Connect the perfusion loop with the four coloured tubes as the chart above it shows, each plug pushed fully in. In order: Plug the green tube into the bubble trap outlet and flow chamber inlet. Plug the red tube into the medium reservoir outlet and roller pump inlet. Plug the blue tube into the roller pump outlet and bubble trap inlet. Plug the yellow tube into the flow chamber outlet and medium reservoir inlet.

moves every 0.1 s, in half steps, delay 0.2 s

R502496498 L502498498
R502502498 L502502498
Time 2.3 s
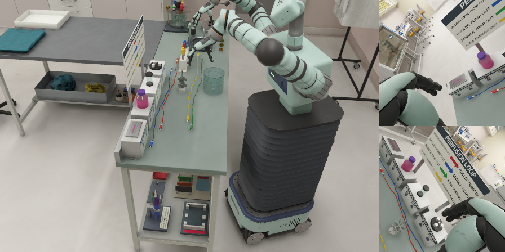C539 R525678686500600500404500472081t513490603i518589604m503590605e599674726 L519672573500600500596500527081t513510603i518411604m503410605e575628512

R500516498e496516498 L500516498e500510502
R500530498e492534497 L498534498e498522502
R498544498500500498500e492548497 L499546496500500498500e494532499
R498548498e499548496 L498548498e494532499
R502546498e499548496 L502546498e492536499
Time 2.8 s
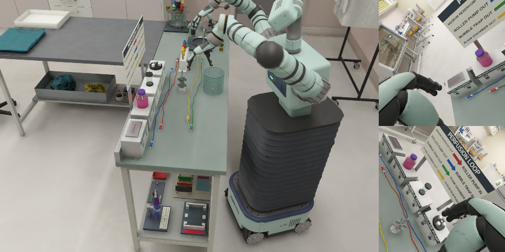C539 R525683686501600500404501473081t513490603i518589604m503590605e599678726 L518677573500600500596500527081t513510603i518411604m503410605e575631512

R504538499e497546496 L504538499e492536497
R504532499e497542496 L504534499e492534499
R504532499e497540496 L504532499e492536499
R504536499e499542494 L504536499e492536499
R502534498e499540494 L504534499e492536499
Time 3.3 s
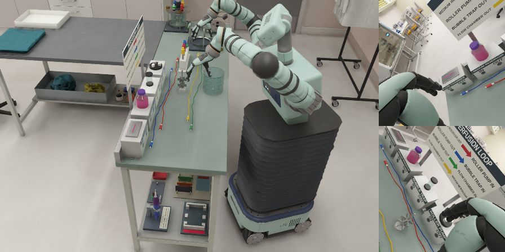C539 R524696685501600500404501473081t513490603i518589604m503590605e598691725 L518690573501600500596499527081t513510603i518411604m503410605e573640512

R504532499e503536492 L504530500e496534500
R506526501e505532491 L506524501e498532502
R508514499500500502500e507522491 L508512499500500502500e504524500
R508500499e511504493 L510498499e508506503
R508494499
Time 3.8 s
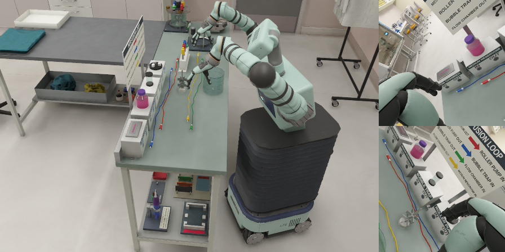C539 R524707685501600500404501473081t513490603i518589604m503590605e599702723 L518700573501600500596499527081t513510603i518411604m503410605e572650511

hold
hold
hold
hold
hold
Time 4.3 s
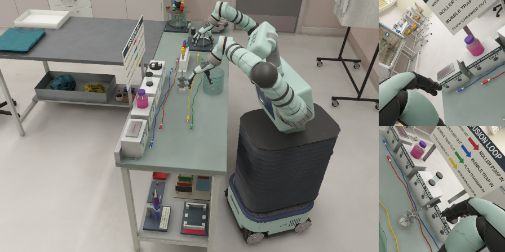C539 R525706686500600500404500473081t513490603i518589604m503590605e601702722 L519699573500600500596500527081t513510603i518411604m503410605e574650512

Li501500500m501500500
Li502500500
Lm502500500
hold
hold
hold
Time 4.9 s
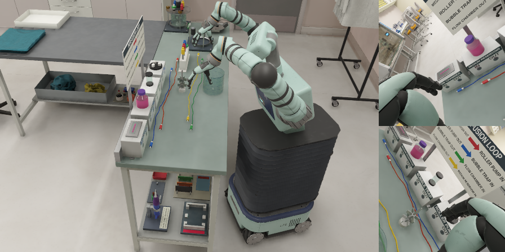C539 R525706686500600500404500473081t513490603i518589604m503590605e601702722 L519700573500600500596500527081t513510603i520411604m505411605e574650512

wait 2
R500498498
R496502498498498500500
R495506495496494501500e486514502
R489510493496492501500e477524505
R483514490494490499500e469524504
R480516485494488499500e465526504
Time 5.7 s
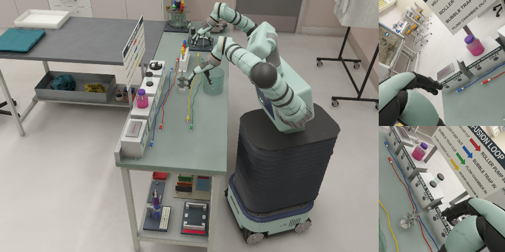C539 R524708685500600498405499470081t513490603i518589604m503590605e600704722 L519700573500600500596500527081t513510603i520411604m506411605e574650512

R476520479494486501500e458530501
R471520474494482501500e450532500 L502496498
R466520468494478501500e444536499
R462520461496478501500e436528494
R461518455498476502500e431526491
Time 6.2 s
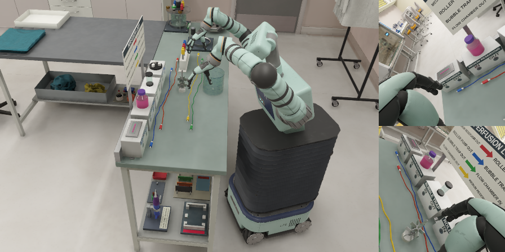C539 R516714680501600492410498456081t513490603i518589604m503590605e590712723 L519700573500600500596500527081t513510603i520411604m506411605e574650512

R460514449500474504500e427524487 Le494504501
R458508445503474506500e428514483 Le494502501
R459504443505474507500e426506479
R459500441505476505500e425498475
R457496440506480503500e429488473
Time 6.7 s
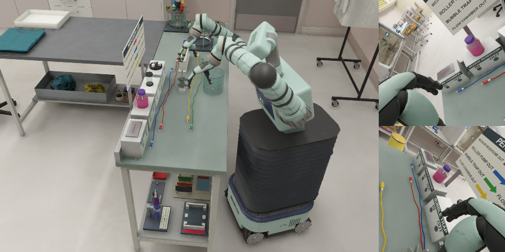C539 R505718668501600492422496438081t513490603i518589604m503590605e571718720 L519700573500600500596500527081t513510603i520411604m506411605e573650511

R458490445506488501500e435478472
R460486451506496501500e443468471
R459484459504504499500e449466472
R459480469504512499500e457460475
R460478481504516499500e467458476
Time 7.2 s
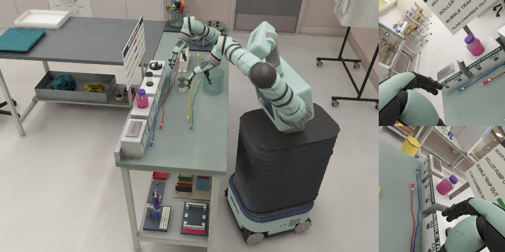C539 R491717652501600499432500427081t513490603i518589604m503590605e553713713 L519699573500600500596500527081t513510603i520411604m506411605e573650511

R463472491504518500500e480454481
R468470502504522502500e486460484
R470468514504524502500e494460487
R471470523502524502500e499464490
R474470529501524504500e501468492
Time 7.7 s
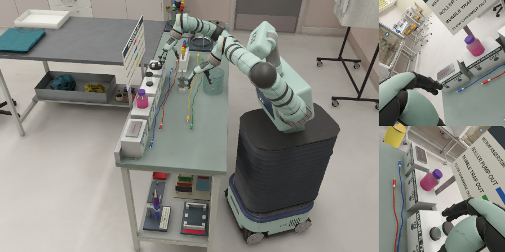C539 R481711649503600504420504440081t513490603i518589604m503590605e546700707 L519700573500600500596500527081t513510603i520411604m506411605e574650512

R480470534501524504500e506474497
R485472536500524504500e506476497
R487474537498522504500e508482499
R490478533498520504500e510486501
R492482531498518502500e508490501
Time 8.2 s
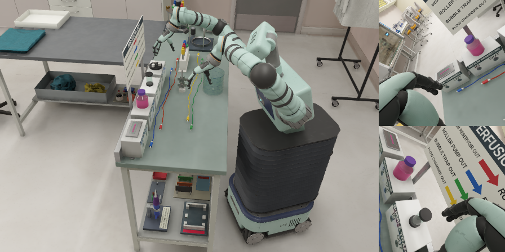C539 R474705658502600504410503457081t513490603i518589604m503590605e548691706 L519700573500600500596500527081t513510603i520411604m506411605e573650512

R495486528498514502500e506494501
R497488522498510502500e504496500
R500490514498508502500
R501494508
R502496502500502500500
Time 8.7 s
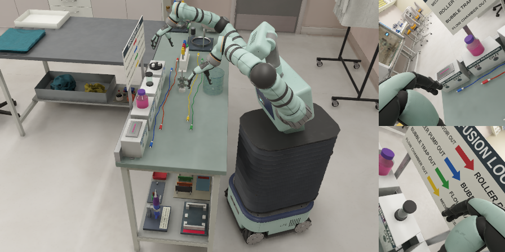C539 R472701666500600500404501471081t513490603i518589604m503590605e551688707 L519700573500600500596500527081t513510603i520411604m506411605e573650511

hold
hold
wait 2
R504494499
R506492497
hold
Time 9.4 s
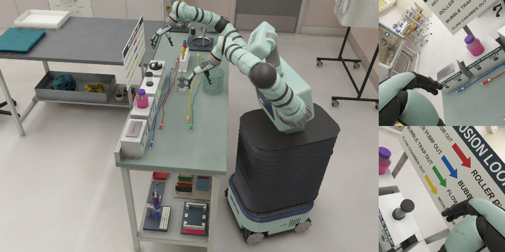C539 R471701667500600500404500474081t513490603i518589604m503590605e552688707 L519700573500600500596500527081t513510603i520411604m506411605e573650511

hold
hold
hold
Ri501500500
Rm501500500
Ri502500500m502500500
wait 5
B498497496
B492488484
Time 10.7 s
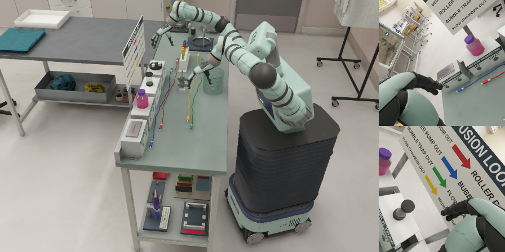C539 R472700667500600500404500474081t513490603i520589604m505590605e552687707 L519700573500600500596500527081t513510603i520411604m506411605e573650511

B485477468
B477466453
B471458442
B467454436
B467453435
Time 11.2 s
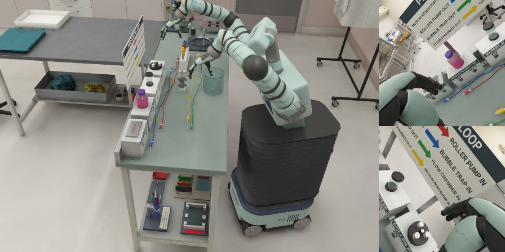C539 R482700690500600501402501483081t513490603i520589604m505590605e566687725 L520700593501600501598499519081t513510603i520411604m506411605e570650528

B470456440
B474463448
B480472460
B489483476
hold
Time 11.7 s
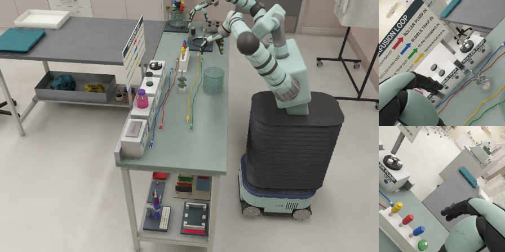C539 R523700756500600499400500507081t513490603i520589604m505590605e608687764 L536700651500600499600500494081t513510603i520411604m506411605e567650571

hold
hold
hold
hold
hold
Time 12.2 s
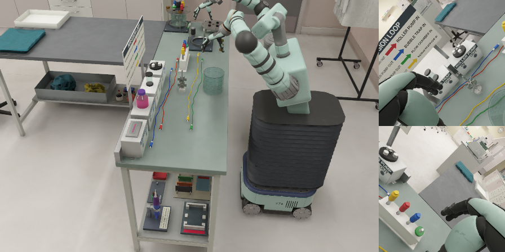C539 R526700759501600500400501510081t513490603i520589604m505590605e616688769 L537700655501600500600499492081t513510603i520411604m506411605e567651578

hold
hold
hold
hold
R504500499t500504501i500493501m500496500 L497500477t500496501i500507501m500504500e484516480
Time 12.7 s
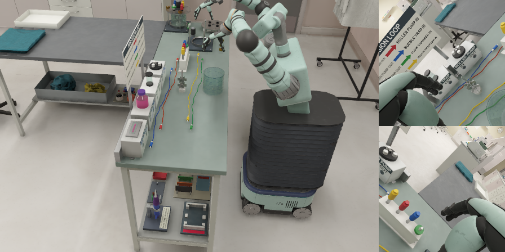C539 R527700760500600500400500510081t513490603i520589604m505590605e616687769 L538700656500600500600500491081t513510603i520411604m506411605e567650579

R504506499t500509501i500487501m500490500 L486506452t500491501i500513501m500510500e473530454
R500512496t500511501i500486501m500488500 L473514424t500489501i500514501m500512500e476536431
R501518494t500513500i500489500m500488500 L467520407t500487500i500511500m500512500
R503524494t500511500i500489500m500488500 L466524403t500489500i500511500m500512500
R502526496t500511500i500489500m500488500 L467526405t500489500i500511500m500512500
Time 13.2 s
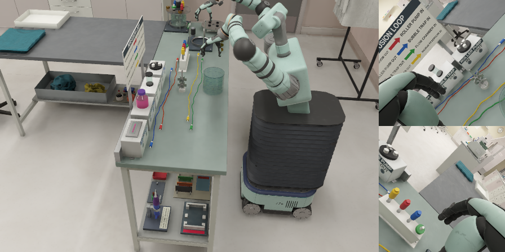C539 R527703760500600500400500510065t513499605i520575606m505579605e617688770 L533702644500600500600500491066t513501605i520425606m505421605e564655569

R502530498t500513500i500489500m500488500 L469532408t500487500i500511500m500512500
R502536498t500512500i500488500m500488500 L469538408t500488500i500512500m500512500
R502542498t500510500i500494500m500489500 L469542410t500490500i500506500m500511500
R502546496t500505500i500495500m500495500 L469548412t500495500i500505500m500505500
R502552496t500503500m500496500 L470554416t500497500m500504500
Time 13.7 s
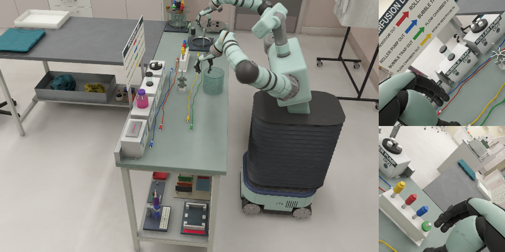C539 R527713760500600500400500510030t513517605i520558606m505561605e621688770 L524712618500600500600500491030t513483605i520441606m505439605e565667545

R500558498t500500499m500499500 L472560420t500500499m500501500
R502566498t500505499i500497499m500496499 L475566426t500495499i500504499m500504499
R502572498t500502500i500500499m500499500 L476572433t500498500i500500499m500501500
R502578498t500503499i500498499m500498499 L479580441500502502500t500497500i500501500m500502500
R502584498t500506499i500497500m500497499 L482586447t500494499i500503500m500503499
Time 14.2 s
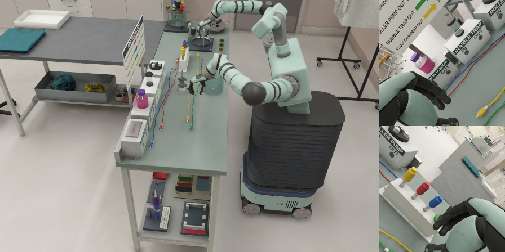C539 R527730760500600500400500510020t513522604i520554605m505555605e624688770 L516730597501600500600499491020t513478604i520446605m505445605e571681528

R500588498t501509498i499495499m500495498 L487590456t500499500i500499500m500499500
R500590498t501507498i499497499m500497499 L490590465t500501500
R502576498t500496501i500504500m500503501 L493576475t500503501
R504556499t499493502i501505501 L496556485e490518501
R504528500 L501528494e489506507
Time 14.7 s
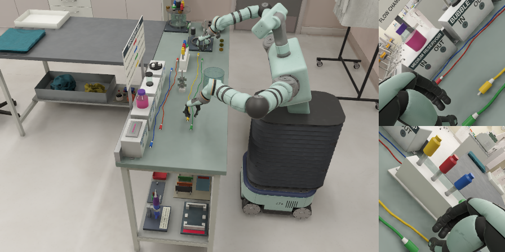C539 R527752759500600500400500510008t514530602i519550604m505551603e621691771 L511752585500600500600500490017t513475604i520446605m505446605e575691521

L502506498
hold
R502496498
hold
hold
R500496500 L502494500
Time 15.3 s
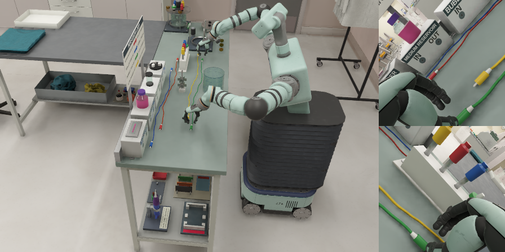C539 R527760759500600500400500510019t513523604i520555605m505555605e620693771 L511760583500600500600500490020t513477605i520445605m505445605e574693521

R500496502
hold
L502496498
hold
hold
R501510490 L501512506
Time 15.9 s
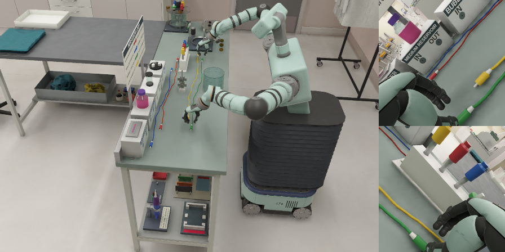C539 R527760760500600500400500510019t513523604i520555605m505555605e620693771 L511760583500600500600500490020t513477605i520445605m505445605e574693521

R500524484 L502526514
R500532486 L502534514
R499534488 L501534510
R501526492502500502500 L501528504
R502516496 L502518502
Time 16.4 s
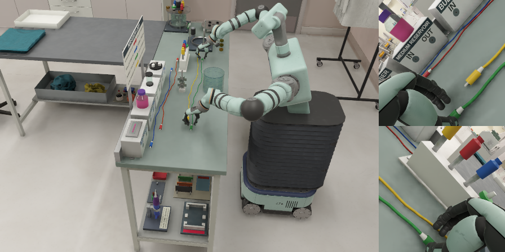C539 R527766757500600500400500510019t513523604i520555605m505555605e618695772 L511766586500600500600500491020t513477605i520445605m505445605e571695523

R502506496 L502506500
R502500498
hold
hold
R500500500t501505500i500496500m500496500 L502500498t500494500i500504500m500505500
R498502500 L504502499
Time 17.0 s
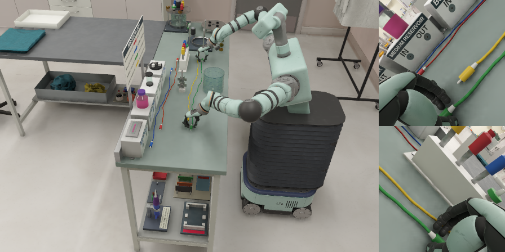C539 R527770756500600501400499510019t512524604i520555605m505555605e616697772 L511770586500600500600500490020t513477605i520445605m505445605e569698524

Ri500496500m500496500 Li500504500m500505500
Rt500506500i500496500m500495500 L500504500t500494499i500504500m500505500
Ri500496500 L498504500t500494499i500504500m500505500
Rt500502500i500496500m500499500 Lt500498499i500504500m500500499
Rt500500499i500495500m500501499 Li500504500m500499499
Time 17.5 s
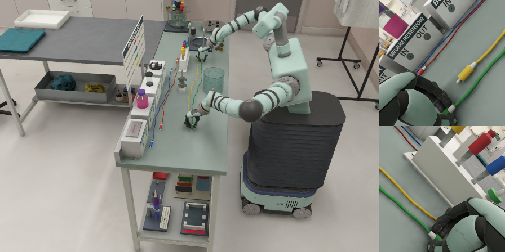C539 R527770756500600501400500510011t512527605i520550605m505550605e616697772 L511770586500600500600500490011t513473605i520450605m506450606e569698524

R500500500i500495500 L500500500500500500500i500504500
R500480498500496500500t501504499i499500500m500499500 L498478500500502500500t500494499i500501500m500503500
R501454494502494500500t502511498i499498499m500495499 L498452500498506500500t501486496i499503498m499507498
R501422490506488501500t502518494i498495497m500492497 L500422498494512499500t502480493i498506496m499510496
R502404486508482499500t502520493i498491496m499490496 L500404496492516499500t502481493i498509496
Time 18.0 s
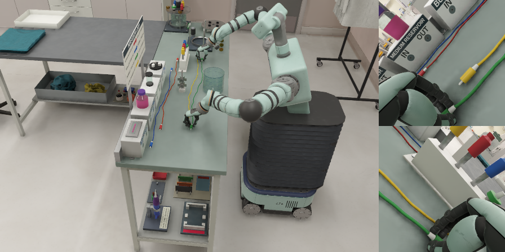C539 R526767756500600501400500508009t512527604i520547606m505550605e616697772 L510767586501600500599499489008t513472605i520453606m506450605e569697523

R500398486508480497500t502520493 L499398494492520499500t502481493
R496400485508478497500t502519493 L497402494490522499500i499508497
R494402485510476499500 L495404491488522499500
R494402483510476499500i498490496 L493402491488524501500i498509497m500510496e509470505
R493402479510474499500 L493402489488526501500
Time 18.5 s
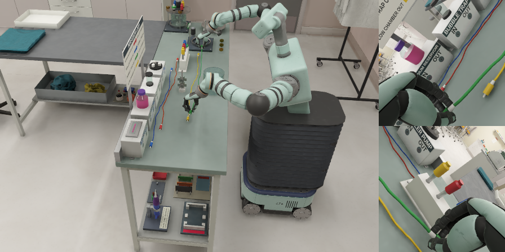C539 R525742753501600509401501490006t513530604i520547605m505549605e619691771 L509742585500600491596497472006t513470604i520453605m505451605e575689522

R493404475512472499500 L494404485488528501500
R490412467514470502500e459496493 L492412483488530503500
R487418460514470502500 L490418481488530503500
R485426456514470502500 L487426476485530504500
R484434454512470503500 L487436474485530504500
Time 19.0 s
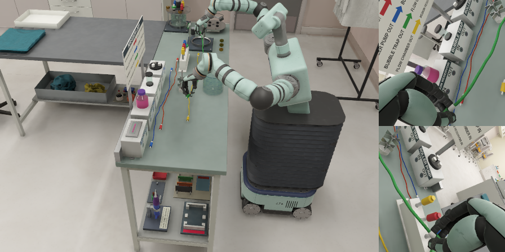C539 R522717746496598520407504464006t513530604i520547605m505549605e614690770 L507716581496598480585493448006t513470604i520453605m506451606e578682523

R482442449511470505500 L487444472487530504500
R483450445511470505500 L485450472487528506500
R486462452510476503500 L487462476489524507500
R490474465508482503500 L492474481493518505500
R494486481 L497486490
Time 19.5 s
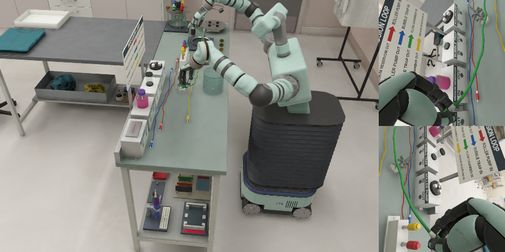C539 R517701733486595529420507440006t513530604i520547605m505549605e600688766 L502701574484594471568489428006t513470604i520453605m506451606e577680524

L500494496498502500500
L502496500498500500500
hold
hold
L504498500
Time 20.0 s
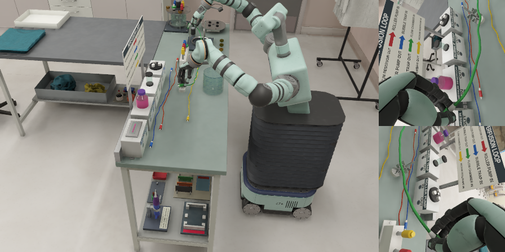C539 R515699729484594530424507436006t513530604i520547605m505549605e596688764 L501698572481593470564488424006t513470604i520453605m506451606e577680525

hold
L502498500 B501503500
B505513500
B511525500
B516537500
B520546500
B522552500
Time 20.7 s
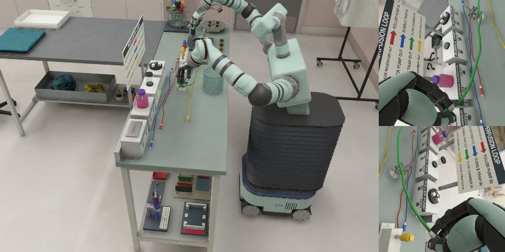C539 R514699728483594529424507436006t513530604i520547605m505549605e593688759 L500698570481593469564488424006t513470604i520453605m506451606e574680519

B523555500
B523555500
B522551500
B519544500
B515535500
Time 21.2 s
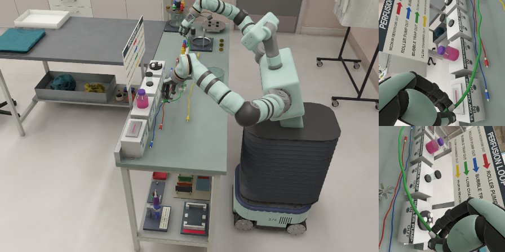C539 R499699700484594530424507436006t513530604i520547605m505549605e579688732 L485699542481593470564488424006t513470604i520453605m506451606e560680492

B511525500
B505512500
hold
hold
hold
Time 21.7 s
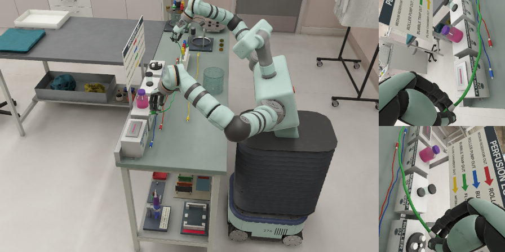C539 R489699680484594531424508436006t513530604i520547605m505549605e571688716 L475699522482594470564488424006t513470604i520453605m506451606e551679476

hold
hold
hold
hold
hold
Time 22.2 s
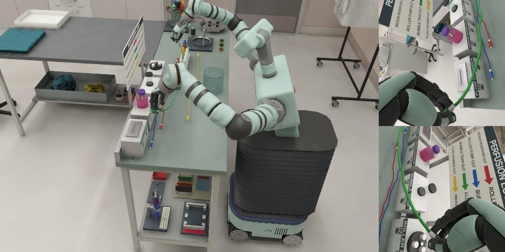C539 R489699681484594530424507436006t513530604i520547605m505549605e570688716 L475699523482594470564488424006t513470604i520453605m506451606e551680476

hold
hold
R499504488498492498500 L502506500500508498500
R499514478499484496500 L501514504503516494500
R498526468497478494500 L501524508503524490500
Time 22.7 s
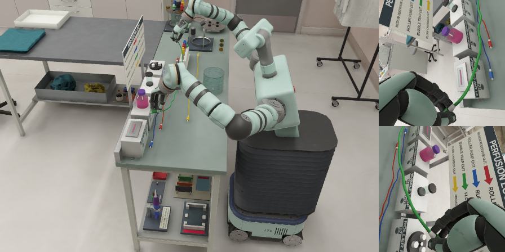C539 R490699681484594530424507436006t513530604i520547605m505549605e570688716 L475699524481593470564488424006t513470604i520453605m506451606e551680476

R497534459495472491500 L501534510501530488500
R495538455497468492500 L503540510502532486500
R495542457497466492500 L503542510502532486500
R497548457497466490500 L503546510499532488500
R497552457497468490500 L503552512499534488500
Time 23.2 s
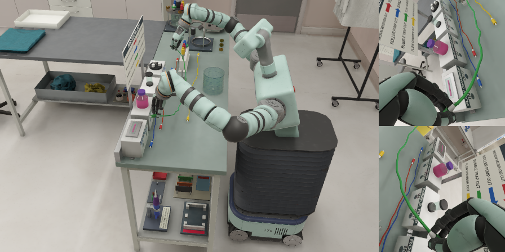C539 R488707672484596524441510420006t513530604i520547605m505549605e565691714 L475707526484596475543484411006t513470604i520453605m506451606e548683477

R497558459499468490500 L501560512500534486500
R495566461499468490500 L501566512497532488500
R496576463499468490500 L502576514496530487500
R498586468501470490500 L502586516496530487500e465528522
R497592471501472492500 L502592516495530489500
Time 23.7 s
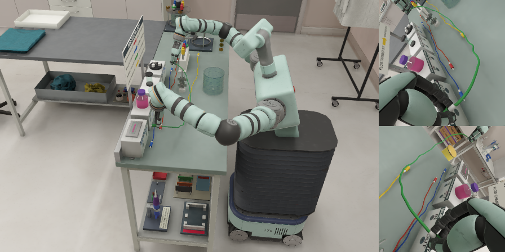C539 R487724660487598518470513405006t513530604i520547605m505549605e556699711 L475723529489597479511480403006t513470604i520453605m506451606e542688479

R497594475501474492500 L502594516495528491500
R496596479501474492500 L500596518495526491500
R494590485503476494500 L496592520495522493500
R484566500502486496500 L487566523497514496500
R478536513500494498500 L479534524
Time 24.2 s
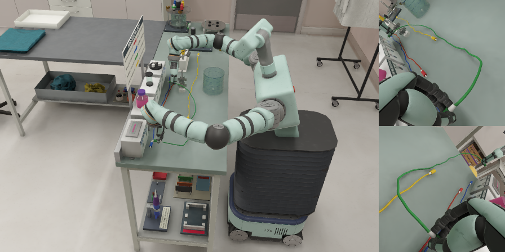C539 R485750652491598515498515401006t513530604i520547605m505549605e549713706 L475750534493597477482476405006t513470604i520453605m506451606e533698484

R486512512 L486512514
L498500504500500502500
hold
hold
R494496501502498496500 L494496501500500502500
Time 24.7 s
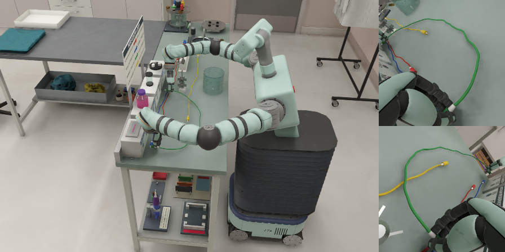C539 R481760654492598515505516401006t513530604i520547605m505549605e546718703 L471760538494597476475475406006t513470604i520453605m506451606e528704490

R484496502501498494500 L486494502
R478494501501498492500 L480494502501500504500
R478494501501496492500 L479494504
R482494500 L482496502
R488496501502500498500 L486496500500500502500
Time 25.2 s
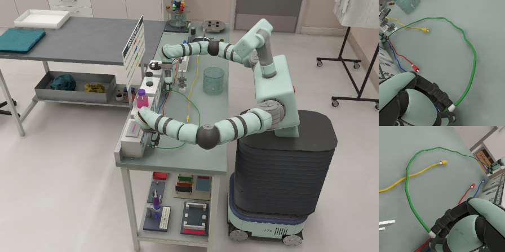C539 R478760654496599516507516402006t513530604i520547605m505549605e542718699 L468760538492597476476475406006t513470604i520453605m506451606e527705492

R492494501 L492496503
R494496501 L494496501
R494496501 L494496499
R494496501 L496496501
R494496501 L492496501
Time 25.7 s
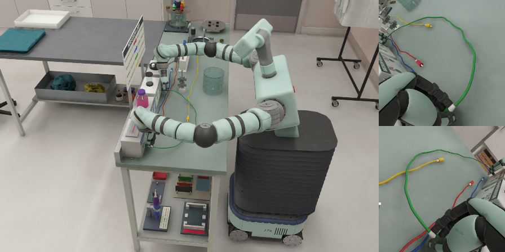C539 R474760654498599517509517402006t513530604i520547605m505549605e538717694 L464760539491597476476475406006t513470604i520453605m507451606e524706495

R492498501500502502500 L490498501500496502500e490498517
R492498501
R496498501500502500500 L496498500i498510496m498511495
hold
hold
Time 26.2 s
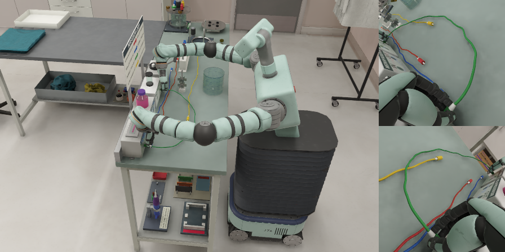C539 R473759654498599517508517402006t514530604i520547605m505549606e537717692 L462760539491597476477474406006t514470604i520452606m507451606e523705497

R492498501500504502500t502523490i498488495m500488494 L492498499500496500500t501478490i497512495m498513493
R488500501500508502500 L488498499502494502500t501477490m498514493
R488500503500508502500t501524489i497488495 L486498498502492502500i497513495
R488500503500508502500 L486498498500492502500
R490500503t500523490 L488498497t500478490i497514494
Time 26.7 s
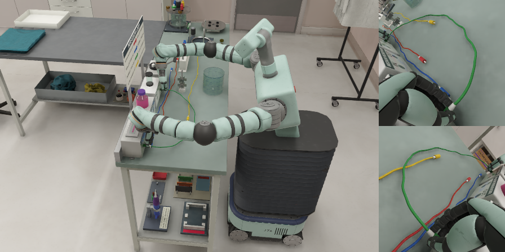C539 R472760654499599517505517402005t515531604i522547605m506549605e537718692 L461760539491597476479475405006t514469604i520452606m505450606e523705497

hold
Rt500521490i496486494m498486493 L490498497500498502500
hold
hold
R498498502 L494498497
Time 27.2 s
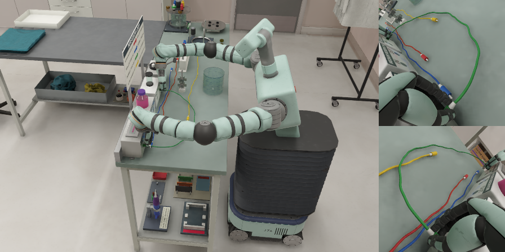C539 R471760654498599517502517401005t516532604i521548606m507550606e536718691 L461760539491597476482475405005t515468604i520450606m503450606e523706498

R500498502 L500498498500496502500
R504496500 L504496500
R506494499502502502500 L506496501
Lt502478490i499513495
R506494501500502500500 L504494500
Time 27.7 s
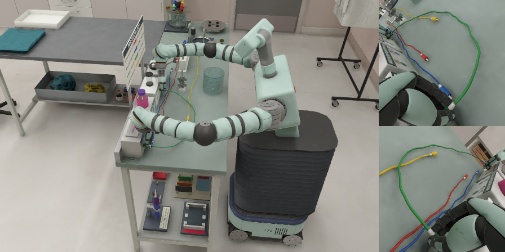C539 R471760654499599517502517401005t515532604i520548606m507550606e537718692 L461760539491597476483475405005t514468604i519451606m503450606e524705496

hold
R504496500 Li497514495
hold
hold
Rt500511496i499493498m498493497 Lt501479491i497511495m501513493
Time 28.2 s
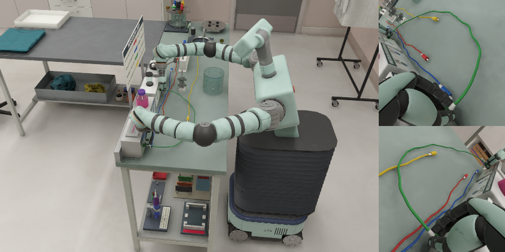C539 R471759654499599517501517401005t514531604i519548606m507549606e538717694 L461760540491597476484475405005t515469604i521452606m503450606e524705495

R502496500t501500500i500501500m500499500 L502496500t500490496i499503498m501506496
Rt500499500m500501500 Lt499503499i500496499m501497498
R504492500t500499500i500502500m501502500 L504492500t499508500i500493500m501494499
R510476501500506500500t500499500i500502500e501484504 L510476501500498500500t498508501i500493500m501494500
R516458500502514500500t500498500i500503500m500502500 L516458500502494500500
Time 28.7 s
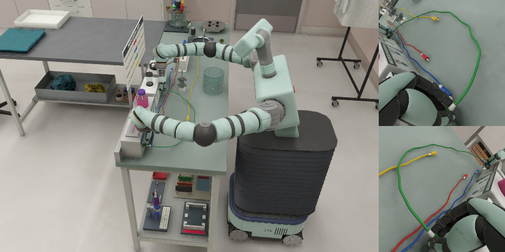C539 R471759654498599517501517401008t515529604i519549606m507550606e538717693 L461760539491597476484475405007t514470604i520451605m504450605e524705496

R521450496504522500500t499495500i500506500m500505500 L522448501502490500500t499502500i500498500m501499500
R523448495504530500500t499495500m499504499 L526448503502488500500
R525456497504534500500t499496500 L526454505502488500500i500501500
R523462497504536500500t499498500 L524462505502488498500
R521466496504536499500m499500500 L521466507502486498500
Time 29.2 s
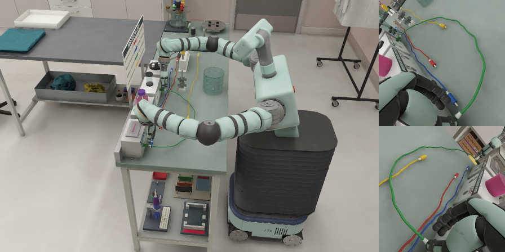C539 R475749653501598520484520403017t514525604i519554606m507555606e541710698 L466749540492597477490476403020t512477605i520444605m505444605e527699492

R519468494504534499500i501500499 L519468508502484500500
R517472494502534498500 L519472512504480500500
R515474494500536500500 L518476518504478499500e506482499
R513478496500536500500 L515478524504476499500
R511480493500536500500 L514482530504472500500
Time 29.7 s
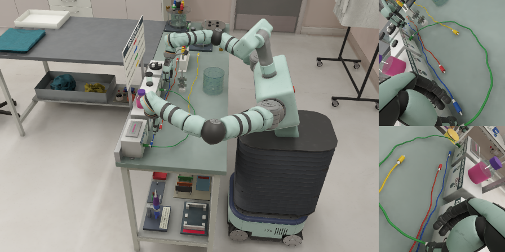C539 R480741652509597522453523415019t513524604i520555605m505555605e546703703 L471741542495597478505478403020t512477604i520445605m506444605e532695488

R509486493500536500500 L514486536506470501500
R507488491498534502500 L511488538506468501500
R507490491498534502500 L509490539506466501500
R507492493498532504500 L509492541506466501500
R503494490498532504500 L509496543506466501500
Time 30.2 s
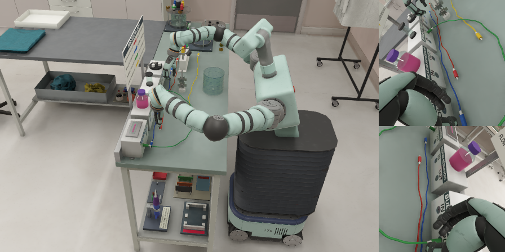C539 R483737650515597517427523436020t513524604i520556605m505555605e549698705 L474737551501598482531482407019t512477604i520445605m506444605e533690487

R503496490498530504500 L507498545506466503500
R503498490498528504500 L505500543506466503500
R501502492495528505500 L505504543506464503500
R503506492495526505500 L505508541506464503500e486486529
R503508492497524506500 L503510539506466503500e486484531
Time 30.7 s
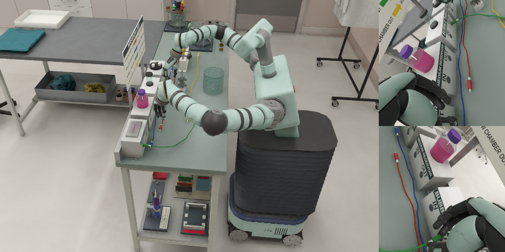C539 R483736648516598511412519457020t513524604i520556605m505555605e550695705 L476737562505599487557487419019t512477604i520445605m506444605e532686491

R503510492499524506500 L502514534505466505500
R503514492499522508500 L502518532505464505500
R503520492497520508500 L502524531503464504500
R503522492497518508500 L501528528503464504500
R503526494497518508500 L499532526505464505500
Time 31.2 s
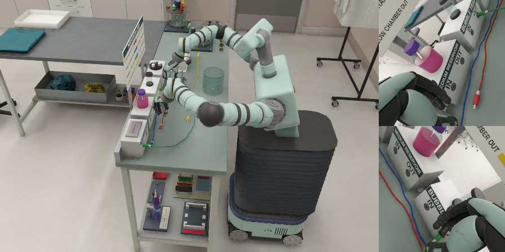C539 R483740645512599504402513482020t513524604i520556605m505555605e550695705 L476741574505600494583493445019t512477604i520445605m506444605e528682499

R503532494499516508500 L497538524503466504500
R503536494499514510500 L498546520503466504500
R503538494499512510500 L496548516503466506500
R502536496499508508500e494518499 L497542512501470504500
R504526499499504506500e496514500 L497532508501478504500
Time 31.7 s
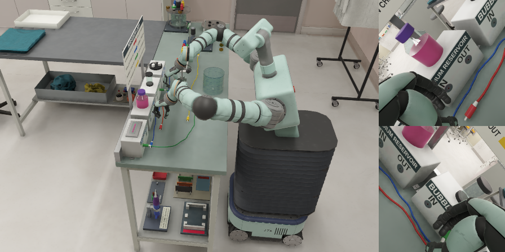C539 R483749644504600500400505498020t513524604i520556605m505555605e549699705 L475752581502600499597497475019t512477604i520445605m506444605e523684509

R504512499500502504500e496508498 L500516502502488502500
R502500498 L502502500
R502496498
hold
L502500500
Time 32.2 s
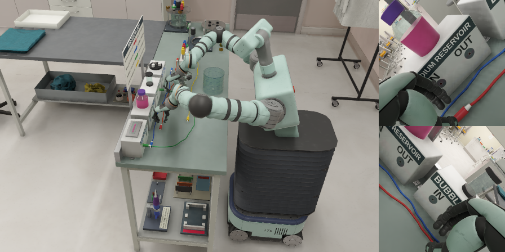C539 R483755643500600500400500502020t513524604i520556605m505555605e549701705 L474760583500600500600500492019t512477604i520445605m506444605e520686515

L499510506
L499522512
L498532514
L499536510
L499528506500502500500
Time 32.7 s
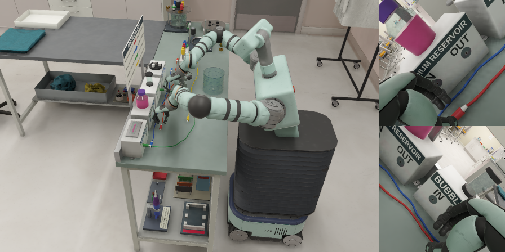C539 R483755643500600500400500502020t513524604i520556605m505555605e549701705 L473763585500600500600500492019t512477604i520445605m506444605e519688517

L500516500e495512511
L502506498
hold
hold
hold
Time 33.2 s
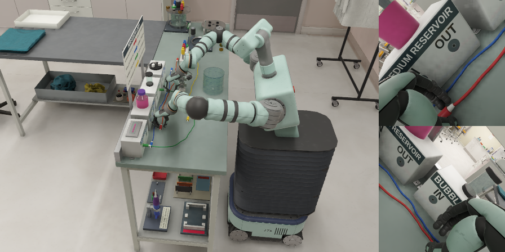C539 R483755643500600500400500502020t513524604i520556605m505555605e549701705 L473770586500600500600500491019t512477604i520445605m506444605e517692520

hold
L500500500t500498500i500503500m500502500
L500502500t500496500i500505500m500505500
Li500505500
L502502498t501496500i500506500m500505500
Lt500496500i500506500m500505500
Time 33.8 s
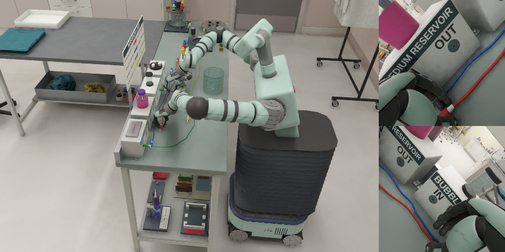C539 R483755643500600500400500502020t513524604i520556605m505555605e549701705 L472770586500600500600500491017t512476604i520447605m506446605e517692520

Lt500496500i500506500m500505500
L504504499498500500500t500501500i499507499m499500500
L504502497t500496499i499503499m499503499
L508490481t501488496i498506497m499506497
L511476461t502481493i498508497m500509496
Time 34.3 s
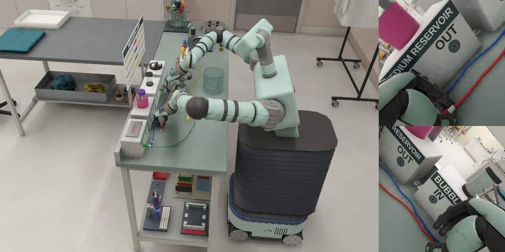C539 R483755643500600500400500502020t513524604i520556605m505555605e549701705 L472770586499600500600501492009t513474605i521453606m505451606e517692520

L511462441t502479492i498510496m500510495
L513454425
L514454419t502481493
L512456419
L512460417498498500500e544480435
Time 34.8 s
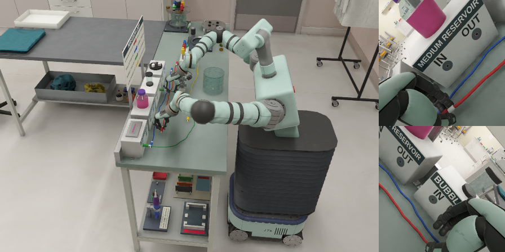C539 R483755643500600500400500502020t513524604i520556605m505555605e549701705 L475762572500600500600500491006t512472604i520454606m506452605e522688508

L512462417
L512464417
L512468415496500500500
L511472413496498500500
L511476413
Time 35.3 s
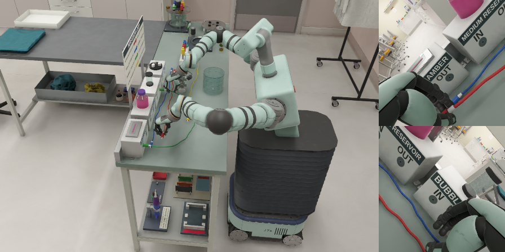C539 R483755643500600500400500502020t513524604i520556605m505555605e549701705 L478752549499600499600501492006t512472604i521454605m506452605e536683488

L513482411496498500500
L513486411494498499500
L511492413496498500500
L509496410496496500500
L507500410494496499500
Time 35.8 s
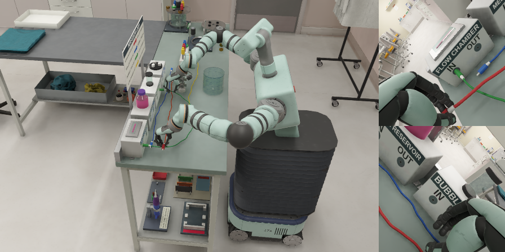C539 R483755643500600500400500502020t513524604i520556605m505555605e549701705 L481747524500600496600500494006t512472604i521454605m506452605e553685473

L505504412
L503506412496498501500
L503510412496498501500
L501512411496498500500
L497514413496498500500
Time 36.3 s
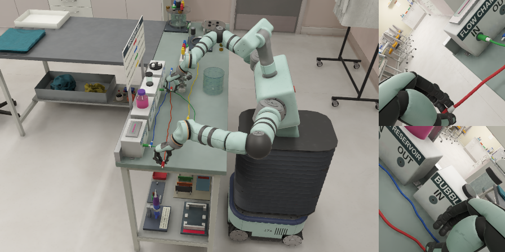C539 R483755643500600500400500502020t513524604i520556605m505555605e549701705 L482749499499600493600500496006t512472604i521454605m506452605e567689465

L495518413496498501500
L494518417
L495518427498498500500
L495516439496498500500
L495510455
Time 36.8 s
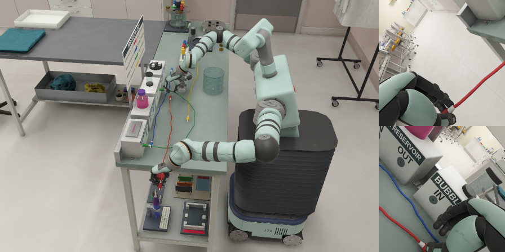C539 R483755643500600500400500502020t513524604i520556605m505555605e549701705 L480754477500600490600500497006t512472604i521454605m506452605e573691462

L497504471
L500500486
hold
L502496502
hold
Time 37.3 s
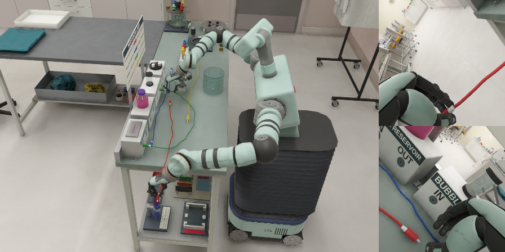C539 R483755643500600500400500502020t513524604i520556605m505555605e549701705 L479758466500599489600500498006t512472604i521454605m506452605e573692462

hold
hold
L501496504
hold
hold
hold
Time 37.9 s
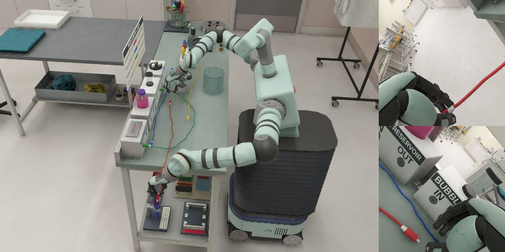C539 R483755643500600500400500502020t513524604i520556605m505555605e549701705 L479758466500599489600500498006t512472604i521454605m506452605e573692462

R497508488500498500500
R495518475500494500500
R493528471500492500500 L502496502
R493538475500494500500
R496542481500496500500
R497538490
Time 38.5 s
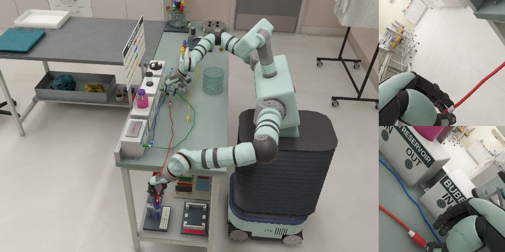C539 R482759638500600500400500498020t513524604i520556605m505555605e545704702 L479758466500599489600500498006t512472604i521454605m506452605e573692462

R500530496500498502500
R502520498
R502508500
hold
hold
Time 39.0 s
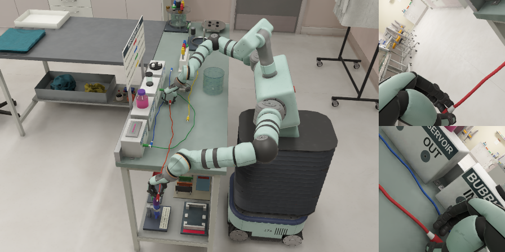C539 R481769635500600500400500496020t513524604i520556605m505555605e543710700 L479758466500599489600500498006t512472604i521454605m506452605e573692462

hold
hold
R504498502
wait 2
R504500500t500502500i500499500m500498500
R504502500t500504500i500496500m500495500
Rt500504500
Rt500504500i500496500m500495500
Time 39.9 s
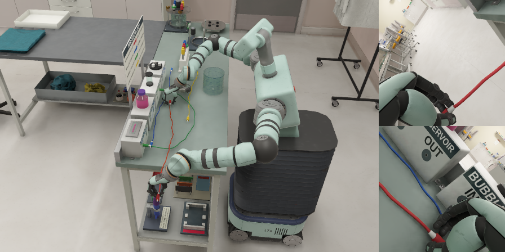C539 R481770635500600500400500496018t513524604i520555605m505554605e543710700 L479758466500599489600500498006t512472604i521454605m506452605e573692462

Rt500505500i500496500m500495500
Rt500505500i500496500m500495500
Rt500502500i500496501m500499500
R502500502t500501499i500496500m500501499 L502494502
R501478506502498500500i500495500 L503486508500502500500
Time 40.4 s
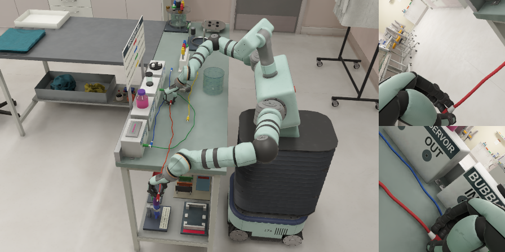C539 R481770635500600500400500496010t513526605i520549605m505548606e543710700 L479758466500599489600500498006t512472604i521454605m506452605e572691462

R503452510502496500500t500506499i499497499m500497499 L504474517498506500500
R506424519504490500500t501513496i498496498m500493498 L507454529496514498500
R510408529508486499500t502520494i498493497m499491497 L510436537494518497500
R514404536510484497500t502521492i498491496m499490495 L509424543492522497500
R513408538510482497500 L507422545493524495500
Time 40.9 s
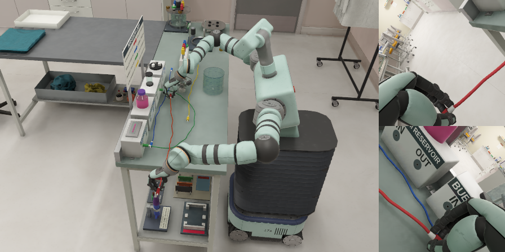C539 R482758638500600503400500490007t513528605i520546605m506548605e545705702 L479751471500599487600498491006t512472604i521454605m506452605e574691462

R513410540510480499500 L506420549493524495500
R515412544510480499500 L508418553493524495500
R518416553510480499500 L511422560492526497500
R519422559510480499500 L512428568492526497500
R522430567510482499500 L513436576492524497500
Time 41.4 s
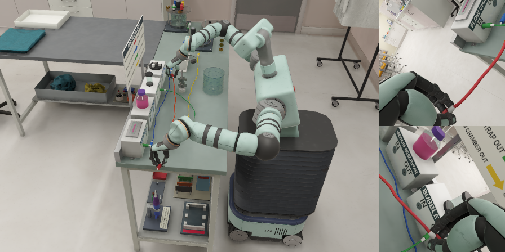C539 R485733650500599513404503473006t513529604i520546605m506548605e554693708 L481730484500598479595493469006t512472604i521454605m506452605e574689463

R523440571510482501500 L512444584492522497500
R523448575510482501500 L513450588492522497500
R524452580510484501500 L515456591492522499500
R526456580510486501500 L515462592494522499500e461472525
R526462580508486501500 L515466592494520499500
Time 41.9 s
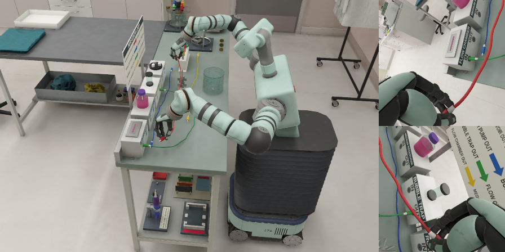C539 R491717669496598521410506456006t513529604i520546605m506548605e568688715 L484714506497596472585488449006t512472604i521454605m506452605e566685466

R526466580508486501500 L515468592494518499500
R526470582508486501500 L515472594494518499500
R526472582508486501500 L514476596496518500500
R526476582508486503500 L515478594496518501500
R526476582508488503500 L517480595496516501500e457468553
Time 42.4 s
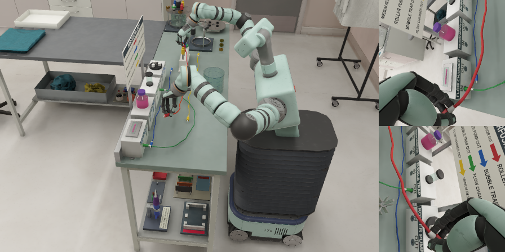C539 R497708692491596527417508445006t513529604i520546605m506548605e583687720 L487706532491594466574484435006t512472604i521454605m506452605e555678474

R526476580506488501500 L517482593496516500500e461466558
R524482567506490501500 L513484576496514500500
R516488546506494503500 L510490554498510502500
R509492521 L507494527
hold
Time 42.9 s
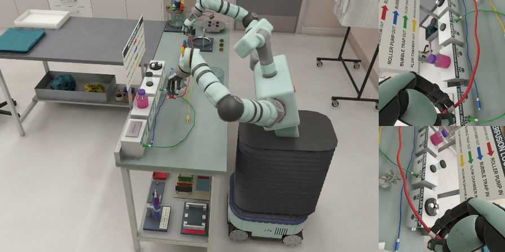C539 R503703712486594531423509437006t513529604i520546605m506548605e592687721 L490702554487592464565480426006t512472604i521454605m506452605e545669488

hold
hold
hold
hold
L502498496
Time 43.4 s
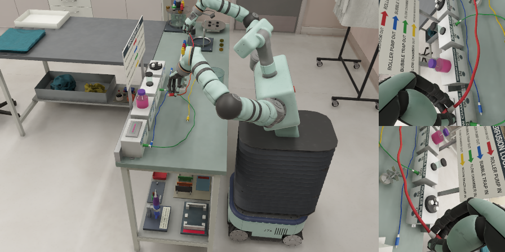C539 R504702715485594532424510436006t513529604i520546605m506548605e594687721 L491702558485592464563481425006t512472604i521454605m506452605e543668490

R502496496500498500500 L503498494
hold
hold
hold
hold
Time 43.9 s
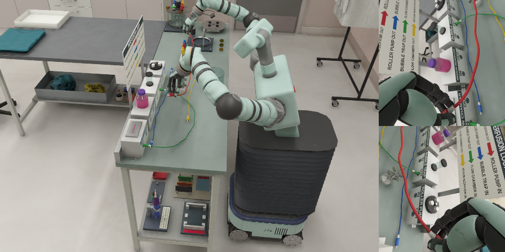C539 R504702715485594532424510436006t513529604i520546605m506548605e594687721 L491702557485592464564481425006t512472604i521454605m506452605e543669490

B500497500
B501486500
L502496500 B501472500
B502462501
B502461500
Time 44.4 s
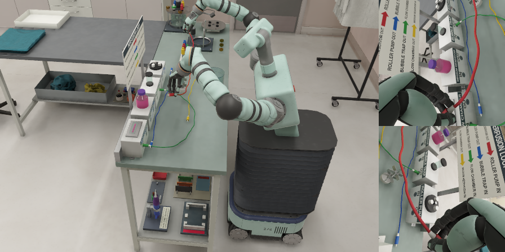C539 R504701717485593533424510436006t513529604i520546605m506548605e594687724 L491702559485592465564482425006t512472604i521454605m506452605e543669492

B501470500
B500487500
hold
hold
hold
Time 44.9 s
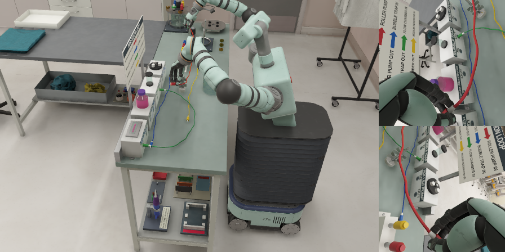C539 R505704736485594531424509435006t513529604i520546605m506548605e594687740 L492702578485592463564480425006t512472604i521454605m506452605e545669508

hold
hold
hold
hold
hold
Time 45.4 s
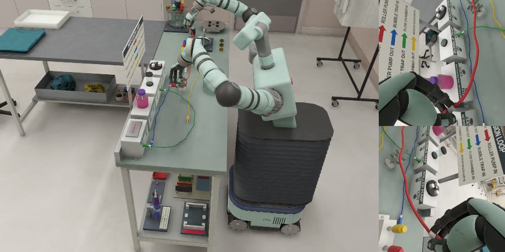C539 R505703733485594532424510436006t513529604i520546605m506548605e594687739 L492702576485592464564481425006t512472604i521454605m506452605e544669508

hold
hold
hold
R502500482500492498500 L504502517498508498500
R499504462500482498500 L506506535499516496500
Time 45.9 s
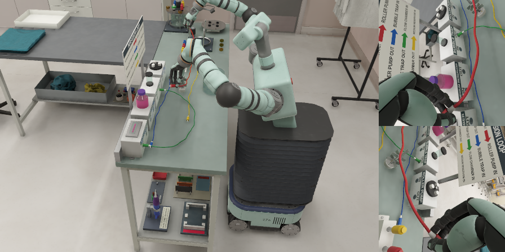C539 R505702733485594532424510436006t513529604i520546605m506548605e594687739 L492702575485592464564481425006t512472604i521454605m506452605e544669508

R495512445500474496500 L504512551499524496500
R492516435501468494500 L502518563497532494500
R490520432501466492500 L498522564495534491500
R486524434501466492500 L495526560495532491500
R479530439499466490500 L490530551497532490500
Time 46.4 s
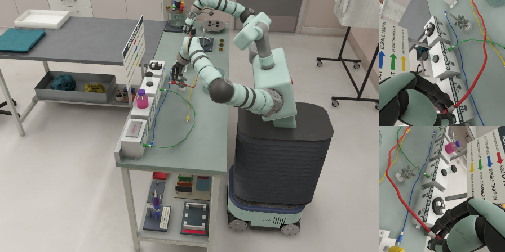C539 R503705722482594529438512423006t513529604i520546605m506548605e590687739 L492705586483592465549477416006t512472604i521454605m506452605e538669515

R474534446499466488500 L483534542497530488500
R465542455498468484500 L474544531498528484500
R460552463498470482500 L467556520496526481500
R460566465500472482500 L468570512496526481500
R464578465500474482500e423526468 L474584511496524483500
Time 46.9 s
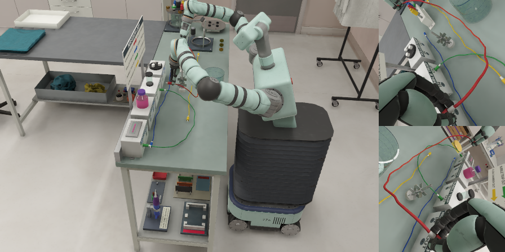C539 R495717706486596523470518406006t513529604i520546605m506548605e575691736 L486717601485593466516468406006t512472604i521454605m506452605e527675527

R470586464502476484500 L487594510496520485500
R478588465504478486500 L495596507495516489500
R484590464503482488500 L499598508495516491500
R487588460501486490500 L499596508495514491500e483556526
R488582448501488492500 L495582505495510493500
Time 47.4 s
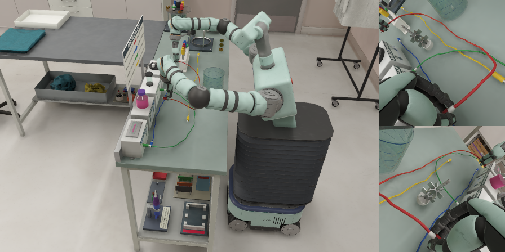C539 R486741696497597522496522403006t513529604i520546605m506548605e557699729 L481742604492593464492463407006t512472604i521454605m506452605e519691536

R489572440502492496500 L492562503497506496500
R495544443 L486534500
R499520456500498500500 L484512500500502500500
R501504474 L490498499
hold
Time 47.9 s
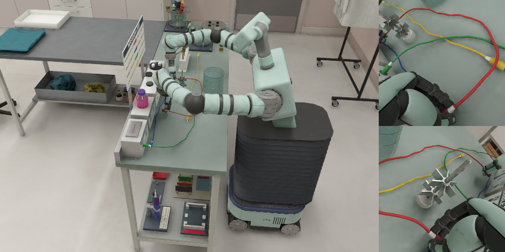C539 R483760683500597523505523403006t513529604i520546605m506548605e548710722 L478760606494592461483461410006t512472604i521454605m506452605e516702542

hold
L502498498
hold
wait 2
R504494500
hold
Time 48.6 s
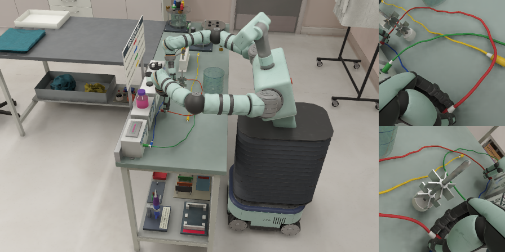C539 R483761681500597523506523403006t513529604i520546605m506548605e546710721 L477760606494592461483461410006t512472604i521454605m506452605e515703543

hold
hold
R494496497500502500500 L494496499
R486496498502504500500 L486496500502500502500
R480496498502504500500 L482498500
R478496497500504500500 L480498500
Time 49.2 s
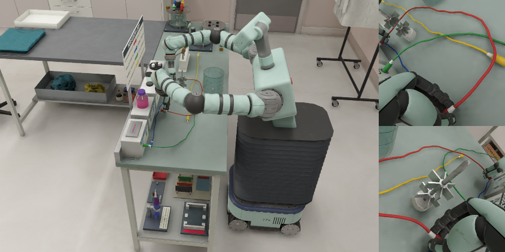C539 R483760681500597523505523403006t513529604i520546605m506548605e546710721 L477760606494592461483461410006t512472604i521454605m506452605e515703543

R482496500 L482496500
R486496500 L486496500500498502500
R490496499 L490496501
R494496499 L494496499
R496496500 L494496499
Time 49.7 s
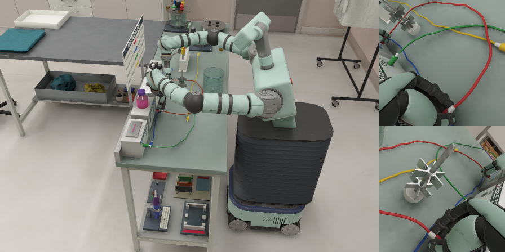C539 R477760681501597523503523403006t513529604i520546605m506548605e542711717 L471760606493592462484461409006t512472604i521454605m506452605e515705547

R494496499 L494496499
R492496499502502500500 L492498497
R490498499502504500500 L490498497502498502500
L492498499
R494498499
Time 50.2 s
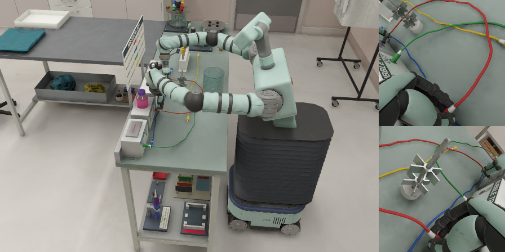C539 R475760681501597524502524403006t513529604i520546605m506549605e541711715 L469760607493592462484461409006t513472604i521454605m507451605e515705549

hold
hold
R492498501500504502500t501522491i497489495m499488494e497496496 L492498497500496502500t502478491i497511495m498512494
R490498503500508504500t502524490i497488495m499487494e493496495 L488498497500492504500t502476490i496512495
R488498503500508502500 L484500496500492504500m498513494
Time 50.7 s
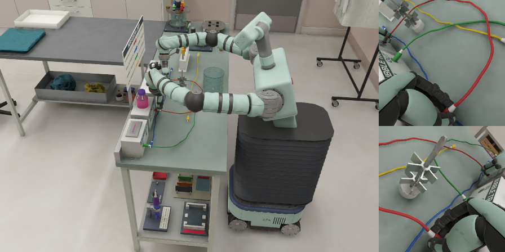C539 R475760681502597524501524403006t514529604i521547605m506549605e540711714 L468760607493592462485462409006t514471604i521454606m507451605e515706549

R488498503500508502500 L486498496500494502500
L489498495500496502500i498514494
Rt500522490
R492500503
hold
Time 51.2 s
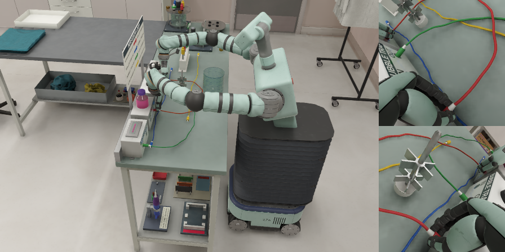C539 R473760681501597523495523403006t515531604i521548606m508550606e540711714 L467760607493592462490461408006t514469604i519452606m507450606e515706550

Lt500477490i495515494m497515493
R500498498502502502500 L500498496500498502500
R507496495 L506496499
R507496495500502500500 L506496499
hold
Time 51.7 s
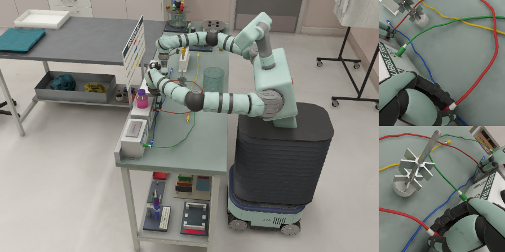C539 R473760681501597524495524403006t515531604i521548606m508550606e540711714 L467760607493592462492461408006t515470604i523453606m507450606e515706550

Rt501523489
hold
hold
hold
R502496498t501522491i497489495m497487494 L502496498500498500500t501478491i495512495m498513494
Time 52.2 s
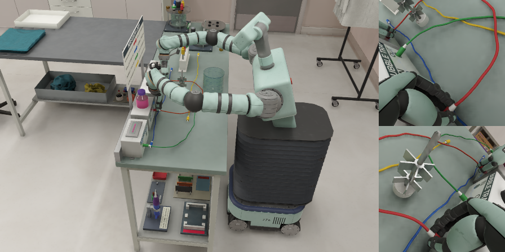C539 R473760681501597523494524403005t514530604i521547606m508549606e541710715 L467760607493592462492461408006t514470605i523454606m507451606e515705548

R500496498t500511496i498497498m497494496 Lt500489495i497505497m499506496
Rt499498500i500505500m498502499 L502496498t499501499i498495499m499497498
R502492498t499494500i500508500m499506499 L502492498t499506500i498492499m500494499
R508474497500504502500t498493500i500508500m499506499 L508474497502498500500t498506500i498490500m499494499
R517454494500508502500i500505500 L517454496502496500500i499493500m499496500
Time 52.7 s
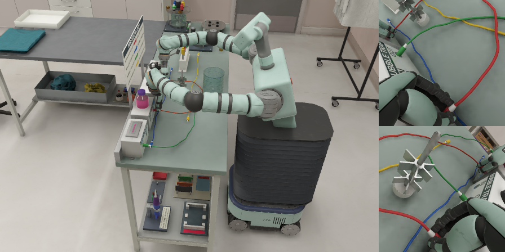C539 R473760681502597523494523403007t514530604i520548605m507550606e541710715 L467760607493592462493461408007t514471604i522453606m507450606e515705549

R528436487498518502500m499502500 L529436495504488500500t499502500i500497500m499499500e506460481
R535428480496528501500 L537428494504482500500e509452475
R535434476494530503500t500500501m500499500 L535434494506478501500i500501500e511456473
R531446474494532503500i500499500 L531446494506478499500e511466477
R522456468496532503500t500501500 L525454495506478499500e510472481
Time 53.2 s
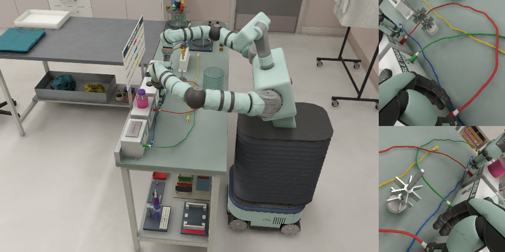C539 R478747678503598522480522404021t512523604i520556605m505556605e546703720 L472747607495593463501463407020t512477604i520444605m506444605e516696543

R517464464496532503500 L521462494504478500500e510480481
R513468459496532503500 L517468494504478500500
R511472457496532503500 L513474494506478501500
R508476453495532505500 L511478495506478503500
R506480452497530506500 L509480495506478503500
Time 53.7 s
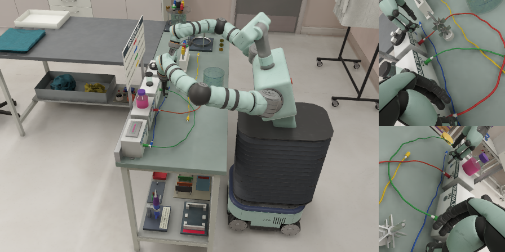C539 R484736669505599516452517414019t512524604i520555605m505555605e552696724 L479736606502595468521468408020t512477604i520445605m506445605e520687536

R505484458498526504500 L507484495504482500500
R504490468498520504500 L504488497504488500500
R502494484 L502494498502494500500
L502496498
hold
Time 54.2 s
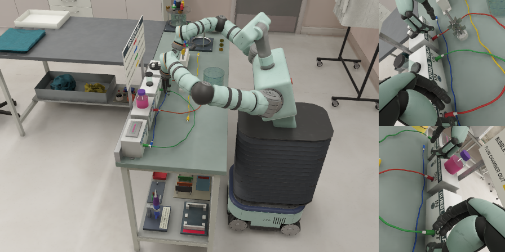C539 R485732658504599512430512429019t512524604i520555605m505555605e550692722 L480732605506596473538473411020t512477604i520445605m506445605e522683532

hold
hold
R502496498 B500507500
B500520500
B499533500
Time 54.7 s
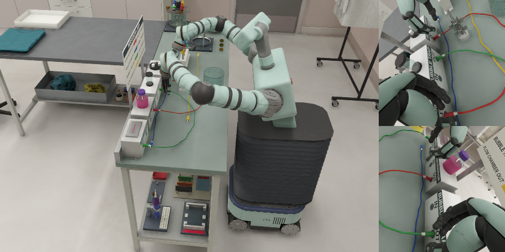C539 R485732658504599512430511430019t512524604i520555605m505555605e550692722 L480732605507596473538473412020t512477604i520445605m506445605e522683532

B499545500
B499553500
B499558500
R502498502500502500500 B499560500
B499558500
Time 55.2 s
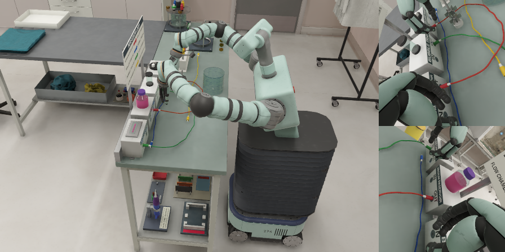C539 R483732634504599512430512430019t512524604i520555605m505555605e549692702 L479732582507596473538473412020t512477604i520445605m506445605e521683512

B499552501
B499543501
B499532500
B500518500
hold
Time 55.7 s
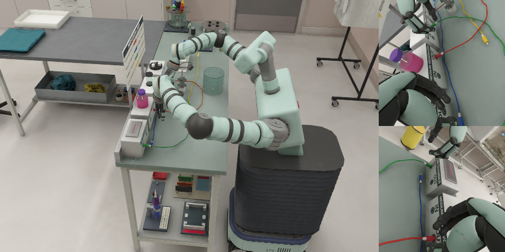C539 R482732607504599513429512430019t512524604i520555605m505555605e547692672 L477732554507596474538473412020t512477604i520445605m506445605e519683483

hold
hold
hold
hold
hold
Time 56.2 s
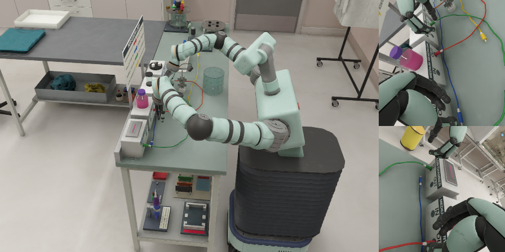C539 R481732605504599512429511430019t512524604i520555605m505555605e547692668 L477732552507596473538472412020t512477604i520445605m506445605e519683479

hold
hold
R502498498500504500500 L502500500502492500500
R502500496498510502500 L500502498504484500500
R505504495498516502500 L499504496506476503500
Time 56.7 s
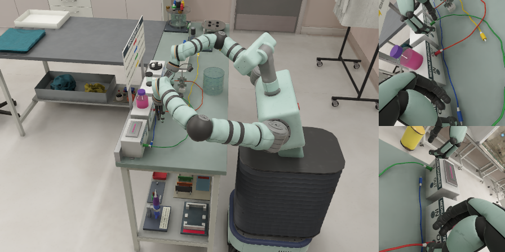C539 R481732604504599512429512431019t512524604i520555605m505555605e546692668 L477732551507596473539473412020t512477604i520445605m506445605e519683479

R505506495498520502500 L499506496507470505500
R503506494496520501500 L498508498507468505500
R503508494496520501500 L498510498508468503500
R505510495498520502500 L498512498508468503500
R505512495498520502500 L498514498505466505500
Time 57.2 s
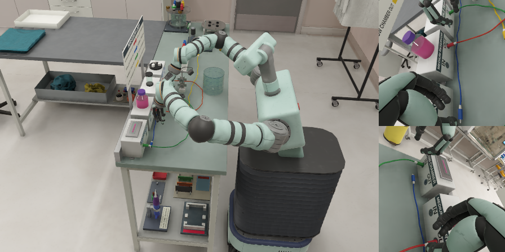C539 R482734603505600508418509443019t512524604i520555605m505555605e547691668 L476735551510598481561479424020t512477604i520445605m506445605e520682476

R505512495496520501500 L500516498505466507500
R505514495496522503500 L500518498507468507500
R503518494498522504500 L500520498507468507500
R503520494498520502500 L498524498505468507500
R502522496498520502500 L498526498503468506500e496496518
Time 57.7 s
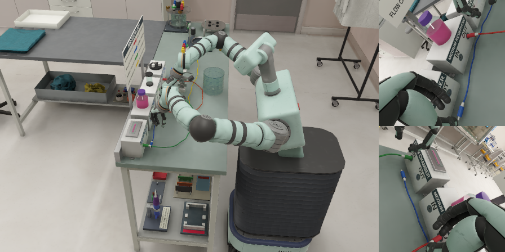C539 R482738601504600505409506458019t512524604i520555605m505555605e547691668 L475739551510599490581486443020t512477604i520445605m506445605e521681475

R504524497498520504500 L500528500503466506500e495494522
R505526495498520504500 L500532500505466507500
R505528495498520504500 L500536498505468509500
R502534496498520504500 L500542498503468508500
R502536498500520502500 L498544498503468506500
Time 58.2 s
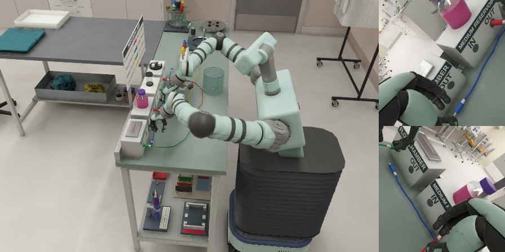C539 R482746600502600502403503477019t512524604i520555605m505555605e545693667 L474748551506600497596493471020t512477604i520445605m506445605e520679479

R502532498500516502500 L500540500501472506500
R502524496500512502500 L502530500501480504500
R504512499500508502500 L502514498500490502500
L502502498
hold
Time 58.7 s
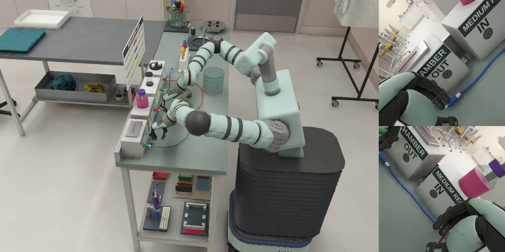C539 R482755600500600500400500493019t512524604i520555605m505555605e543697665 L473759551501600500600499497020t512477604i520445605m506445605e517683485

hold
Li498493500m498493500
Li497488501m498491501
Li497487501m498488503
Li499488500m499487502
Li500491500m500487501
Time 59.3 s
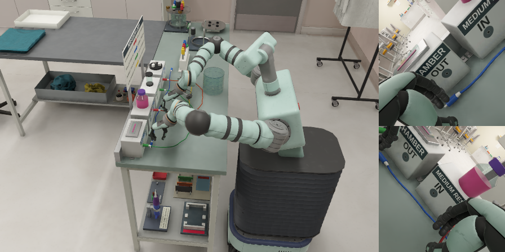C539 R482756600500600500400500495019t512524604i520555605m505555605e542697665 L473760551500600500600500498025t512477604i519439605m504439605e517683486

Li500494500m500488500
Li500496500m500488499
Li500497500m500489498
Li500497500m500490498
hold
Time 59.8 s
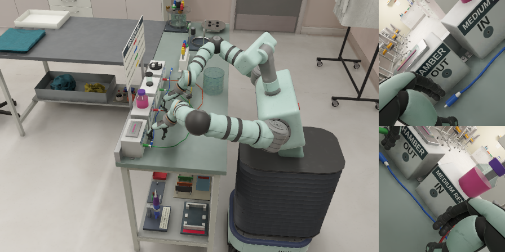C539 R483756600500600500400500495019t512524604i520555605m505555605e542697665 L473760551500600500600500498041t512477604i517426606m503422607e517683486

Li500498500
Li500498500
L502498500i500498500
L501508506i500498500
L499518512502500502500i500498500
L499526512i500498500
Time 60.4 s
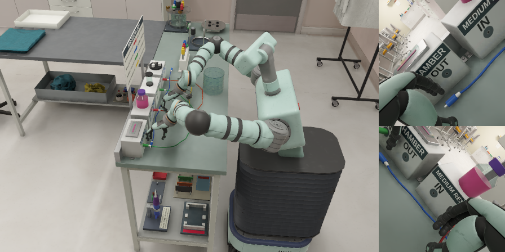C539 R483756600500600500400500495019t512524604i520555605m505555605e542697665 L473760551500600500600500498049t512477604i517421606m503411605e517683486

L501530506i500498500
L502524502i500497500
L502514498i500497499
L510506499i500496499
L518500498i500496499
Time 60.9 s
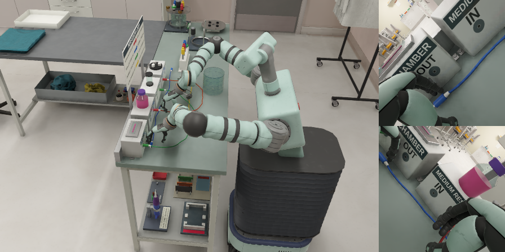C539 R482756600500600500400500495019t512524604i520555605m505555605e542697665 L473767554500600500600500498050t512477604i518418606m503411605e515688489

L527498497i500493497e502492502
L533496496i500496498
L537496496i500498499
L534494498i500503501
L525488497i500504502
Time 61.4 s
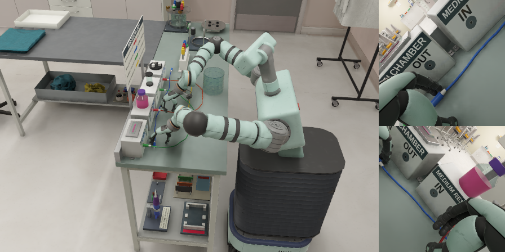C539 R483756600500600500400500495019t512524604i520555605m505555605e542697666 L478768553499600500600501498054t512477604i518411604m503410605e515687489

L514480498i500503501
L506478499i500500501
L502480500i500498499
L502486500
hold
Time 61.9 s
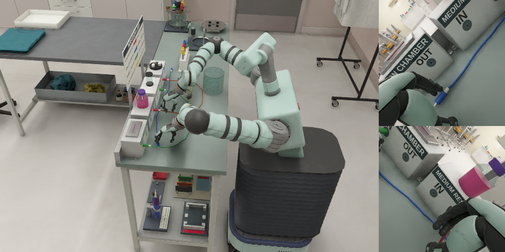C539 R483756600500600500400500495019t512524604i520555605m505555605e542697666 L483765553499600500600501498052t512477604i518414605m503410605e517683488

Li500500501
hold
L502496498t500502500i502507501m502503500
L502492498t501500500i502512501m502508500
L500490498i502510500m502512500
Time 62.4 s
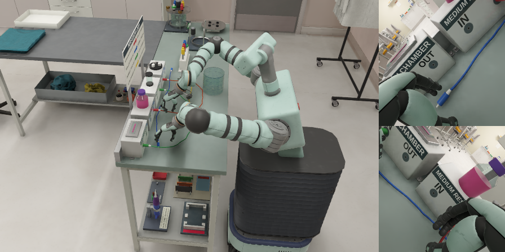C539 R483756600500600500400500495019t512524604i520555605m505555605e542697665 L483764553499600500600501498054t512477604i518411604m503410605e517682488

L500488498i501506499m501512500
L500488498i501507499m500512500
L494490497i500510500m500512500
L485492494t500504500i500511500m500512500
L475494493i500512500m500512500
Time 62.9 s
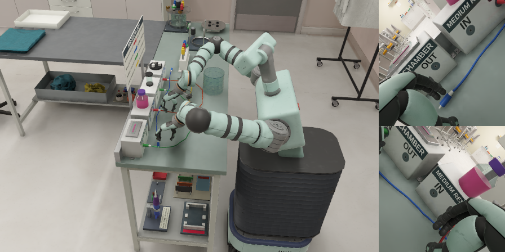C539 R483756600500600500400500495019t512524604i520555605m505555605e542697666 L483762553499600500600501498039t513477604i520426606m506425605e517681488

L469492492i500512500m500512500
L467492492500500498500t500494499i500501499m500501499
L467492490t500500501i500503500m500502500
L473492493t500497500i500503500m500503500
L481492494t500497499i500504499m500504499
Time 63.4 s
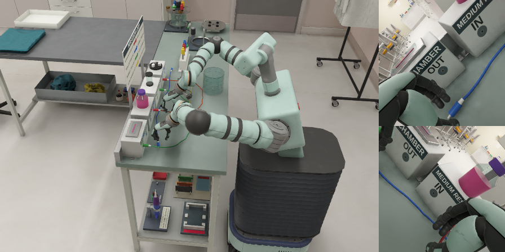C539 R482756600500600500400500495019t512524604i520555605m505555605e542697666 L475761551500600500600500498025t513480604i520442606m506442605e517683486

Lt501486496i499509498m499508498
L500496498t500499500i500501500m500501500
Lt500495499i500503500m500503500
Lt499506502i500497501m500498501
L502500500500498500500
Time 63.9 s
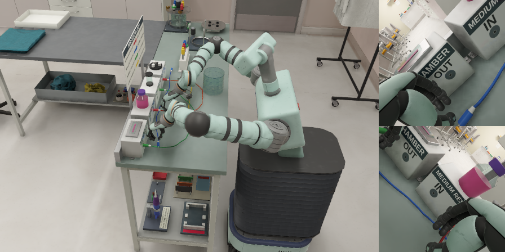C539 R483756600500600500400500495019t512524604i520555605m505555605e542697666 L471760550501600500600499498011t513470602i520448604m505447604e517684485

L503512508500492500500
L504524515500484502500
L504532515500484502500
L504534513500488500500
L503528506500492500500
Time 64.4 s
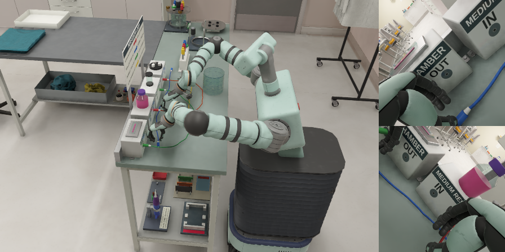C539 R483756600500600500400500495019t512524604i520555605m505555605e542697666 L471762551500600500600500503018t512476604i520445605m505445605e516685489

L504518502
L504508500
L502500498
hold
hold
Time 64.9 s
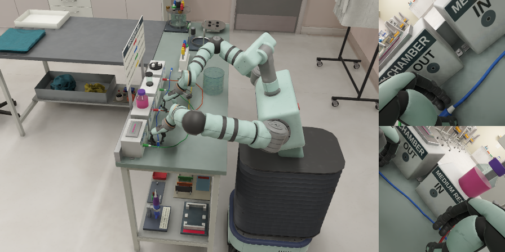C539 R483756600500600500400500495019t512524604i520555605m505555605e542697666 L471770554500600500599500511019t512476604i520445605m505445605e514689494

R500498498 L502500498t500495500i500505500m500504500
L504502499
Li500505500m500505500e499502508
Lt500494500i500506500m500505500
Li500505500m500505500
Lt501499500i500506500m501500500
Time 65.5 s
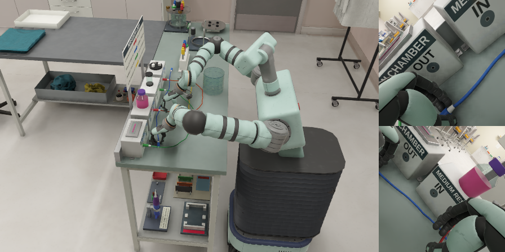C539 R483756600500600500400500495019t512524604i520555605m505555605e542697665 L472770554500600500599500511013t512474605i520449605m505448605e514689494

Lt501497499m500501500
L502500498t501489497i499504498m500504498
L504480497t502481494i499506497m499508497
L507454495496500500500t503477491i498509495m499510495
L513426490494500501500
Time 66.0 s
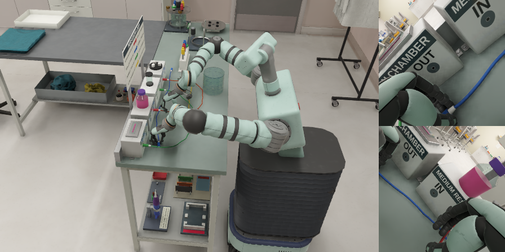C539 R482756600500600500400500495019t512524604i520555605m505555605e542697665 L471770554500600500599500511008t512473605i520454606m505451606e514688494

L521412480492500501500
L524414465492500499500
L524424449490502497500t502480492
L522438432490502499500
L524454420490502499500
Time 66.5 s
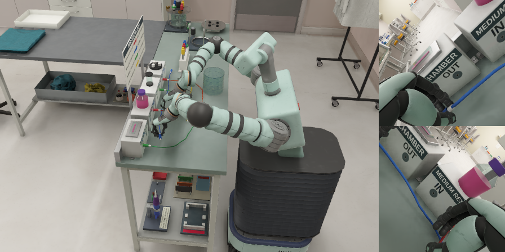C539 R482756600500600500400500495019t512524604i520555605m505555605e542697665 L474754551500600495599501511006t513470604i521453605m505451606e520676489

L523468412490502499500
L521478408490500497500
L518484405492500497500
L516488405492500499500
L516490403492500499500e545510427
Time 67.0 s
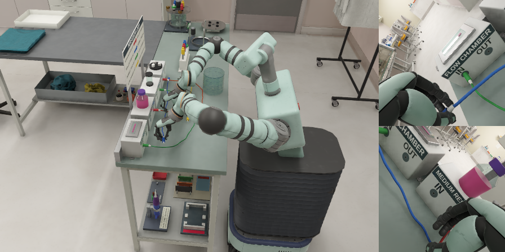C539 R482756600500600500400500494019t512524604i520555605m505555605e542697665 L481741528501599486600500509006t513470605i521453605m505451606e529669470

L516490405494502499500e549516429
L515490407494502499500e551524430
L514492405494500499500e554526434
L514494405494500499500
L513492407494500499500
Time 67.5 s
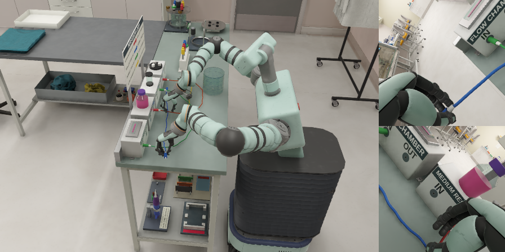C539 R482756600500600500400500495019t512524604i520555605m505555605e542697665 L485738501501598481600501508006t513470605i521453605m505451605e543673448

L513492407494500499500
L511494407494500499500
L511494407494500499500
L511494407
L511494407496500500500
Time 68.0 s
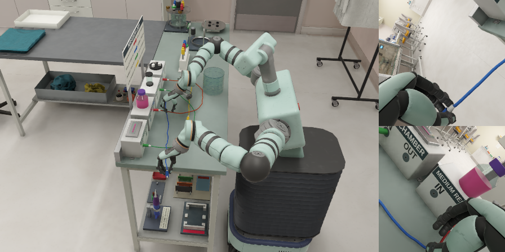C539 R482756599500600500400500494019t512524604i520555605m505555605e542697665 L487737478501597477600500507006t513470605i521453605m505451605e562684432

L513494409494500499500
L513494409494500499500
L511492411494500499500e540528489
L510494421e531526492
L508496433496500501500
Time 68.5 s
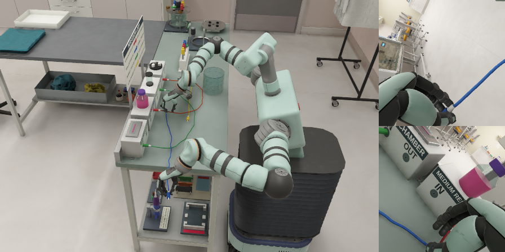C539 R482756599500600500400500495019t512524604i520555605m505555605e542697665 L491737449502596473600500507006t513470605i521453605m505451606e579693425

L508494451
L506494470498500500500
L504496486
L502496498498500500500
hold
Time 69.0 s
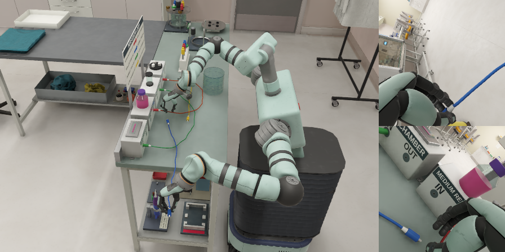C539 R482756599500600500400500495019t512524604i520555605m505555605e542697665 L492736432502596471600500506006t513470605i521453605m505451606e586699424

hold
hold
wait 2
L503496504
hold
L502494502
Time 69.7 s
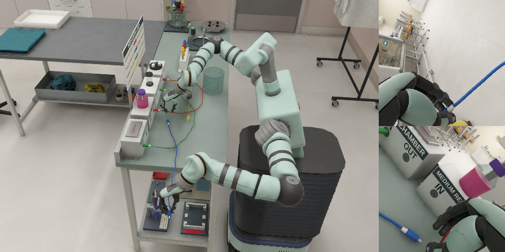C539 R482756599500600500400500495019t512524604i520555605m505555605e542697665 L492736431502595470600500506006t513470605i521453605m505451606e586698424

hold
L502496502
R502500498500496500500
R499510488500490500500
R497520477500484500500
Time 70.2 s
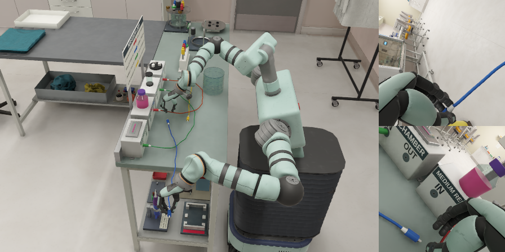C539 R482756599500600500400500495019t512524604i520555605m505555605e542697665 L492736432502595470600500506006t513470605i521453605m505451605e586698424

R495530473500482500500
R497538475498484500500
R500540484498488500500
R501538492e489522491
R502528498500498502500
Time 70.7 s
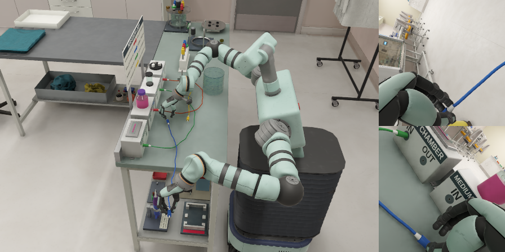C539 R481763594500600500402500481019t512524604i520555605m505555605e539703663 L492736432502595470600500506006t513470605i521453605m505451605e586698424

R502516498500498502500
R502506500
hold
hold
R500500502i500499500
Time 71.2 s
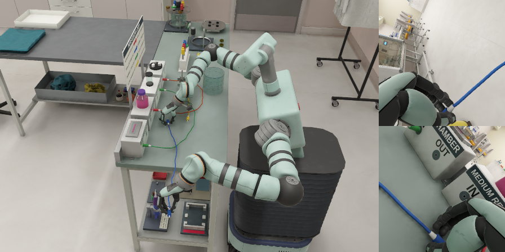C539 R481770592500600500403500478019t512524604i520555605m505555605e538706662 L492736432502595470600500506006t513470605i521453605m505451605e586699424

R500502502t500504500i500495500m500496500
hold
Rt500505500i500495500m500496500
Rt500506500i500495500m500496500
R500504502t500506500i500495500m500496500
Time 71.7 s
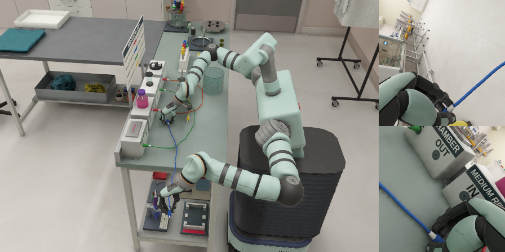C539 R481770592500600500402500478014t512525605i520551605m505552605e538706662 L493736432502595470600500506006t513470605i521453605m505451605e586699424

Rt500506500i500494500m500496501
R502500502t500502499i500494500m500501500
R503480504502498500500t501510497i499496498m500497498 L501490506500504500500
R505454507502496500500t502519494i497491496m499491496 L503482512500508500500
R508422513504494502500t503524491i496490495m499488495 L504468521500514502500
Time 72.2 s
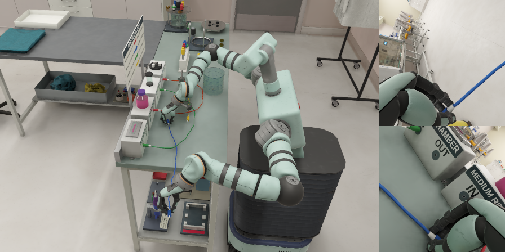C539 R481770592500600500402500478008t512527605i521546606m505549606e538706662 L493736432502595470600500506006t513470605i521453605m505451605e586699424

R512406520508490503500 L503456527498520502500
R513402526510488501500 L502450531498524500500
R510402529510486501500 L500448532498526500500
R510404529510484501500 L498446534500528500500
R514406534510486501500 L500446536500530500500
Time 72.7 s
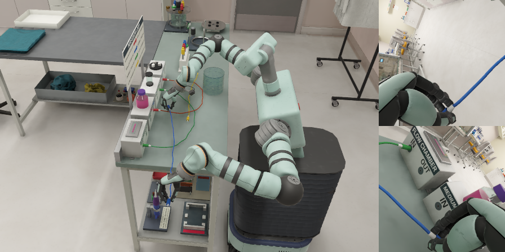C539 R483747597498600506405500469006t512529605i519546606m505549605e543695665 L492726438496595469599500489006t513470605i521453605m505451605e585698424

R517410542512486503500 L499448542498530500500
R518416551512484503500 L498450552498530500500
R521424559510484503500 L498454562498530502500
R524430567510484503500 L497458570500530502500
R525438574512486503500 L494462578500528500500
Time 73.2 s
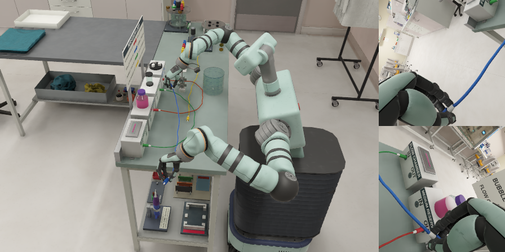C539 R486723609494599516410501456006t512529605i519546606m505549605e553685671 L491713450488595470592500461006t513470605i521453605m505451605e581694425

R527444578511486505500 L494466582500528500500
R528450582509486505500 L493472586500528500500
R530456586510486503500 L495474590500528502500
R532462587510486503500 L495478592500528502500
R530466584509488505500 L493482590500526502500
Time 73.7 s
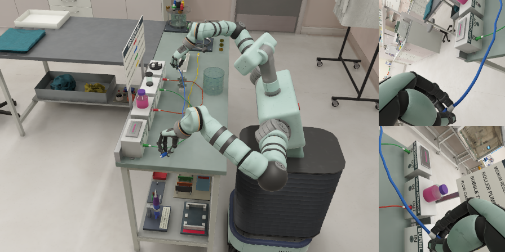C539 R493708630486596524418502443006t512529605i519546606m505549605e570683680 L488704472480594474578500438006t513470605i521453605m505451605e572687428

R525474572507490505500 L495486574500520500500
R520482553506492503500 L497490554500514500500
R511490526 L499494528500508500500e486482512
R503494506 L501496508
R502496498
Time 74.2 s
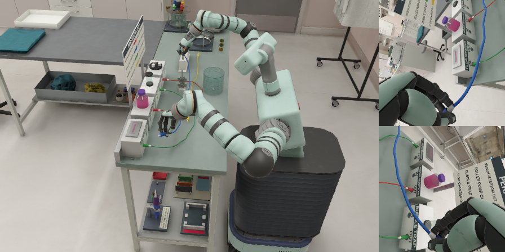C539 R499701649480594528424503436006t512529605i519546606m505549605e584685684 L486701493474594477565499424006t513470605i521453605m505451605e562679434

hold
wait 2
L502498498
L502498496
hold
hold
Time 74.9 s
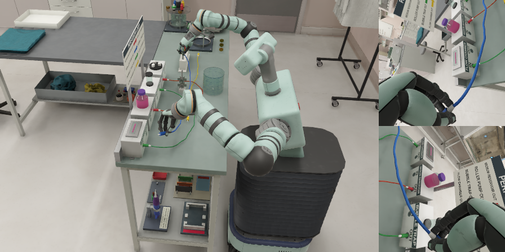C539 R499701650480594528423504436006t512529605i519546606m505549605e585685684 L486701493474594477564499424006t513470605i521453605m505451605e562678434

hold
B500498500
B500491500
B499481500
L503494508500500502500 B499470500
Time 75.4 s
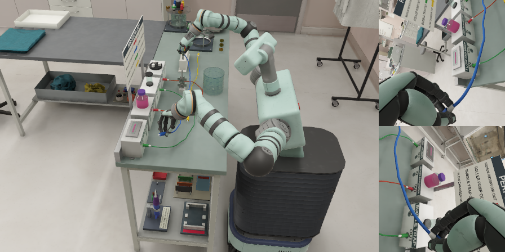C539 R499701650481594529423504436006t512529605i519546606m505549605e585685685 L486701493474594478564499424006t513470605i521453605m505451605e562678435

B499461500
L503494508 B499453501
B499446501
B499441500
B498437500
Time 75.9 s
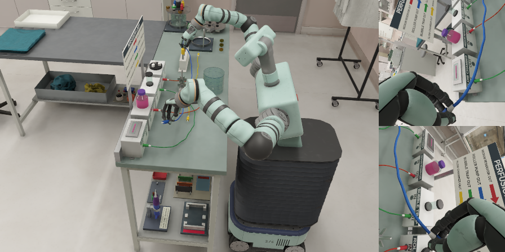C539 R501701670481594528424504436006t512529605i519546606m505549605e587685702 L489701513474594478565500424006t513470605i521453605m505451605e564678452

B498434500
B498433500
B498434500
B499436500
B499439500
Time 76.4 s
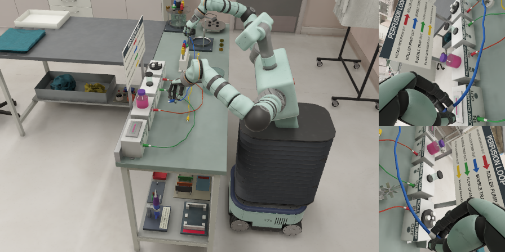C539 R505701706480594528424503436006t512529605i519546606m505549605e590685737 L492701549474594478565500424006t513470605i521453605m505451605e568678487

B499445500
B499452500
B499459501
B499468501
B499478500
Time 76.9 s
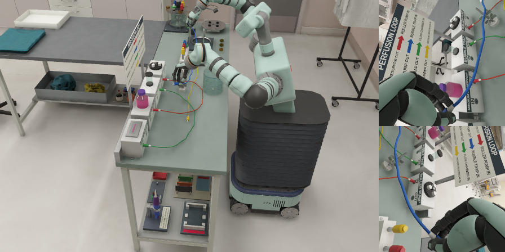C539 R508702735480594528424503436006t512529605i519546606m505549605e594685769 L495701578474594477565500424006t513470605i521453605m505451605e571678518

B499488499
hold
hold
hold
hold
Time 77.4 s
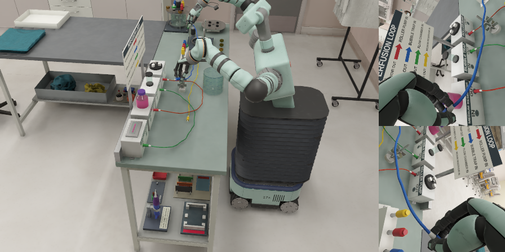C539 R509701745480594528424503435006t512529605i519546606m505549605e595685779 L497701587474594478565500424006t513470605i521453605m505451605e573678529

hold
hold
hold
R501498478500492500500 L504500517500508500500
R499502456500484500500 L506504537500516500500
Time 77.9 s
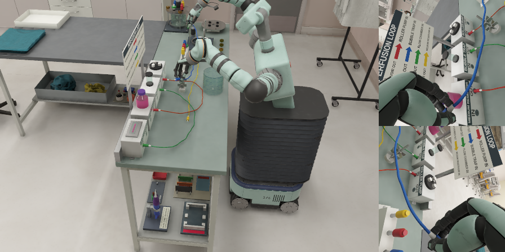C539 R509701745480594528424503436006t512529605i519546606m505549605e595685779 L497701587474594478565500424006t513470605i521453605m505451605e573678529

R496508437500476498500 L503508557500526500500
R491512426500470496500 L501512571502532498500
R487516424500466496500 L499516572502534496500
R485520428499466496500 L495520570502534496500
R480524433497468494500 L490524565503534494500
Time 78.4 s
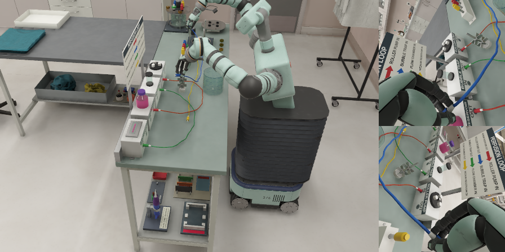C539 R507704729477594524438505421006t512529605i519546606m505549605e588685778 L497704601471594484547500412006t513470605i521453605m505451605e568676532

R475528443497468492500 L483528558503534492500
R465536455496470487500 L472536547503534488500e445504540
R458546465496472485500 L463546540504532486500
R457560471496472485500 L461562536504530486500
R461572473496472483500e438530466 L468574532502530484500
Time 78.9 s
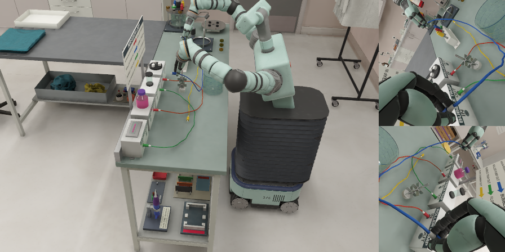C539 R499713713480597515465507406006t512529605i519546606m505549605e572687772 L491713618476597495516499401006t513470605i521453605m505451605e554675542

R471582472498476484500 L476584529502528486500
R481588473499480488500 L486588529501524488500
R489592474499482490500 L495592526499520490500e450574532
R495592475501484490500 L499592526499518492500e456580529
R495594475501484490500 L499596524499516492500e462578532
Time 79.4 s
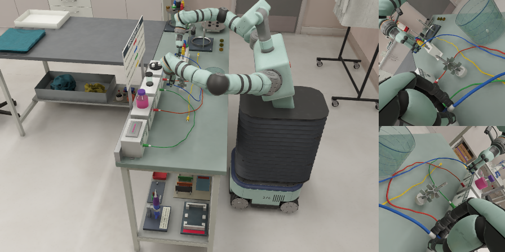C539 R491736706492599509489509401006t512529605i519546606m505549606e557696764 L484736627489599501490500400006t513470605i520453605m505451605e538686553

R491588479501486492500 L495590522499514492500e467572536
R481566488500492496500 L484566514499510496500e473558539
R476538495500496498500 L477538507e480544534
R486514498 L486514502
R496502500 L496502500
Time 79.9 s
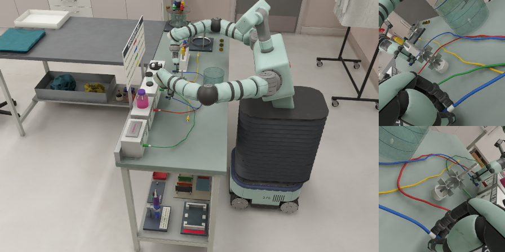C539 R487759701499600509502509400006t512529605i519546606m505549606e548709757 L481759632496600501477500403006t513470605i520453605m505451605e529704561

hold
hold
R496494501 L496496501
R486494502 L488496501500498502500e492516515
R480496502500502500500 L482496502500496502500e492520517
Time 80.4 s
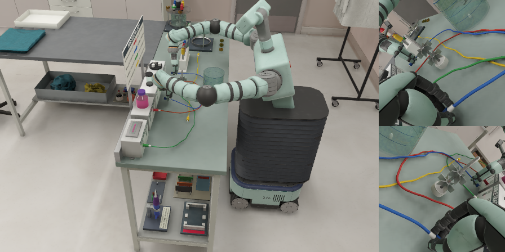C539 R485760701499600509502509400006t512529605i519546606m505549606e546710755 L479760632496600501478500403006t513470605i520453605m505451605e528707562

R480496502 L480498502502496502500e492518519
R484494502 L482496500
R488494503 L488494501
R490496501 L492496501
R492496499 L494496501e494514517
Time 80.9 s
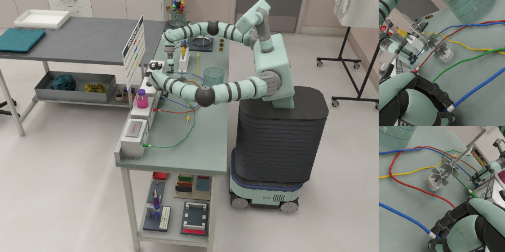C539 R479760701499600509502509400006t512529605i519546606m505549606e544711751 L474760633494600501480500402006t513470605i520453605m505451605e527710565

R494496499 L494496501e494518515
R496496500502502502500 L494498499e494516515
R492498501 L492498499500496500500
R490496503500504502500 L490496501
R492498501
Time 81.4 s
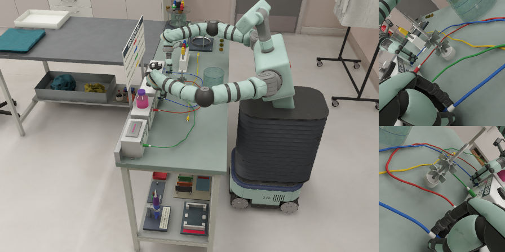C539 R477760701498599510501510401006t513529605i519546606m505549606e542711749 L471760633494600501480500402006t513470605i521453605m505451606e526712568

R494498501500502500500 L496498500500498502500
L496498500
hold
Rt502524490i498487495m499488494 Lt502477491i497511496m500511495
R494498503500504502500t502526489i498486494m499487493 L492498499500496500500t502475489i497512495m499512494
R489500505500506502500i498485494 L488498499500492500500m499513494
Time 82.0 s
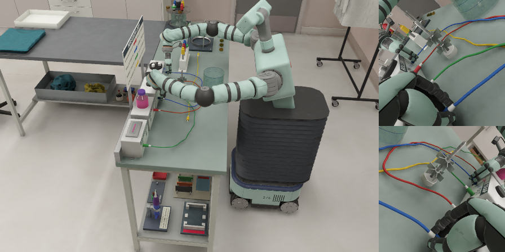C539 R476760701499600510499510400006t513530605i519547606m505549606e541711748 L471760633494600501482500402006t514470605i521453605m505451606e526713569

R487500504500508502500 L486498498500492500500i496513495
R487498504500508502500i495486494 L486498498500492500500
R491498505500506500500
hold
L490500497
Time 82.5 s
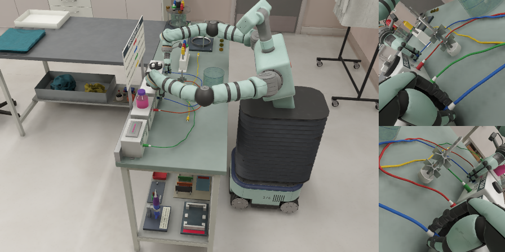C539 R475760702498600509495509401005t515531605i523546606m505550606e541711747 L469760634495600501487500401006t515469604i520451606m506450606e525713570

R491500505
hold
R496498503 L494498497
R500498502 L498498500500496502500
R502496498502504502500 L502496500
R504496499 L506494501
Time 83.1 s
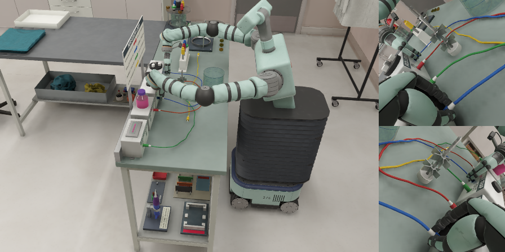C539 R475760702499600509494509401005t515532604i519549607m505551606e541712747 L469760633495600501487500401006t515468604i519451606m506449606e525713570

R504494499
hold
hold
R502496500t502519492i499487495m500489495 Lt502482493i499511496m499511495
R500496500t501507498i500496499m500496499 L500496500t500494498i500504499m500504499
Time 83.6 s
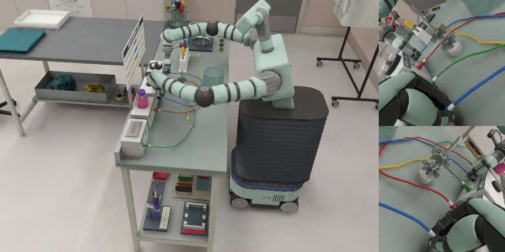C539 R475760701498599510493510401005t514531605i518548607m504550606e542711749 L470760634494600501488500401006t514469604i519452606m506450606e526712567

Rt500499500i500501500m500501500 Lt500501500i500499500m500499500
R504492500t500499500i499501500m500501500 L504492499500498500500t500501500i499499500m500499500
R512476497498504500500t500498500i499502500m500502500 L513474496500494500500t500501500i499498500m500498500
R525456495498506500500i499502499m500502499 L523454493500488498500t500502500i499498500m500498500
R539446493500512500500t500495499i500506499m500505499 L538446485500478498500t500505499i500494499m500495499
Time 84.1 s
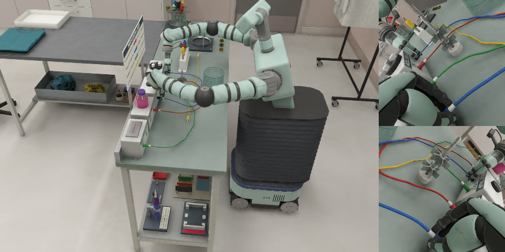C539 R476759701498600510492510401009t514529605i518550607m504552607e542711749 L470759634494600501490500401010t514471605i519450606m506448607e526712567

R550450490498518498500t499494499i501506499e526464531 L549448478500470498500t499505500m500496499
R550458486498520498500t499495500m501501500 L551458476500466496500i501496499m500498499
R546468486498522498500i502501500 L547470476500464496500
R540476487496526500500m501499500 L542478473500464496500i501500500
R538478487496528500500 L538484470500464498500m500501500e535468462
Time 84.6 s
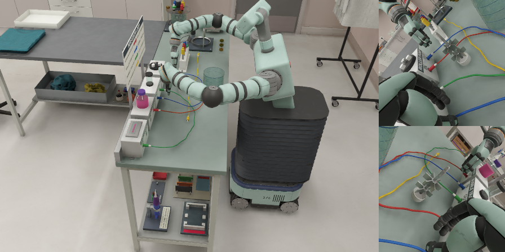C539 R487747698500600509477509403020t513524604i519556606m505556606e549702758 L481747629496600499515500401019t513476605i519445605m506444606e533702554

R536480486498528500500 L536486470500464498500e537470464
R534482486498530500500 L534488470502464498500e534474470
R532484486498532500500 L532490470500464498500e534480470
R530486486498532500500 L530494467500464498500e533486476
R528486485496532500500 L528494467500464498500
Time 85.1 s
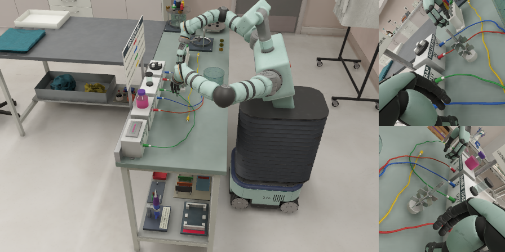C539 R496742694502600506451507413020t513523605i520555606m506555606e557695764 L491744620497600499548501412019t513476605i520445605m506445606e544693542

R530488486496534500500 L530496467500464498500
R530486486498534502500 L528500469500464498500
R526484487498534502500 L526502471500464498500
R526482487498536500500 L524504471502464498500
R524482487498536500500 L524510473502464498500
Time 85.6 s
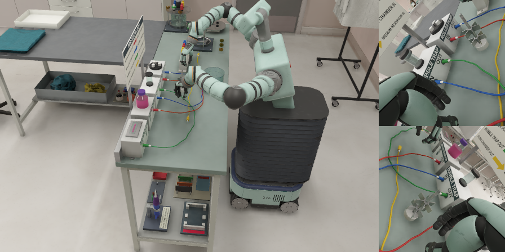C539 R504739690503600503426504432020t513523605i520555606m506555606e561689766 L498744611499600499575500434019t513476605i520445605m506445606e554689535

R522478489498536502500 L523516477500464500500
R519474490498538502500 L521518478500464500500
R517472490500538502500 L517524480500466498500
R517470492500536502500 L514530484500466498500
R513466494500536502500 L514534488500468500500
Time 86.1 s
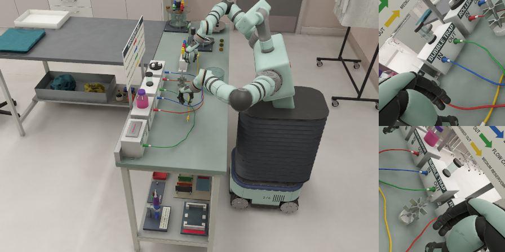C539 R509734687502600500408502462020t513523605i520555606m506555606e562683764 L504748605500600500593501463019t513476605i520445605m506445606e560690531

R511464495498534502500 L511536491500470500500
R508468497498528502500 L507534495500476500500
R506474501500522500500 L506528499498482500500
R504484500500512500500 L504514500
L502502500500498500500
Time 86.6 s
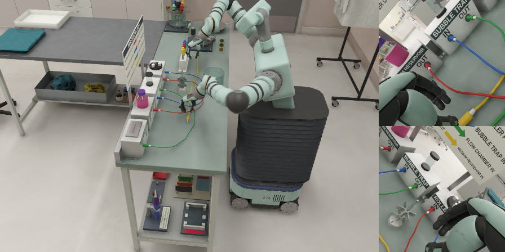C539 R512725686500600499400500491020t513523605i520555606m506555606e562675759 L506758602500600500599500489019t513476605i520445605m506445606e557693532

hold
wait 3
L502496502
R502498502
hold
hold
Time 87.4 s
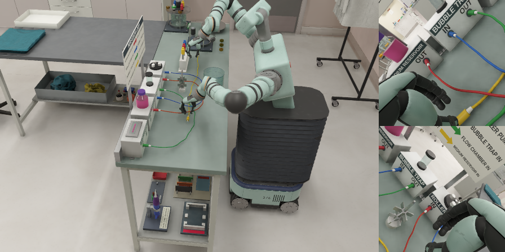C539 R512725686500600499400500495020t513523605i520555606m506555606e562673758 L506760602500600500600500492019t513476605i520445605m506445606e555693532

hold
L501512508
L500526514
L501534512
L501534510e478514511
L503528506
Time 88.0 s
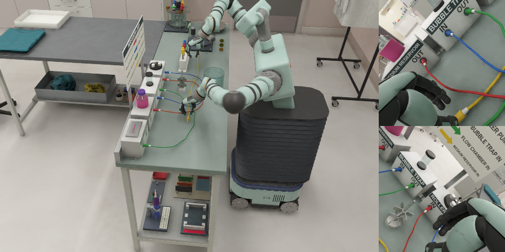C539 R512725686500600499400500495020t513523605i520555606m506555606e562673758 L506762603500600500600500492019t513476605i520445605m506445606e553695534

L504518502
L502508500
hold
hold
L502500500t500497500i500502500m500503500
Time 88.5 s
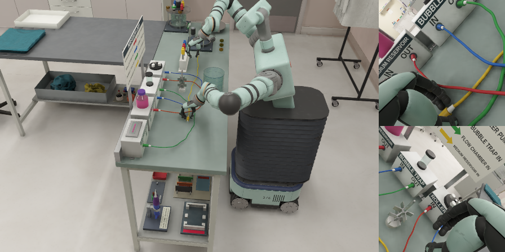C539 R512725686500600499400500495020t513523605i520555606m506555606e562673758 L506770605500600500600500492019t513476605i520445605m506445606e550698536

L504502500t500494500i500505500m500506500
hold
Lt500494500i500505500m500506500
Lt500493500i500505500m500506500
Lt500498499i500505500m500501499
Li500505500
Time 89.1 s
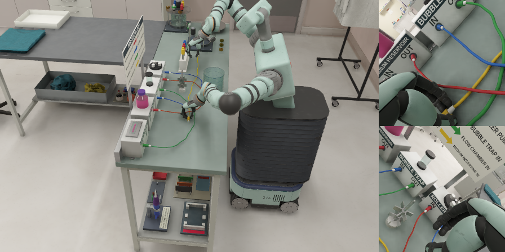C539 R512725686500600499400500495020t513523605i520555606m506555606e562673758 L506770605500600500600500492011t513474605i520450605m506451606e550698536

L500502496i500506500
L498488484t501490498i500501499m499504499
L496472465498500502500t501482495i499503497m499508497
L495462443t502477492i498507496m499511496
L493462427496500501500t502477492i498509496m499511495
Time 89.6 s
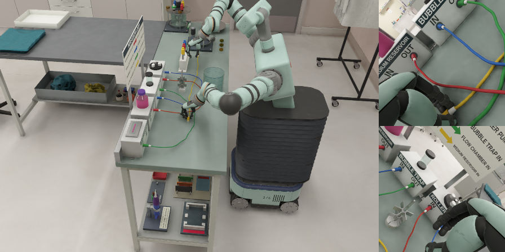C539 R512725686500600499400500495020t513523605i520555606m506555606e562673758 L506769603501600500600499492008t512474605i520455606m506451605e551697535

L492468418
L490476414494502499500
L491482412494502501500
L491482412494500501500
L490480414492500501500
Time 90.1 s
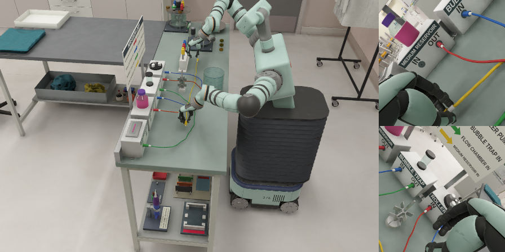C539 R512725686500600499400500495020t513523605i520555606m506555606e562673758 L503761583500600497600500491006t513471605i521453605m505451606e569692525

L490480416492500501500
L490478416492500501500
L490476414492500501500
L492474416492500501500
L492472418492500501500e523504497
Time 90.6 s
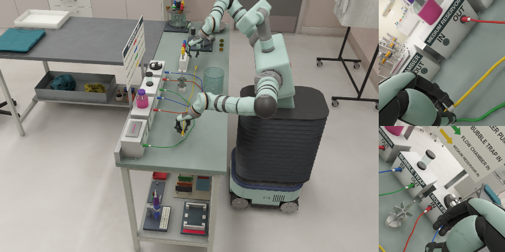C539 R512725686500600499400500495020t513523605i520555606m506555606e562673758 L500756559499600491600500491006t513470605i521453605m505451606e584690521

Re499498496 L490470416490500501500
L490470416490502501500
L492470418490502501500
L494470421492500501500
L493470429492500501500
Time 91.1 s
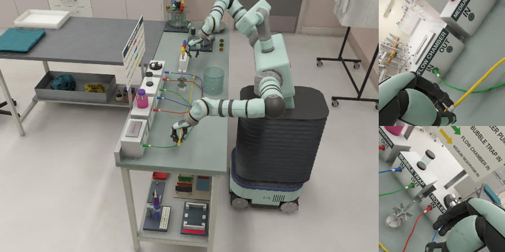C539 R512724686500600499400500495020t513523605i520555606m506555606e562672758 L497749535498599483599500490006t513470605i521453605m505451606e591690521

L493474443492500501500
L497482459494500501500
L499486472496500501500
L500490486
hold
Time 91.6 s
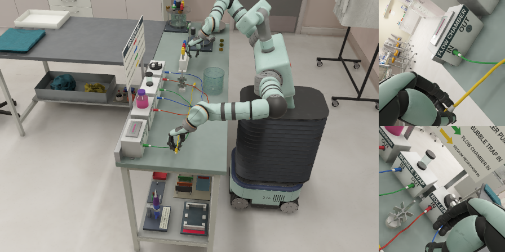C539 R512725686500600499400500495020t513523605i520555606m506555606e562672758 L495744518498597477599500490006t513470605i521453605m505451606e592689521

hold
hold
hold
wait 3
R502500502500492500500
R502504502500482500500
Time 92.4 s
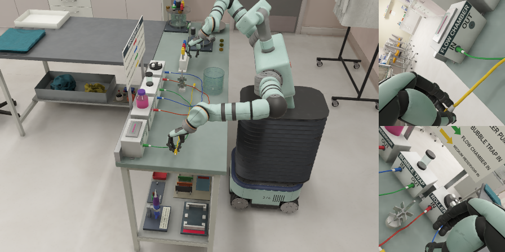C539 R512725686500600499400500495020t513523605i520555606m506555606e562672758 L495743515497597476599500490006t513470605i521453605m505451606e592689521

R502506502500474500500
R504508502500466500500
R504508502498464502500
R502510500498462502500
R502512500498462500500
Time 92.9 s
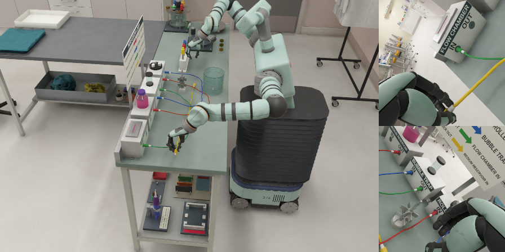C539 R512726686500600500403500476020t513523605i520555606m506555606e563676761 L495743515497597476599500490006t513470605i521453605m505451606e592689521

R502510500498464500500 L502496502
R502510500498464500500
R504512500498464500500
R504514500500462500500
R504514499500462500500
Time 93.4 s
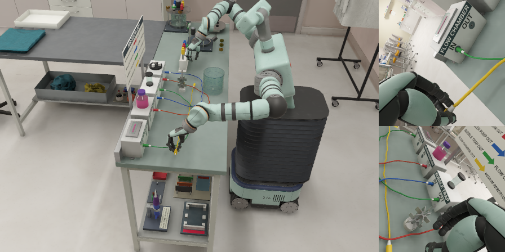C539 R512730686500600498416499446020t513523605i520555606m506555606e565683766 L495743515497597476599500490006t513470605i521453605m505451606e592689521

R504514497498464500500
R504516499498464500500
R504518497500462500500
R505520495500462500500
R507522495498464500500
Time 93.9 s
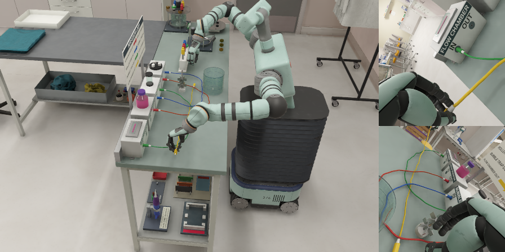C539 R513735685502600498442499418020t513523605i520555606m506555606e564689768 L495743515497597476599500490006t513470605i521453605m505451606e592689521

R509530491498464498500
R512548481500462498500e470532484
R518566470500464500500e464538478
R517580464500472500500
R515586464500482500500
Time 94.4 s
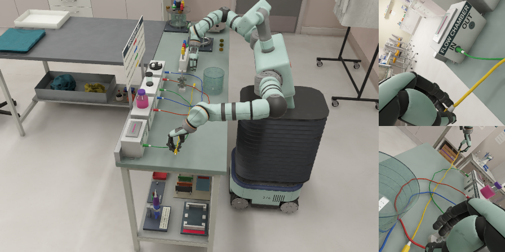C539 R514744682504600498475499403020t513523605i520555606m506555606e558697765 L495743515497597476599500490006t513470605i521453605m505451606e592690521

R512580471498492500500 L504496502
R506564483
R505544493
R504528499
R502512500
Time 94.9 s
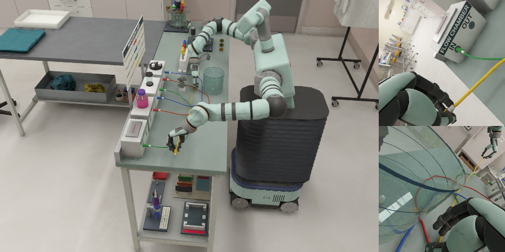C539 R517766673505600498490498401020t513523605i520555606m506555606e551710760 L495743515497597476599500490006t513470605i521453605m505451606e592689521

hold
hold
hold
R502500500t500506500i500494500m500494500
R502502500
Rt500507500i500493500m500494500
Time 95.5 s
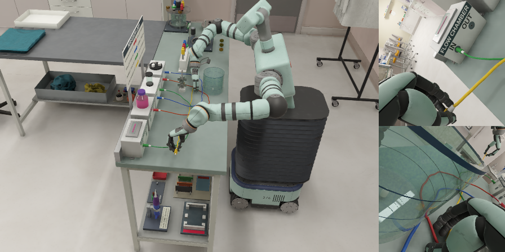C539 R517770673504600498489498401020t513523605i520555606m506555605e550712759 L495743515497597476599500490006t513470605i521453605m505451606e592689521

Rt500508499i500493499m500494499
Rt500508499i500493499m500494499
Rt500509499i500493499m500494500
Ri499494499m500495500
R500502500t500509499i499494499m500495500
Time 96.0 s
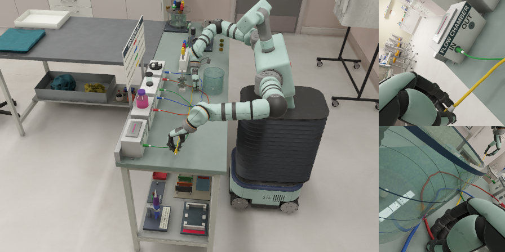C539 R517770672504600498489499401007t513527605i521547606m506546605e550712759 L495743515497597476599500490006t513470605i521453605m505451606e592689521

R502492502t500509499i499494498m500495500
R501480508t500507498i499497499m499498499
R502468520t501513496i498494498m499495497
R502466531t501517494i497492497m499493496
R503480539t501518494i497491497m499491496
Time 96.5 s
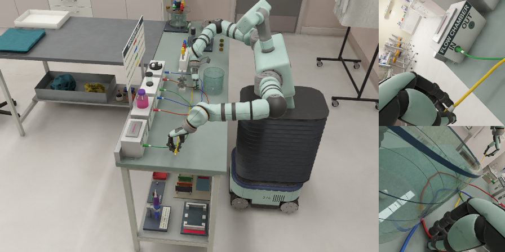C539 R517768673505600498489499401001t513529606i521544606m506542607e550711760 L494743515497597476599500490006t513470605i521453605m505451606e592689521

R503500543
R502512534e516500516
R503514523
R503508512
hold
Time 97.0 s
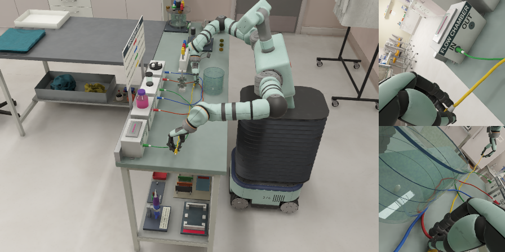C539 R517766682504600498489498401000t513530606i521543606m507542606e556709766 L495743515497597476599500490006t513470605i521453605m505451606e592689521

hold
R502498500
hold
Rt501516495i498494498m498494497 L501496494
Rt501508497i500503500m499501498 L500496482
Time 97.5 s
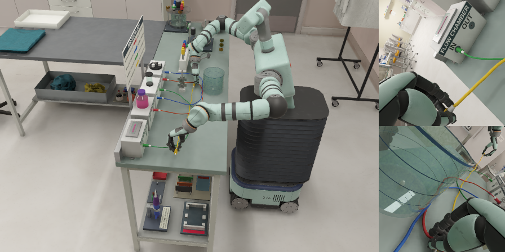C539 R517767684504600498489498401000t513530606i521542606m507542606e557709766 L495743515497597476599500490006t513470605i521453605m505451606e592689521

R500498500t500498498i500509500m500510499 L500496468
Rt500493499i500512500m499513500 L499496458
R502486498502500502500t500492499i500513499m499512500 L499496460
R503462494501502504500t500493500i500508499m499506500 L500496470
R500442480501506504500t500497500i500503500 L500496482
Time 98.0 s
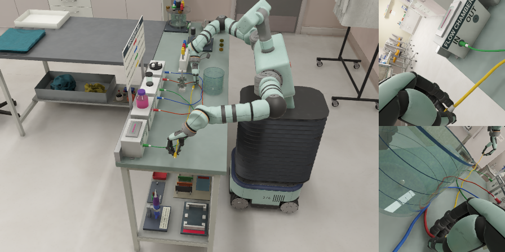C539 R517767684504600498489498401004t513530605i520546606m506547605e557709766 L494743510497597476599500489006t513470605i521453605m505451606e591690521

R495428455503514504500t500499500
R490432432503524504500t500501500 L502496500
R486454414502530502500t500501500
R482480403500534502500
R478498401498538502500
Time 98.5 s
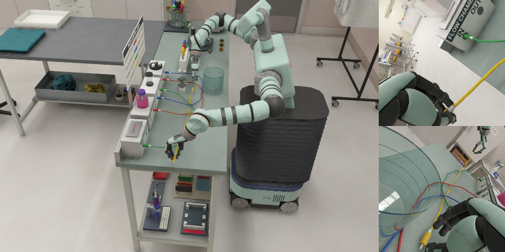C539 R516753674500600501479501402021t513523604i520556606m505556605e552700761 L494743503497597476599500490006t513470605i521453605m505451606e590690521

R473514404498538502500
R466530413498536502500
R464548429498530502500e460520415
R469564454500522502500
R479566475500514502500
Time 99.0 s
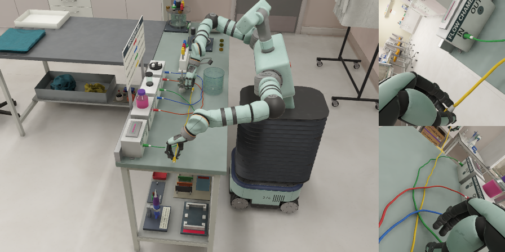C539 R508754648500600501447501415020t513523605i520556606m505556605e538696738 L494743503497597476599500490006t513470605i521453605m505451606e590690521

R491552491498508502500
R498532498
R502514500
hold
hold
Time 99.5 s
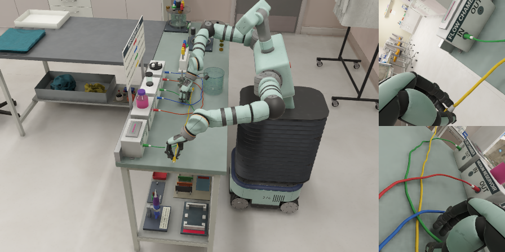C539 R503768640500600500437500422020t513523605i520556606m505556605e534705728 L494743503497597476599500490006t513470605i521453605m505451606e590690521

hold
Rt500505500i500494500m500495500
R502498502
Rt500505500i500494500m500495500
R502498502t500505500i500493500m500495500
Rt500505500i500494500m500495500
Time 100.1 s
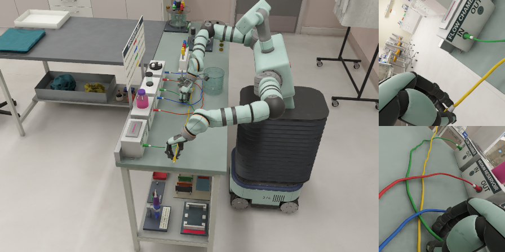C539 R503769640500600500437500422013t513526605i520552606m505552605e534705728 L494743503497597476599500490006t513470605i521453605m505451606e590690521

R502496502t500505500i499493499m500495500
R504486502t500505500m500495500
R504472500t500505500i500494499m500495500
R502462500t500506500m500495500
R502456502t500507499i499494498m500494499
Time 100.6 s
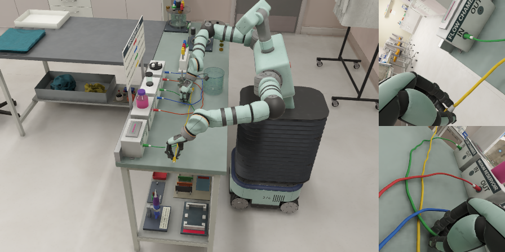C539 R503769640500600500437500422000t513532605i520544606m505545606e534705729 L494743503497597476599500490006t513470605i521453605m505451606e590690521

R502460502t500507498i498497499m500497498
R502470502t501512496i497495498m500495497
R502482502t501516494i497493497m499493496
hold
Ri498492497
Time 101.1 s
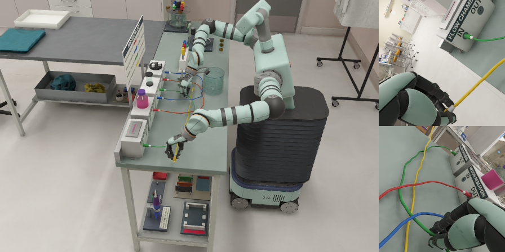C539 R503760640500600500437500422000t513533606i521543606m506543606e535699729 L494743503497597476599500490006t513470605i521453605m505451606e590690521

Rt501515495
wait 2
R503498504 B500501500
R503498506 B500502500
R503496506 B500503500
R503496506 B500504500
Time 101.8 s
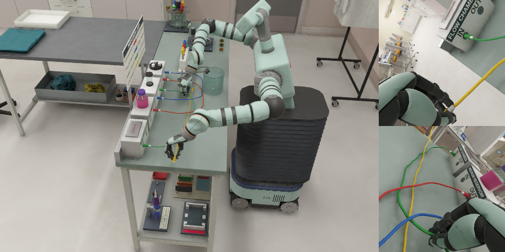C539 R503759640500600500437500422000t513534606i521542606m505542606e535699729 L494743503497597476599500490006t513470605i521453605m505451606e590690521

R503496510 B500505500
R504498513 B500505500
R504498513 B500506500
R504496515 B501507500
R504496517 B501507500
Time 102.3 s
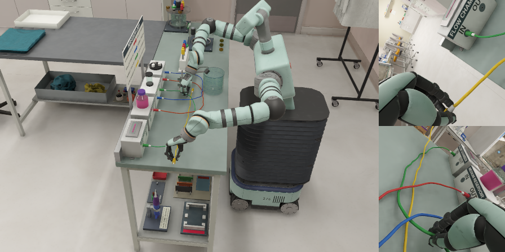C539 R503759640500600500437500422000t513534606i521542606m505542606e535698729 L493743501497597476599500490006t513470605i521453605m505451606e590690518

R504498519 B500508500
R506498521 B500509500
R506496519 B501510500
R504496521 B501510500
R503498523 B500511500
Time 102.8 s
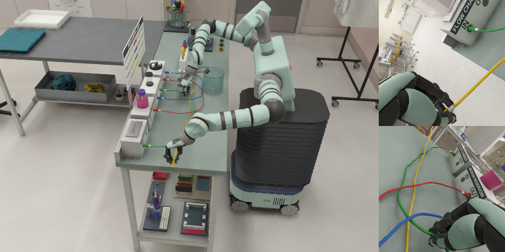C539 R503759640500600500438500422000t513534606i521542606m505542606e536698729 L493743497497597476599500490006t513470605i521453605m505451606e589690514

R505496525 B500511500
R507496525 B500512499
R507496527 B501513500
R505498527 B501513500
R505498527 B501514500
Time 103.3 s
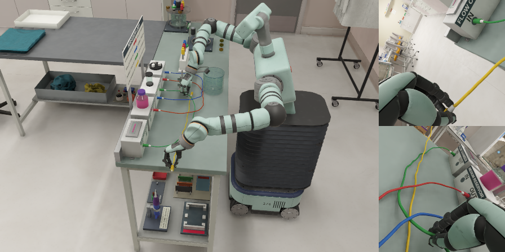C539 R503759640499600500437500422000t513534606i521542606m505542606e538698729 L492743491497597476599500489006t513470605i521453605m505451606e589690508

R507498529 B500514500
R507496529 B500514500
R506496531 B501515500
R506496533 B501516500
R504498533 B501516499
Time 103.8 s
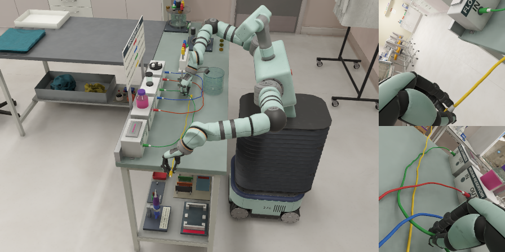C539 R503759640500600500437500422000t513534606i521542606m505542606e540698728 L491743483497597476599500489006t513470605i521453605m505451606e588690501

R506498533 B501516499
R506496533 B500516500
R508496533e518492520 B500517500
R508496535 B501517500
R506498533 B501517500
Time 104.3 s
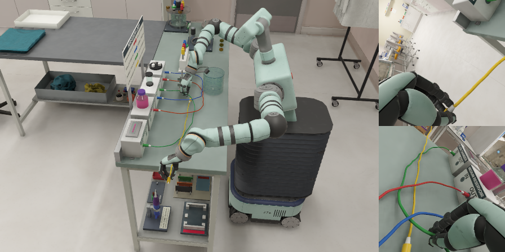C539 R503759640500600500437500422000t513534606i521542606m505542606e544698726 L490743475497597476599500489006t513470605i521453605m505451606e586690492

R506500535502500498500 B501517500
R506498535 B501517500
R506496535 B501517500
R508496535 B500517500
R508498535 B500517500
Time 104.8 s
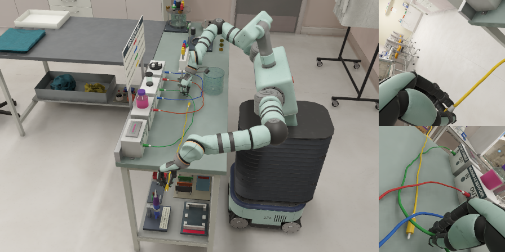C539 R503759640500600501437501422000t513534606i521542606m505542606e549697723 L488743465497597476599500489006t513470605i521453605m505451606e585690482

R506498535 B501517500
R506496533 B501517500
R506498533 B501517499
R506498533 B501517499
R506496535 B500516500
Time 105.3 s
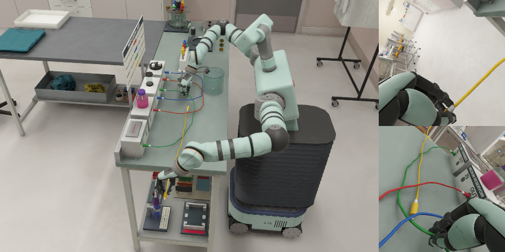C539 R503759640500600501437500422000t513534606i521542606m505542606e554697719 L488743457497597476599500489006t513470605i521453605m505451606e584690473

R506496533 B500516500
R508496531 B501516500
R506498531 B501515500
R504498531 B501515500
R504498531 B501515500
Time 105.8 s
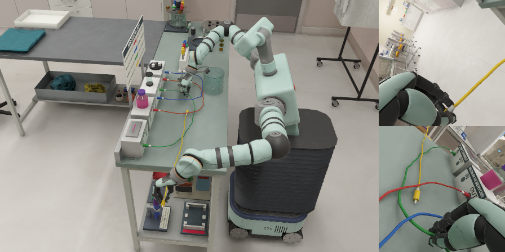C539 R503759640500600501437501422000t513534606i521542606m505542606e560696715 L486743448497597476599500489006t513470605i521453605m505451606e582690464

R507496529 B500514500
R507498527 B500514500
R507498527 B501513500
R505498527 B501513500
R503498527 B500512500
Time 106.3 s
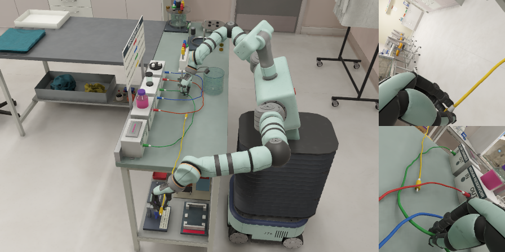C539 R503759640500600501437501422000t513534606i521542606m505542606e565696711 L485743439497597476599500489006t513470605i521453605m505451606e581690456

R505496525 B500511499
R507496523 B501511500
R506498521 B501511500
R502498518 B500510500
R504496517 B500509500
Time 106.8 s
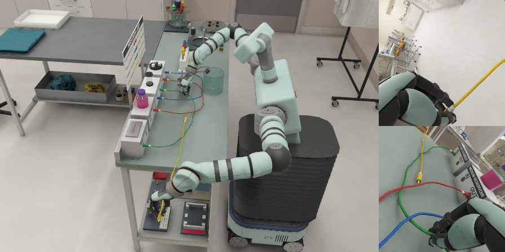C539 R503759640500600501437501422000t513534606i521542606m505542606e569696706 L484743433497597476599500489006t513470605i521453605m505451606e580690450

R506496517 B500508500
R504498517 B500507500
R504498517 B500507500
R504498513 B501506500
R503498510 B501505500
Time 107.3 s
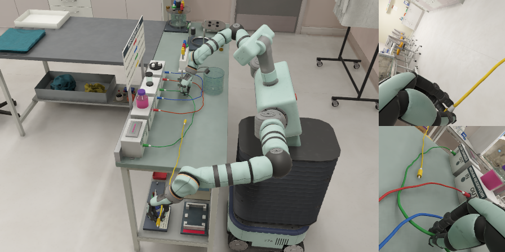C539 R503759640500600501437501422000t513534606i521542606m505542606e572696703 L484743428497597476599500489006t513470605i521453605m505451606e580690445

R503498510 B500505500
R503496508 B500504500
R503496506 B500503500
hold
R501498504 B500501500
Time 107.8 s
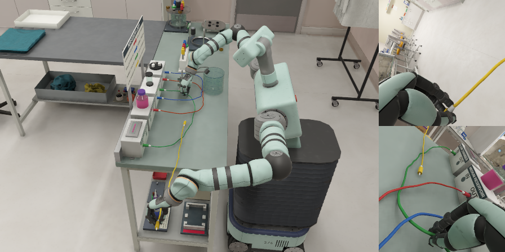C539 R503759640500600501437501422000t513534606i521542606m505542606e573696700 L483743425497597476599500489006t513470605i521453605m505451606e579690442

hold
hold
hold
R502506500
R502518500
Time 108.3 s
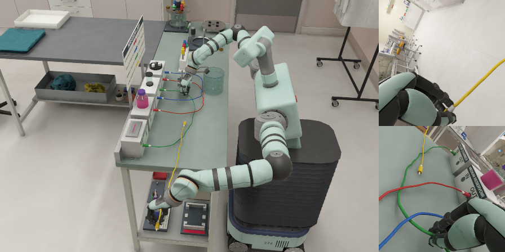C539 R503759640500600501437501422000t513534606i521542606m505542606e574696700 L483743425497597476599500489006t513470605i521453605m505451606e579690441

R502530500
R502536500
R502532502
R502522500
R504510500
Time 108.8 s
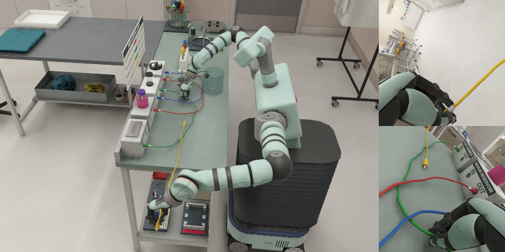C539 R503766640500600501437501422000t513534606i521542606m505542606e572698700 L483743425497597476599500489006t513470605i521453605m505451606e579690441

hold
hold
hold
R500498500t501513495i497495498m500496497
R500498502t500504498i499502500m500503499
Rt500493499i499510501m500511500
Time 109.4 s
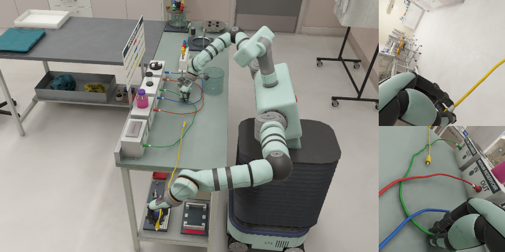C539 R503769640500600501437501422000t513534606i521542606m505542606e571699700 L483743425497597476599500489006t513470605i521453605m505451606e579690441

R502492500t500489499i500512499m500513500
R502474496500508500500t500487499i499512499m500511500
R503456490500516500500t500493500i500506499m500505500
R503448476500524500500
R501448462500530500500
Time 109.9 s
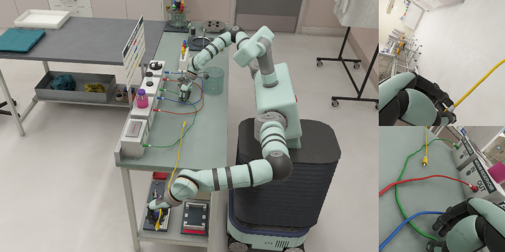C539 R503765640500600501434501425018t513525604i520555605m505555605e572698700 L483743425497597476599500489006t513470605i521453605m505451606e579690441

R500458452500532502500
R501470446498534500500
R501480444498536500500
R501486442500536500500
R501490440498534502500e436492462
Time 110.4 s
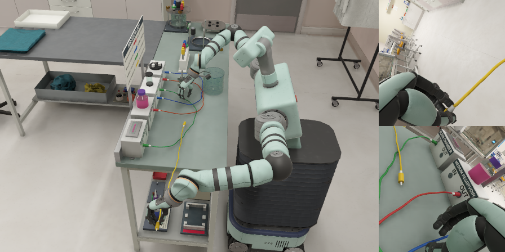C539 R502755628501600501415501447020t513523604i520556605m505555605e568695698 L483743425497597476599500489006t513470605i521453605m505451606e579690441

R502492438498534502500e431492453
R502496438500536500500
R501502440498536500500
R501504442498534500500
R503508442500534500500
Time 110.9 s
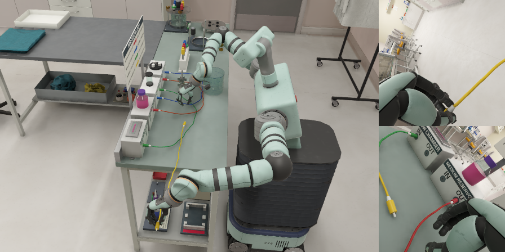C539 R502753612500600501403500475020t513523604i520556605m505555605e551693687 L483743425497597476599500489006t513470605i521453605m505451606e579690441

R503514442500536502500
R501518444498534502500
R501520456498528500500
R502516470500520500500
R502508486500512502500
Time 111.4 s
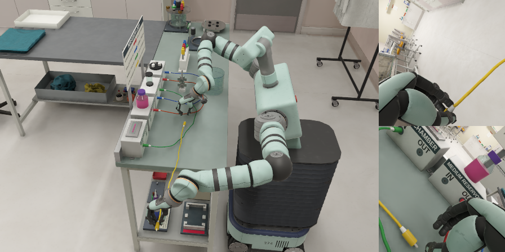C539 R502758594500600500400500510020t513523604i520556605m505555605e533691666 L483743424497597476599500489006t513470605i521453605m505451606e579690441

R502500496
hold
hold
R501512494
R499526488498500498500
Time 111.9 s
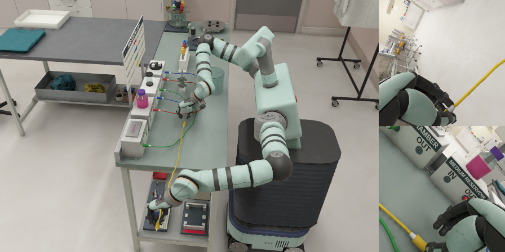C539 R502760591499600500402499517020t513523604i520556605m505555605e529691658 L483743425497597476599500489006t513470605i521453605m505451606e579690441

R497534488
R499534490
R503528494
R502518500
R502508500
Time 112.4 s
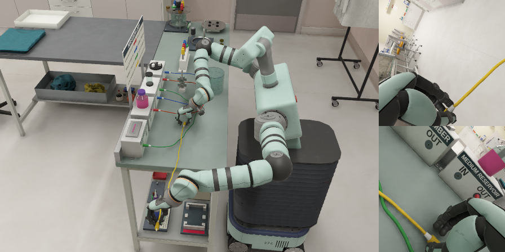C539 R501768588501600500402501517020t513523604i520556605m505555605e527696655 L483743424497597476599500489006t513470605i521453605m505451606e579690441

hold
hold
R502500502t500503500i500498500m500498500
R500502502t500505500i500496500m500495500
hold
Rt500506500i500496500m500495500
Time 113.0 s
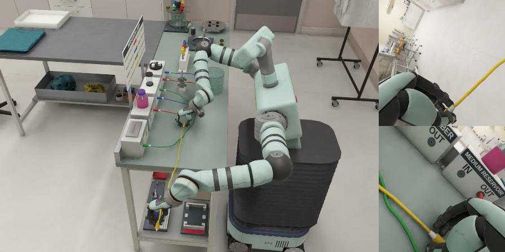C539 R501770588501600500401501517019t512523604i520555605m505554605e526698654 L483743424497597476599500489006t513470605i521453605m505451606e579690441

Rt501506500i500496500m500495500
Rt501506500i500496500m500495500
Rt500502499i500496500m500500499
R501500504i500496500m500501499 L501494504
R501478504502496500500i500496500 L503488508500502500500
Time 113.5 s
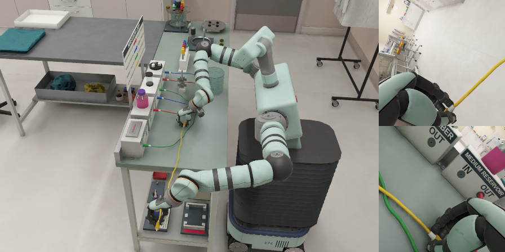C539 R501770588501600499401501517010t512526605i520549605m505548606e526699654 L483743424497597476599500489006t513470605i521453605m505451606e579690441

R503448506502492498500 L504480515498506500500
R506418513506484497500t501509498i499498499m500496499 L509462527498514502500
R507400521509478495500t502516495i498495497m500493497 L511446538498520504500
R507394527511474493500t503521493i497493496m499491496 L511436544498524504500
R504396531511470493500i498492497 L511434546498526502500
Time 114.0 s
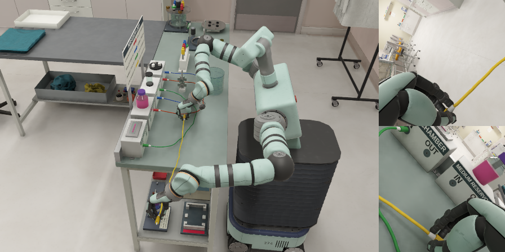C539 R501757590503600503400502508008t512528604i520546605m505549605e529692658 L484737429495597475598501482006t513470605i521453605m505451606e581690441

R504398533513468494500 L510434550498526502500
R504400537515468494500t502518493m500491496 L509434556498526502500
R507404543515468496500t502518493i498490496 L512436564498528502500
R508410551515468496500 L517440577498528504500
R509424560514468498500 L518446587498526504500
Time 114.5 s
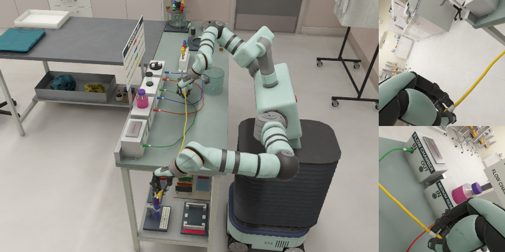C539 R502729599506599516402509480006t513530604i520547605m505549605e540679669 L486720442486596475591502458006t513470605i521453605m505451606e584689441

R510436564512468497500 L519456595498526502500
R510450568512472497500 L518466601500524502500
R510460568512476499500 L518474603500520502500
R511472562510478499500 L519482605500518502500
R509478556510478499500 L519486605500518502500
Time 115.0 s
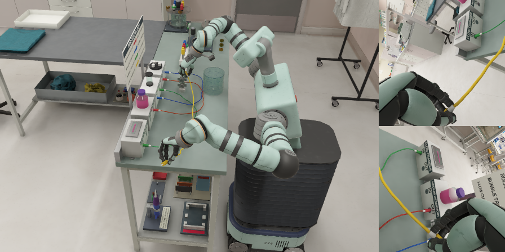C539 R504713615502596528411514456006t513530604i520547605m506549605e553676681 L490709465478595477579503439006t513470605i521453605m505451606e584688442

R507482539508478501500 L517488605502518502500
R506484521508480501500 L517490607502518502500
R504486500508480499500 L515492607502520502500
R502488484506480499500 L513494604502520500500
R500490464506480499500 L513494604502520500500e435488520
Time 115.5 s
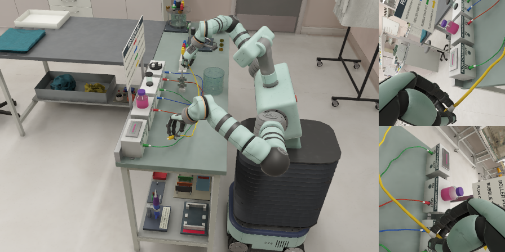C539 R506707627494593536423519439006t513530604i520547605m506549605e561678688 L494705497472594480566504425006t513470605i521453605m505451606e577687443

R499492445504480499500 L515494607502520500500e434482526
R499494425504480499500 L513494604502520502500e430486532
R497498411504478499500 L511498604502522500500e427488537
R490500402502478496500 L507500604504524500500
R486504400501478494500 L503504603504524499500
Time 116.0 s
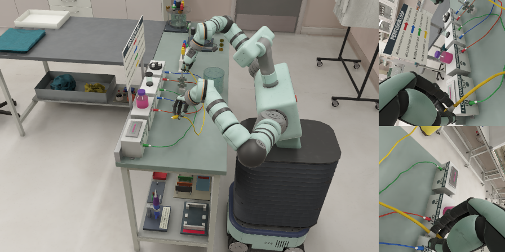C539 R505705613488591539437524426006t513530604i520547605m506549605e553676681 L497705526468594486551505414006t513470605i521453605m505451606e559683449

R478510403501474492500 L494512600504528497500
R466520413501472490500 L481520590505532495500
R455534440499472488500 L464532566507534493500
R446544467498472484500 L450544542507534491500
R441556489498474482500 L443556521505534489500
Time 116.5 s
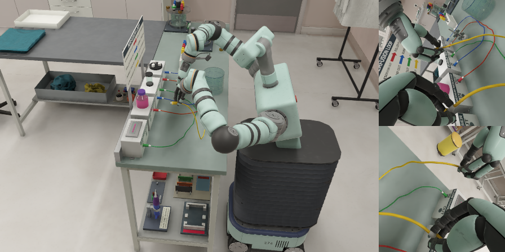C539 R498709587487591539459530414006t513530604i520547605m506549605e536676660 L495709552469595497526506404006t513470605i521453605m505451606e539682463

R443568503500474482500 L445568507504534486500
R455582507500476482500 L453582502504532486500
R467594504502480484500 L466592502503528488500
R479598504504482486500 L480600502501524492500
R488600503503484488500 L488602501499522492500e479560522
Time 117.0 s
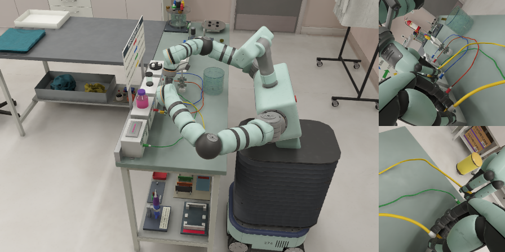C539 R483729585495593536487535407006t513530604i520547605m506550605e527692651 L481728557483598509496509400006t513470605i521453605m505451606e527696470

R492600501503486488500 L492600501499520492500
R490596501503488490500 L490596503499518494500
R481572504503492494500 L479572504500510496500
R475544505 L473542503500504498500
R484518502 L484516502
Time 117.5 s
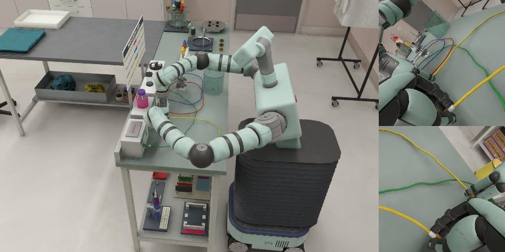C539 R479757585501592539504539408006t513530604i520547605m506550605e523709645 L476756557493599512478510403006t513470605i521453605m505451606e521713476

hold
hold
hold
L502498500
hold
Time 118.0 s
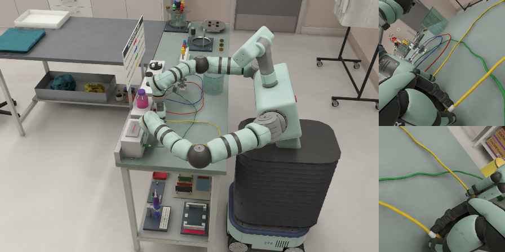C539 R475761586500592539504539408006t513530604i520547605m506549605e522713642 L473760558494599512477510403006t513470605i521453605m505451606e520717479

hold
L502496498
hold
hold
hold
R494496503500502496500 L496496503
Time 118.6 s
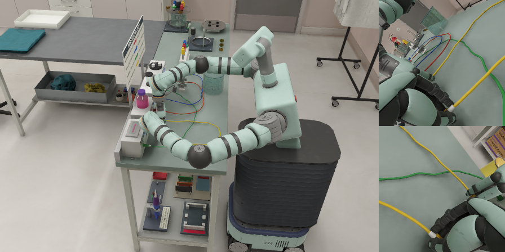C539 R475761586500592539504539408006t513530604i520547605m506549605e522713642 L473760557494599512477510403006t513470605i521453605m505451606e520717479

R483494504499504490500 L487496504500500502500
R477494503499506488500 L481496504
R477496503501506490500 L479496504
R484496502501504494500 L481496504500498502500
R488496503500502498500 L487494504
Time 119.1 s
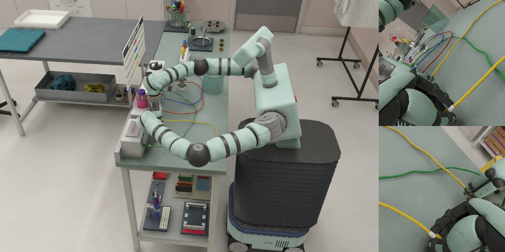C539 R471760586509592539504539408006t513530604i520547605m506549605e521713637 L469760558493599512477510403006t513470605i521453605m505451606e519718481

R494496503 L492494503500500502500
R496496503 L494496501
R496496501 L494498501
R496498501 L494498501
R494498503500502502500 L492498501500498500500
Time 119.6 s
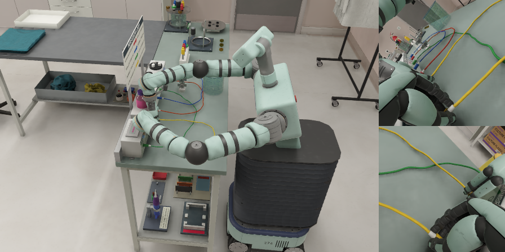C539 R468760587511591539504539408006t513530604i520547605m506550605e521712630 L466760558492599512477510403006t513470605i521453605m505451606e517718484

R491498505500504502500 L490498501500496500500
R494498503 L492498501
hold
hold
R493498505502504502500t501521491i497489496m499489495 L492498501500496500500t501476490i497511496m499513494
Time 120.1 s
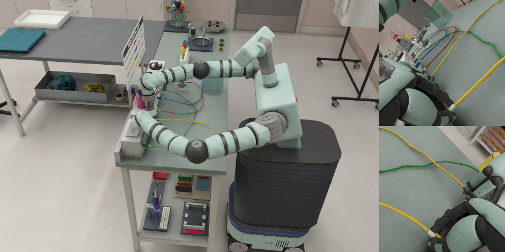C539 R466760587511591539502539408006t514530604i520547605m506550605e521712627 L464760558492599512478510403006t514470605i521453606m505451606e517718486

R489498507501506504500t501523490i497488495m499488494 L488498501500492500500t501475489i496512495m499514493
R489498507501508504500 L486498500500492500500t501474488
R489498507501508504500m498487494 L486500498500492500500i497514494m500515492
hold
Ri496486494 L488502497500496500500
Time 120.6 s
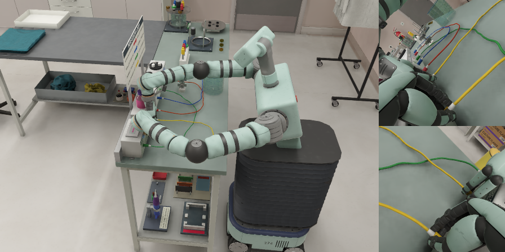C539 R465760587511591539497540408006t515531604i521548606m508551606e521712626 L463760559492599512482510402005t515469605i519452606m503451606e516718487

L490502497
L492502497
hold
R497498506 L496500498
R500498504 L500500500
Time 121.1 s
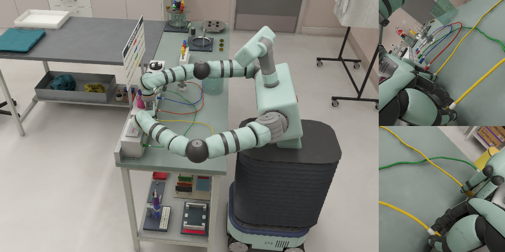C539 R465760587511591539496540408006t516532604i520549606m507551606e521712626 L463760559492599512484511402005t516469605i522452606m500451606e516719487

R504498502 L504498500
R506496501500504502500 L506498501500496500500e500492496
L506498501
hold
R504496502500500500500
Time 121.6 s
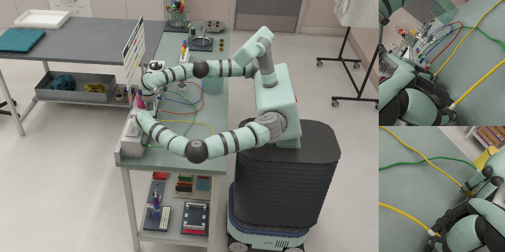C539 R465760586511591539495540408005t515532604i520548606m507551606e521712629 L463760559492599512486511402005t516469605i522452606m500452606e517717485

hold
Rt501517493i498490496m498490495 Lt501475489i496513495m504514494
R502496502t500506498i500497499m499497499 L502496500t500482492i496509496m505510495
Rt500499500i500501500m500501500 Lt498496498i498500499m505501498
Rt500499500i500501500m501501500 Lt498506500i499493500m504494499
R502494502t500498500i499502500m501502500 L502494500t498507500i500492500m501493500
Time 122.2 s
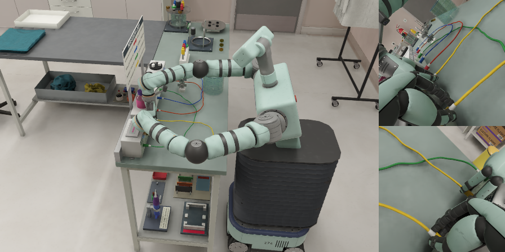C539 R465760586511591539495540408006t515531604i520549606m506551606e521712629 L463760559492599512486511402005t515469605i522452606m501451606e517717485

R508476501t500498500i500502500m500502500 L506476501t498508500i499493500m501494500
R514454500t499495500i500506499m500505499 L514454502t499504500i499497500m500497500
R522430501m499503499 L520430500m500499500
R530416500t499496500i500503499m499501499 L528414499m500501500
R542414499t499498500e505452525 L541414497
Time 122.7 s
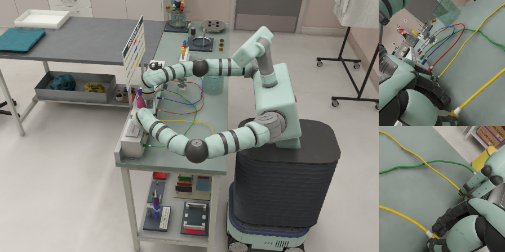C539 R465757586511591539495540408012t515528604i520552606m507554606e521710630 L464757559492599512486511402020t513477605i520445605m505444605e517714484

R551422498 L549424498
R549440498 L547440498
R540460499 L538458499
R524478499 L522478499
hold
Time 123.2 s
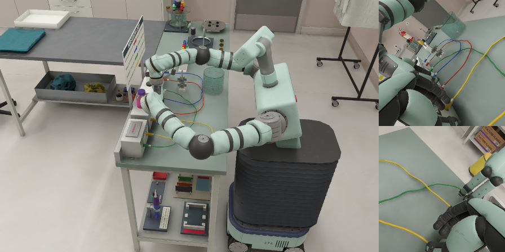C539 R475736585510591539495540408019t513524604i520555605m506556605e523698639 L473736558492599512486511402020t513477605i520444606m505445605e521704477

hold
hold
hold
hold
L504496502
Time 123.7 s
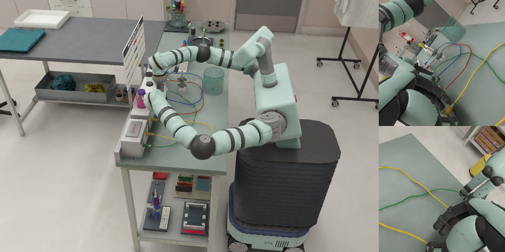C539 R479732585511591539495540408019t513524604i520555605m506556605e523696641 L477732558492599512486511402020t513477605i520444606m505445605e522702476

R504496500 L504494502
hold
R502496502 L504496500
hold
hold
hold
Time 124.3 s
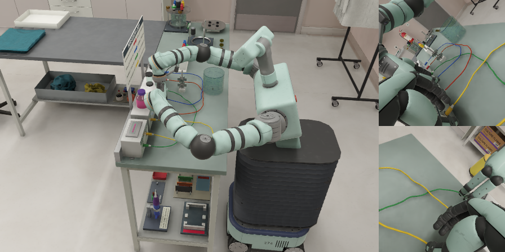C539 R479732585511591539495540408019t513524604i520555605m506556605e523696641 L477732558492599512486511402020t513477605i520444606m505445605e522702476

hold
hold
hold
hold
hold
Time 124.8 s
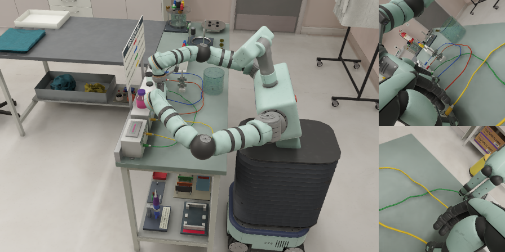C539 R479732585511591539495540408019t513524604i520555605m506556605e523696641 L477732558492599512486511402020t513477605i520444606m505445605e522702476

done
